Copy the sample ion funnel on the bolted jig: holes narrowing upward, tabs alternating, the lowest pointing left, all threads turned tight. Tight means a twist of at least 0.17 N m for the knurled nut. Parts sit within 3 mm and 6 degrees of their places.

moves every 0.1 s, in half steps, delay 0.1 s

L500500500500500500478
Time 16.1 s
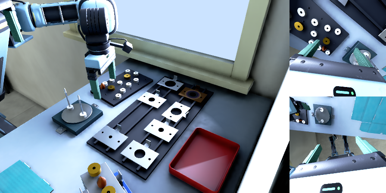C537 R413552367501600500473500404110e388516297 L461604403500600500472500404110e447560477

L498494502500504500500
L493482507500510500500
L486462514500518500500
L479440521500530500500e493466521
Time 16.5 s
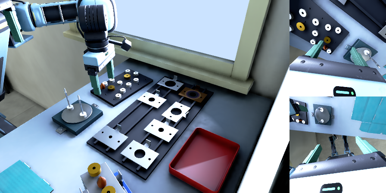C537 R413552367501600500473500404110e388516297 L460601404500600500467500405088e447560478

L474422528500540500500e489444524
L471412533500546500500e482430529
L470422531500542500500e480436529
L476442526500534500500e482452525
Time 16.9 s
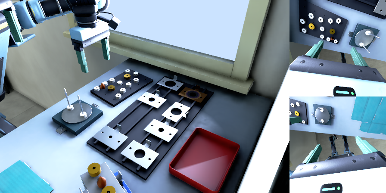C537 R413552367501600500473500404110e388516297 L454582411501600500437500422088e443545485

L485476519500524502500e486468516
L491512509502514502500e494490511
L497528505e499508508
L500530502500502500500e501516508
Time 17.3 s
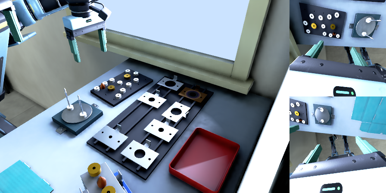C537 R413552367501600500473500404110e388516297 L451581413500600501428500430088e442541488

L500522500e501508504
Le500500500
hold
L500502500
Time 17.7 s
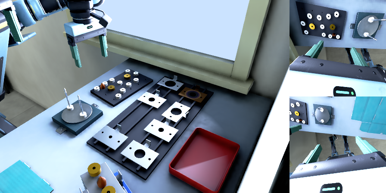C537 R413552367501600500473500404110e388516297 L451584414500600501428500431088e442543489

hold
hold
hold
B500498495
B499492482
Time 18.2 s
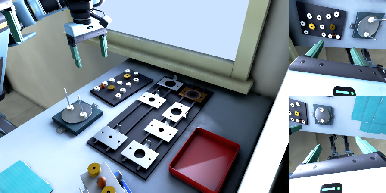C537 R413552367501600500473500404110e388516297 L451584414500600500428500431088e442543489

B499485465
B498479449
L499498494 B497475440
B497474436
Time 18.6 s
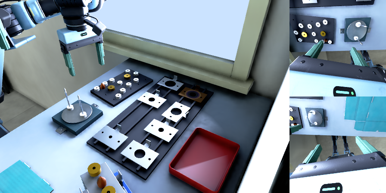C537 R408552354501600500464500407110e375516286 L450585397500600500421500438088e447543472

B497475438
B497477444
B498482457
B499489473
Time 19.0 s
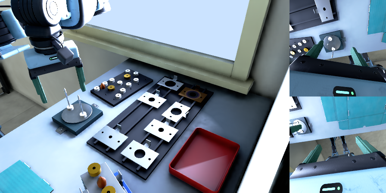C537 R392552330501600500447500415110e347516269 L441584364500600501411500454088e453543439

B500496489
hold
hold
hold
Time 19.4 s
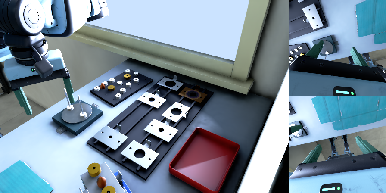C537 R387552325501600500443500418110e340516266 L439584356500600500409500458088e454543430

hold
hold
hold
hold
E510502
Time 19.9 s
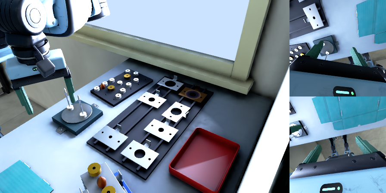C537 R387552325501600500443500418110e340516266 L438584356500600500409500458088e454543430

E531506
E553510
E561511
E547508
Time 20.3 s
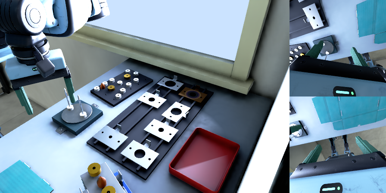C537 R387552325501600500443500418110e340516266 L438584356500600500409500458088e454543430

hold
hold
hold
hold
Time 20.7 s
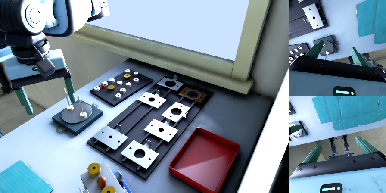C537 R387552325501600500443500418110e340516266 L438584356500600500409500458088e454543430

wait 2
L510502508500492500500
L525504519500482500500
L545508537500466500500
L565510553500452500500
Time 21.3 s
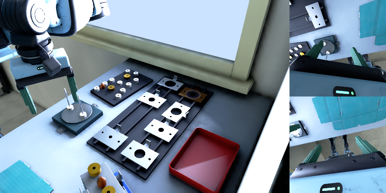C537 R387552325501600500443500418110e340516266 L442585359500600500414500450088e454545435

L580512566500440500500
L590514572500432500500e487510572
L592516576500430500500
L592514574500430500500
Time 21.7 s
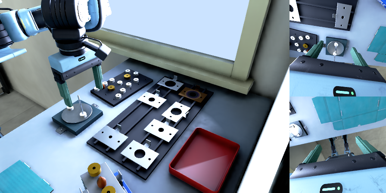C537 R387552325501600500443500418110e340516266 L458588371500600501441500419088e452547447

L592516574500430500500
L592516576500430500500
L592514576500430498500
L592514576500430498500e491502523
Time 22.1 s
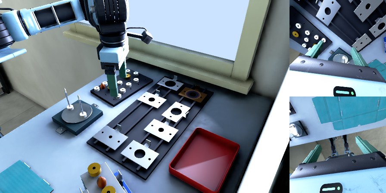C537 R387552325501600500443500418110e340516266 L478591388499600500491500400088e449551458

L592516574500430500500
L594514574500430500500
L594514574502432500500
L590516572502434498500
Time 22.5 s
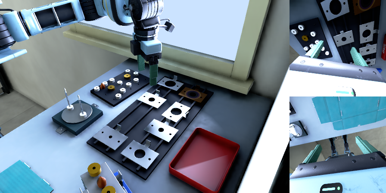C537 R387552325501600500443500418110e340517266 L501595407499600500550501413088e448553461

L577520563500442498500
L562524548500454498500
L539534526502472498500
L516542509
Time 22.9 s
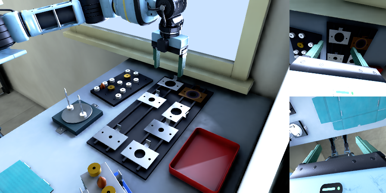C537 R387552325501600500443500418110e340517266 L516600420499600500580501440088e450554457

L504534499500498500500
L502518498
L500508498
L500502498
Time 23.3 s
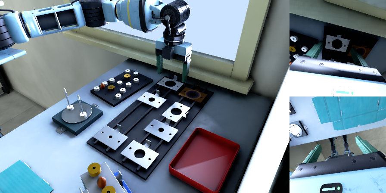C537 R387552325501600500443500418110e340517266 L518606421499600501582501442088e450556457

hold
hold
L495506497
L492514493
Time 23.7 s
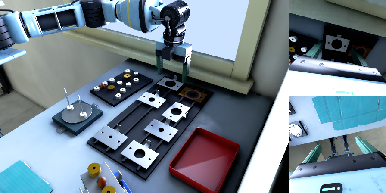C537 R387552325501600500443500418110e340517266 L517606420500600500581501442088e450556457

L495520495
L498524498500498500500
L498524500e500500502
L500518500
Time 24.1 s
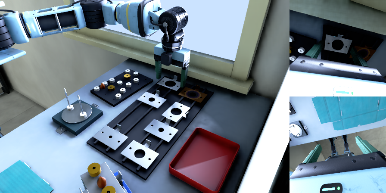C537 R387552325501600500443500418110e340517266 L516611420500600501582501442088e450558458

L500510500
hold
hold
L500498500500500500478
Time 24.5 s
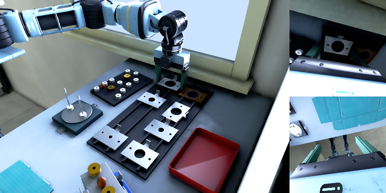C537 R387552325501600500443500418110e340516266 L516613420500600500582501442088e450558458

hold
hold
hold
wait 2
L500484500
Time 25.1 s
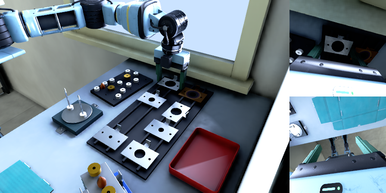C537 R387552325501600500443500418110e340516266 L516613420500600500582501442082e450558458

L500466500
L495450497
L486444493
L458450478
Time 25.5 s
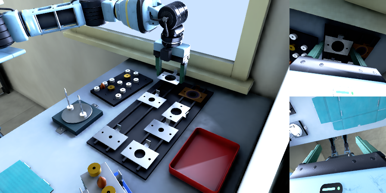C537 R387552325501600500443500418110e340516266 L516605419500600500582500442082e450556458

L428460463
L409470450
L398474445
L393478444
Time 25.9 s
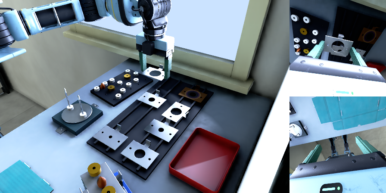C537 R387552325501600500443500418110e340516266 L497595409501600501582500443082e446554466

L393478442e492488510
L393478442
L393476444
L393476442
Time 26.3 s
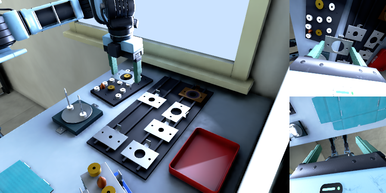C537 R387552325501600500443500418110e340517266 L477591398501600500582500443082e445552467

L393478442500502502500
L395478441e513476466
L398480445e514472460
L412488454e512476462
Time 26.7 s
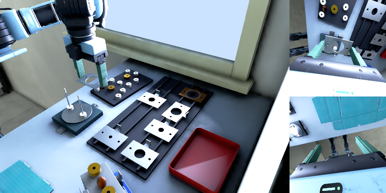C537 R387552325501600500443500418110e340516266 L451585384501600501581499442082e448547459

L433500464
L462514478
L488522490
L498518498
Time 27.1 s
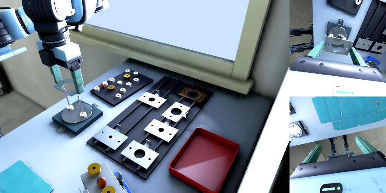C537 R387552325501600500443500418110e340516266 L442588379500600500581500442082e450545455

L500508500
hold
hold
L500504502
L500510502
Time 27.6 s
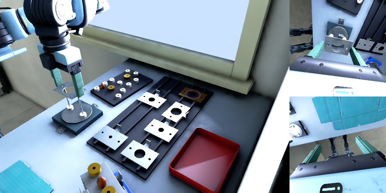C537 R387552325501600500443500418110e340516266 L442589379500600500581500442082e450546455

L500514500
L500518500
L500532500
L500548500
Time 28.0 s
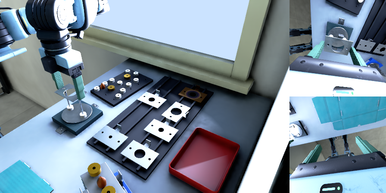C537 R387552325501600500443500418110e340516266 L442592379500600500581500442082e450547455

L500558500
L500558500
L500546500
L500532500e499506504
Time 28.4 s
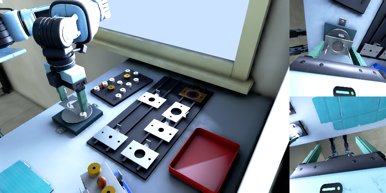C537 R387552325501600500443500418110e340516266 L442603379500600500581500442082e450553456

L500516500
hold
hold
hold
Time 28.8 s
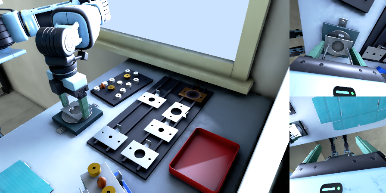C537 R387552325501600500443500418110e340516266 L442608379500600500581500442082e450553456

L500500500500500500510
L500500500500500500509
hold
hold
L500492500
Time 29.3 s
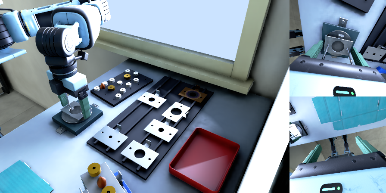C537 R387552325501600500443500418110e340516266 L442608379500600500581500442091e450553456

L500478500
L500454500
L500426500
L500420502
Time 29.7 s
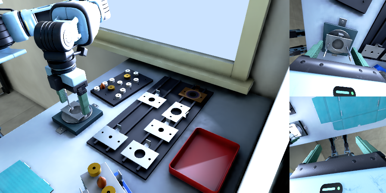C537 R387552325501600500443500418110e340516266 L442602379500600500581500442091e450552456

L503432503
L514454519500496500460
L530480545500492500460e482500547
L548502567500490500460e472510568
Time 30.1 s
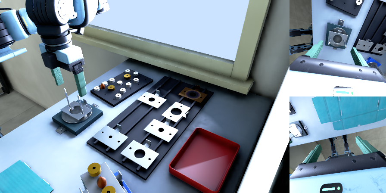C537 R387552324501600500443500418110e340516266 L443588381500600500582500443082e449547457

L561516583500488500460
L567524590500488500472
L568526594500486500500
L568526594500486500500
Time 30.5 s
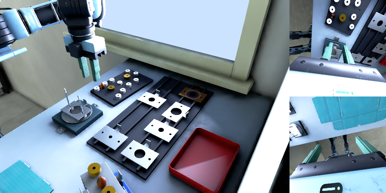C537 R387552325501600500443500418110e340516266 L455590398500600500587500450026e442552472

L568526594502486500500
L567526592502486500500
L567524592502486500500
L564524588500488500500
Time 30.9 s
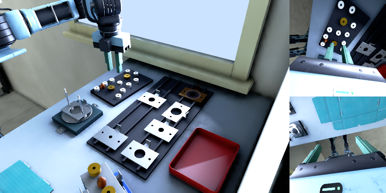C537 R387552325501600500443500418110e340516266 L472597422499600500592501461026e432558486

L559526583500488498500
L547528563502490498500
L529532537502494500500
L514530515
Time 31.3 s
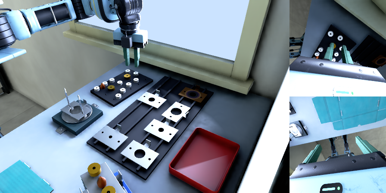C537 R387552325501600500443500418110e340516266 L483602437499600500595501468026e428560489

L505520505
L500510500
hold
L500502498
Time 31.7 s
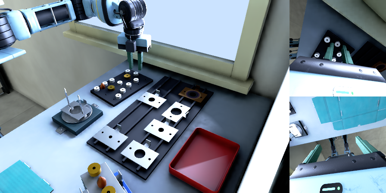C537 R387552325501600500443500418110e340516266 L485607439499600501595501469026e428561490

hold
hold
L500510498
L498520498
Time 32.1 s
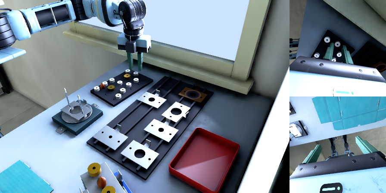C537 R387552325501600500443500418110e340516266 L485607439499600501595501469026e428561490

L500524498
L500522500
L500514500
hold
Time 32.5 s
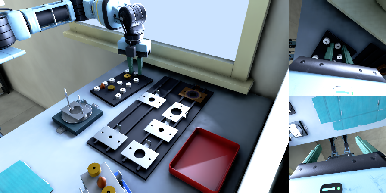C537 R387552325501600500443500418110e340516266 L484611438499600501595501469026e428561490

hold
L500500500500500500481
hold
hold
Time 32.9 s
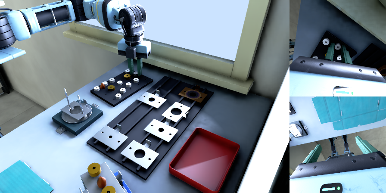C537 R387552325501600500443500418110e340516266 L484612438499600501595501469018e428561490

hold
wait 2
L500484500
L500466500
L494452493
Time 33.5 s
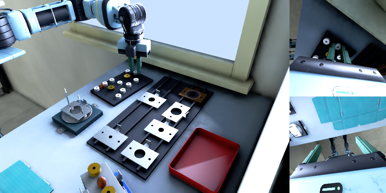C537 R387552325501600500443500418110e340516266 L484608438500600501595501469018e428561490

L484448483500498500500
L462452457500492500500
L440460433500488500500
L427466418500488500500
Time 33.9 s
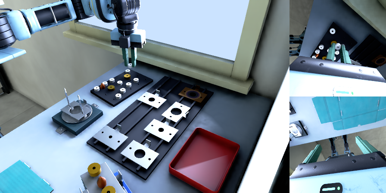C537 R387552325501600500443500418110e340516266 L478599432500600501596500473018e429560489

Re500500500 L423468412500486502500e525482474
L421470413500486502500e532478466
L421470411498486502500e534476460
L421472411498486502500e538472451
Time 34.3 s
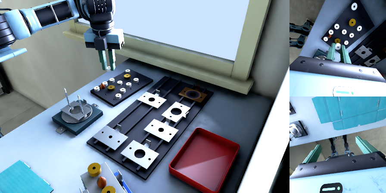C537 R387552325501600500443500418110e340516266 L459591410500600501599500484018e436555481

L423470410498486500500e542466438
L423470410500486500500e543462427
L424472414500486502500e540460422
L435484428498488502500e530468432
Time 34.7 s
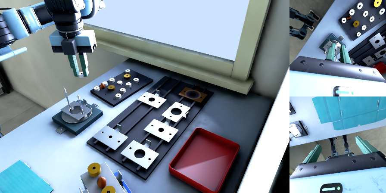C537 R387552325501600500443500418110e340516266 L445585393501600501600499493018e443549470

L453496447498490500500e519476449
L475510471
L492522490
L500518498
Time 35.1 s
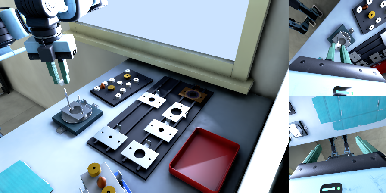C537 R387552325501600500443500418110e340516266 L436586383500600500600500499018e448544458

hold
L500502500
hold
hold
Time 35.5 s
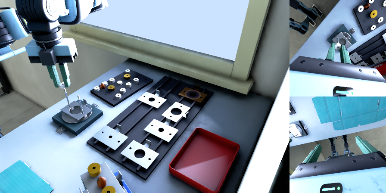C537 R387552325501600500443500418110e340516266 L436588383500600500600500499018e448545458

hold
L500504500
L500510502
L500514502
L500518500
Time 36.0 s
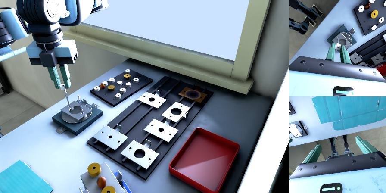C537 R387552325501600500443500418110e340516266 L436589383500600500600500499018e448546459

L500532500
L500546500
L500556500
L500556500
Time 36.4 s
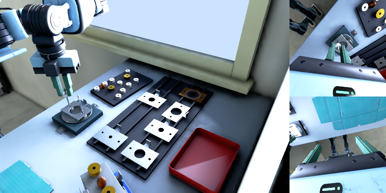C537 R387552325501600500443500418110e340516266 L436597383500600500600500499018e449549459

L500544500
L500530500
L500514500
hold
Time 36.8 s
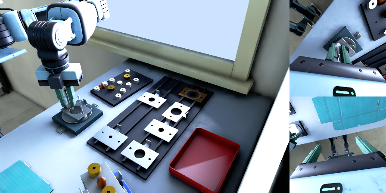C537 R387552325501600500443500418110e340516266 L436606384500600500600500499018e449553459

L500500500
hold
L500500500500500500510
L500500500500500500509
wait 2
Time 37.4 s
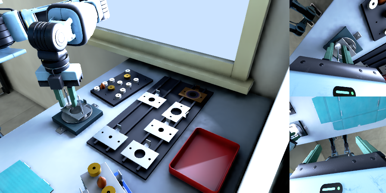C537 R387552325501600500443500418110e340516266 L436606384500600500600500499027e449553460

L500498500
L500486500
L500468500e498482498
L500440500e497472495
L500418502e495464495
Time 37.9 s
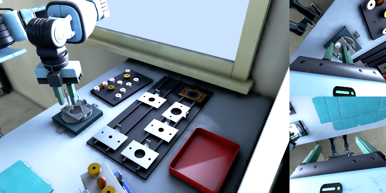C537 R387552325501600500443500418110e340516266 L436602384500600500600500499027e449551459

L504414507
L510424516
L525454538500502502500
L542484560500504502500
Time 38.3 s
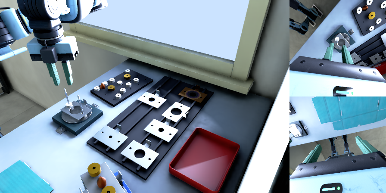C537 R387552325501600500443500418110e340516266 L437583386500600500600500499027e446545463

L554510578502506500500
L560528587502506500500
L561534591500506500500
L561534591500506500500
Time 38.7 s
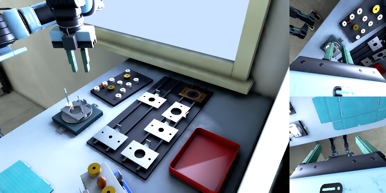C537 R387552325501600500443500418110e340516266 L448585401499600500600501495027e440551475

L563534591500506498500
L563534591502506498500
L561532591502506500500
L561532589
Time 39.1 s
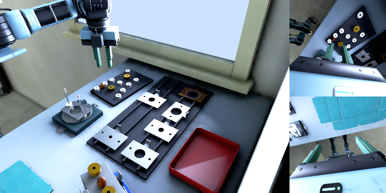C537 R387552325501600500443500418110e340516266 L461593422500600500600500491027e429558488

L557534584500504498500
L551536573500506498500
L535536550
L520534524
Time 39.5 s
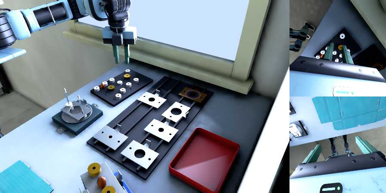C537 R387552325501600500443500418110e340516266 L475601442499600500599501487027e421561495

Re500500500 L506524509e497510503
L500514502
L500506498
hold
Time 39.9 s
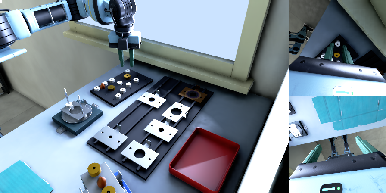C537 R387552325501600500443500418110e340516266 L476606444500600501599500486027e420563495

hold
hold
L500510498
L500522498
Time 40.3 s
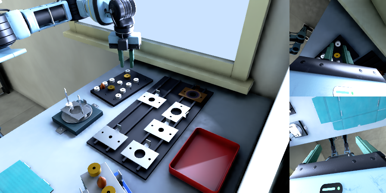C537 R387552325501600500443500418110e340516266 L476607443500600501599500486027e420563495

L502526500
L502522500
L500514500
hold
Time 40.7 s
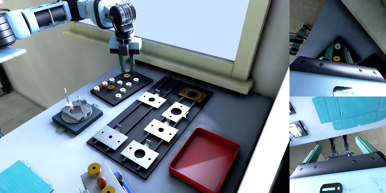C537 R387552325501600500443500418110e340516266 L476612443500600501599500486027e420563495

hold
L500500500500500500480
hold
hold
hold
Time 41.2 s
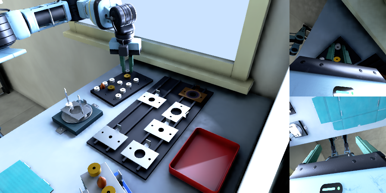C537 R387552325501600500443500418110e340516266 L476612443500600501599500486018e420563496

hold
hold
L500484500
L500466498
L496452493500498500500
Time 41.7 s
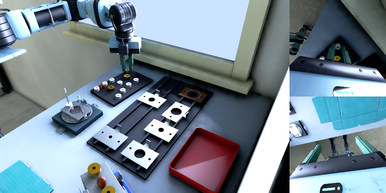C537 R387552325501600500443500418110e340516266 L476610443500600501599500486017e420563496

L491446479500496500500
L478450447500490500500
L467460417502482500500
L459466398500478502500
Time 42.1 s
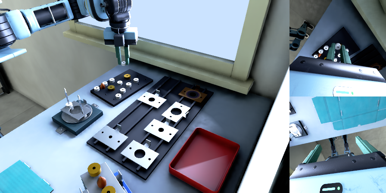C537 R387552325501600500443500418110e340516266 L473599435500600501600500493017e423561493

L456470393500476502500
L453470389500476500500e553472441
L453470389498476500500e553466435
L456470391498476500500e552464427
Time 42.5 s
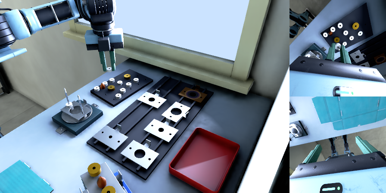C537 R387552325501600500443500418110e340516266 L462591408500600501599500513017e438554479

L456472391498474500500e549462417
L456472393500474500500
L456472395500476500500
L464482410498480500500
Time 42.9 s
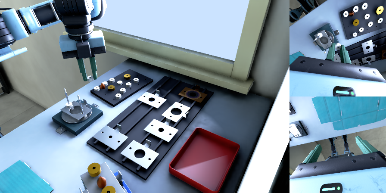C537 R387552325501600500443500418110e340516266 L453585387500600501596499529017e446548464

L473496432498486500500
L486512464498492500500
L495522489
L500518500
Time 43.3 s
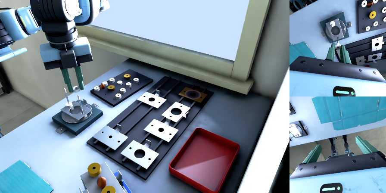C537 R387552324501600500443500418110e340516266 L448586374500600500593500537017e451544450

hold
L500502500
hold
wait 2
L500504500
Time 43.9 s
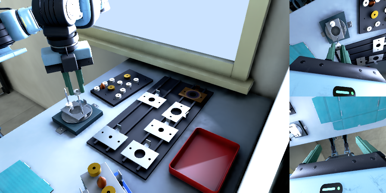C537 R387552325501600500443500418110e340516266 L448587375500600500593500537017e451545451

L498510500
L498514500
L500518500
L500532500e500506502
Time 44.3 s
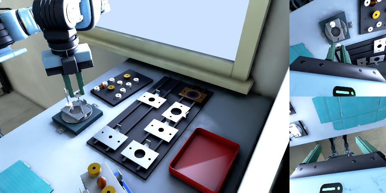C537 R387552325501600500443500418110e340516266 L448590375500600500593500537017e451546451

L500546500
L500556500500500502500
L500558500
L500546500
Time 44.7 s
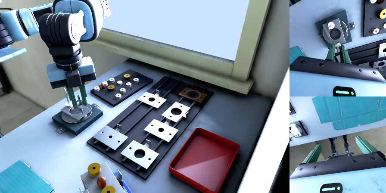C537 R387552325501600500443500418110e340516266 L448602375500600501593500537017e452551451

L500530500
L500514500
hold
hold
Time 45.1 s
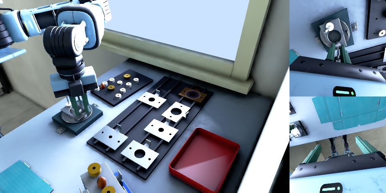C537 R387552325501600500443500418110e340516266 L448606375500600500593500537017e452552452

L500500500500500500510
L500500500500500500509
hold
hold
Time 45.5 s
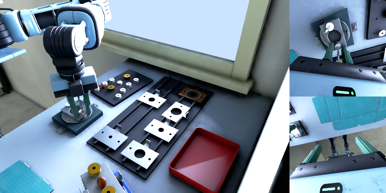C537 R387552325501600500443500418110e340516266 L448606375500600500593500537026e452552452

L500492500
L500474500
L500446500
L498418500e495460495
L506408501500498500540
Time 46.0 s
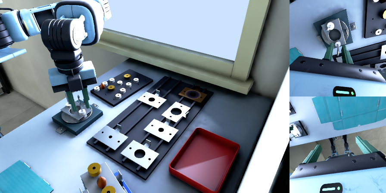C537 R387552325501600500443500418110e340516266 L448600375500600500593500537026e452550452

L521418502500496500540
L548450504502490500540
L579488507502482500540
L605516510500478500533
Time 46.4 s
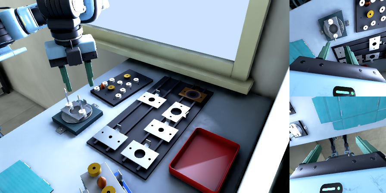C537 R387552325501600500443500418110e340516266 L456583375500600501590500543061e451544450

L618530513500476500500
L621536512500474500500e507512484
L621538510500474498500e509506474
L621538510500474498500
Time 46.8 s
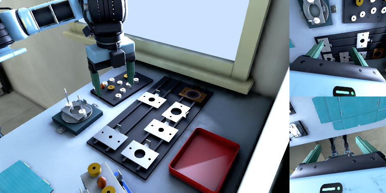C537 R387552325501600500443500418110e340516266 L481589378499600501581501559087e452547447

L623538512502474498500
L617538511502476498500
L603536510500478498500
L588534507500482498500
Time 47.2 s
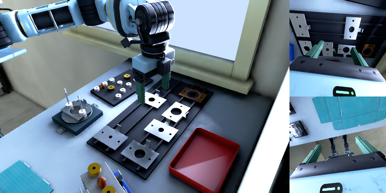C537 R387552325501600500443500418110e340516266 L506597381498600501568500573087e455550434

L564536504501486496500
L539536502501492496500
L518530500500496498500
L506518499
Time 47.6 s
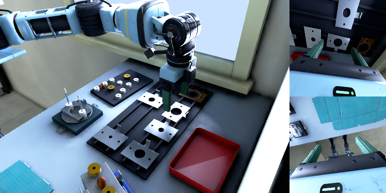C537 R387552325501600500443500418110e340516266 L518605382499600501561499579087e456554425

L500510500
hold
hold
L500498500500502500500
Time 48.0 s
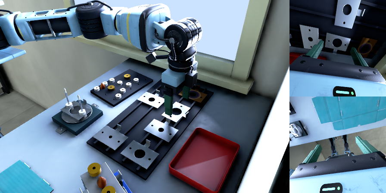C537 R387552325501600500443500418110e340516266 L518607382499600501561499579087e456554426

L502488500500508500500
L502480502500520500472
L503482503500548500500
L504488507500574500500
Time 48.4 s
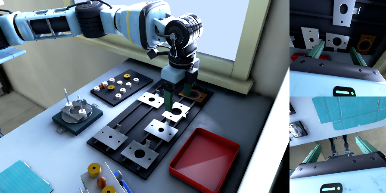C537 R387552325501600500443500418110e340516266 L519603382499600501575500566068e456553425

L506494507500588500500
L506498509500594500500
L506502507500596500500
L506502509500596500500
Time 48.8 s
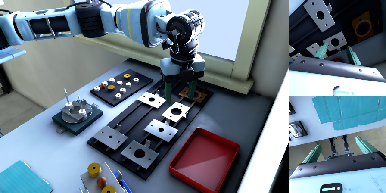C537 R387552325501600500443500418110e340516266 L520603384499600501600501502059e456553425

L506502507500594500500
L506504507500586500500
L505508505500564500500
L503514503500538500500
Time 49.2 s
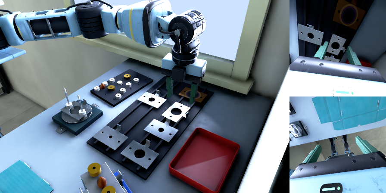C537 R387552325501600500443500418110e340516266 L521603385499600501585501448059e456554425

L500514500500518500500
L500512500
L500508500
hold
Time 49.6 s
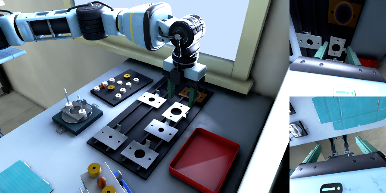C537 R387552325501600500443500418110e340516266 L521606385499600501578501437059e456555425

hold
hold
L500508500
L500516500
L500522500
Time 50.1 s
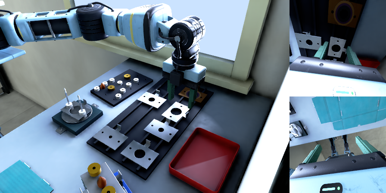C537 R387552325501600500443500418110e340516266 L521608385499600501578501438059e456556425

L500524500
L500522500
L500518500
L500510500
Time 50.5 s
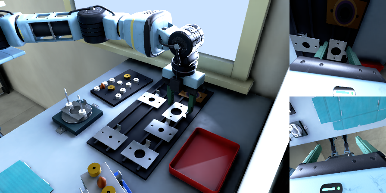C537 R387552325501600500443500418110e340516266 L521613385499600501578501438059e456558425

hold
hold
L500500500500500500479
hold
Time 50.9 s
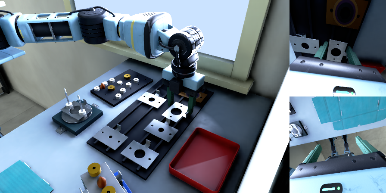C537 R387552325501600500443500418110e340516266 L521613385499600501578501438054e456558426

hold
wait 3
L500484500
L498468500
L494454499500502498500
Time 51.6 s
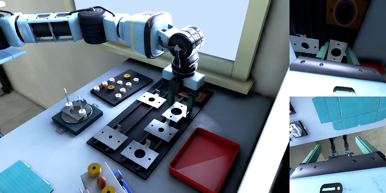C537 R387552325501600500443500418110e340516266 L521612385499600501578501438053e456558425

L483450498500508500500
Re500500500 L460454494500524500500e497470542
L435464492500538500500
L412468491500548502500
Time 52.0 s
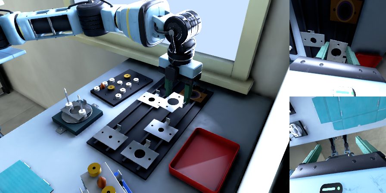C537 R387552324501600500443500418110e340516266 L515601384500600501570501428053e455551435

L399470489500558502500
L391470487500562502500
L388472486499564504500
L386470486499566504500
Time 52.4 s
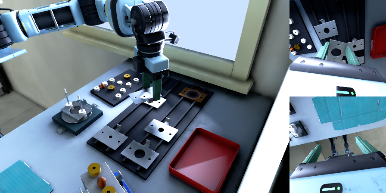C537 R387552325501600500443500418110e340516266 L496595382501600501539501408053e453550445

L386470486500566502500
L386470486500566502500e492484518
L386470486500566502500
L391474487500562502500
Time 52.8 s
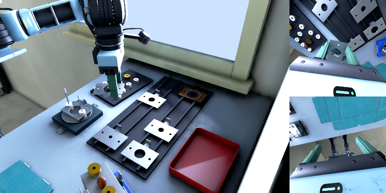C537 R387552325501600500443500418110e340516266 L471588379500600501490501401053e451548452

L399478487500558502500
L420490489500546502500
L445506494500532502500
L469520497498518502500
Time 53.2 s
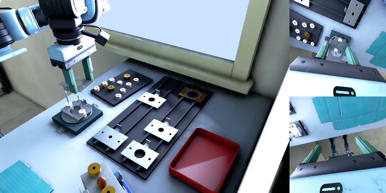C537 R387552325501600500443500418110e340516266 L450584377501600501450501413053e451546451

L489528496
L500522498500502502500
L500510500
hold
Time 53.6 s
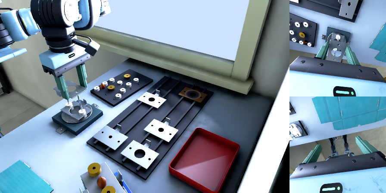C537 R387552325501600500443500418110e340516266 L446589376499600501443500418053e451548451

L500500500
hold
hold
L500504500
L500508502
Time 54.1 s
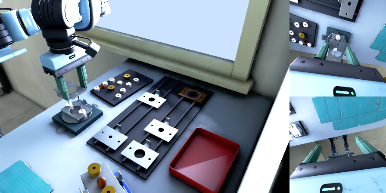C537 R387552325501600500443500418110e340516266 L446589376499600501443500418053e451548451

L500512502
L500516500e499500504
L500526500
L500536500
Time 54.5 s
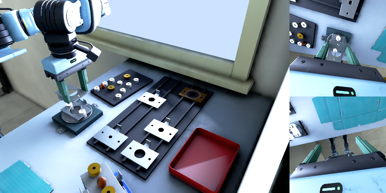C537 R387552325501600500443500418110e340516266 L446593376499600501443500418053e451549452

L500548500
L500552500
L500542500
L500528500
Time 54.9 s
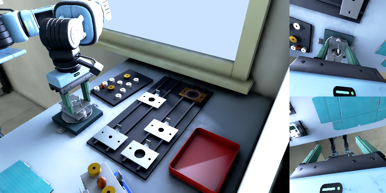C537 R387552325501600500443500418110e340516266 L446604376499600501443500418053e452554453

L500512500
hold
L500502500
hold
L500502500500500500510
L500502500500500500509
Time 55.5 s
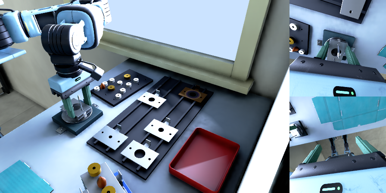C537 R387552325501600500443500418110e340516266 L446605376499600501443500418053e452554453

hold
hold
L500496500
L500484500
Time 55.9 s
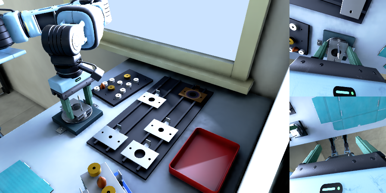C537 R387552325501600500443500418110e340516266 L446605376499600501443500418062e452554453

L500464500
L500434500e497466495
L500414502500500500464
L505416511500498500500
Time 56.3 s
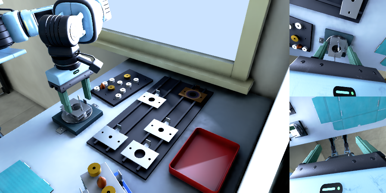C537 R387552325501600500443500418110e340516266 L446597376499600501443500418062e451551453

L511434524500494500500
L525470550500490500500
L539506573500486500500
L546532590500484500500
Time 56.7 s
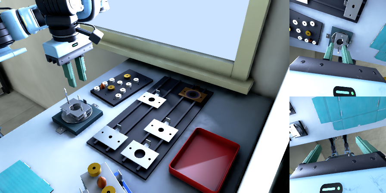C537 R387552324501600500443500418110e340516266 L449583382499600501447500415026e449547457

L550544598500482500500
L552548599502480500500
L550548598502480498500
L547546594500482498500
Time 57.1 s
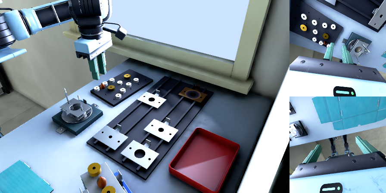C537 R387552325501600500443500418110e340516266 L460592403499600501459500409026e440555475

L544546587500484500500
L532544561502488500500
L519540533502494500500
L506528511
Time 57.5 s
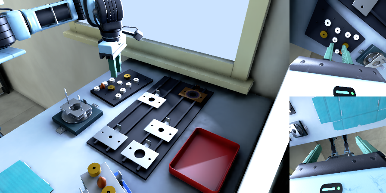C537 R387552325501600500443500418110e340516266 L469602421499600501470501405026e431559487

L502518502
L500508500
hold
hold
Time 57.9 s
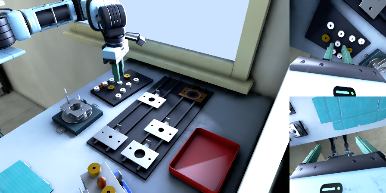C537 R387552325501600500443500418110e340516266 L470607423499600501471501404026e430560487

hold
L502510500
L502522500
L502526500
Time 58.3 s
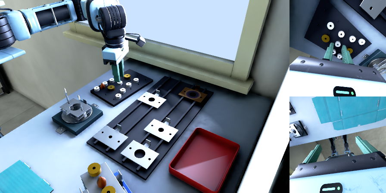C537 R387552325501600500443500418110e340516266 L470608423500600501471501404026e430560488

L500524500
L500514500
hold
hold
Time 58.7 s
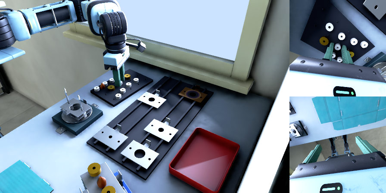C537 R387552325501600500443500418110e340516266 L470612423500600501470501404026e430561488

L500500500500500498480
hold
L500500500500500500500
hold
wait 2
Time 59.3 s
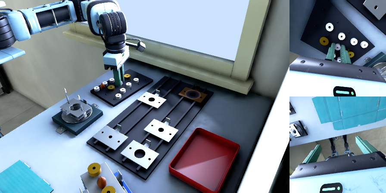C537 R387552325501600500443500418110e340516266 L470612423500600501471501404018e430561488

L500486500
L498470498
L492456493500498500500
L486448483500496500500
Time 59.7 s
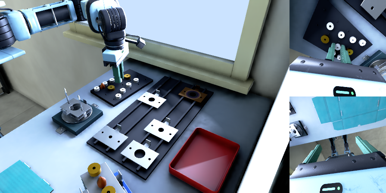C537 R387552325501600500443500418110e340516266 L470608423500600501471501404018e430561488

L467448460500492500500
Re500500500 L445454438500486500500e527480472
L435456426500484500500e533474462
L432458423500482502500e537470453
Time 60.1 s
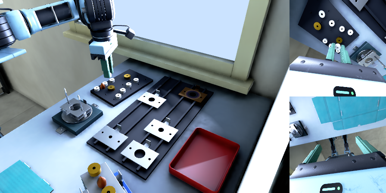C537 R387552325501600500443500418110e340516266 L461597412501600501479501402018e434558484

L429462421500482502500
L431460421498482500500
L432462423498482500500
L435466428500482502500
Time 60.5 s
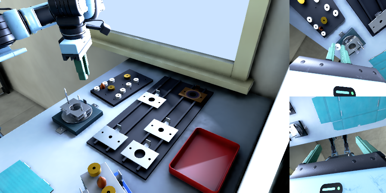C537 R387552325501600500443500418110e340516266 L446588395501600501492501400018e442551472

L450480441500486502500
L467496460498490500500
L483510479
L495520495e500500500
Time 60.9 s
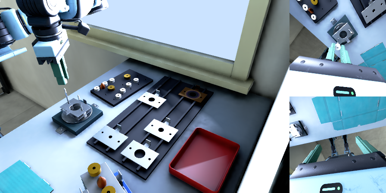C537 R387552324501600500443500418110e340516266 L436585384501600501501501400018e448546458

L500516500
L500506500
hold
hold
L502504502
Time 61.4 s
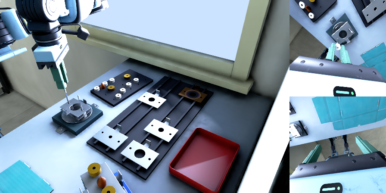C537 R387552325501600500443500418110e340516266 L436587383500600500501500400018e448546458

L502510502
L500514502
L500516500
L500524500
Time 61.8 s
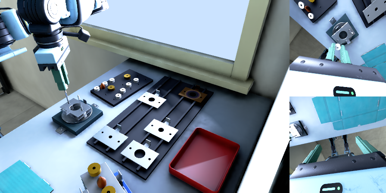C537 R387552325501600500443500418110e340516266 L436589384501600500501500400018e448547459

L500536500
L500548500
L500550500
L500540500
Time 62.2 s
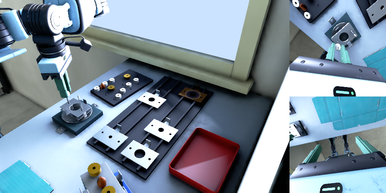C537 R387552325501600500443500418110e340516266 L436597384500600501501501400018e449550459

L500526500
L500512500
hold
L500500500
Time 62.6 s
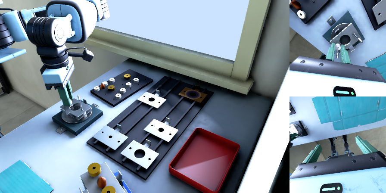C537 R387552325501600500443500418110e340516266 L436603384500600500501500400018e449553459

hold
L500500500500500500510
L500500500500500500509
hold
hold
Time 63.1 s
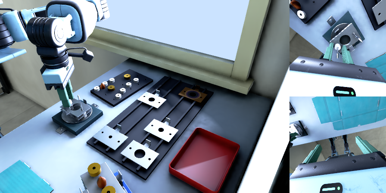C537 R387552325501600500443500418110e340516266 L436603384500600500501500400027e449553459

L500498500
L500486500
L500468500
L500442500e497470495
L500424502e495462495
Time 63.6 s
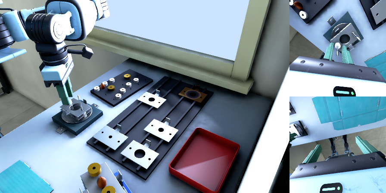C537 R387552325501600500443500418110e340516266 L436600384500600500501500400027e449552459

L505430511500494500500
L509454523500488502500
L520490545500480502500
L533520564500470500500
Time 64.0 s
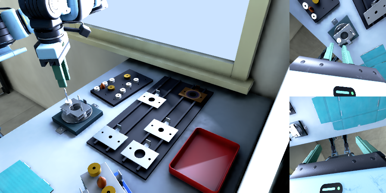C537 R387552325501600500443500418110e340516266 L438585387500600500508500400027e446547464

L538544580502464500500
L541554585500460500500
L538556582500462500500
L534554572500468500500
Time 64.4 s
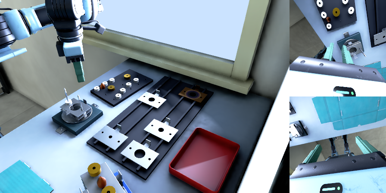C537 R387552325501600500443500418110e340516266 L446595405500600500535500406027e436556482

L523550548502478500500
L511542524502488498500
L506528509
L502516502500498500500
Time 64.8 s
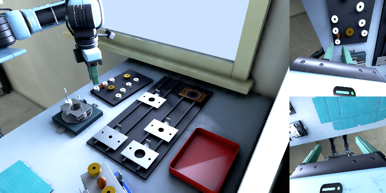C537 R387552325501600500443500418110e340516266 L450604414500600501548501412027e430559487

hold
L500502500
L500500500
hold
L500502498
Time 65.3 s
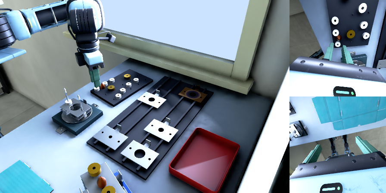C537 R387552325501600500443500418110e340516266 L451607414500600501549501413027e430560488

L500510500
L500520500
L498524500
L500522500
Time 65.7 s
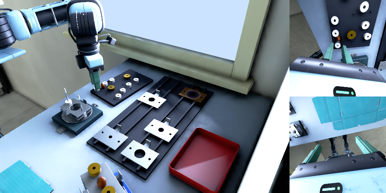C537 R387552325501600500443500418110e340516266 L450609414500600501548501413027e430560488

L500514500
hold
hold
L500500500500500500480
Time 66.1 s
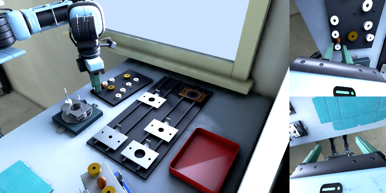C537 R387552325501600500443500418110e340516266 L450612414500600501548501413027e430561488

hold
hold
hold
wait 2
L500486500
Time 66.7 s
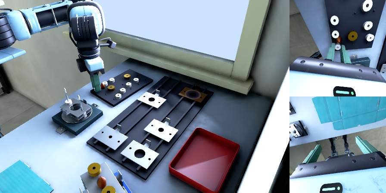C537 R387552325501600500443500418110e340516266 L450612414500600501548501413018e430561488

L500470498
L500456490500498500500
L499446478500496500500
Re500500500 L497442449500492500500e541472454
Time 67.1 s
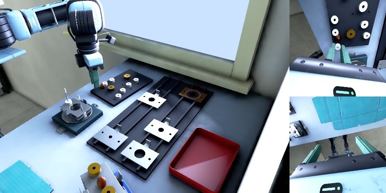C537 R387552325501600500443500418110e340516266 L450605413500600501549501413018e432559485

L495442421500486500500e557464432
L493444405500484500500e561458413
L492450399500484500500e556458408
L493452401500484500500e546458404
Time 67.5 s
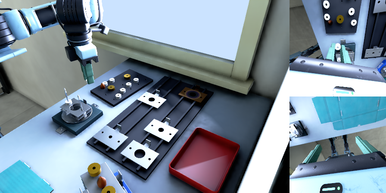C537 R387552325501600500443500418110e340516266 L449592395500600501558501419018e445550467

L494456407500486500500e536460410
L496472427498488500500
L497490449498492500500
L499510476
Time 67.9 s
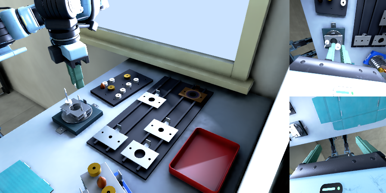C537 R387552324501600500443500418110e340516266 L448585378500600501565501424018e450544453

L501520494
L500516500
hold
L500502500
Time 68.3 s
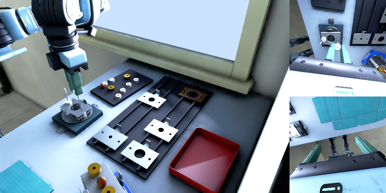C537 R387552325501600500443500418110e340516266 L448587375500600501566501425018e451545451

hold
hold
hold
L500504502
L500508502
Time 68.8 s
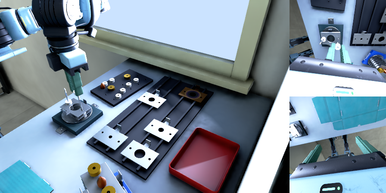C537 R387552325501600500443500418110e340516266 L448588375500600501566501425018e451545451

L500512500
L500516500
L500526500
L500536500
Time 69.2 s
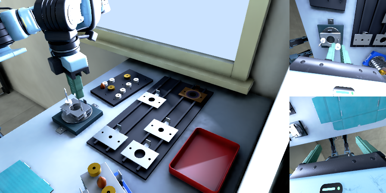C537 R387552325501600500443500418110e340516266 L448592375500600501566501425018e451547451

L500546500
L500550500
L500540500
L500526500
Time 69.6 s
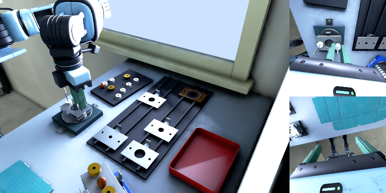C537 R387552325501600500443500418110e340516266 L448601375500600501566501425018e452550452

L500512500
hold
hold
L500500500500500500510
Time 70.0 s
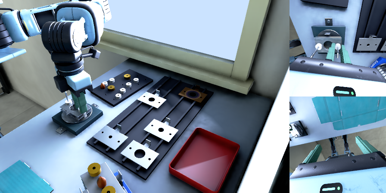C537 R387552325501600500443500418110e340516266 L448603375500600501566501425018e452552452

L500500500500500500509
hold
hold
L500492500
L500476500
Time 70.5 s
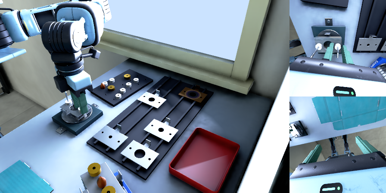C537 R387552325501600500443500418110e340516266 L448603375500600501566501425027e452552452

L500452500e497476497
L500428500e495464497
L505422495500498500540e497466486
L517438486500496500540e501476477
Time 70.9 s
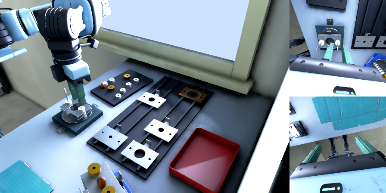C537 R387552325501600500443500418110e340516266 L448593375500600500566500425027e451547451

L540470469500494500540e506484464
L565504451502490500540e511494448
L580526437500488500529e514506435
L587536432500486500500e513512430
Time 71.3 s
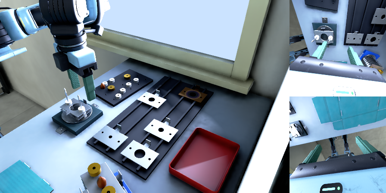C537 R387552325501600500443500418110e340516266 L457586368500600501570501429074e452544444

L589540431500486498500e511516422
L589542431500486498500e507518419
L587542432500486498500e501518414
L582544435500486498500e495518413
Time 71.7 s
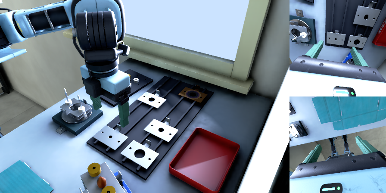C537 R387552325501600500443500418110e340516266 L478595352499600501578502438088e455548421

L565542449500490498500
L540542469500494498500
L519534486
L507524496
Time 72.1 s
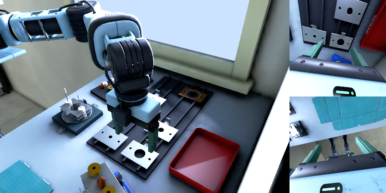C537 R387552324501600500443500418110e340516266 L489603343499600502582502443088e454551410

L502514500
hold
hold
hold
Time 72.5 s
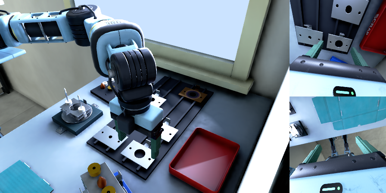C537 R387552325501600500443500418110e340516266 L490607342500600501582501443088e454553409

L503506497
L507514496
L505522497500502498500
L502524498
L500524500500500500500
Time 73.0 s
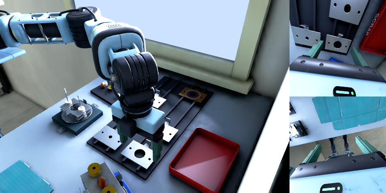C537 R387552325501600500443500418110e340516266 L491609342500600501582501442088e454554409

L500520500
hold
hold
L500500500500500500478
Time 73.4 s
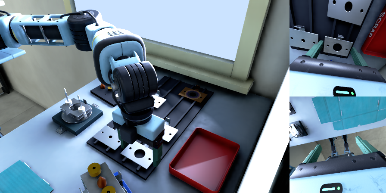C537 R387552325501600500443500418110e340516266 L491613342500600501582501442088e454556409

hold
hold
hold
hold
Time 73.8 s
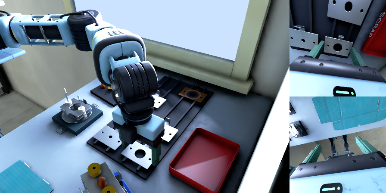C537 R387552325501600500443500418110e340516266 L491613342500600501582501442082e454556409

hold
L500486500
L498468500
L489454506
L475448518
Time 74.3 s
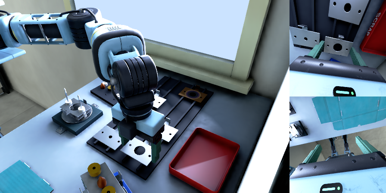C537 R387552325501600500443500418110e340516266 L491609342500600501582501442082e454554409

L453446537
L430448556
L418452565
L414456566e496476585
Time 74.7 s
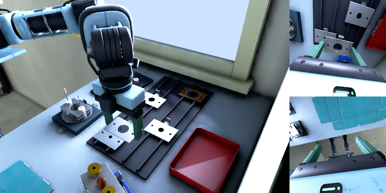C537 R387552325501600500443500418110e340516266 L479597351501600501582500442082e455549421

L414456566e491478582
L414456566e489484572
L414456566e486486569
L416458566e484484565
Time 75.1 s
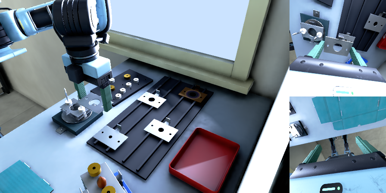C537 R387552325501600500443500418110e340516266 L460587365501600501582499442082e453544439

L419466561e482484559
L428478555
L451504537
L474528520
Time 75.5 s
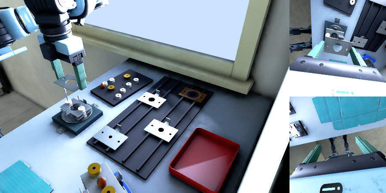C537 R387552325501600500443500418110e340516266 L444581378501600501582499443082e450542452

L492538508
L498534500500498500500
L500522500
L500508500
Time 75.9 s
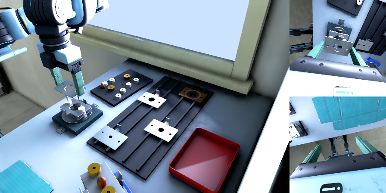C537 R387552325501600500443500418110e340516266 L442589379501600501582500443082e450545455

hold
hold
L500504500
L500508500
L500512502
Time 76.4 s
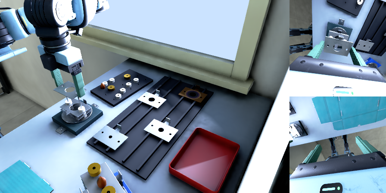C537 R387552325501600500443500418110e340516266 L442590379501600501582500443082e450546455

L500514502
L500520500
L500528498
L500538500
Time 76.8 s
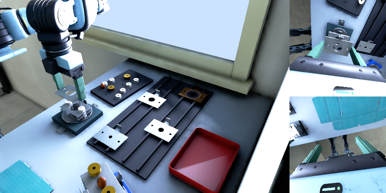C537 R387552325501600500443500418110e340516266 L442593380501600501582500443082e450547455

L500544500
L500536500
L500522500
L500510500
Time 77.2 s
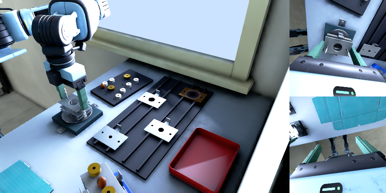C537 R387552325501600500443500418110e340516266 L442601380501600501582500443082e450551456

hold
hold
L500500500500502500510
L500500500500502500509
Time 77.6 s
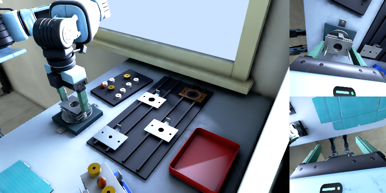C537 R387552325501600500443500418110e340516266 L442603380501600501582500443082e450551456

hold
hold
L500492500
L500478500e498484498
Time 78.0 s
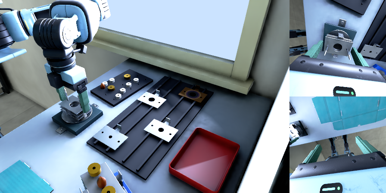C537 R387552325501600500443500418110e340516266 L442602380501600501582500442091e450551456

L500454500e496472499
L500428500
L505424505500496500460
L517442513500488500460
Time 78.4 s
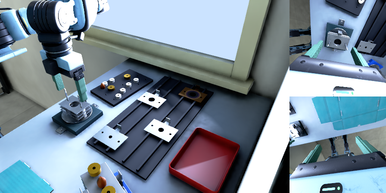C537 R387552325501600500443500418110e340516266 L442590380501600501582500443091e450547455

L535476529500478500460
L555512545500466500460
L572538556500456500468
L579552560500450500500
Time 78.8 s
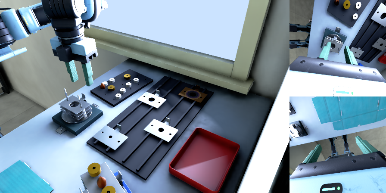C537 R387552325501600500443500418110e340516266 L454589389501600501594500465029e446549464

L579556560500450500500e478526548
L574554557500456500500
L557548545500466500500
L535546527500478500500
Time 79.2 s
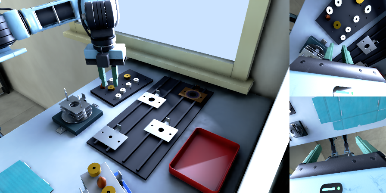C537 R387552325501600500443500418110e340516266 L469601401499600501600501498026e442554472

L517534511500490498500
L505522503
L500512500
hold
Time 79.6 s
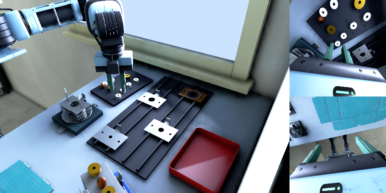C537 R387552325501600500443500418110e340516266 L471606403500600501600500502026e442556473

L500500500500500500500
L500500500
hold
L500506500
L500516498
L500524498
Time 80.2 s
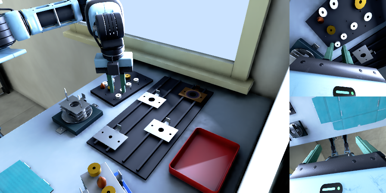C537 R387552325501600500443500418110e340516266 L471608403500600501600500502026e442557473

L500524498
L500518500
L500508500
L500502500
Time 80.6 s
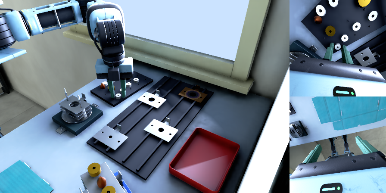C537 R387552325501600500443500418110e340516266 L471612402500600501600500502026e442558473

hold
L500500500500500500480
hold
hold
hold
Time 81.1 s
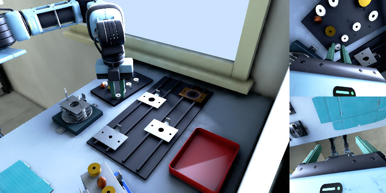C537 R387552325501600500443500418110e340516266 L471612402500600501600500502018e442558474

hold
hold
L500484500
L498468498
L490454494500496500500
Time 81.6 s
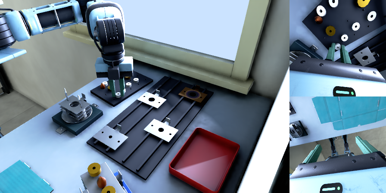C537 R387552325501600500443500418110e340516266 L471610402500600501600500502018e442557474

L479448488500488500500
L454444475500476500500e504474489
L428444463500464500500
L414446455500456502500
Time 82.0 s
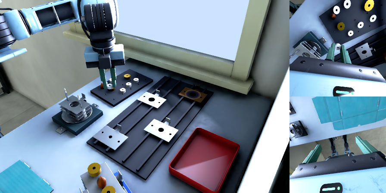C537 R387552325501600500443500418110e340516266 L464598398501600500599499516018e442554472

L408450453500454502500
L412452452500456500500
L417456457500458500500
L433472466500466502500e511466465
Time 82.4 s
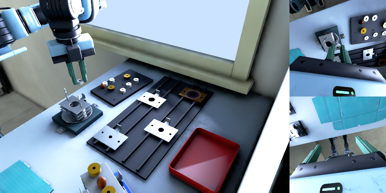C537 R387552325501600500443500418110e340516266 L444587388501600501588499547018e446547465

L454488475500476502500
L477506487500486502500
L493520495
L500518500
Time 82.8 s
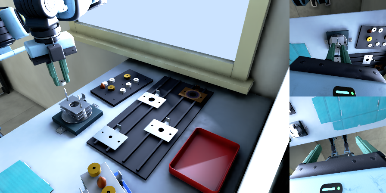C537 R387552325501600500443500418110e340516266 L436586383500600501580499560018e448543458

L502508500498500500500
hold
hold
L500504500
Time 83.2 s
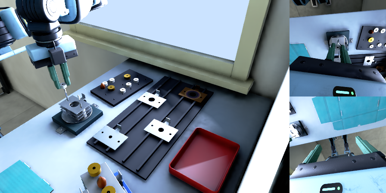C537 R387552325501600500443500418110e340516266 L436588383500600500580500560018e448543459

L500508502
L500510502
L500512500
L500520500
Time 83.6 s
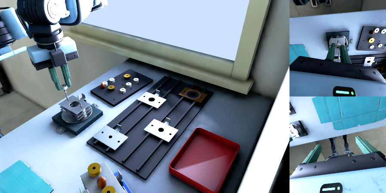C537 R387552325501600500443500418110e340516266 L436589384500600500580500560018e448544459

L500528500
L500536500
L500542500
L500536500
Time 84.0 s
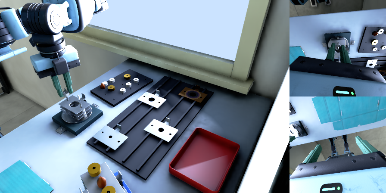C537 R387552325501600500443500418110e340516266 L436596384500600500580500560018e448547459

L500522500
L500510500
hold
hold
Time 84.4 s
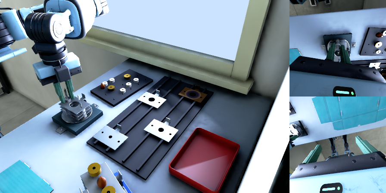C537 R387552325501600500443500418110e340516266 L436600384500600500580500560018e448549460

L500500500500500500510
L500500500500500500509
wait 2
L500498500
L500484500
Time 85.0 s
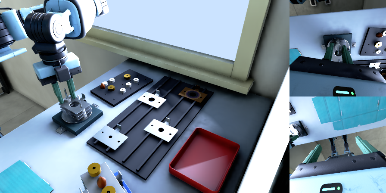C537 R387552325501600500443500418110e340516266 L436600384500600500580500560027e448549460

L500464500e496478501
L500442500
L505432505502498500500
L524452517502488500500
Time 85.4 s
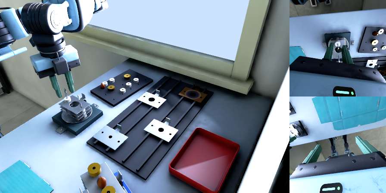C537 R387552325501600500443500418110e340516266 L436591384500600500580500560027e447544459

L546480531500478500500
L568510549500468500500
L585534561500460500500
L594544565500456500500
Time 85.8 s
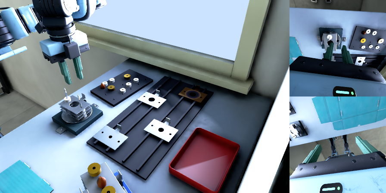C537 R387552325501600500443500418110e340516266 L448589392500600501566499575027e444549469

L594544565500456500500
L589544562500458500500e477520536
L582544556500462498500
L558542540502474498500
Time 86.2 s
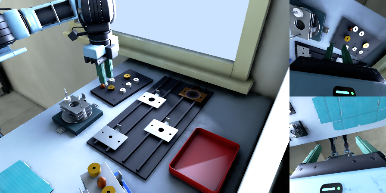C537 R387552325501600500443500418110e340516266 L468598406499600501539500592027e439554477

L532540524502486498500
L514530507500494498500
L504518501
hold
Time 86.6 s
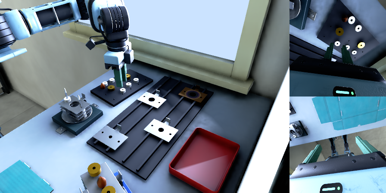C537 R387552325501600500443500418110e340516266 L474605411500600501529499596027e438556478

L500502498
hold
hold
L507500513500500500496
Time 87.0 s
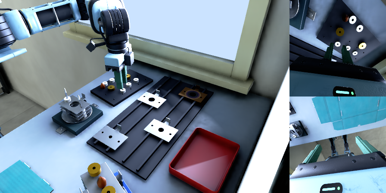C537 R387552325501600500443500418110e340516266 L474607411500600501529499596027e438556478

L514498528
L519496539
L521498540
L514512528
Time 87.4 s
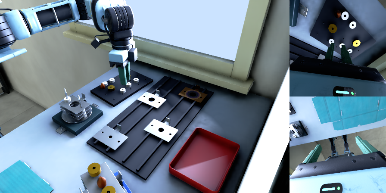C537 R387552325501600500443500418110e340516266 L477606417500600501529499596023e436557481

L506526511
L502530502
L500524500
L500514500
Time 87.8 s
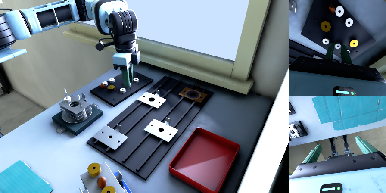C537 R387552325501600500443500418110e340516266 L479611419500600501529499596023e435559483

hold
hold
L500500500500500500484
hold
hold
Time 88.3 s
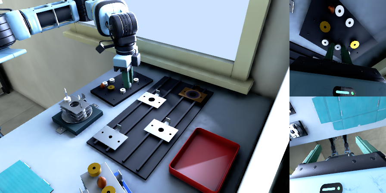C537 R387552325501600500443500418110e340516266 L479612420500600501529499596022e435559483

hold
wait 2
L500486500
L498470498
L494456491500496500500
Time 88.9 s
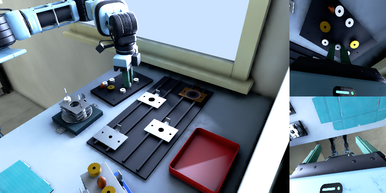C537 R387552325501600500443500418110e340516266 L479610420500600501529499596018e435559483

L487448480500492500500
L470448455500482500500e515476476
L452454431500472502500
L443456416500468502500
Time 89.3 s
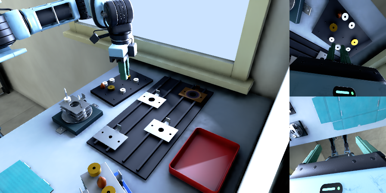C537 R387552325501600500443500418110e340516266 L475601414500600501522499598018e437556480

L440460413500466500500
L439460411500464500500
L439462411500462500500e531458434
L440462413500464500500
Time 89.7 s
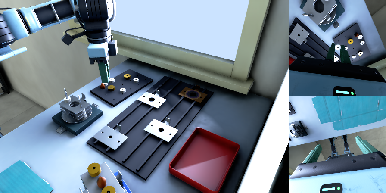C537 R387552325501600500443500418110e340516266 L461590393501600501493499600018e446547465

L443466418500466500500
L455480436498472502500
L470494455498480500500
L485510477498490500500
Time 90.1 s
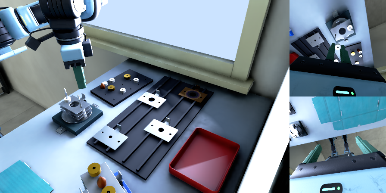C537 R387552324501600500443500418110e340516266 L450584377500600501470499595018e449541452

L494520493
L500518500
hold
hold
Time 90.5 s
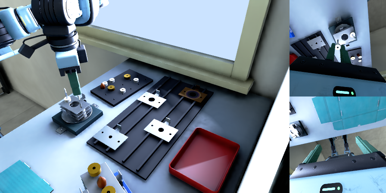C537 R387552325501600500443500418110e340516266 L448587375500600501468500595018e450542451

hold
L500504500
L500508500
L500512500
L500514500
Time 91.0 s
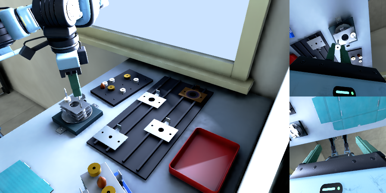C537 R387552325501600500443500418110e340516266 L448588375500600500468500595018e450542451

L500520500
L500526500
L500538500
L500544500e502512500
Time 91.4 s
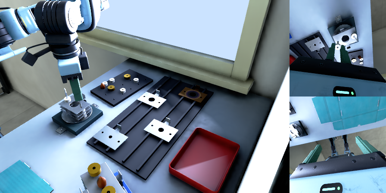C537 R387552325501600500443500418110e340516266 L448593375500600501468500595017e450544452

L502536500e502508498
L500522500e500502500
Le500502500
L500502500
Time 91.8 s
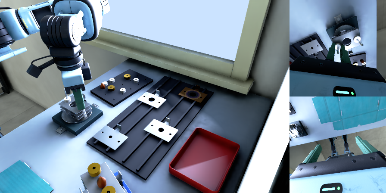C537 R387552325501600500443500418110e340516266 L448600375500600501468500595017e451546452

hold
hold
L500500500500500500510
L500500500500500500509
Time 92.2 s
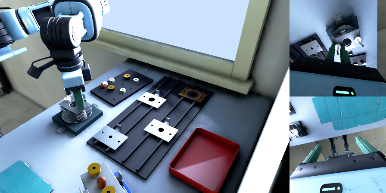C537 R387552325501600500443500418110e340516266 L448601375500600500468500595017e451546452

hold
hold
L500492500
L500478500
L500458500
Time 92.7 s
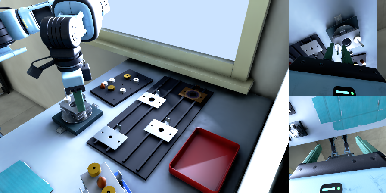C537 R387552325501600500443500418110e340516266 L448600375500600501468500595026e451546452

L500442500
L511444504500496500540
L532466514502488500540
L559490524500480500540
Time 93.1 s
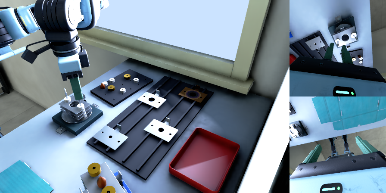C537 R387552325501600500443500418110e340516266 L449589375501600500466500594027e450543452

L585510534500470500540
L600524544500464500532e493514526
L604528547500462500500
L608526546500462500500
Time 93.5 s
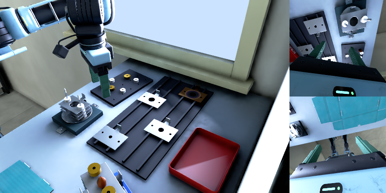C537 R387552325501600500443500418110e340516266 L469591384500600501444499583088e449546458

L608528544500462500500
L604530543500464498500
L594532539500468498500
L570538530502476498500
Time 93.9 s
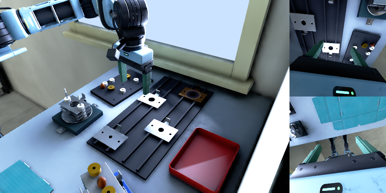C537 R387552325501600500443500418110e340516266 L492597394499600501424499565088e450549457

L538542514502486498500
L515538505
L504526501
L500512500e500498500
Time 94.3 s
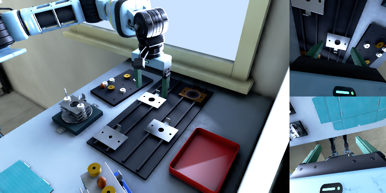C537 R387552325501600500443500418110e340516266 L499605397500600501418499557088e450552456

L500504498e498492500
Le498494500
hold
hold
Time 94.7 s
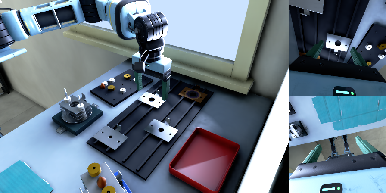C537 R387552325501600500443500418110e340516266 L499606397500600501418499557088e450551456

L500508500
L500516498
L500522498
L500524498
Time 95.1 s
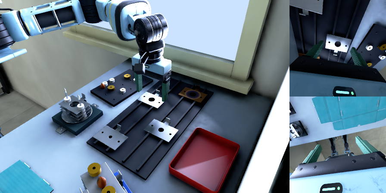C537 R387552325501600500443500418110e340516266 L499608397500600501418499558088e450552456

L500522500
L500518500
hold
hold
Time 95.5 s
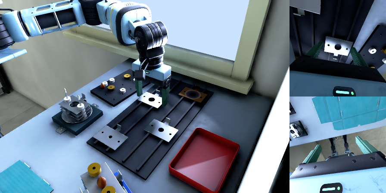C537 R387552325501600500443500418110e340516266 L499613396500600501418499558088e451553456

hold
L500500502500500500478
hold
L500500500
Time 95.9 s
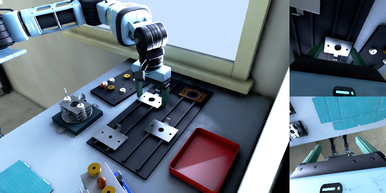C537 R387552325501600500443500418110e340516266 L499613397500600501418499558082e451553456

hold
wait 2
L500484500
L498468500500502500500
L493458497500512500500
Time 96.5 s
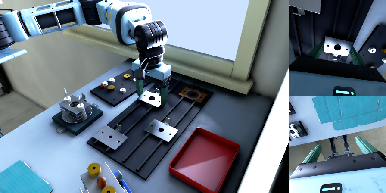C537 R387552325501600500443500418110e340516266 L499610397500600501419499558082e450552456

L485454495500526500500
L467458489500552500500
L449466484500576500500
L441472484500590502500
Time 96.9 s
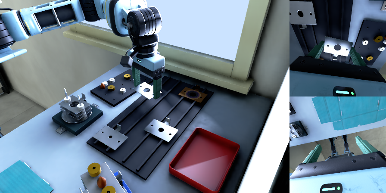C537 R387552325501600500443500418110e340516266 L492601394501600501446499584082e449550458

L439474483500596502500e494492511
L438474481500596502500e494488510
L438474481500596500500e495490507
L438476481500598500500e495492507
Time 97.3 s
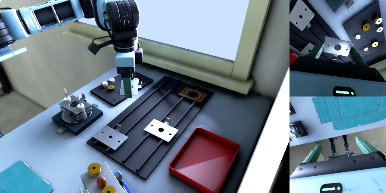C537 R387552325501600500443500418110e340516266 L479595390500600501516499599082e448548460

L438474481498598502500
L439474483500598502500
L439474483500598500500
L438474481500596500500e501488494
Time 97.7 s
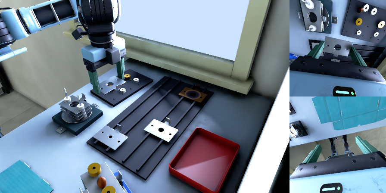C537 R387552325501600500443500418110e340516266 L467590387500600501573499568082e448547460

L436474481500598502500e502486489
L438474481500598502500e503488487
L440476480500596500500e503488487
L441478482500592500500e504488483
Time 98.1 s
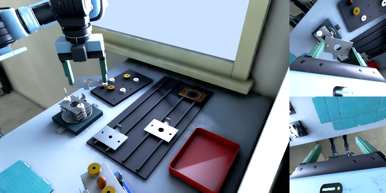C537 R387552325501600500443500418110e340516266 L452584382500600501600500491082e448544457

L446486485500586502500e505492485
L461504488500564502500
L476522493500538500500
L489532496498518500500
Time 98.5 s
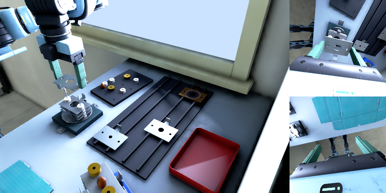C537 R387552325501600500443500418110e340516266 L443583380500600501585500447082e449543455

L498534498
L500522500
hold
L502500500
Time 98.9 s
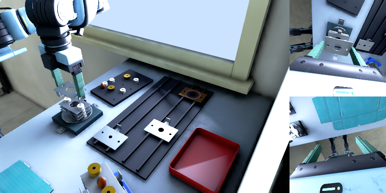C537 R387552325501600500443500418110e340516266 L442589379500600500582500443082e450546455

hold
L500500500
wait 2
L500504502
L498510502
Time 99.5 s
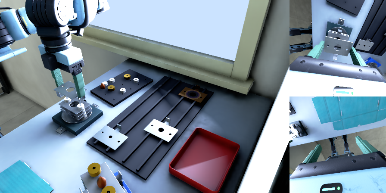C537 R387552325501600500443500418110e340516266 L442589379500600500582500443082e450546455

L498514502
L500516500
L500528500
L500540500
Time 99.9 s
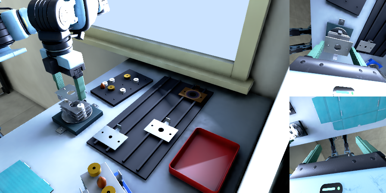C537 R387552325501600500443500418110e340516266 L442594380500600500582500443082e450548456

L500536500
L500526500
L500512500
hold
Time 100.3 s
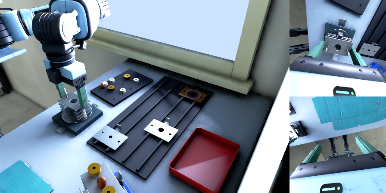C537 R387552325501600500443500418110e340516266 L442600380500600500582500443082e450551456

L500500500
hold
L500500500500500500510
L500500500500500500509
hold
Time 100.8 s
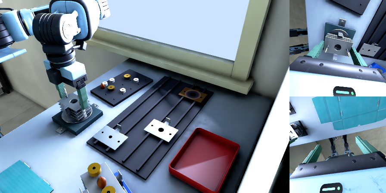C537 R387552325501600500443500418110e340516266 L442600380500600500582500443091e450551456

hold
L500498500
L500484500
L500468500
L500450500e497474495
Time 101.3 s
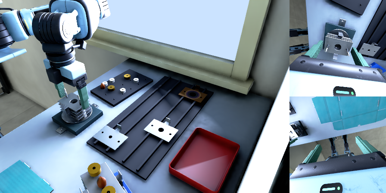C537 R387552325501600500443500418110e340516266 L442597380500600500582500443091e450550456

L501442506502500500460e496472499
L508460527502500500460e490488519
L517486551500500500460e480504547
L528510580500500500460
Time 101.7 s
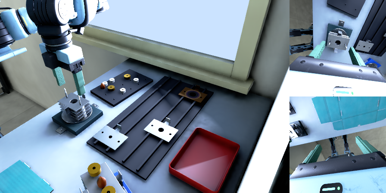C537 R387552324501600500443500418110e340516266 L443588382500600501582500443070e449546458

L534526601500500500471
L536534609
L536536609
L534538601
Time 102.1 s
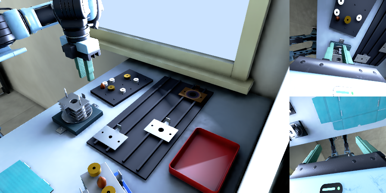C537 R387552325501600500443500418110e340516266 L450593402500600500582500443026e439554477

L531540587
L521544557
L510544528
L504532509
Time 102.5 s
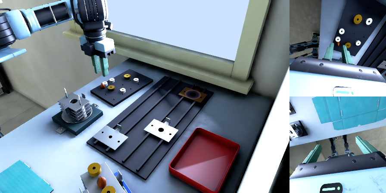C537 R387552325501600500443500418110e340516266 L456602421500600501582501443026e427560491

L500520502
hold
L500502500
hold
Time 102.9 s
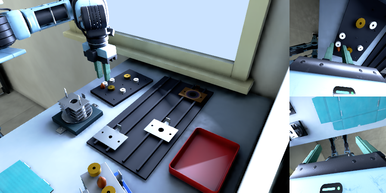C537 R387552325501600500443500418110e340516266 L456607422500600501582501443026e425561492

hold
L505490495
L514482491
L536482476
L557488463
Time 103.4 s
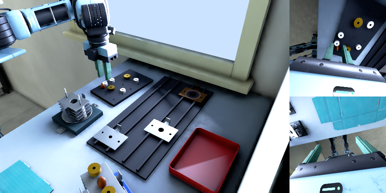C537 R387552325501600500443500418110e340516266 L458605421500600501582501443026e427560491

L566496457
Re500500502 L562504458e543484452
L543510470
L524514487
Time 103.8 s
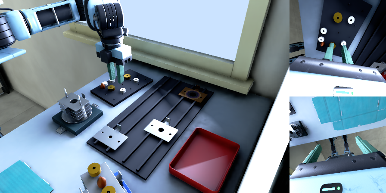C537 R387552325501600500443500418110e340516266 L471604413499600501582501443026e437558480

L509516496
L504512499
hold
hold
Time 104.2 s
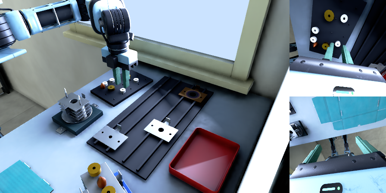C537 R387552325501600500443500418110e340516266 L474607411500600501582501443026e438557478

hold
L500510498
L500522498
L500526498
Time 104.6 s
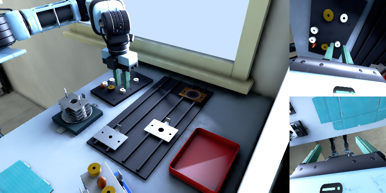C537 R387552325501600500443500418110e340516266 L474608410500600501582501443026e438558478

L500524500
L500514500
hold
hold
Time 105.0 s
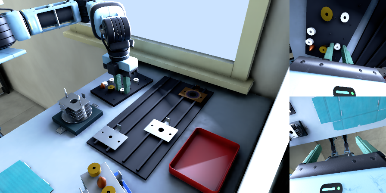C537 R387552325501600500443500418110e340516266 L474612410500600501582501443026e438559478

L500500500500500500480
hold
hold
hold
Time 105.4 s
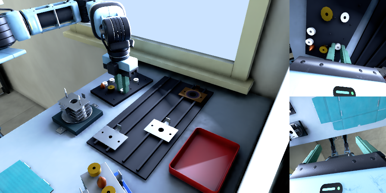C537 R387552325501600500443500418110e340516266 L474612410500600501582501443017e438559478

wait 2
L500484500
L498466498
L488452492
L473444481
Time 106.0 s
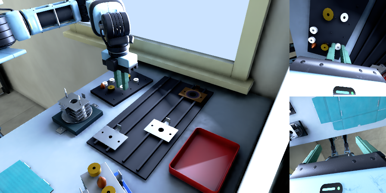C537 R387552325501600500443500418110e340516266 L474607410500600501582500443017e438558478

L447444463
L422446445
L411450440e519472467
L409452438e523466456
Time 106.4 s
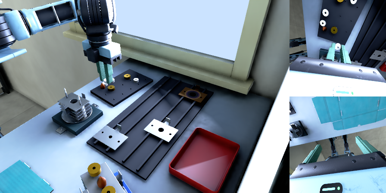C537 R387552325501600500443500418110e340516266 L461595401501600501582500443017e441555475

L408454436e526466449
L413458439e526466441
L427470448e521468446
L444486461e513474458
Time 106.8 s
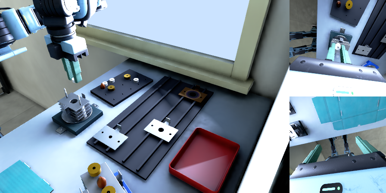C537 R387552325501600500443500418110e340516266 L440585386501600501582500443017e447545461

L469506478e507490478
L490520492e505508493
L500518500e500506502
Le498500502
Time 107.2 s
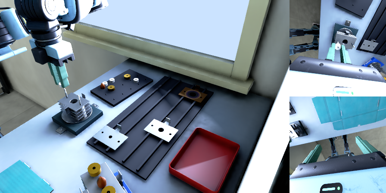C537 R387552325501600500443500418110e340516266 L436587383500600501582500443017e448545458

L500500500500502500500
hold
hold
L500504500
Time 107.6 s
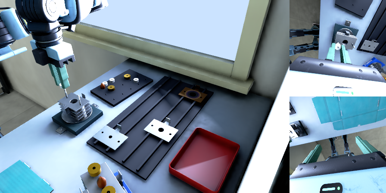C537 R387552325501600500443500418110e340516266 L436588383500600501582500442017e448545458

L500510500
L500514500
L500516500
L500526500
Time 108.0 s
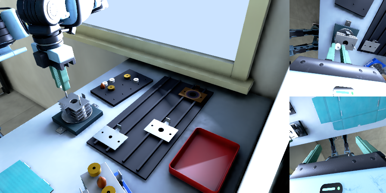C537 R387552325501600500443500418110e340516266 L436590383500600501582500442017e448546458

L500538500
L500536500
L500524500
L500512500
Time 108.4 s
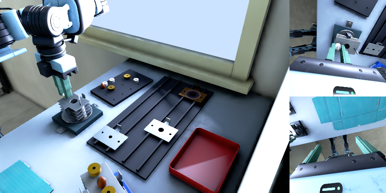C537 R387552325501600500443500418110e340516266 L436597383500600501582500442017e449549459

hold
hold
L500500500500500500510
L500500500500500500509
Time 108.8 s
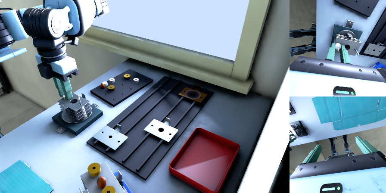C537 R387552325501600500443500418110e340516266 L436598383500600501582500442019e449549459

hold
hold
L500492500
L500476500
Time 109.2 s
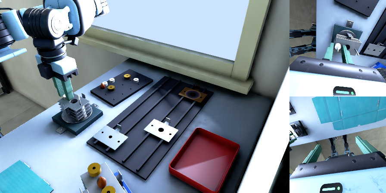C537 R387552325501600500443500418110e340516266 L436598384500600501582500442026e449549459

L502458502
L504444507
L514454526
L532482552
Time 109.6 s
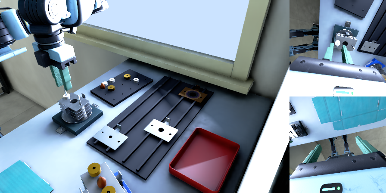C537 R387552324501600500443500418110e340516266 L437587386500600501582500442026e447546461

L547510576
L557528590
L560538597
L561542599
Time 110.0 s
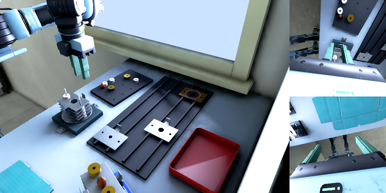C537 R387552325501600500443500418110e340516266 L449592405500600500582500442026e438555479

L558542598
L557540592
L547540574
L529540547
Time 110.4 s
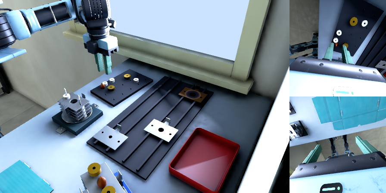C537 R387552325501600500443500418110e340516266 L461601425499600501582501442026e426560491

L515534523
L506522507
L500512500
L500506498
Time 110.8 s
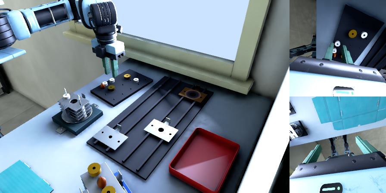C537 R387552325501600500443500418110e340516266 L463606428500600501582501442026e424561493

hold
hold
hold
L500510500
L498520500
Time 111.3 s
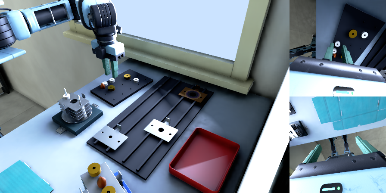C537 R387552325501600500443500418110e340516266 L463608428500600501582501442026e424561493

L498524500
L500522500
L500514502
hold
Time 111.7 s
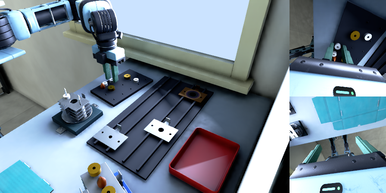C537 R387552325501600500443500418110e340516266 L463612428500600501582501442026e423562493

hold
L500500498500500500480
hold
L500500500
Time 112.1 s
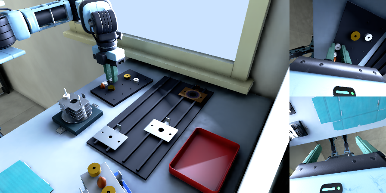C537 R387552325501600500443500418110e340516266 L462612428500600501582501442018e423562493

hold
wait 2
L500486500
L500470498
L498456490
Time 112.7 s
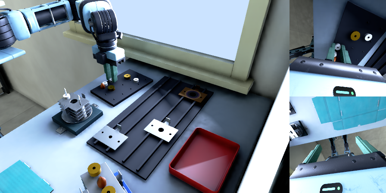C537 R387552325501600500443500418110e340516266 L462611428500600501582501442018e423561493

L495448477
L485448448
L476452419
L474458401
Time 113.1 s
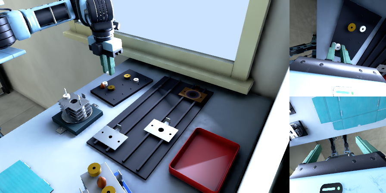C537 R387552325501600500443500418110e340516266 L461600422500600501582501442018e428560489

L473460395
L471460396e559470415
L471462398e552464413
L471462398
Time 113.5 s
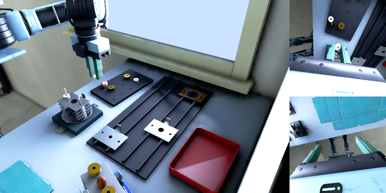C537 R387552325501600500443500418110e340516266 L455591399500600501582501442018e442555472

L473466404
L479480423
L486494446498502500500
L492510471
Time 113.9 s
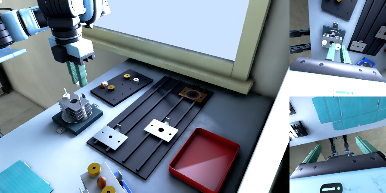C537 R387552324501600500443500418110e340516266 L449584377500600501582501442018e452548450

L498520490
L500516500
L500508502
hold
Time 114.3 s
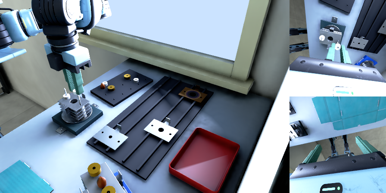C537 R387552325501600500443500418110e340516266 L448587375500600500581500442018e452550450

L500500500
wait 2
L500504500
L500510500
L500514500
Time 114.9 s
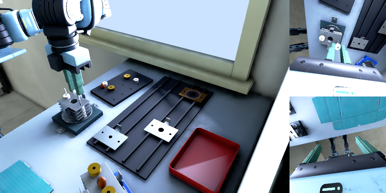C537 R387552325501600500443500418110e340516266 L448588375500600500581500442018e452550450

L500516500
L500526500e499504504
L500536500
L500534500
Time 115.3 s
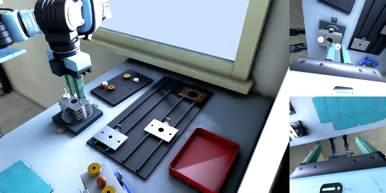C537 R387552325501600500443500418110e340516266 L448592375500600500581500442018e452551451

L500526500
L500514500
hold
hold
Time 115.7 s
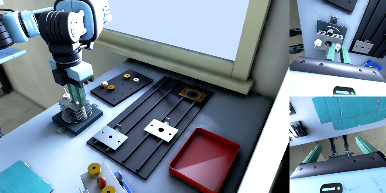C537 R387552325501600500443500418110e340516266 L448598375500600500581500442018e452553451

L500500500500500500510
L500500500500500500509
hold
hold
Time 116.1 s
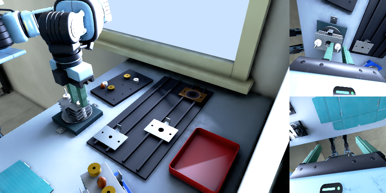C537 R387552325501600500443500418110e340516266 L448598375500600500581500442027e452553451

L500498500
L500484500
L500468500
L504454499
L512448497502500500540
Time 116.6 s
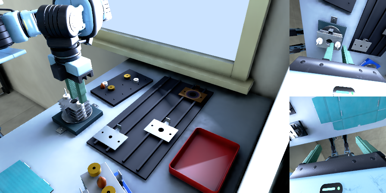C537 R387552325501600500443500418110e340516266 L448593375500600500581500442027e452552451

L535462492502500500540
L563486486500500500540e503492485
L588510481500500500540e505498478
L603526475500500500530
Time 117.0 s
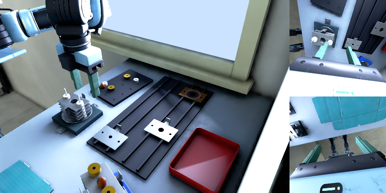C537 R387552325501600500443500418110e340516266 L458587373500600501581501442065e452549448

L609534474
L609536474
L609534474
L609536476500498498500
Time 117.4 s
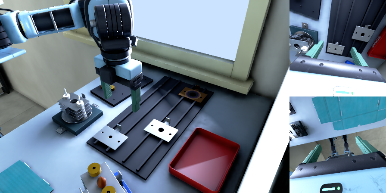C537 R387552325501600500443500418110e340516266 L482594367499600501581502442088e455552439

L604536477
L589536478
L560536485
L533536493
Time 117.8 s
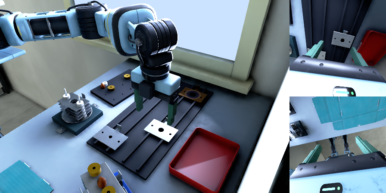C537 R387552325501600500443500418110e340516266 L502601363498600501582502443088e456554424

L514526499
L504518499
L500508500500500498500
hold
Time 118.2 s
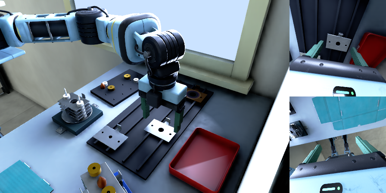C537 R387552325501600500443500418110e340516266 L505607362499600501582501442088e456557420

L500500500
hold
L500502498
L500508498
L502516498
L502522500
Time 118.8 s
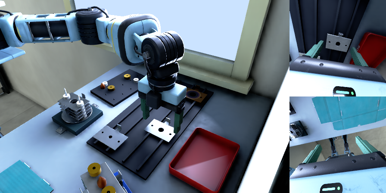C537 R387552325501600500443500418110e340516266 L505607362500600501582501442088e456557421

L502524500
L500522500
L500516500
L500510500
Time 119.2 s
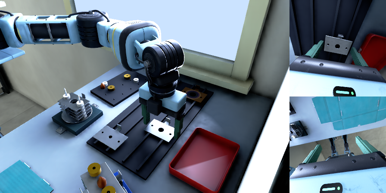C537 R387552325501600500443500418110e340516266 L505612362500600501582501442088e456560420

hold
hold
L500500500500500500478
hold
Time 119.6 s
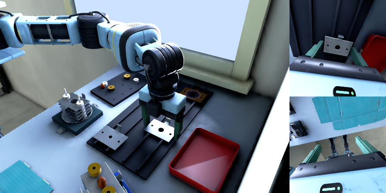C537 R387552325501600500443500418110e340516266 L505614362500600501582501442088e456560420

hold
hold
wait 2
L500484500
L498466500
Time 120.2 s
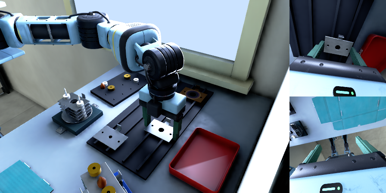C537 R387552325501600500443500418110e340516266 L505614362500600501582501442082e456560420

L486452503
L469446509e499472533
L440448517e498470558
L413452525e496480575
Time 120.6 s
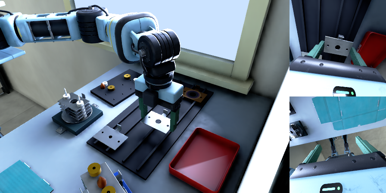C537 R387552324501600500443500418110e340516266 L502604363500600501582500442082e456556424

L399454526e494486573
L394458529e490488566
L392456530e489484560
L390456530
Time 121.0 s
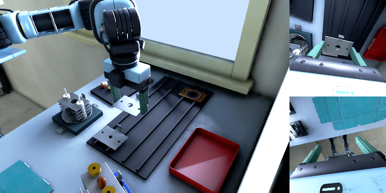C537 R387552325501600500443500418110e340516266 L482594368501600501582500442082e455552439

L392458530
L393458528
L397464527
L405472525
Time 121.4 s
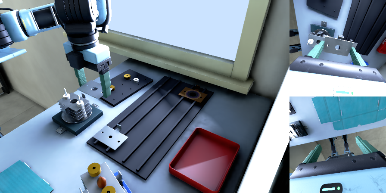C537 R387552325501600500443500418110e340516266 L455583375501600501582499442082e452548450

L431498519e493492516
L459524511e495500515
L482538504
L494538499
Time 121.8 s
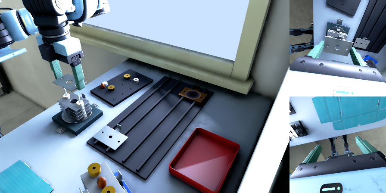C537 R387552325501600500443500418110e340516266 L442585379501600501582500442082e451548453

L500524500
L500508500
hold
hold
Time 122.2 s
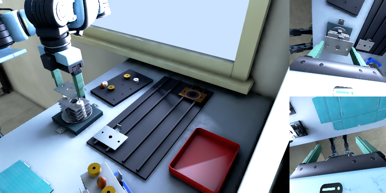C537 R387552325501600500443500418110e340516266 L442589379500600501582500442082e451550454

L502504500
L502508502
L502512502
L500514500
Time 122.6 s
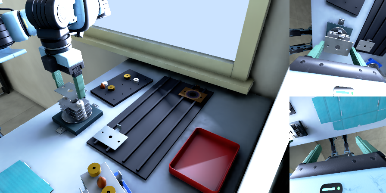C537 R387552325501600500443500418110e340516266 L442591379500600501582500442082e451550454

L500520500
L500526500
L500526500
L500520500
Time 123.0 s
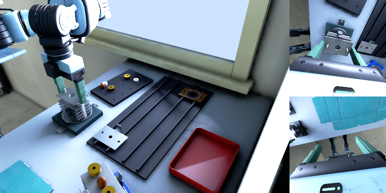C537 R387552325501600500443500418110e340516266 L442596379500600501582500442082e451553455

hold
hold
hold
L500500500500500500510
L500500500500500498509
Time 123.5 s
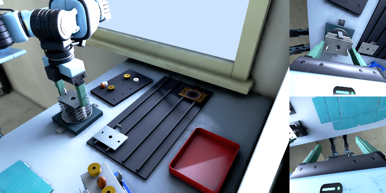C537 R387552325501600500443500418110e340516266 L442597379500600501582500442082e451553455

hold
hold
L500492500
L500474500
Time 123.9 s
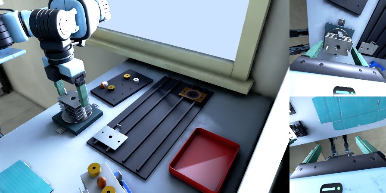C537 R387552325501600500443500418110e340516266 L442597379501600501582499442091e451553455

L502452502500498502500
L506432507500496500500
L519436522500490500460
L539464545500478500460e482490541
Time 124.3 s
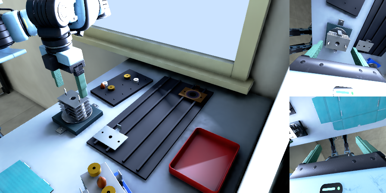C537 R387552325501600500443500418110e340516266 L443587380501600501583500444091e451550454

L559498565500468500460e474506561
L573522580500462500460e469524572
L581534587500458500466e466530569
L583538588500458500500e463526565
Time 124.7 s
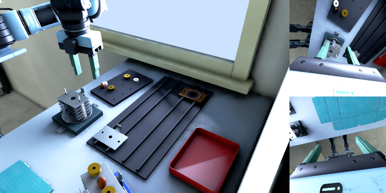C537 R387552325501600500443500418110e340516266 L455585393500600501593500463045e445551467

L580540587500458500500
L581538589500456500500
L578538585500458500500
L575538580502462498500
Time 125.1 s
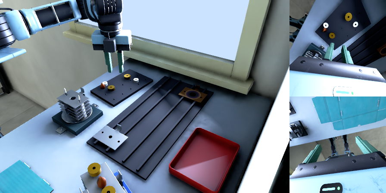C537 R387552325501600500443500418110e340516266 L475594415499600500600501500026e436557481

L559542563502470498500
L532546536500482498500
L513540513
L505528503502498500500
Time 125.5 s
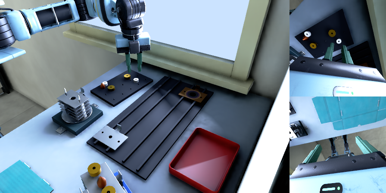C537 R387552325501600500443500418110e340516266 L485604427500600501598500519026e434560484

L502514498
L500506498
hold
hold
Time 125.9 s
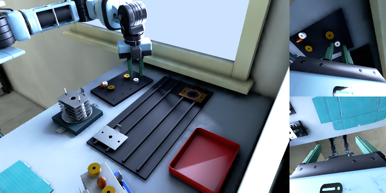C537 R387552325501600500443500418110e340516266 L485607427500600501598500519026e434560483

hold
L500510498
L498520498
L498524500
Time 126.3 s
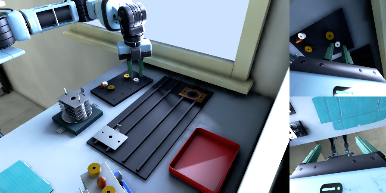C537 R387552325501600500443500418110e340516266 L485609427500600501598500519026e434560484

L500524500
L500514500
L500504500
hold
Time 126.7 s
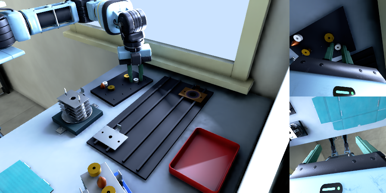C537 R387552325501600500443500418110e340516266 L485612427500600501598500519026e434561484

L500500500500500500481
hold
hold
hold
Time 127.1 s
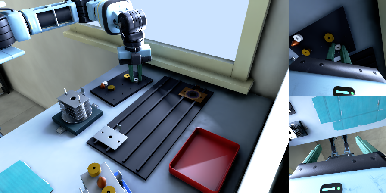C537 R387552325501600500443500418110e340516266 L485612427500600501598500519018e434561484

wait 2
L500482500
L498464498
L489452488500496500500
L474448475500490500500
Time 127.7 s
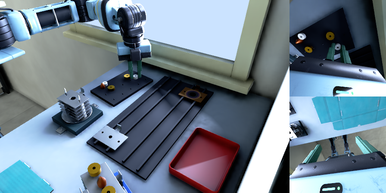C537 R387552325501600500443500418110e340516266 L484606426500600501598500520018e434560483

L447450454500482500500
Re500500502 L424456435500474500500e510484488
L411462423500470502500
L409462420498470502500
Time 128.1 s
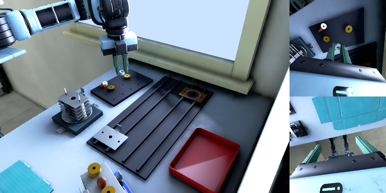C537 R387552325501600500443500418110e340516266 L469595413501600501593499537018e437557480

L409464420498470502500
L409464420500468502500
L409464420500468502500e536466439
L411466421500470500500
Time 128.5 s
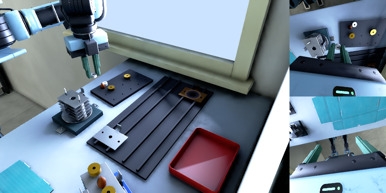C537 R387552325501600500443500418110e340516266 L452588397500600501583499556018e442554473

L424476433500474500500
L439490448498480502500
L466508468498488502500
L487520488
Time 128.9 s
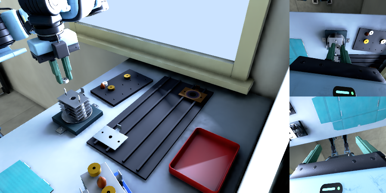C537 R387552324501600500443500418110e340516266 L437584384500600501572499569018e448547459

L498518498
L500508500
hold
hold
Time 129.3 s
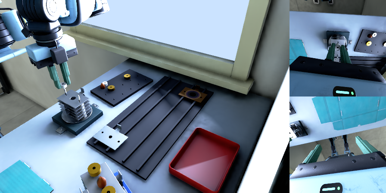C537 R387552325501600500443500418110e340516266 L436587383500600501572500570018e449548457

hold
L500504502
L500508502
L500512500
L502514500
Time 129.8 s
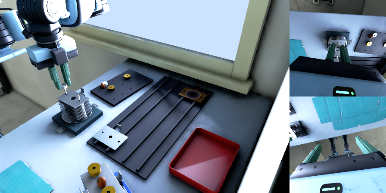C537 R387552325501600500443500418110e340516266 L436588384500600501572500570018e449548458

L500520500
L500524500
L500524500
L500518500
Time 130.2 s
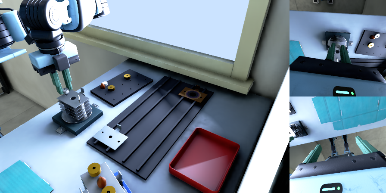C537 R387552325501600500443500418110e340516266 L436593384500600501572500570018e449550458

L500510500
hold
hold
L500500500500500500510
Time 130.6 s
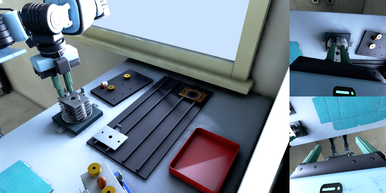C537 R387552325501600500443500418110e340516266 L436595384500600501572500570018e449551458

L500500500500500500509
hold
hold
L500492500
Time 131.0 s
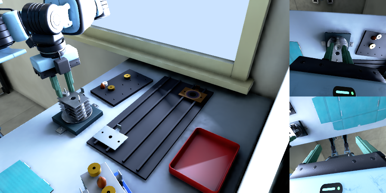C537 R387552325501600500443500418110e340516266 L436595384500600501572500570027e449551458

L500478500
L503462503500502500500e497480503
L504450509500506500500
L511460524500518500500
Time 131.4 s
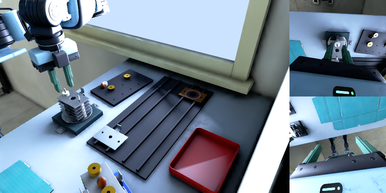C537 R387552325501600500443500418110e340516266 L436587385500600501573500568027e449548459

L524486546500534500500
L537514566500548500500
L547536582500560500500
L551546591500568500500
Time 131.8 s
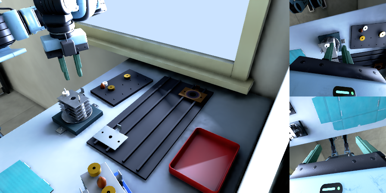C537 R387552325501600500443500418110e340516266 L444589398500600500592500539027e442553473

L551548593500570500500
L548546586500566498500
L541544577500558498500
L531542557502544500500
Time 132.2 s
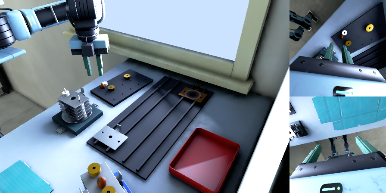C537 R387552325501600500443500418110e340516266 L453598415500600500600500497027e432558486

L517540533502528500500
L509532514
L503522503500504500500
L500512500
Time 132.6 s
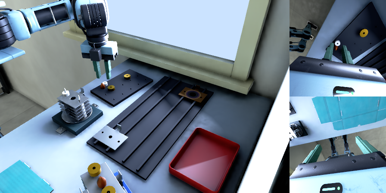C537 R387552325501600500443500418110e340516266 L457606422500600501598500479027e426560491

hold
hold
hold
L500500500500508498500
L498504500500516498500
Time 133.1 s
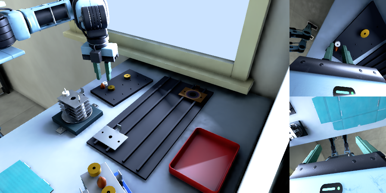C537 R387552325501600500443500418110e340516266 L457607422500600501598500478027e426560492

L498514500500512500500
L500522500500506500500
L500522500
L500520500
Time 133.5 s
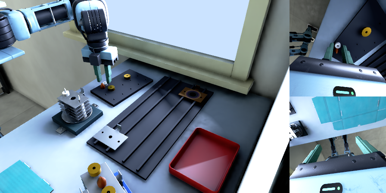C537 R387552325501600500443500418110e340516266 L456611422500600501595500470027e425561492

hold
L500504500
hold
L500500500500500500480
hold
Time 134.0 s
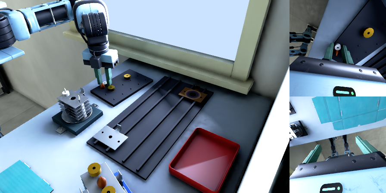C537 R387552325501600500443500418110e340516266 L457612422501600501595500470027e425561492

hold
hold
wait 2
L500486500
L500468498
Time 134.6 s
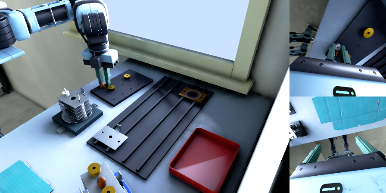C537 R387552325501600500443500418110e340516266 L457612422501600501595500470017e425561492

L498456492500494500500
L496448480500482500500
L492448455500460502500
Re500500502 L488452429500440502500e555482445
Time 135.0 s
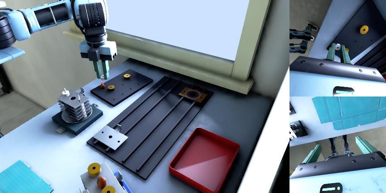C537 R387552325501600500443500418110e340516266 L456603420501600500597499476017e427560490

L485456415500428500500
L482454410500422498500
L481456406500418500500e555462416
L483456403500414500500e548450412
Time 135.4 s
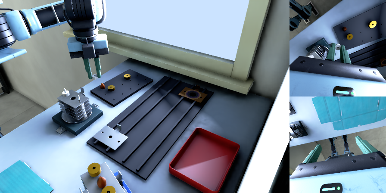C537 R387552325501600500443500418110e340516266 L453593402501600501596499528017e440555476

L483458405500416500500e539450409
L483462414500422500500
L487478431498438500500
L492496453498458498500
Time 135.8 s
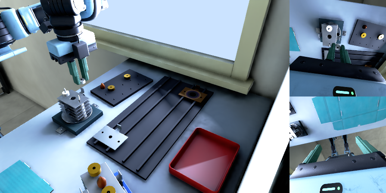C537 R387552325501600500443500418110e340516266 L449583380500600502558498582017e450544453

L496514474500476500500
L500528490500490500500
L500526498
hold
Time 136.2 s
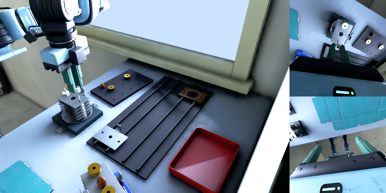C537 R387552325501600500443500418110e340516266 L448587375501600501544499590017e451545450

L500502502
hold
hold
hold
L500504500
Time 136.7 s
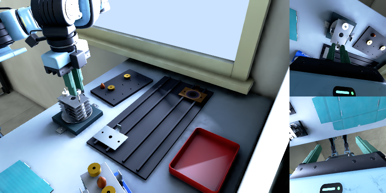C537 R387552325501600500443500418110e340516266 L448587375501600501544499590017e451545450

L500508500
L500512500
L500514500
L500520500
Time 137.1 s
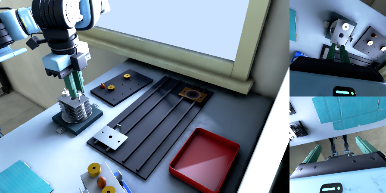C537 R387552325501600500443500418110e340516266 L448589375501600501544499590017e451546451

L500524500
L502524500
L502518500
L500510500
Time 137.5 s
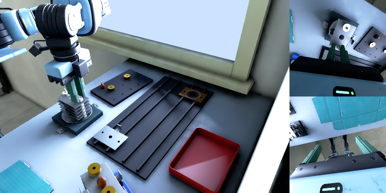C537 R387552325501600500443500418110e340516266 L448594375501600501544499590017e451548451

hold
hold
hold
L502500500500500500510
L502500500500500500509
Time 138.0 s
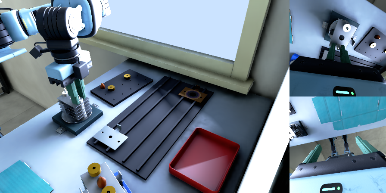C537 R387552325501600500443500418110e340516266 L448595375501600501544499590017e451549451

hold
hold
L498492500
L498478500
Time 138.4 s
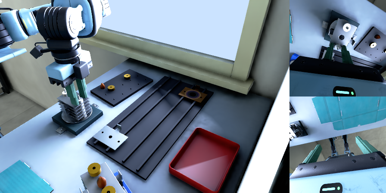C537 R387552325501600500443500418110e340516266 L448595375501600501544499590026e451549451

L502464498500496500500
L507456494500488500500e498476490
L517466484500468500540e500476482
L531490473500442500540e505488474
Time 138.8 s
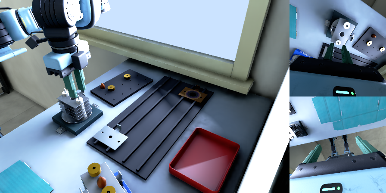C537 R387552325501600500443500418110e340516266 L449587374501600501537499593026e451545450

L545512463500422500540e507494468
L552526458498408500540
L553532453498404500531
L553534453500402500500
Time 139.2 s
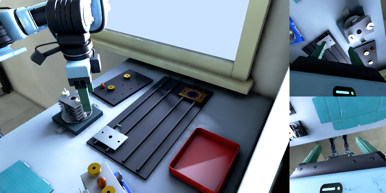C537 R387552325501600500443500418110e340516266 L459590366500600501477499597079e453544443

L550534458500408498500
L543538464500420498500e504506464
L531544475500444500500
L515550486500472500500
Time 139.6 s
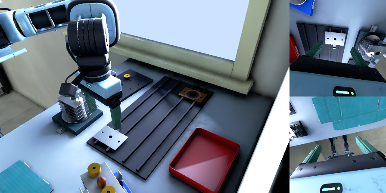C537 R387552325501600500443500418110e340516266 L469598357500600501423499564088e454545433

L505544495
L502528500498498498500
L500512500
hold
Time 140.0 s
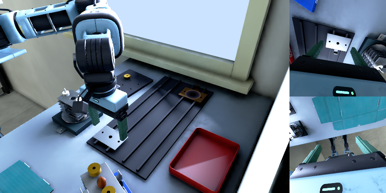C537 R387552325501600500443500418110e340516266 L471606356500600500418500557088e455549431

hold
L500508500
L500518500
L498524502
L500524500
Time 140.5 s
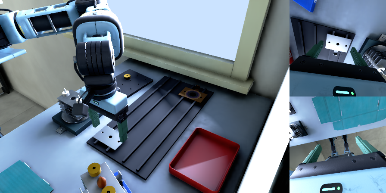C537 R387552325501600500443500418110e340516266 L470609356500600500418500557088e455551432

L500520500
L500516500
L500510500
hold
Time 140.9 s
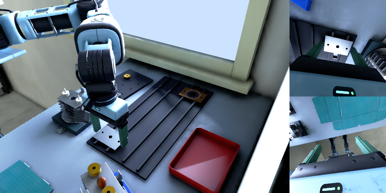C537 R387552325501600500443500418110e340516266 L470613356500600500418500558088e455552432

hold
L500500500500500500478
hold
hold
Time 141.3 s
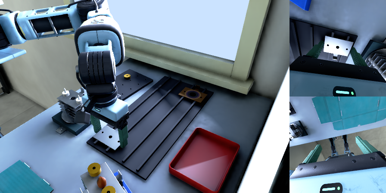C537 R387552325501600500443500418110e340516266 L470613356500600500418500557082e455552432

hold
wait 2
L500484500
L500464500500502500500
L498436500500508500500
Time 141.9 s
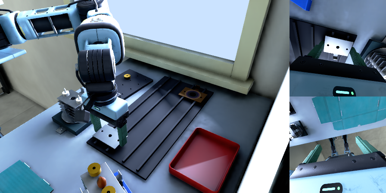C537 R387552325501600500443500418110e340516266 L470610356500600500419500558082e455551432

L495416503502516500500e494462499
L486422511502538500500e493462506
L479440517500562500500e494474518
L474462522500580502500
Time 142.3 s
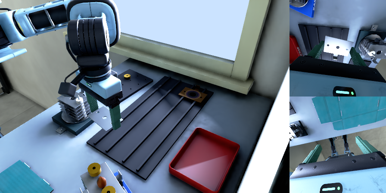C537 R387552325501600500443500418110e340516266 L468595358501600501433500574082e454545432

L470480523500592502500
L469488525500598500500
L469488525500598500500
L469488525500598500500e495498526
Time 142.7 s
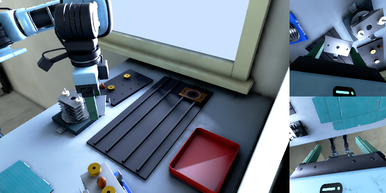C537 R387552325501600500443500418110e340516266 L461590363500600500506500600082e453545439

L469488525500598500500
L469488525500600500500
L469488525502600502500
L469488525502598502500e496498517
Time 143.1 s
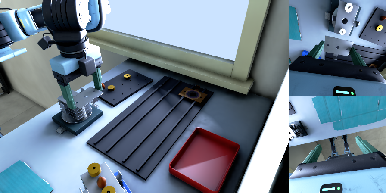C537 R387552325501600500443500418110e340516266 L455587368500600500566500575082e453545444

L469488525500598500500
L469486525498598500500
L469488525500598502500
L471488525500598502500
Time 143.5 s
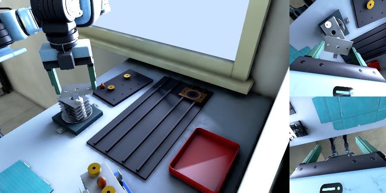C537 R387552325501600500443500418110e340516266 L448585374500600500600500510082e452546449

L470492523500594500500e495502522
L476504520500576500500e495504515
L483516514500552500500e497508513
L492526508500528502500
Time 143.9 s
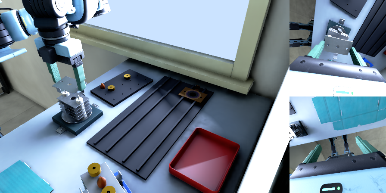C537 R387552325501600500443500418110e340516266 L442584379500600501586500449082e451547453

L498530500
L502520498
L500508500
hold
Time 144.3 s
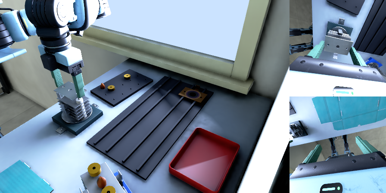C537 R387552325501600500443500418110e340516266 L442589379499600501582501442082e451550454

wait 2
L502502500
L502508500
L500512500
L500512500
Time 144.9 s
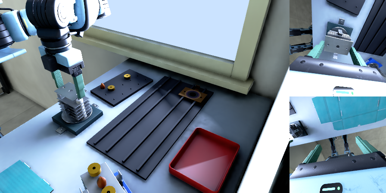C537 R387552325501600500443500418110e340516266 L442591379499600501582501443082e451551454

L500512500
L500512500
L500512500
L500510500
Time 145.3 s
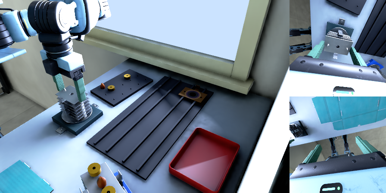C537 R387552325501600500443500418110e340516266 L442593379499600501582501443082e451552454

hold
L500506500502500500500
hold
hold
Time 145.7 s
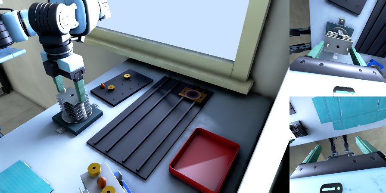C537 R387552325501600500443500418110e340516266 L442594379500600500582501443082e451552454

L500506500500500500510
L500506500500500500509
hold
hold
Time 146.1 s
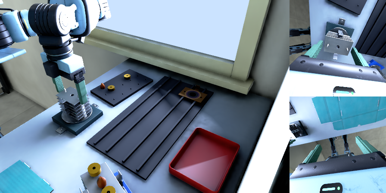C537 R387552325501600500443500418110e340516266 L442595379500600501582501443091e451552454

L500492502
L500478502
L502462502500496500500
L503448505500490500500
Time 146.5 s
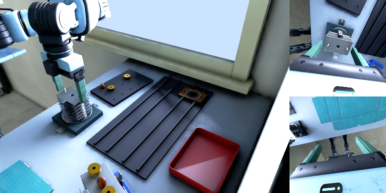C537 R387552325501600500443500418110e340516266 L442591379500600501582501443091e451551454

L513456520500474500460
L522480536500450500460
L534504552500430500460e478502550
L540522561502414500462e474510559
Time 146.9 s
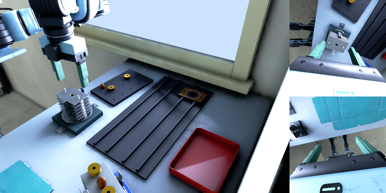C537 R387552325501600500443500418110e340516266 L446584385500600501595501468063e448549461

L543530564500408500500e471520562
L543532566500406498500e467522563
L544532568500404498500
L544532568500404500500
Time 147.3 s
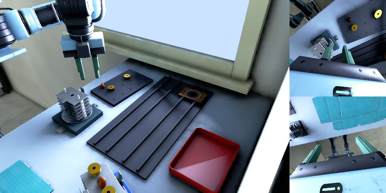C537 R387552325501600500443500418110e340516266 L454590398500600501596500528032e443553472

L540534561500414500500
L534538550502430500500
L524544534502454500500
L510548516500478500500
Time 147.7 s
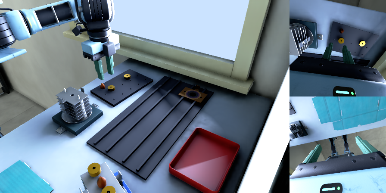C537 R387552325501600500443500418110e340516266 L463599412500600501556499583032e435558482

L503540503
L500526500
L500512498
L500504498500500498500
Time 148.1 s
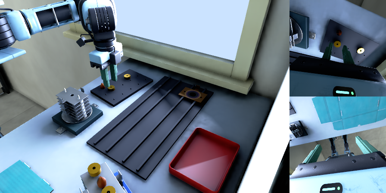C537 R387552325501600500443500418110e340516266 L464606413500600501551500586032e434559483

L500500500
hold
hold
L500510498
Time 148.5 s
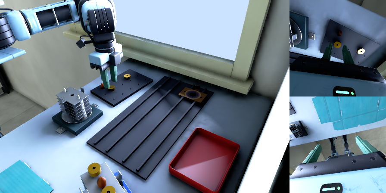C537 R387552325501600500443500418110e340516266 L464607413500600501551499586032e434560484

L500522498
L498526500
L500524500
L500514500
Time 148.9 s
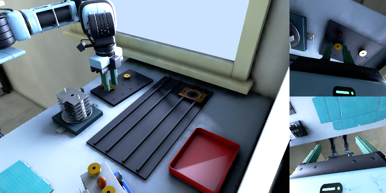C537 R387552325501600500443500418110e340516266 L464610413500600501551499586032e434560484

hold
hold
L500500500500500502478
hold
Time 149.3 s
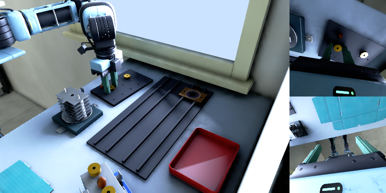C537 R387552325501600500443500418110e340516266 L464612413500600501551499586032e434561484

L500500500500500500500
hold
hold
hold
L500484500
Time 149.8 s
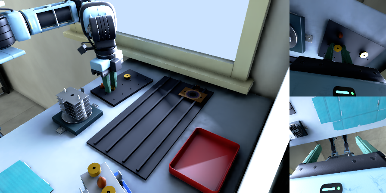C537 R387552325501600500443500418110e340516266 L464612413500600501551499586024e434561484

L500466498500498500500
L496452491500490500500
L492444481500476500500
Re500500500 L485444460500450500500e526476468
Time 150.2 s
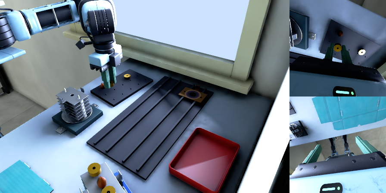C537 R387552325501600500443500418110e340516266 L463606412500600501548500588024e434559483

L476448440500426500500
L472452430500414500500
L470456429500412502500
L470456429500410502500e530452440
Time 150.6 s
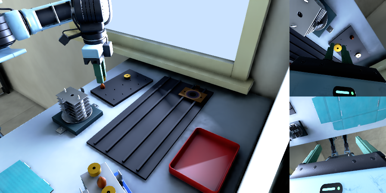C537 R387552325501600500443500418110e340516266 L458593399500600501492499600024e443553470

L470454427500408500500e521430438
L470454429500408500500e517438439
L472460430498412500500e515452437
L477476444498426500500
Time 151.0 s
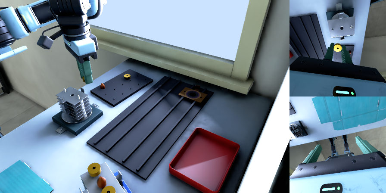C537 R387552325501600500443500418110e340516266 L452584385500600501436499577024e447542460

L483500461500446500500
L491520477500470500500
L498534490500488500500
L500532498
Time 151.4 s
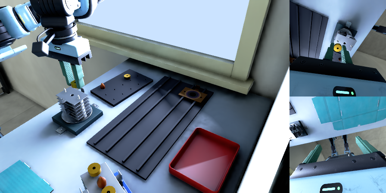C537 R387552325501600500443500418110e340516266 L448583375500600501411500545024e449538451

L500516502
hold
L500500500
hold
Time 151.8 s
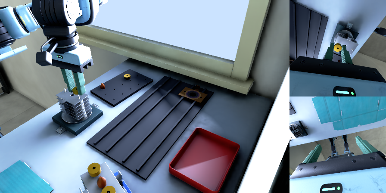C537 R387552325501600500443500418110e340516266 L448587375500600501410500544024e449540451

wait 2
L500504500
L500510500
L500514502
L500514502
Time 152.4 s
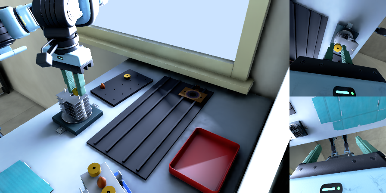C537 R387552325501600500443500418110e340516266 L448588375500600501410500544024e450540451

L500514500
L500512500
L500508500
hold
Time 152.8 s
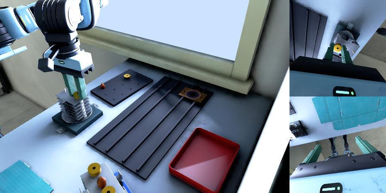C537 R387552325501600500443500418110e340516266 L448591375500600501410500544024e450542452

hold
L502502500500548500500
L502502500500598500500e502508500
L502502500500616500500
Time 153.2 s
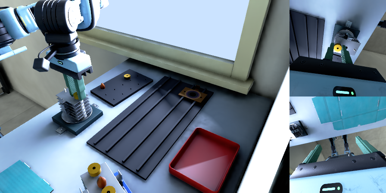C537 R387552325501600500443500418110e340516266 L448592375500600501424500565024e450542452

L502502500500618500500e502506498
L502502500500618500500
L502502500500616500500
L502502500500616500500e502508500
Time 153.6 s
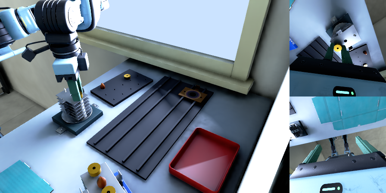C537 R387552325501600500443500418110e340516266 L448592375500600501513499599024e451545451

L502502500500618500500
L502502500500618500500
L502502500500618500500e502508500
L502502498500618500500
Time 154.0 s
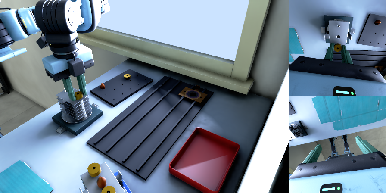C537 R387552325501600500443500418110e340516266 L448592375500600501585500552024e451546451

L502502498500616500500
L502502498500616500500e502506500
L500502498498618500500
L500502500498618500500
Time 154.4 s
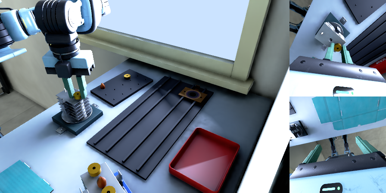C537 R387552325501600500443500418110e340516266 L448592375500600501598500478024e451548451

L500502500500618500500e502508498
L500500500500618500500
L500500498500616500500
L500500500500616500500e501504496
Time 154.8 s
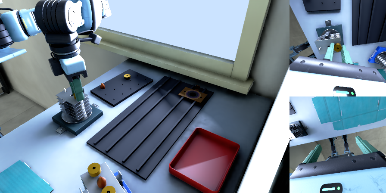C537 R387552325501600500443500418110e340516266 L448592375500600501534501406024e452550451

L500500500500618500500
L500500500500618500500
L500500500500616500500e501506496
L500500500500616500500
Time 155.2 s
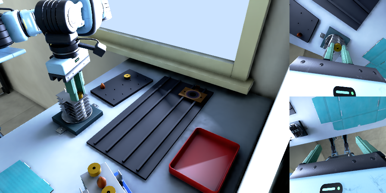C537 R387552325501600500443500418110e340516266 L448592375500600501449501414024e452552450

L500500500500616500500
L500500500500618500500e498504502
L500500500500610500500
L500500500500568500500
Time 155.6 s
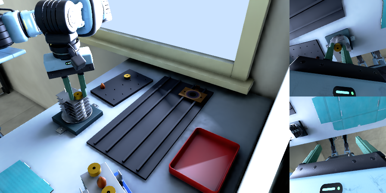C537 R387552325501600500443500418110e340516266 L448592375500600500401500483024e452553450

hold
hold
L500500500500500500500
L500500500500492500510
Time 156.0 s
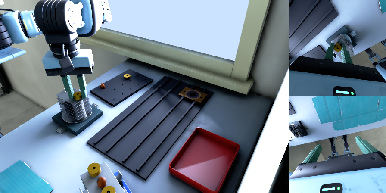C537 R387552325501600500443500418110e340516266 L448592375500600500400500493024e452553450

L500500500500452500508
L500502500500408500500e498494500
L500502500500388500500
L500500500500382500500e498490500
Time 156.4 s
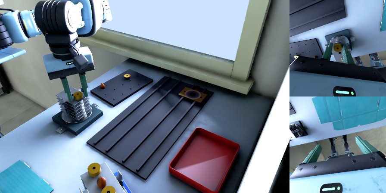C537 R387552325501600500443500418110e340516266 L448592375500600501414500449032e452553450

L500500500500382500500
L502500500500382500500
L500502500500384500500e498490500
L500500500500384500500
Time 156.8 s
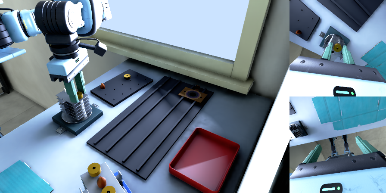C537 R387552325501600500443500418110e340516266 L448592375500600501486501401032e452552450

L500498500498382500500
L500500500498382500500e497494507
L500500500500384500500
L500500500500384500500
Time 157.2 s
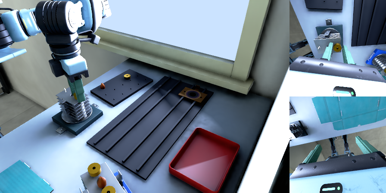C537 R387552325501600500443500418110e340516266 L448592375500600500576500435032e452549451

L500500500500382500500e498490500
L500502500500382500500
L500500500500384500500e497488505
L500500500500384500500
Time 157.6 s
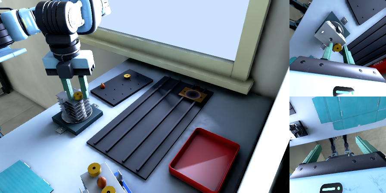C537 R387552325501600500443500418110e340516266 L448592375500600501598500518032e451547451

L500500500500382500500
L500500500500382500500e498490500
L500500500500382500500
L500500500500384500500
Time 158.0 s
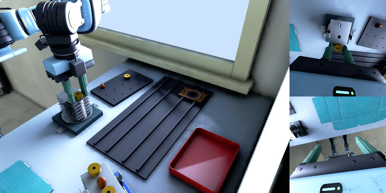C537 R387552325501600500443500418110e340516266 L448592375500600501548499588032e451545451

L500502500500384500500e497490505
L500502500500382500500
L500500500500382500500
L500500500500384500500
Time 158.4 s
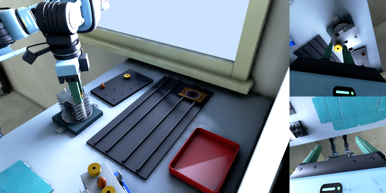C537 R387552325501600500443500418110e340516266 L448592375500600501462499592032e450544452

L500500500500384500500e496484501
L500500500500390500500
L500500500500432500500
L500500500500476500500
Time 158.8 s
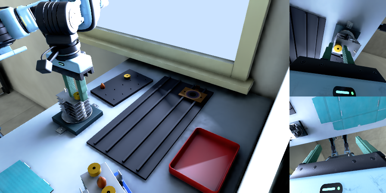C537 R387552325501600500443500418110e340516266 L448592375500600501410500543032e450542452

hold
hold
L500500500500552500468
L500500500500600500500
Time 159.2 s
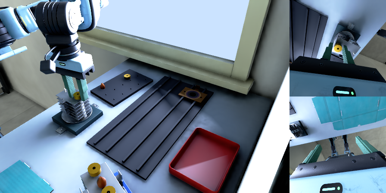C537 R387552325501600500443500418110e340516266 L448592375500600501411500546032e450542452

L500502500500616500500e502508500
L502500500500616500500
L502500500500618500500
L502500500500618500500e502508500
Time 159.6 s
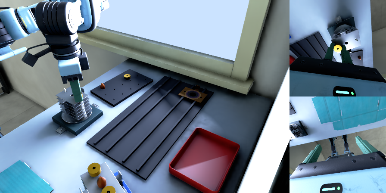C537 R387552325501600500443500418110e340516266 L448592375500600501478499598024e450544452

L502500500500618500500
L502500500500618500500
L502500500500616500500e502504498
L502500500500616500500
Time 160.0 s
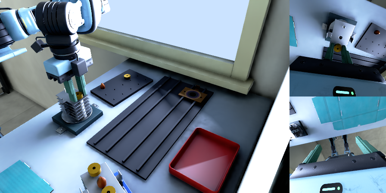C537 R387552325501600500443500418110e340516266 L448592375500600501563499578024e451546451

L502500500498618500500
L502500500498618500500e502510498
L502500500500616500500
L502500500500616500500e500502502
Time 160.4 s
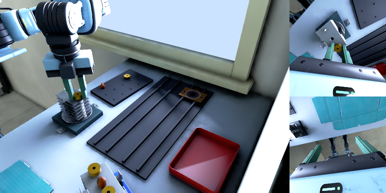C537 R387552325501600500443500418110e340516266 L448592375500600501599500490024e451548451

L502500500498618500500
L502500500498618500500
L500500500500618500500
L500500500500618498500e501506496
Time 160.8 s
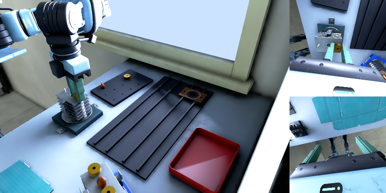C537 R387552325501600500443500418110e340516266 L448592375500600501563501422024e452550451

L500500500500616500500
L500500500500616500500e500502502
L500500500500618500500
L500500500500618500500
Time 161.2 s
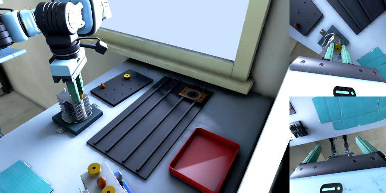C537 R387551325501600500443500418110e340516266 L448592375500600501480501402024e452551451

L500500500500618500500
L500500500500618500500e500504500
L500500500500618500500
L500500500500610500500
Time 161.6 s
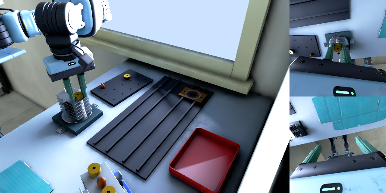C537 R387552325501600500443500418110e340516266 L448592375500600501411500455024e452553450

L500500500500568500500
hold
hold
L500500500500500500500
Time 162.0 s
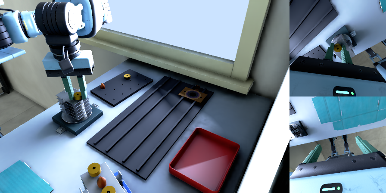C537 R387552325501600500443500418110e340516266 L448592375500600501400500494024e452554450

L500500500500492500510
Re500500502 L500500500500450500508e498492502
L500500500500406500500
L500500500500386500500
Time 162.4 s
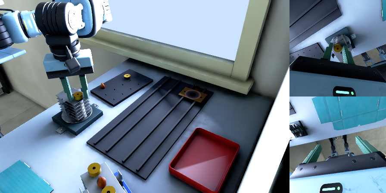C537 R387552325501600500443500418110e340516266 L448592375500600501405500469032e452553450

L502500500500384500500e498490500
L502500500500382500500
L500500500500382500500
Re500500502 L498502500500384500500e498492502
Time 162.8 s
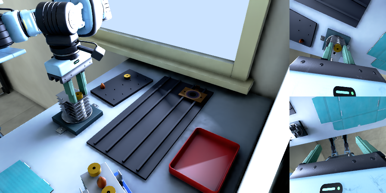C537 R387552325501600500443500418110e340515266 L448592375500600501464501407032e452552450

L500500500500382500500
L500498500498382500500
L500500500500382500500e497490507
L500500500500384500500
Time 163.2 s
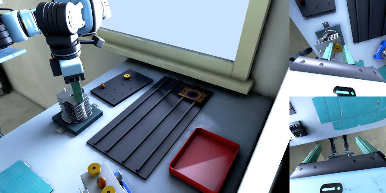C537 R387552325501600500443500418110e339516266 L448593375500600501559501420032e452550451

L500500500500382500500
L500500500500382500500
L500500500500384500500e498490500
L500500500500384500500
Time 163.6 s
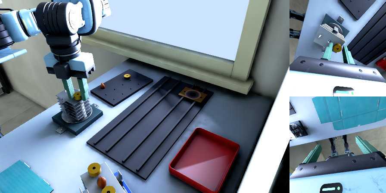C537 R387552325501600500443500418110e339516266 L448593375500600501600500496032e451548451

L500500500500382500500
L500500500500382500500e497488505
L500500500500382500500
L500500500500382500500
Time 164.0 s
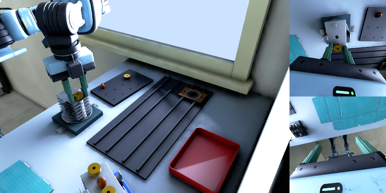C537 R387552325501600500443500418110e339516266 L448592375500600500574500567032e451547451

L500500500500384500500e498492500
L500500500500384500500
L500500500500382500500
L500500500500382500500e498490498
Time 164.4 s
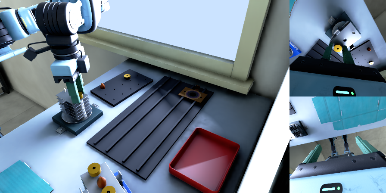C537 R387552325501600500443500418110e339516266 L448593375500600500494500600032e451545452

L500500500500384500500
L500500500500384502500e496486501
L500500500500390502500
L500498500500432500500
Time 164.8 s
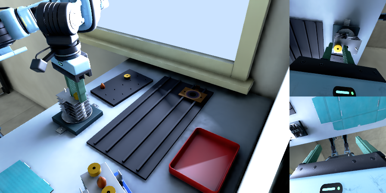C537 R387552325501600500443500418110e339516266 L448593375500600500419500559032e450543452

L500500500500476500500
hold
hold
L500500500500550500468
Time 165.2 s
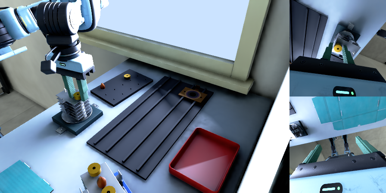C537 R387552325501600500443500418110e339516266 L448593375500600500409500541032e450542452

L500500500500600500500
L500500500500616500500e502506500
L502500500500618498500
L502500500500618498500
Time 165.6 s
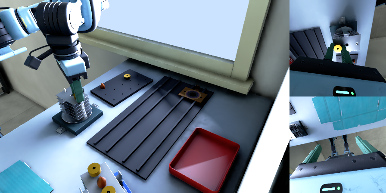C537 R387552325501600500443500418110e339516266 L448593375500600501457499590024e450544452

L502500500500618500500e502508500
L500500500500616500500
L500500500500616500500
L500500500500618500500e502508500
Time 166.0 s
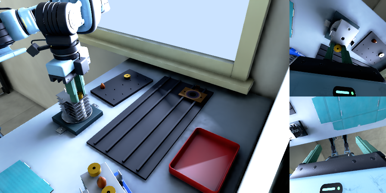C537 R387552325501600500443500418110e339516266 L448593375500600501553499585024e451547451

L502500500500618500500
L502500500500618500500e500502502
L502500500500616500500
L500500500500616500500
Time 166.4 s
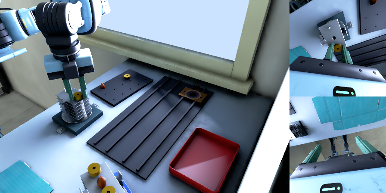C537 R387552325501600500443500418110e339516266 L448593375500600501597500523024e451547451

L500500500500618500500
L500500500500618500500e502506498
L502500500500618500500
L502500500500618500500
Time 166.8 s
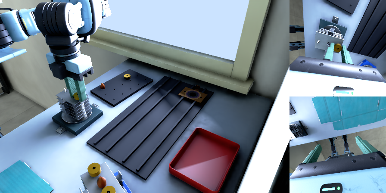C537 R387552325501600500443500418110e339515266 L448593375500600501579500439024e452549451

L502500500500618500500e500502500
L500500500500616500500
L500500500500616500500
L500500500500618500500
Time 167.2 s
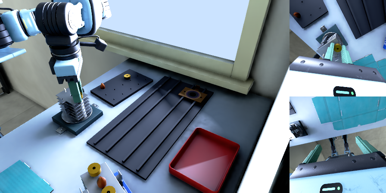C537 R387552325501600500443500418110e339515266 L448593375500600500502500400024e452551451

L502500500500618500500e501506496
L502500500500618500500
L502500500500616500500e500502498
L500500500500616500500
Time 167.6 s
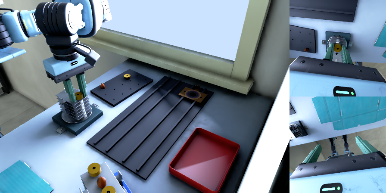C537 R387552325501600500443500418110e339515266 L448593375500600500423500436024e452553450

L500500500500610500500
L500500500500568500500
L502500500500524500500
hold
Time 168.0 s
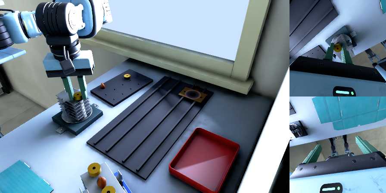C537 R387552325501600500443500418110e339516266 L448593375500600501400500493024e452554450

hold
L500500500500450500510e500492502
L500500500500400500508
L500500500500382500500
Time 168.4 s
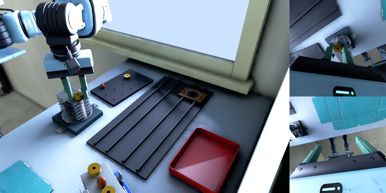C537 R387552325501600500443500418110e339515266 L448593375500600500405500469034e452554450

L500502500500382500500e497490503
L500500500500382500500
L500498500500384500500
L500500500500384500500e498492502
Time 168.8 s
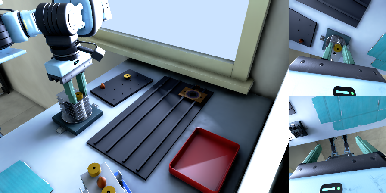C537 R387552325501600500443500418110e339516266 L448593375500600501465501406032e452552451

L500500500500382500500
L500500500500382500500
L500500500500384500500e498490500
L500500500500382500500
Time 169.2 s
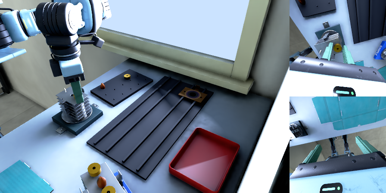C537 R387552325501600500443500418110e339515266 L448593375500600501550501414032e452551451

L500500500500382500500
L500500500500382500500e498494502
L500500500500384500500
L500500500500384500500e497488505
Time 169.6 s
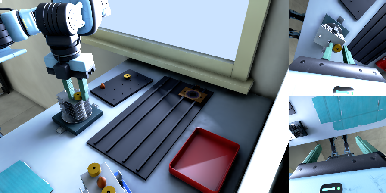C537 R387552325501600500443500418110e339516266 L448593375500600501599500485032e451549451

L500500500500382500500
L500500500500382500500
L500500500500382500500
L500500500500382500500e497488505
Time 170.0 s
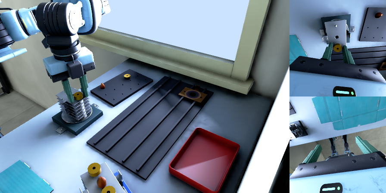C537 R387552325501600500443500418110e339516266 L448593375500600501574500568032e451547451

L500500500500384500500
L500498500500384500500
L500500500500382500500e498490498
L500500500500382500500
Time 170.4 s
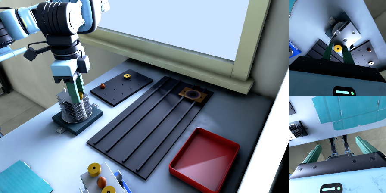C537 R387552325501600500443500418110e339515266 L448593375500600500494500600032e451545452

L500500500500382500500
L500500500500382500500e497488497
L500500500500392500500
L500500500500432500500
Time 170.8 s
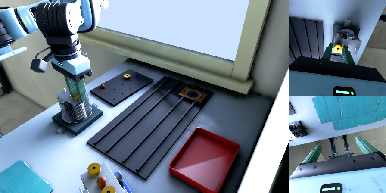C537 R387552325501600500443500418110e339515266 L448593375500600500419500558032e450543452

hold
hold
hold
L500500500500550500468
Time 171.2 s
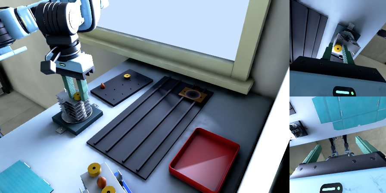C537 R387552325501600500443500418110e339515266 L448593375500600500409500541032e450542452

L500500500500598500500e502506498
L500500500500616500500
L502500500500618500500
L502500500500618500500e502504498
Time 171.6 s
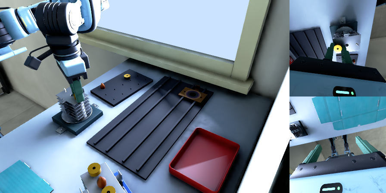C537 R387552325501600500443500418110e339516266 L448593375500600500457500590024e450544452

L502500500500618500500
L502500500500616500500
L502500500500616500500
L502500500500618500500e502508500
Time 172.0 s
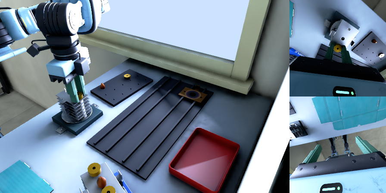C537 R387552325501600500443500418110e339515266 L448593375500600501543499590024e451546451

L502500500500618498500
L502500500498618498500e500504500
L502500500500618500500
L502500500500616500500
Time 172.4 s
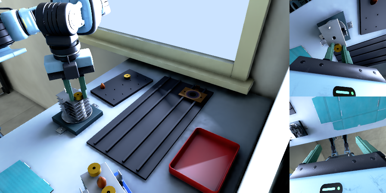C537 R387552325501600500443500418110e339515266 L448593375500600501597500523024e451548451

L502500500500618500500e502508498
L500500500500618500500
L500500500500616500500e500502500
L502500500500618500500
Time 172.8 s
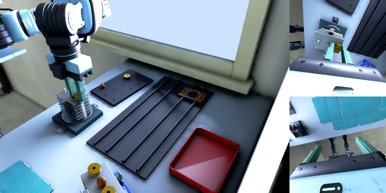C537 R387552325501600500443500418110e339516266 L448593375500600501572500431024e452549451

L502500500500618500500
L502500500500618500500
L502500500500618500500e502506498
L502500500500616500500
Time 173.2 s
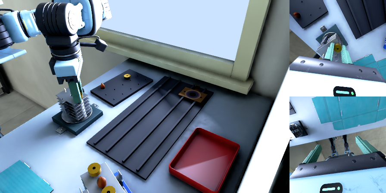C537 R387552325501600500443500418110e339515266 L448593375500600501491501400024e452552451

L502500500500616500500e500502500
L502500500500618500500
L500500500500618500500
L502500500500618500500e502506498
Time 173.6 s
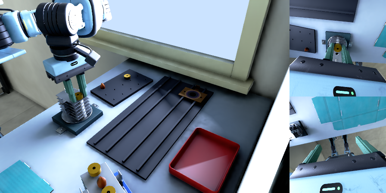C537 R387552325501600500443500418110e339516266 L448593375500600501423500436024e452552450

L502500500500610500500
L502500500500568500500
hold
L500500500500504500500
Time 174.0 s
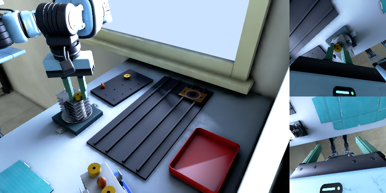C537 R387552325501600500443500418110e339515266 L448593375500600501400500494024e452554450

hold
hold
L502500500500450500510
Re500500502 L502500500500400500508e498490502
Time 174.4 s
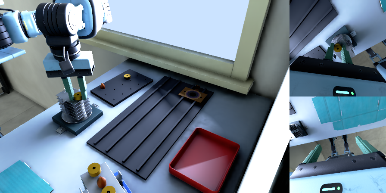C537 R387552325501600500443500418110e339515266 L448593375500600501401500490024e452554450

L500500500500382500500
L498500500500382500500
L500500500500384500500e498492500
L500500500500384500500
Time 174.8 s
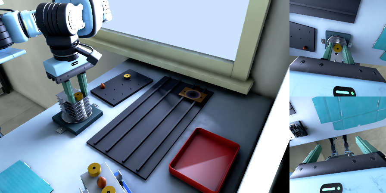C537 R387552325501600500443500418110e339515266 L448593375500600501445500417032e452553450

L500500500500382500500
L500500500500382500500e498490500
L500500500500382500500
L500500500500382500500
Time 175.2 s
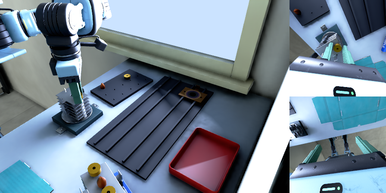C537 R387552325501600500443500418110e339515266 L448593375500600501530501405032e452551451

L500500500500382500500e498490500
Re504506499 L500500500500384500500
L500500500500384500500
L500500500500382500500e498494502
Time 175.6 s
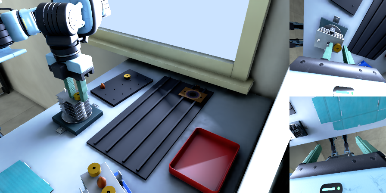C537 R387552325501600500443500418110e340516266 L448593375500600501597500474032e452549451

L500498500500382500500
L500500500500382500500e497488505
L500502500500382500500
L500500500500384500500
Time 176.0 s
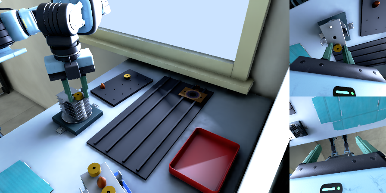C537 R387552325501600500443500418110e340516266 L448593375500600500580500559032e451547451

L500500500500384500500
L500500500500382500500e498488498
L500500500500382500500
L500500500500384500500
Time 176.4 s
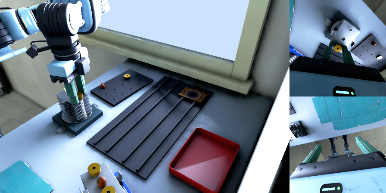C537 R387552325501600500443500418110e340516266 L448593375500600500504500600032e451545452

L500500500500384500500e498490498
L500498500500382500500
L500500500500382500500
L500502500500392502500e496486501
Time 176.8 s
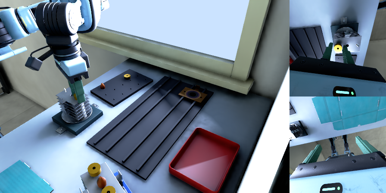C537 R387552325501600500443500418110e340516266 L448593375500600500425500566032e450544452

L500500500500432502500
L500498500500476500500
hold
hold
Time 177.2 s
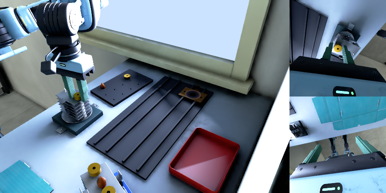C537 R387552325501600500443500418110e340516266 L448593375500600500409500541032e450542452

L500500500500550500468
L500500500500600500500
L500500500500616500500
L502500500500616500500e502506500
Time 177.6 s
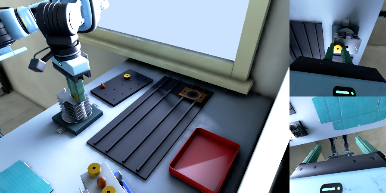C537 R387552325501600500443500418110e340516266 L448593375500600501438499578023e450543452

L502500500500616500500
L502500500500618498500
L502500500500618500500e502510502
L502500500500618500500
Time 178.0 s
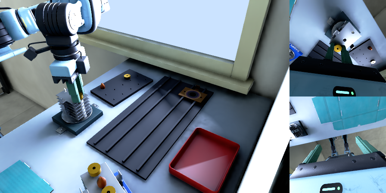C537 R387552325501600500443500418110e340516266 L448593375500600501522499598022e451546452

L502500500500618500500e502508500
L502500500500618500500
L502500500500616500500e500502502
L502500500498616500500
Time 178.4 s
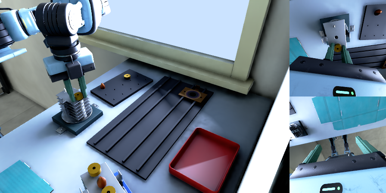C537 R387552325501600500443500418110e340516266 L448593375500600501590500544022e451548451

L502500500498618500500
L502500500500618500500
L502500500500618500500e502506498
L502500500500618500500
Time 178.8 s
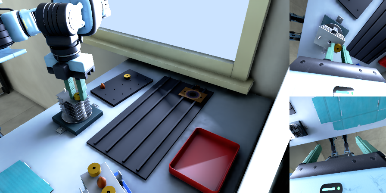C537 R387552325501600500443500418110e340516266 L448593375500600501586500448022e452550451

L500500500500618500500e500502502
L500500500500618500500
L500500500500618500500
L500500500500618500500
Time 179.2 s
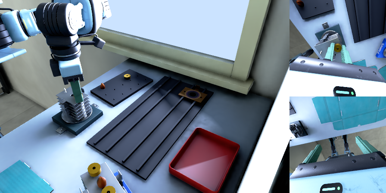C537 R387552325501600500443500418110e340516266 L448593375500600501525501403022e452550451

L500500500500620500500e500504502
L500500500500620500500
L500500500500618500500
L500500500500618500500e502508498
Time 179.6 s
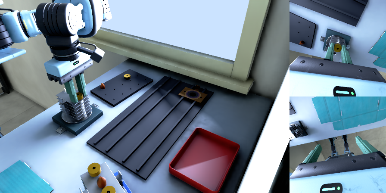C537 R387552325501600500443500418110e340516266 L448593375500600501432500427022e452553450

L500500500500620500500
L500500500500612500500e502504500
L500500500500570500500
hold
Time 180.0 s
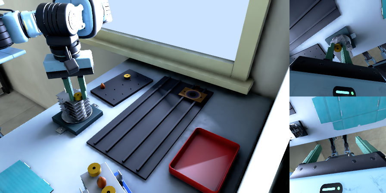C537 R387552325501600500443500418110e340516266 L448593375500600501401500488022e452554450

L500500500500506500500
hold
hold
L500500500500502500510
hold
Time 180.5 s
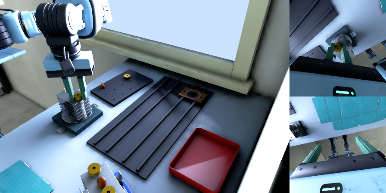C537 R387552325501600500443500418110e340516266 L448593375500600501400500493022e452554450

hold
hold
L500498500
L500484500
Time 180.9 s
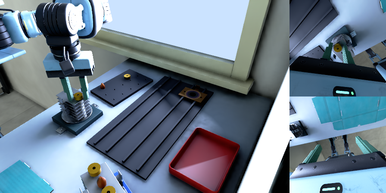C537 R387552325501600500443500418110e340516266 L448593375500600501400500494032e452554450

L502468502500498500500
L506456509500486500500
L509456523500468500500
L519478541500442500500
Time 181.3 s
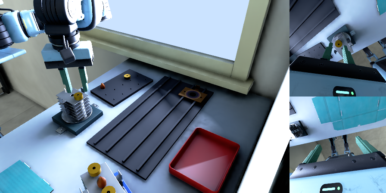C537 R387552325501600500443500418110e340516266 L449586376500600500401500486032e452552450

L529502557500418500500e480502558
L533518568500406500500e474508567
L536522570500402500500e471514566
L536526570500400500500e469512562
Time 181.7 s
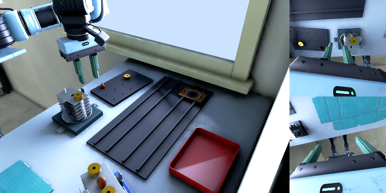C537 R387552325501600500443500418110e340516266 L456587391500600500435500424032e446553465

L536526570500398500500
L534524570500398500500
L534526572502398500500
L536524570500398500500
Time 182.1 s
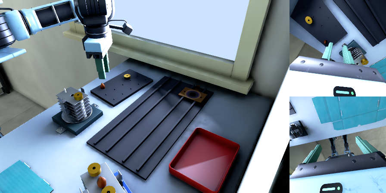C537 R387552325501600500443500418110e340516266 L464593407500600501508501400032e439556477

L536524570500398500500
L536524570500398500500
L536524570500400500500
L533524565500408500500
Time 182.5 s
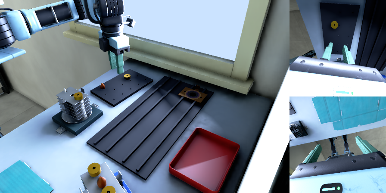C537 R387552325501600500443500418110e340516266 L471597421500600500569500428032e433558484

L529526557500418500500
L519530539502444500500
L511532520502470500500
L504526507500488500500
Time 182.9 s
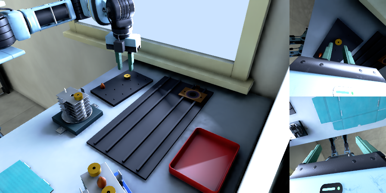C537 R387552325501600500443500418110e340516266 L476603431500600501596501472032e428560490

L500516502500496500500
L500508500
hold
hold
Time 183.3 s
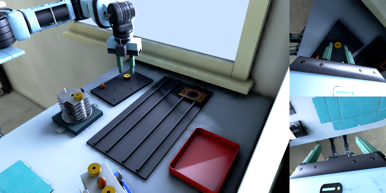C537 R387552325501600500443500418110e340516266 L476607432500600501597501475032e427561490

hold
L500510500
L502522500
L502526500
L500522498
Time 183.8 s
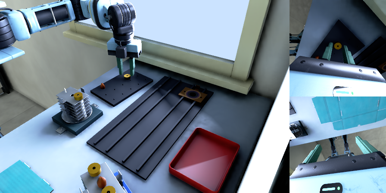C537 R387552325501600500443500418110e340516266 L476609432500600501597501475032e427561490

L500514498
hold
hold
L500500500500500500477
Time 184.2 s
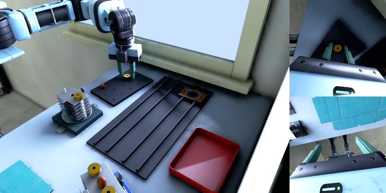C537 R387552325501600500443500418110e340516266 L477612432500600501597501475032e427561490

hold
hold
hold
hold
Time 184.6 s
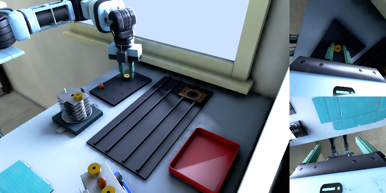C537 R387552325501600500443500418110e340516266 L477612432500600501597501475023e427561490

hold
L500484500
L498468500500498500500
L495456495500490500500
L489452486500478500500
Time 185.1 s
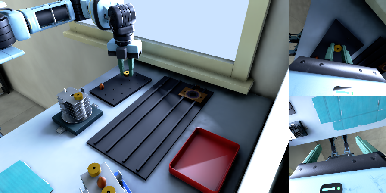C537 R387552325501600500443500418110e340516266 L476606432500600501598500478023e427560490

L475456471500452500500
L464464457500428500500
L458472448500418500500
L456476448500414500500
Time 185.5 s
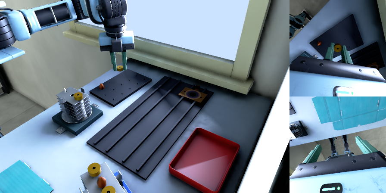C537 R387552325501600500443500418110e340516266 L470599424500600501598499518023e429560488

Re500500502 L456478448500412502500e520486479
L458476450498412500500
L455474446498410500500
L454478449500412502500
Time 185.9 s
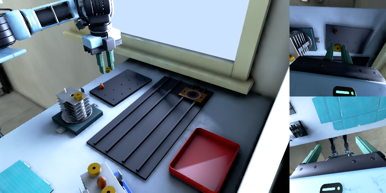C537 R387552325501600500443500418110e340516266 L461593413501600501567499574023e434557484

L456478450500412502500
L458476450500412500500
L456476448500412500500e524472462
L455476446500412500500e520452461
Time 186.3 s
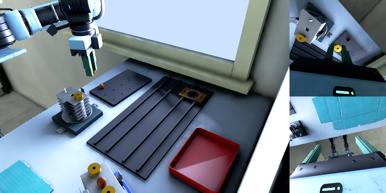C537 R387552325501600500443500418110e340516266 L451588402500600501507499600023e440555476

L456476448500410500500e518450459
L456476448498408500500e517458455
L455478446498408500500e518462451
L461488453500422502500
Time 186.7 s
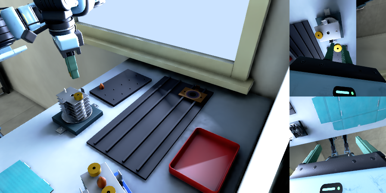C537 R387552325501600500443500418110e340516266 L441583390501600501442500582023e444545467

L472502465500442502500
L484518483498466500500
L494530493498486500500
L500526500
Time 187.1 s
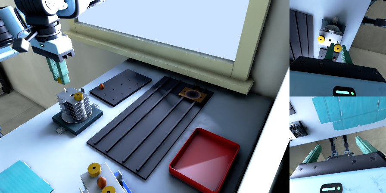C537 R387552325501600500443500418110e340516266 L436586384500600500416500555023e447541459

L500512500
hold
L500500500
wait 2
L502504500
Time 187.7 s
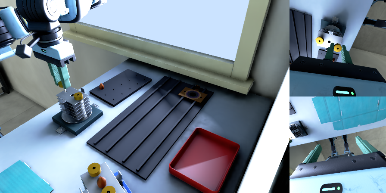C537 R387552325501600500443500418110e340516266 L436587384500600500416500555023e447542459

L502510502
L500514502
L500514500
L500514500
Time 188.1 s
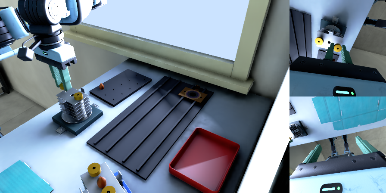C537 R387552325501600500443500418110e340516266 L436590384500600500416500555023e447543460

L500512500
L500508500
hold
hold
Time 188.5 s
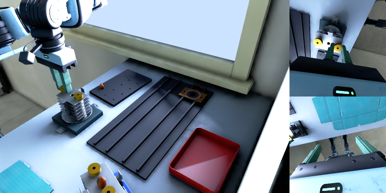C537 R387552325501600500443500418110e340516266 L436592384500600500416500555023e447544460

L502502500500550498500e498496500
L502502500500598498500
L500502500500616500500
L500502500500618500500
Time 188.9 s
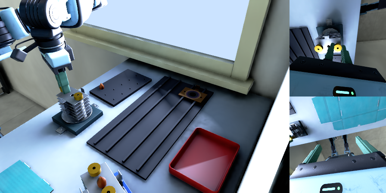C537 R387552325501600500443500418110e340516266 L436592384500600501460499592022e448545459

L500502500500618498500e502508500
L500502500500618500500
L500502500500616500500
L500502500500616500500e502508502
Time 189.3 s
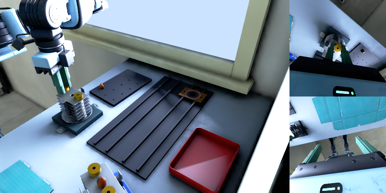C537 R387552325501600500443500418110e340516266 L436592384500600501536499593022e448546459

L500502500500618500500
L500502500500616500500
L500502500500616500500e502508500
L500502500500618500500
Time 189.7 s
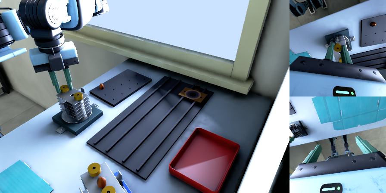C537 R387552325501600500443500418110e340516266 L436592384500600501595500531022e449549459

L500502502500618500500e500506502
L502502502500616500500
L502502502500616500500
L502502502500616500500e502508498
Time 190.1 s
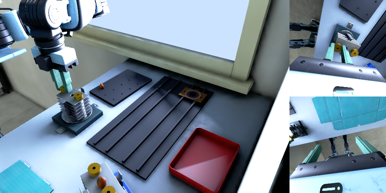C537 R387552324501600500443500418110e340516266 L436592384500600500584500446022e449550458

L502502500500618500500
L502502500500616500500e502506498
L502502500500616500500
L502502500500616500500e502508498
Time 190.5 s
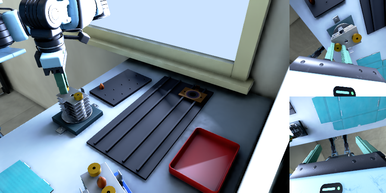C537 R387552325501600500443500418110e340516266 L436592384500600500511500401022e449552458

L502502500500616500500
L502502500500618500500e501506496
L502502500500618500500
L502502500500616500500
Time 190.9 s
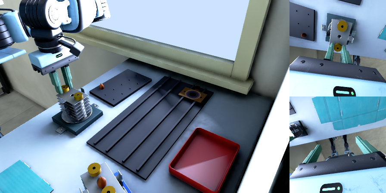C537 R387552325501600500443500418110e340516266 L436592384500600500430500429022e450553458

L502500500500616500500e503504497
L502500500500608500500
L502500500500568500500
L502500500500524500500
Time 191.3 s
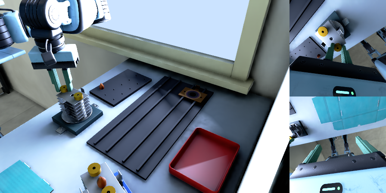C537 R387552325501600500443500418110e340516266 L436592384500600501400500502022e450555457

hold
hold
L502502500500450498510
L502502500500400498509e499492504
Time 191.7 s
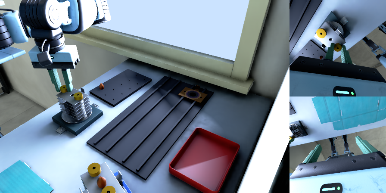C537 R387552325501600500443500418110e340516266 L436592384500600501400500502022e450555457

L502502500500382500500
Re500500502 L502502500500380500500e497490505
L502502500500380500500
L500500500500382500500
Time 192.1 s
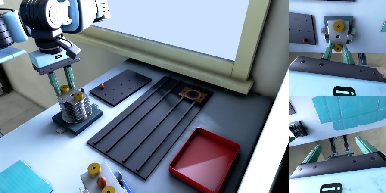C537 R387552325501600500443500418110e340516266 L436592384500600501435501424031e450554457

L500498500500384500500e497488505
L500500500500384500500
L500500500500384500500
L498500500500382500500
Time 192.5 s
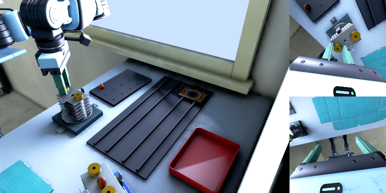C537 R387552325501600500443500418110e340516266 L436592384500600501518501402031e449552458

L500500500500382500500e497488505
L500500500500384500500
L500500500500384500500
L500502500500382500500
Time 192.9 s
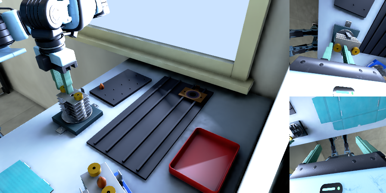C537 R387552325501600500443500418110e340515266 L436592384500600501588500452031e449550458

L500502500500382500500e497490505
L500500500500382500500
L500498500500384500500
L500500500500384500500e498492498
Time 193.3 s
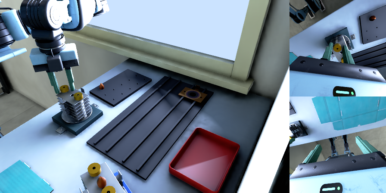C537 R387552325501600500443500418110e340516266 L436592384500600500588500548031e449549459

L500500500500382500500
L500500500500384500500e496486501
L500500500500384500500
L500500500500382500500
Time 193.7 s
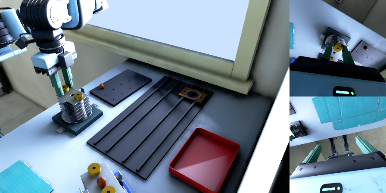C537 R387552325501600500443500418110e340516266 L436592384500600500529500596031e448547459

L500502500500382500500
L500502500500382500500e498492498
L500500500500384500500
L500500500500392500500e496486501
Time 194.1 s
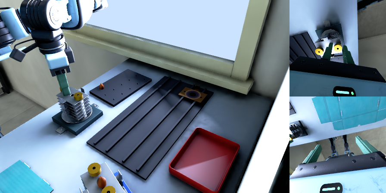C537 R387552325501600500443500418110e340516266 L436592384500600500443500582031e448545460

L500500500500432500500
L500500500500476500500
hold
L500500500
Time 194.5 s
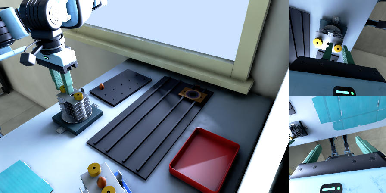C537 R387552325501600500443500418110e340516266 L436592384501600500415500553031e447544460

L500500500500508500469
L500500500500550500500
L502500500500594500500
L500500500500612500500
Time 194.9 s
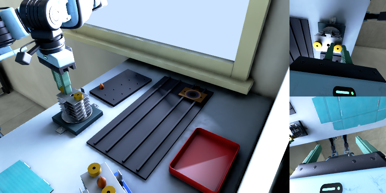C537 R387552325501600500443500418110e340516266 L436592384500600500432500573024e447544460

L500500500500616500500e501504496
L500500500500618500500
L500500500500618500500
L500500500500618500500e502506500
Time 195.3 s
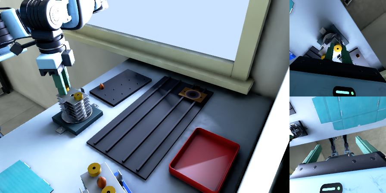C537 R387552325501600500443500418110e340516266 L436592384500600500513500599024e448546459

L500500500500618500500
L500500500500616500500
L500500500500616500500e502506500
L500500500500618500500
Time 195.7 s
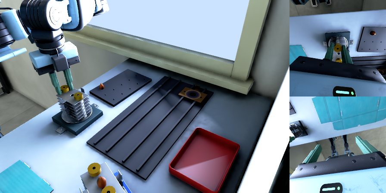C537 R387552325501600500443500418110e340516266 L436592384500600500585500552024e449548459

L500500500500618500500
L502500502500618500500e502508498
L502500502500616500500
L502500502500616500500
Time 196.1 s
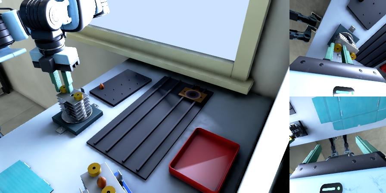C537 R387552325501600500443500418110e340516266 L436592384500600501594500466024e449550458

L502500500500618500500e502506500
L502500500500618500500
L502500500500616500500e502506500
L502500500500616500500
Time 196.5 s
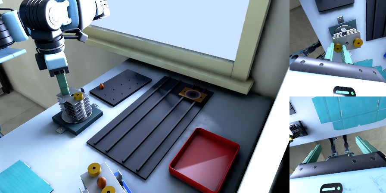C537 R387552325501600500443500418110e340516266 L436593384500600501533501406024e449552458

L502500500500618500500e500502502
L502500500500618500500
L502500500500616500500
L502500500500618500500
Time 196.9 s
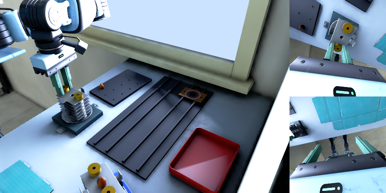C537 R387552325501600500443500418110e340516266 L436593384500600501448501415024e450553458

L502500500500618500500e502508500
L502500500500616500500
L502500500500608500500e502502500
L502500500500568500500
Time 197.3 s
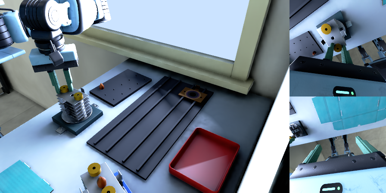C537 R387552325501600500443500418110e340516266 L436593384500600501400500496024e450555457

L502500500500524500500
hold
hold
L502500500500450500510
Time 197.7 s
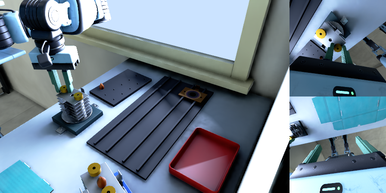C537 R387552325501600500443500418110e340516266 L436593384500600501400500507024e450555457

L502500500500400500508
L500500500500382500500e496490501
L498500500498382500500
L500500500498384500500
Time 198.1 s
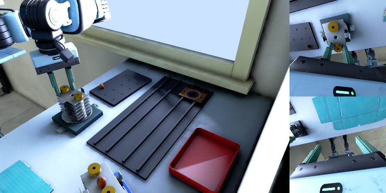C537 R387552325501600500443500418110e340516266 L436592384500600501420501440032e450554457

L500500500500384500500e498492500
L500500500500382500500
L500500500500382500500
L500500500500384500500e498492502
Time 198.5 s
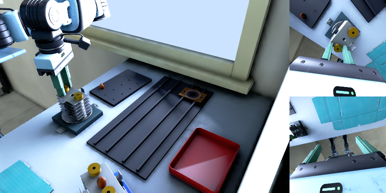C537 R387552325501600500443500418110e340516266 L436593384500600500496501400032e450553458

L500500500500384500500
L500500500498382500500e495486505
L500500500498382500500
L500500500500384500500
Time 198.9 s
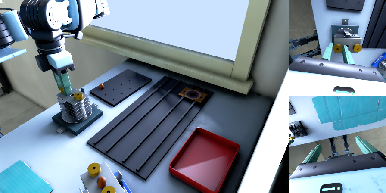C537 R387552325501600500443500418110e340516266 L436593384500600500575500434032e449551458

L500500500500384500500
L500500500500382500500e498492500
L500500500500382500500
L500500500500382500500e497486503
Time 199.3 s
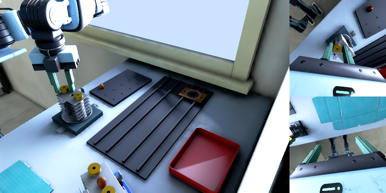C537 R387552325501600500443500418110e340516266 L436593384500600501599500517032e449549459

L500500500500384500500
L500498500500384500500
L500500500500384500500
L500500500500382500500e498492500
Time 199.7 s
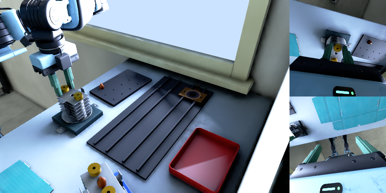C537 R387552325501600500443500418110e340516266 L436592384500600501549499587032e448547459

L500500500500382500500
L500500500500384500500e497488503
L500500500500384500500
L500500500500382500500
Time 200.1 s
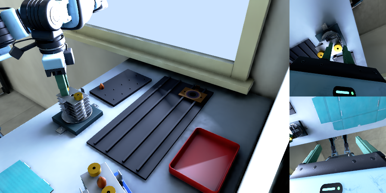C537 R387552325501600500443500418110e340516266 L436593384500600501453500588032e448545460

L500500498500390500500
L500500500500432500500e498492498
L500500500
hold
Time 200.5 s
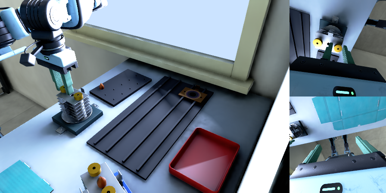C537 R387552325501600500443500418110e340516266 L436593384500600501415500553032e447544460

L500500500500500500500
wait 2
L500500500500550500468
L500500500500600500500
L500500500500616500500e502506500
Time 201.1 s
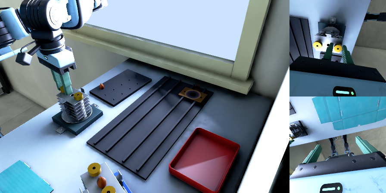C537 R387552325501600500443500418110e340516266 L436593384500600501431500573024e448545460

L502500500500616500500
L500500500500616500500
L500500500500618500500e502508502
L500500500500618500500
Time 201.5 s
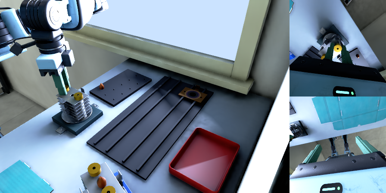C537 R387552325501600500443500418110e340516266 L436593384500600501513499599024e448547459

L500500500500618500500e500502502
L502500500500618500500
L502500500500616500500
L502500500500616500500
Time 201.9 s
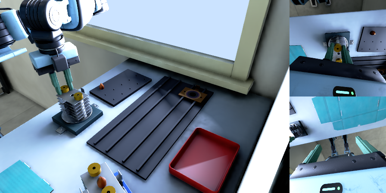C537 R387552325501600500443500418110e340516266 L436593384500600501590500543024e449548459

L500500500500618500500e502506500
L502500500500618500500
L502500500500618500500
L502500500500616500500e500504502
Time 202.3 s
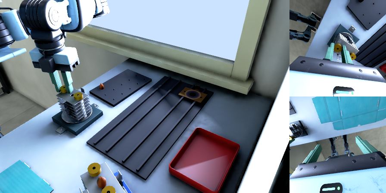C537 R387552325501600500443500418110e340516266 L436593384500600501590500456024e449551458

L502500500500616500500
L502500500500618500500
L502500500500618500500
L502500500500618500500e500502502
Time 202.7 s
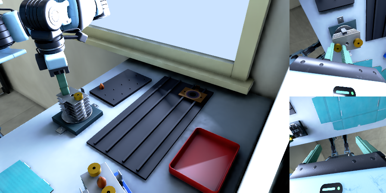C537 R387552325501600500443500418110e340516266 L436593384500600500522500403024e450552458

L502500500500618500500
L502500500500616500500
L502500500500616500500
L502500500500618500500e503508497
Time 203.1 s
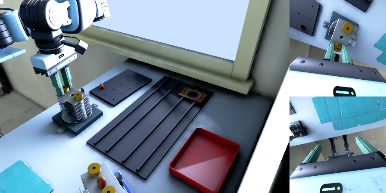C537 R387552325501600500443500418110e340516266 L436593384500600500448500415024e450553458

L502500500500618500500
L502500500500616500500e502504498
L502500500500608500500
L502500500500568500500
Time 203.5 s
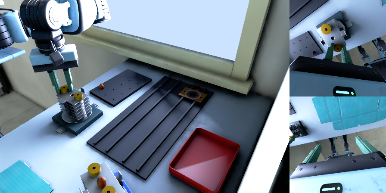C537 R387552325501600500443500418110e340516266 L436593384500600500400500496024e450555457

L502500500500524500500
hold
hold
L502500500500450500510
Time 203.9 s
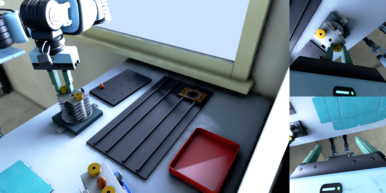C537 R387552325501600500443500418110e340516266 L436593384500600500400500507024e450556457

L502500500500400500508e499490504
L500500500500384500500
L500500500500382500500
Re498500500 L500500500500382500500e498490502
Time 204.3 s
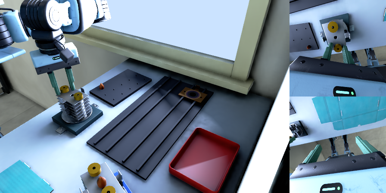C537 R387552325501600500443500418110e340515266 L436593384500600501427501432032e450554458

L500500500500384500500
L498500500500384500500
L500500500500382500500e498492502
Re504506499 L500500500500382500500
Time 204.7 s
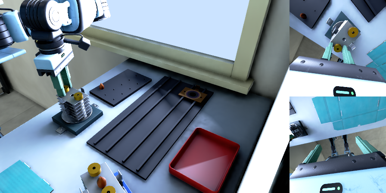C537 R387552325501600500443500418110e339515266 L436593384500600501495501400032e450553458

L500500500500384500500e497488505
L500500500498384500500
L500498500498382500500
L500500500500382500500
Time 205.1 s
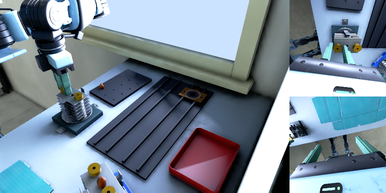C537 R387552325501600500443500418110e340516266 L436593384500600500575500433032e449551459

L500500500500382500500e498490498
L500500500500384500500
L500500500500384500500
L500502500500382500500e498490500
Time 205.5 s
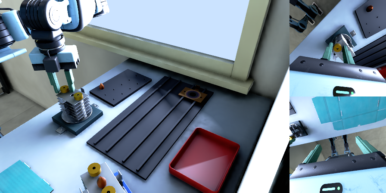C537 R387552325501600500443500418110e340516266 L436593384500600500599500516032e449549459

L500500500500382500500
L500498500500384500500
L500500500500384500500e497488505
L500500500500382500500
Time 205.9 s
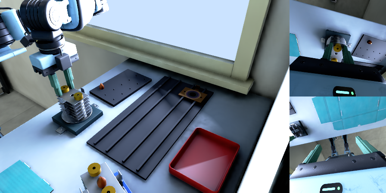C537 R387552325501600500443500418110e340516266 L436593384500600500540499592032e448547459

L500500500500382500500
L500500500500384500500
L500500500500384500500e497488503
L500500500500382500500
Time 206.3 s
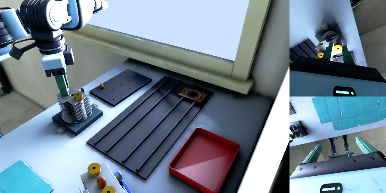C537 R387552325501600500443500418110e340516266 L436593384500600501454500589032e448545459

L500500500500390500500
L500500500500432500500
hold
hold
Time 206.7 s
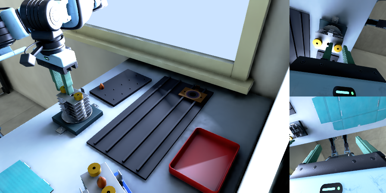C537 R387552325501600500443500418110e340516266 L436593384500600501415500553032e447545460

hold
L500500500500550500468
L500500500500598500500e500500500
L500500500500616500500
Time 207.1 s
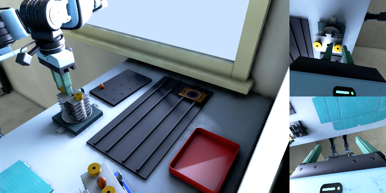C537 R387552325501600500443500418110e340516266 L436593384500600501432500573025e448545459

L500500500500618500500
L500500500500616500500
L500500500500616500500e502506498
L500500500500618500500
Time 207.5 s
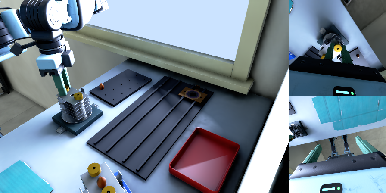C537 R387552325501600500443500418110e340516266 L436593384500600500513500599024e448547459

L500500500500618500500
L500500500500618500500e502506498
L500500500500616500500
L500500500500616500500
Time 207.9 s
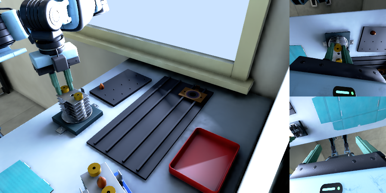C537 R387552325501600500443500418110e340516266 L436593384500600500591500542024e449549459

L500500502500618500500e500504502
L500500502500618500500
L502500502500618500500
L502500502500616500500
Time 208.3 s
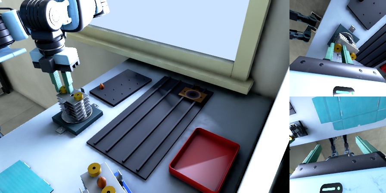C537 R387552325501600500443500418110e340516266 L436593384500600500594500466024e449550459

L502500502500616500500e501506496
L502500502500618500500
L502500502500618500500e500504502
L502500500500616498500
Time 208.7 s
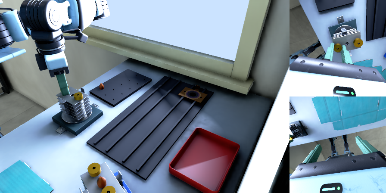C537 R387552325501600500443500418110e340516266 L436593384500600500533501405024e449552458

L502500500500616498500
L502500500500618500500e500502500
L502500500500618500500
L502500500500616500500
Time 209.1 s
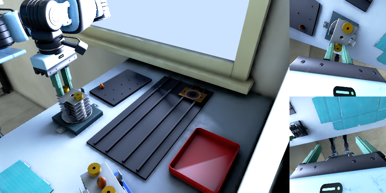C537 R387552325501600500443500418110e340516266 L436593384500600501438500422024e450553458

L502500500500616500500
L502500500500618500500e502504500
L502500500500610500500
L502500500500568500500
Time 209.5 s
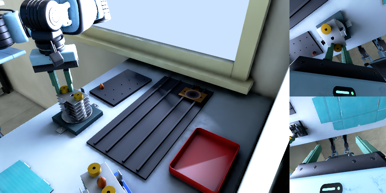C537 R387552325501600500443500418110e340516266 L436593384500600501401500487024e450555457

L502500500500524500500
hold
hold
L502500500500450500510
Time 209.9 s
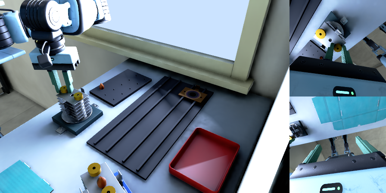C537 R387552325501600500443500418110e340516266 L436593384500600501400500507024e450556457

L502500500500400500508e500492502
L500500500500382500500
L498500500500382500500e497490503
L498500500500382500500
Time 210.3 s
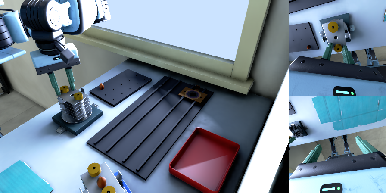C537 R387552325501600500443500418110e340516266 L436593384500600501419501441032e450555457

L500500500500384500500
Re500500500 L500500500500384500500e497490503
L500500500500382500500
L500500500500382500500
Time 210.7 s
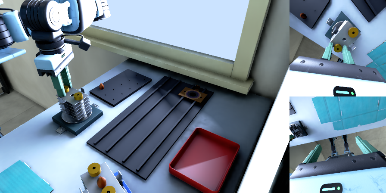C537 R387552325501600500443500418110e340516266 L436593384500600501495501400032e450553458

L500500498500382500500e498490500
L502500498500382498500
L500500500500384498500
L500500502500384500500e497492507
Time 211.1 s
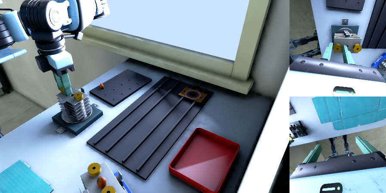C537 R387552325501600500443500418110e340516266 L436593384501600501582500442032e449551458

L500500500498382500500
L500500500498382500500
L500500500500382500500e498492500
L500500500500384500500
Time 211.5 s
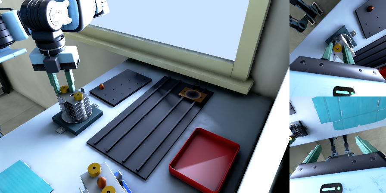C537 R387552325501600500443500418110e340516266 L436593384500600500599500517032e449550459

L500500500500384500500
L500500500500382500500e498490500
L500500500500382500500
L500500500500384500500
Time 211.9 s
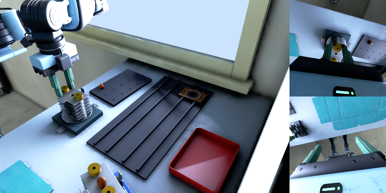C537 R387552325501600500443500418110e340516266 L436593384501600500549499587032e448548459

L500500500500382500500e497488505
L500498500500382500500
L500498500500384500500
L500500500500384500500
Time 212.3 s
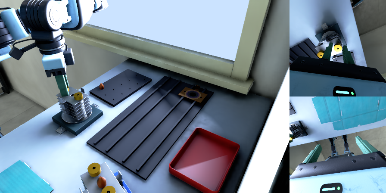C537 R387552325501600500443500418110e340516266 L436593384500600501453500588032e448546459

L500502500500390500500e497488505
L500500500500432500500
L500500500500476500500
hold
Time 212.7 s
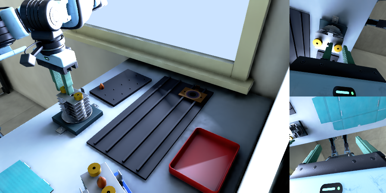C537 R387552325501600500443500418110e340516266 L436593384500600501415500553032e447544460

L500500500
L500500500500510500468
L500500500500550500500
L500500500500594500500
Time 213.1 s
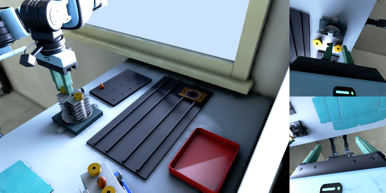C537 R387552325501600500443500418110e340516266 L436593384500600501419500559024e447544460

L500500500500614500500
L500500500500616500500e500502500
L500500500500616500500
L500500500500618500500
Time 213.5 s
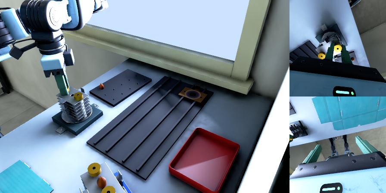C537 R387552325501600500443500418110e340516266 L436593384500600501501499600022e448546459

L500500500500618500500
L500500500500618500500e502506498
L500500500500618500500
L500500500500618500500
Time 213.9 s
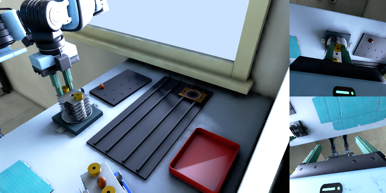C537 R387552325501600500443500418110e340516266 L436593384500600500579500561022e449548459

L500500500500616500500e502506498
L500500502500618500500
L500500502500618500500e500502498
L502500502500618500500
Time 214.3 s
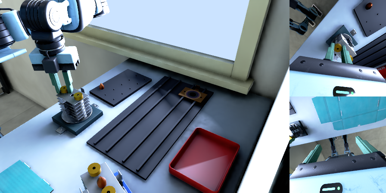C537 R387552325501600500443500418110e340516266 L436593384500600500599500488022e449550459

L502500502500616500500
L502500502500616500500
L502500502500618500500e501506496
L502500502500618500500
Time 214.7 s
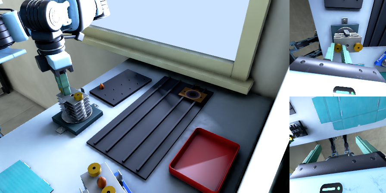C537 R387552325501600500443500418110e340516266 L436593384500600500553500415022e449552458

L502500500500618500500e502506500
L502500500500618500500
L502500500500618500500e501504496
L502500500500618498500
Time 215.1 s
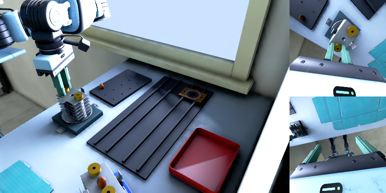C537 R387552325501600500443500418110e340516266 L436593384500600501468500405022e450553458

L502500500500618498500
L502500500500620500500e503506497
L502500500500620500500
L502500500500610500500
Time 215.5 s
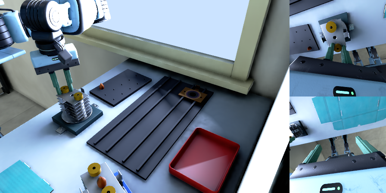C537 R387552325501600500443500418110e340516266 L436593384500600500406500465022e450555458

L502500500500570500500
L502500500500526500500
hold
hold
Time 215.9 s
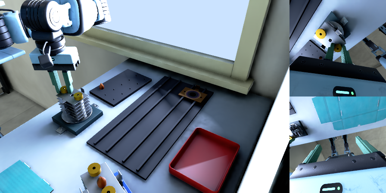C537 R387552325501600500443500418110e340516266 L436593384500600500400500506023e450556457

L502500500500454500510e498488502
L502500500500404500509
L500500500500384500500
Re498500500 L498500500500382500500e498492502
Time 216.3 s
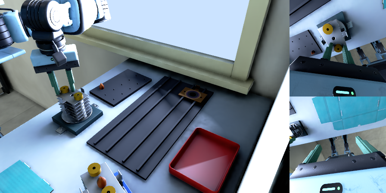C537 R387552325501600500443500418110e340516266 L436593384500600500413500450032e450555458

L500500500500382500500
L500498500500382500500
L500500500500384500500e498492500
L500500500500382500500
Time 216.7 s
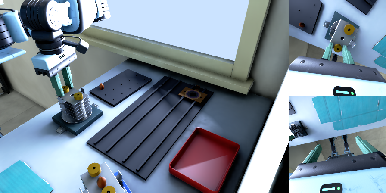C537 R387552325501600500443500418110e340516266 L436593384500600500474500404032e450554458

L500500500500382500500e498492502
L500500500500392500500
L500500500500432500500
hold
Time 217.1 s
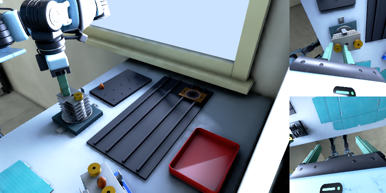C537 R387552325501600500443500418110e340516266 L436593384500600501555501416032e449552458

hold
hold
L500500500500546500469e499496504
L500500500500592500500
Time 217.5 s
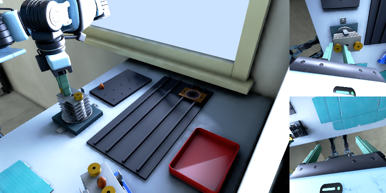C537 R387552325501600500443500418110e340516266 L436593384500600501552501415032e449552458

L500500500500608500500
L500500500500608500500
L500500500500608500500e500502500
L500500500500610500500
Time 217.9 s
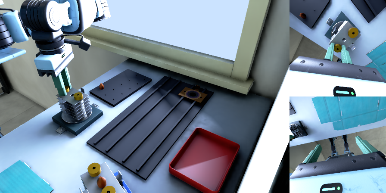C537 R387552325501600500443500418110e340516266 L436593384500600500465500406023e450553458

L500500500500612500500
L500500500500604500500
L500500502500566500500
L500500502500526500500
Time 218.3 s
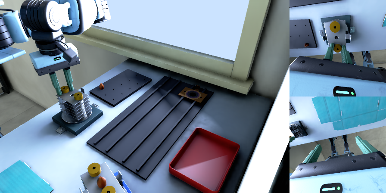C537 R387552325501600500443500418110e340516266 L436593384500600500414500449024e450555458

L500500502
hold
L500500502502508500500
L500500502502542500500e502496500
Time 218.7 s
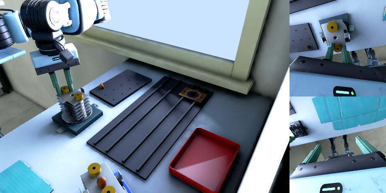C537 R387552325501600500443500418110e340516266 L436593384500600500412500452024e450555458

L500500502500574500500
L502500500500556500500
L502500500500520500500
hold
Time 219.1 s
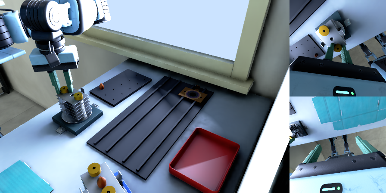C537 R387552325501600500443500418110e340516266 L436593384500600501401500487023e450555457

hold
L502500500500500500510
L502500500500500500509
L500500500
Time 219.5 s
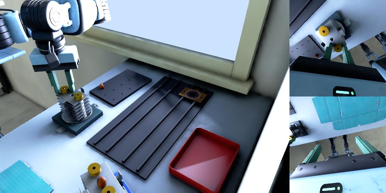C537 R387552325501600500443500418110e340516266 L436593384500600501401500488033e450555457

hold
L498492500
L500478500
L502470500500490500500
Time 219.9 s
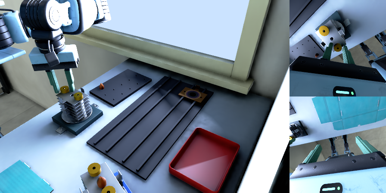C537 R387552325501600500443500418110e340516266 L436592384500600501401500488032e450555457

L505468497500472500500
L509474494500450500500e500482492
L514486491500426500500e500484492
L516496488500410500500e501490496
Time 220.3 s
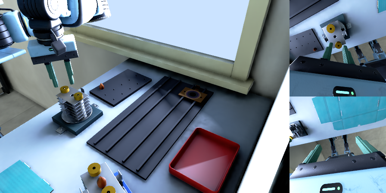C537 R387552325501600500443500418110e340516266 L437586383500600500408500461032e450552456

L518502488500404500500e501490494
L518502488500404500500e501490494
L517500486500404500500
L517502486500402500500
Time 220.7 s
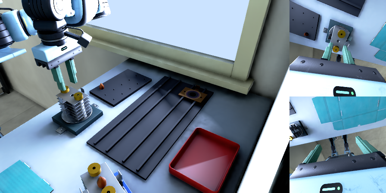C537 R387552325501600500443500418110e340516266 L441586380500600501457500410032e451550454

L518502488500404498500
L518502488500404500500e500488492
L516500488500402500500
L516504488500408500500
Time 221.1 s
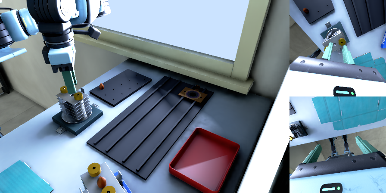C537 R387552325501600500443500418110e340516266 L445586377500600501530501404032e451548452

L516508488500416500500
L512518491500434500500
L507528496500462498500
L502530500500486498500
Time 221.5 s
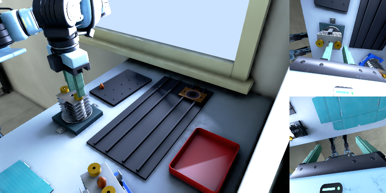C537 R387552325501600500443500418110e340516266 L448590375500600501577500436032e452549451

L500522500500496500500
L500512500
hold
hold
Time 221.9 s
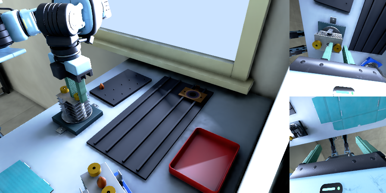C537 R387552325501600500443500418110e340516266 L448593375500600501578500438032e452550451

hold
L500500500500550500468e498494502
L500500500500598500500
L500498500500612500500
L500498500500614500500
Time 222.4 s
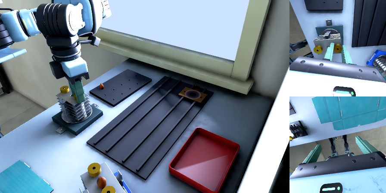C537 R387552325501600500443500418110e340516266 L448593375500600501551501414025e452550451

L500500500500616500500e500504502
L498500500500616500500
L498500500500616500500
L498500500500608500500e502508498
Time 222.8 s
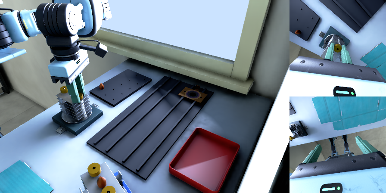C537 R387552325501600500443500418110e340516266 L448593375500600500458501409023e452553451

L498500500500568500500
L498500500500526500500
hold
hold
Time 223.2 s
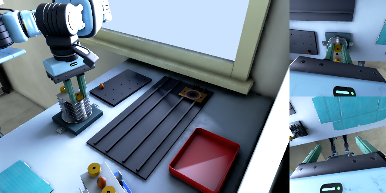C537 R387552325501600500443500418110e340516266 L448593375500600500426500433023e452553451

L500500500500504500510
hold
hold
hold
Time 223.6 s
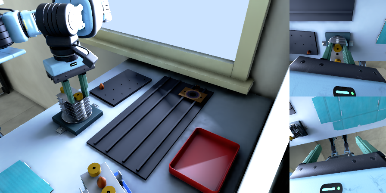C537 R387552325501600500443500418110e340516266 L448593375500600500425500434033e452553451

L500498500
L500486502
L501472504500498500491
L501460512
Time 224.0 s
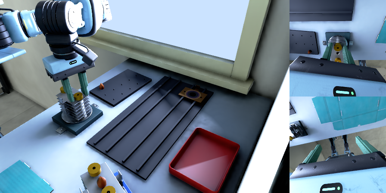C537 R387552325501600500443500418110e340516266 L448591375500600500425500434033e452553451

L504458526500496500500
L510476553500488500500
L513500579500484500500e471506574
L515520597500482500500e459514591
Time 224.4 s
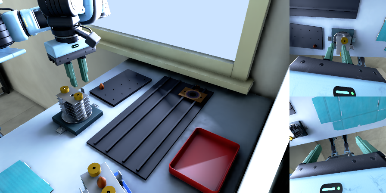C537 R387552324501600500443500418110e340516266 L450585384500600500429500429024e450551456

L516530603500480500500
L519532604500478502500
L518534599502478502500
L514542581502482500500
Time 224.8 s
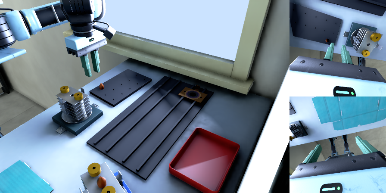C537 R387552325501600500443500418110e340516266 L453591406500600500441500419024e439556477

L509548559500488500500
L507552531
L502550510
L500536500
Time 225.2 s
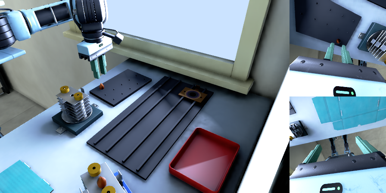C537 R387552325501600500443500418110e340516266 L455602417500600500447500415024e429560488

L500520500
hold
hold
hold
L500508498
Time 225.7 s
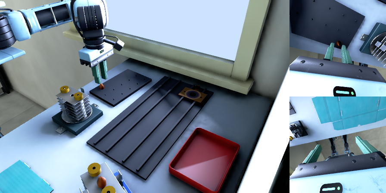C537 R387552325501600500443500418110e340516266 L455605417500600501447500415024e429560489

L499516496
L497522497
L498524498
L500522500
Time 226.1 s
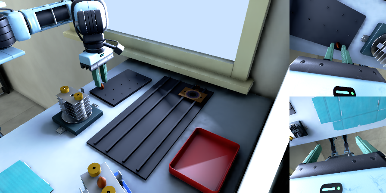C537 R387552325501600500443500418110e340516266 L455609417500600501447500415024e429561489

L500516500
L500510500
hold
hold
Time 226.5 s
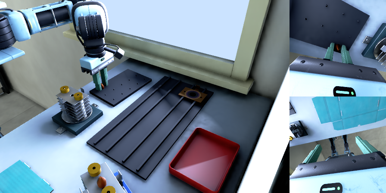C537 R387552325501600500443500418110e340516266 L455612417500600501447500415024e428561489

L500498500502500500476
hold
hold
hold
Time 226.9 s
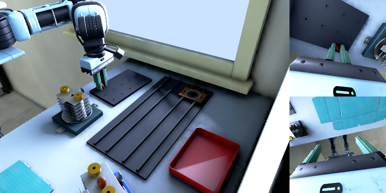C537 R387552325501600500443500418110e340516266 L455612417500600501447501415016e429561489

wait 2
L500486500
L500468498
L499444494
L495424487
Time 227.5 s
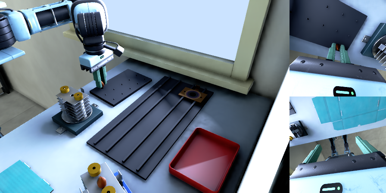C537 R387552325501600500443500418110e340516266 L455607417500600501447501415015e430560488

L486420462500502500500
Re500500500 L478424435500504500500e549472444
L472434418500504500500e556462428
L470440408500504500500
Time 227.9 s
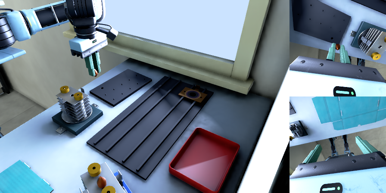C537 R387552325501600500443500418110e340516266 L452592409500600501446501416015e436557481

L467446407500504502500
L468452411500504502500
L473470422500504500500
L480494439
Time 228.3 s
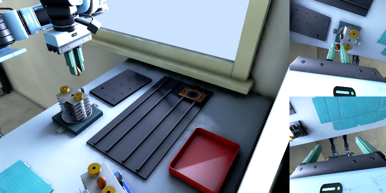C537 R387552325501600500443500418110e340516266 L445580388500600502444501417015e448549461

L488526464498502500500e510502471
L495552485e503514495
L500552498e501520504
L502538500e500514508
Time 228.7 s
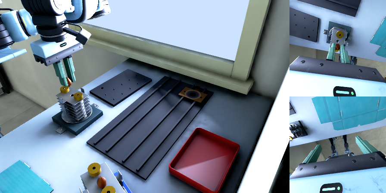C537 R387552324501600500443500418110e340516266 L442584379500600501442501418015e451549453

L500520500
L500506500
hold
hold
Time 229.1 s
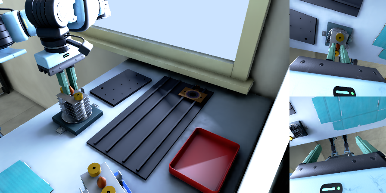C537 R387552325501600500443500418110e340516266 L442590379500600501442501418015e451551454

L500504500
L500508500
L500508500
L500508502
hold
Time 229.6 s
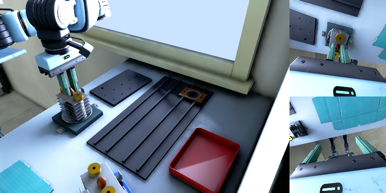C537 R387552325501600500443500418110e340516266 L442591379500600501442501418015e451551454

hold
hold
L500502500
L500504500
L500504500
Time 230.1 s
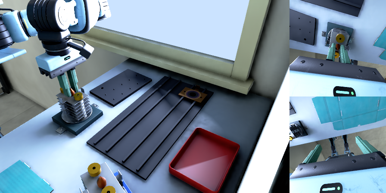C537 R387552325501600500443500418110e340516266 L442592379500600501442501418015e451552454

L500504500
hold
hold
hold
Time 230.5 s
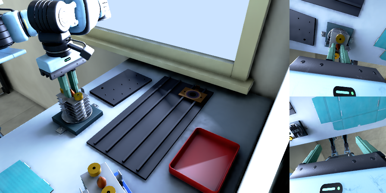C537 R387552325501600500443500418110e340516266 L442592379500600501442501418015e451552454

L502500500500500500510
L502500500500500500509
hold
hold
L498494500
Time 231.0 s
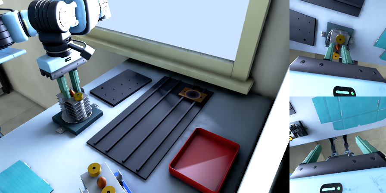C537 R387552325501600500443500418110e340516266 L442592379500600501442501418024e451552454

L498482500
L502460498500500500540
L505436495500500500540
L516426488500500500540
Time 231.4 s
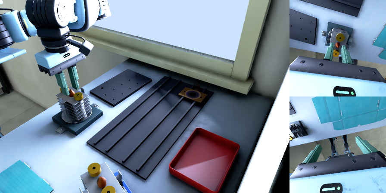C537 R387552325501600500443500418110e340516266 L442588379500600501442501418028e451550453

L532430477500500500528e500456471
L537448473e498454472
L529466481e499472478
L516482490e499486488
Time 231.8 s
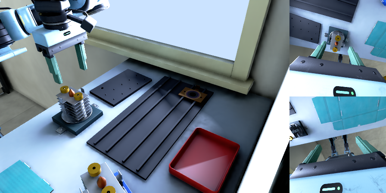C537 R387552325501600500443500418110e340516266 L448573375500600501442501418070e451542448

Le499492494
hold
hold
hold
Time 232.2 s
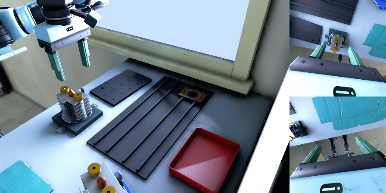C537 R387552325501600500443500418110e340516266 L450571374500600501442501418070e451540446

hold
hold
hold
hold
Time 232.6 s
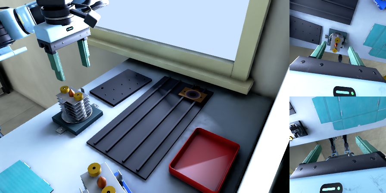C537 R387552325501600500443500418110e340516266 L450571374500600501442501418070e451540447

hold
hold
hold
hold
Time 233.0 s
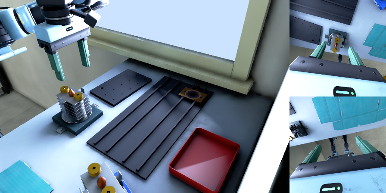C537 R387552325501600500443500418110e340516266 L450571374500600501442501418070e451540447

done
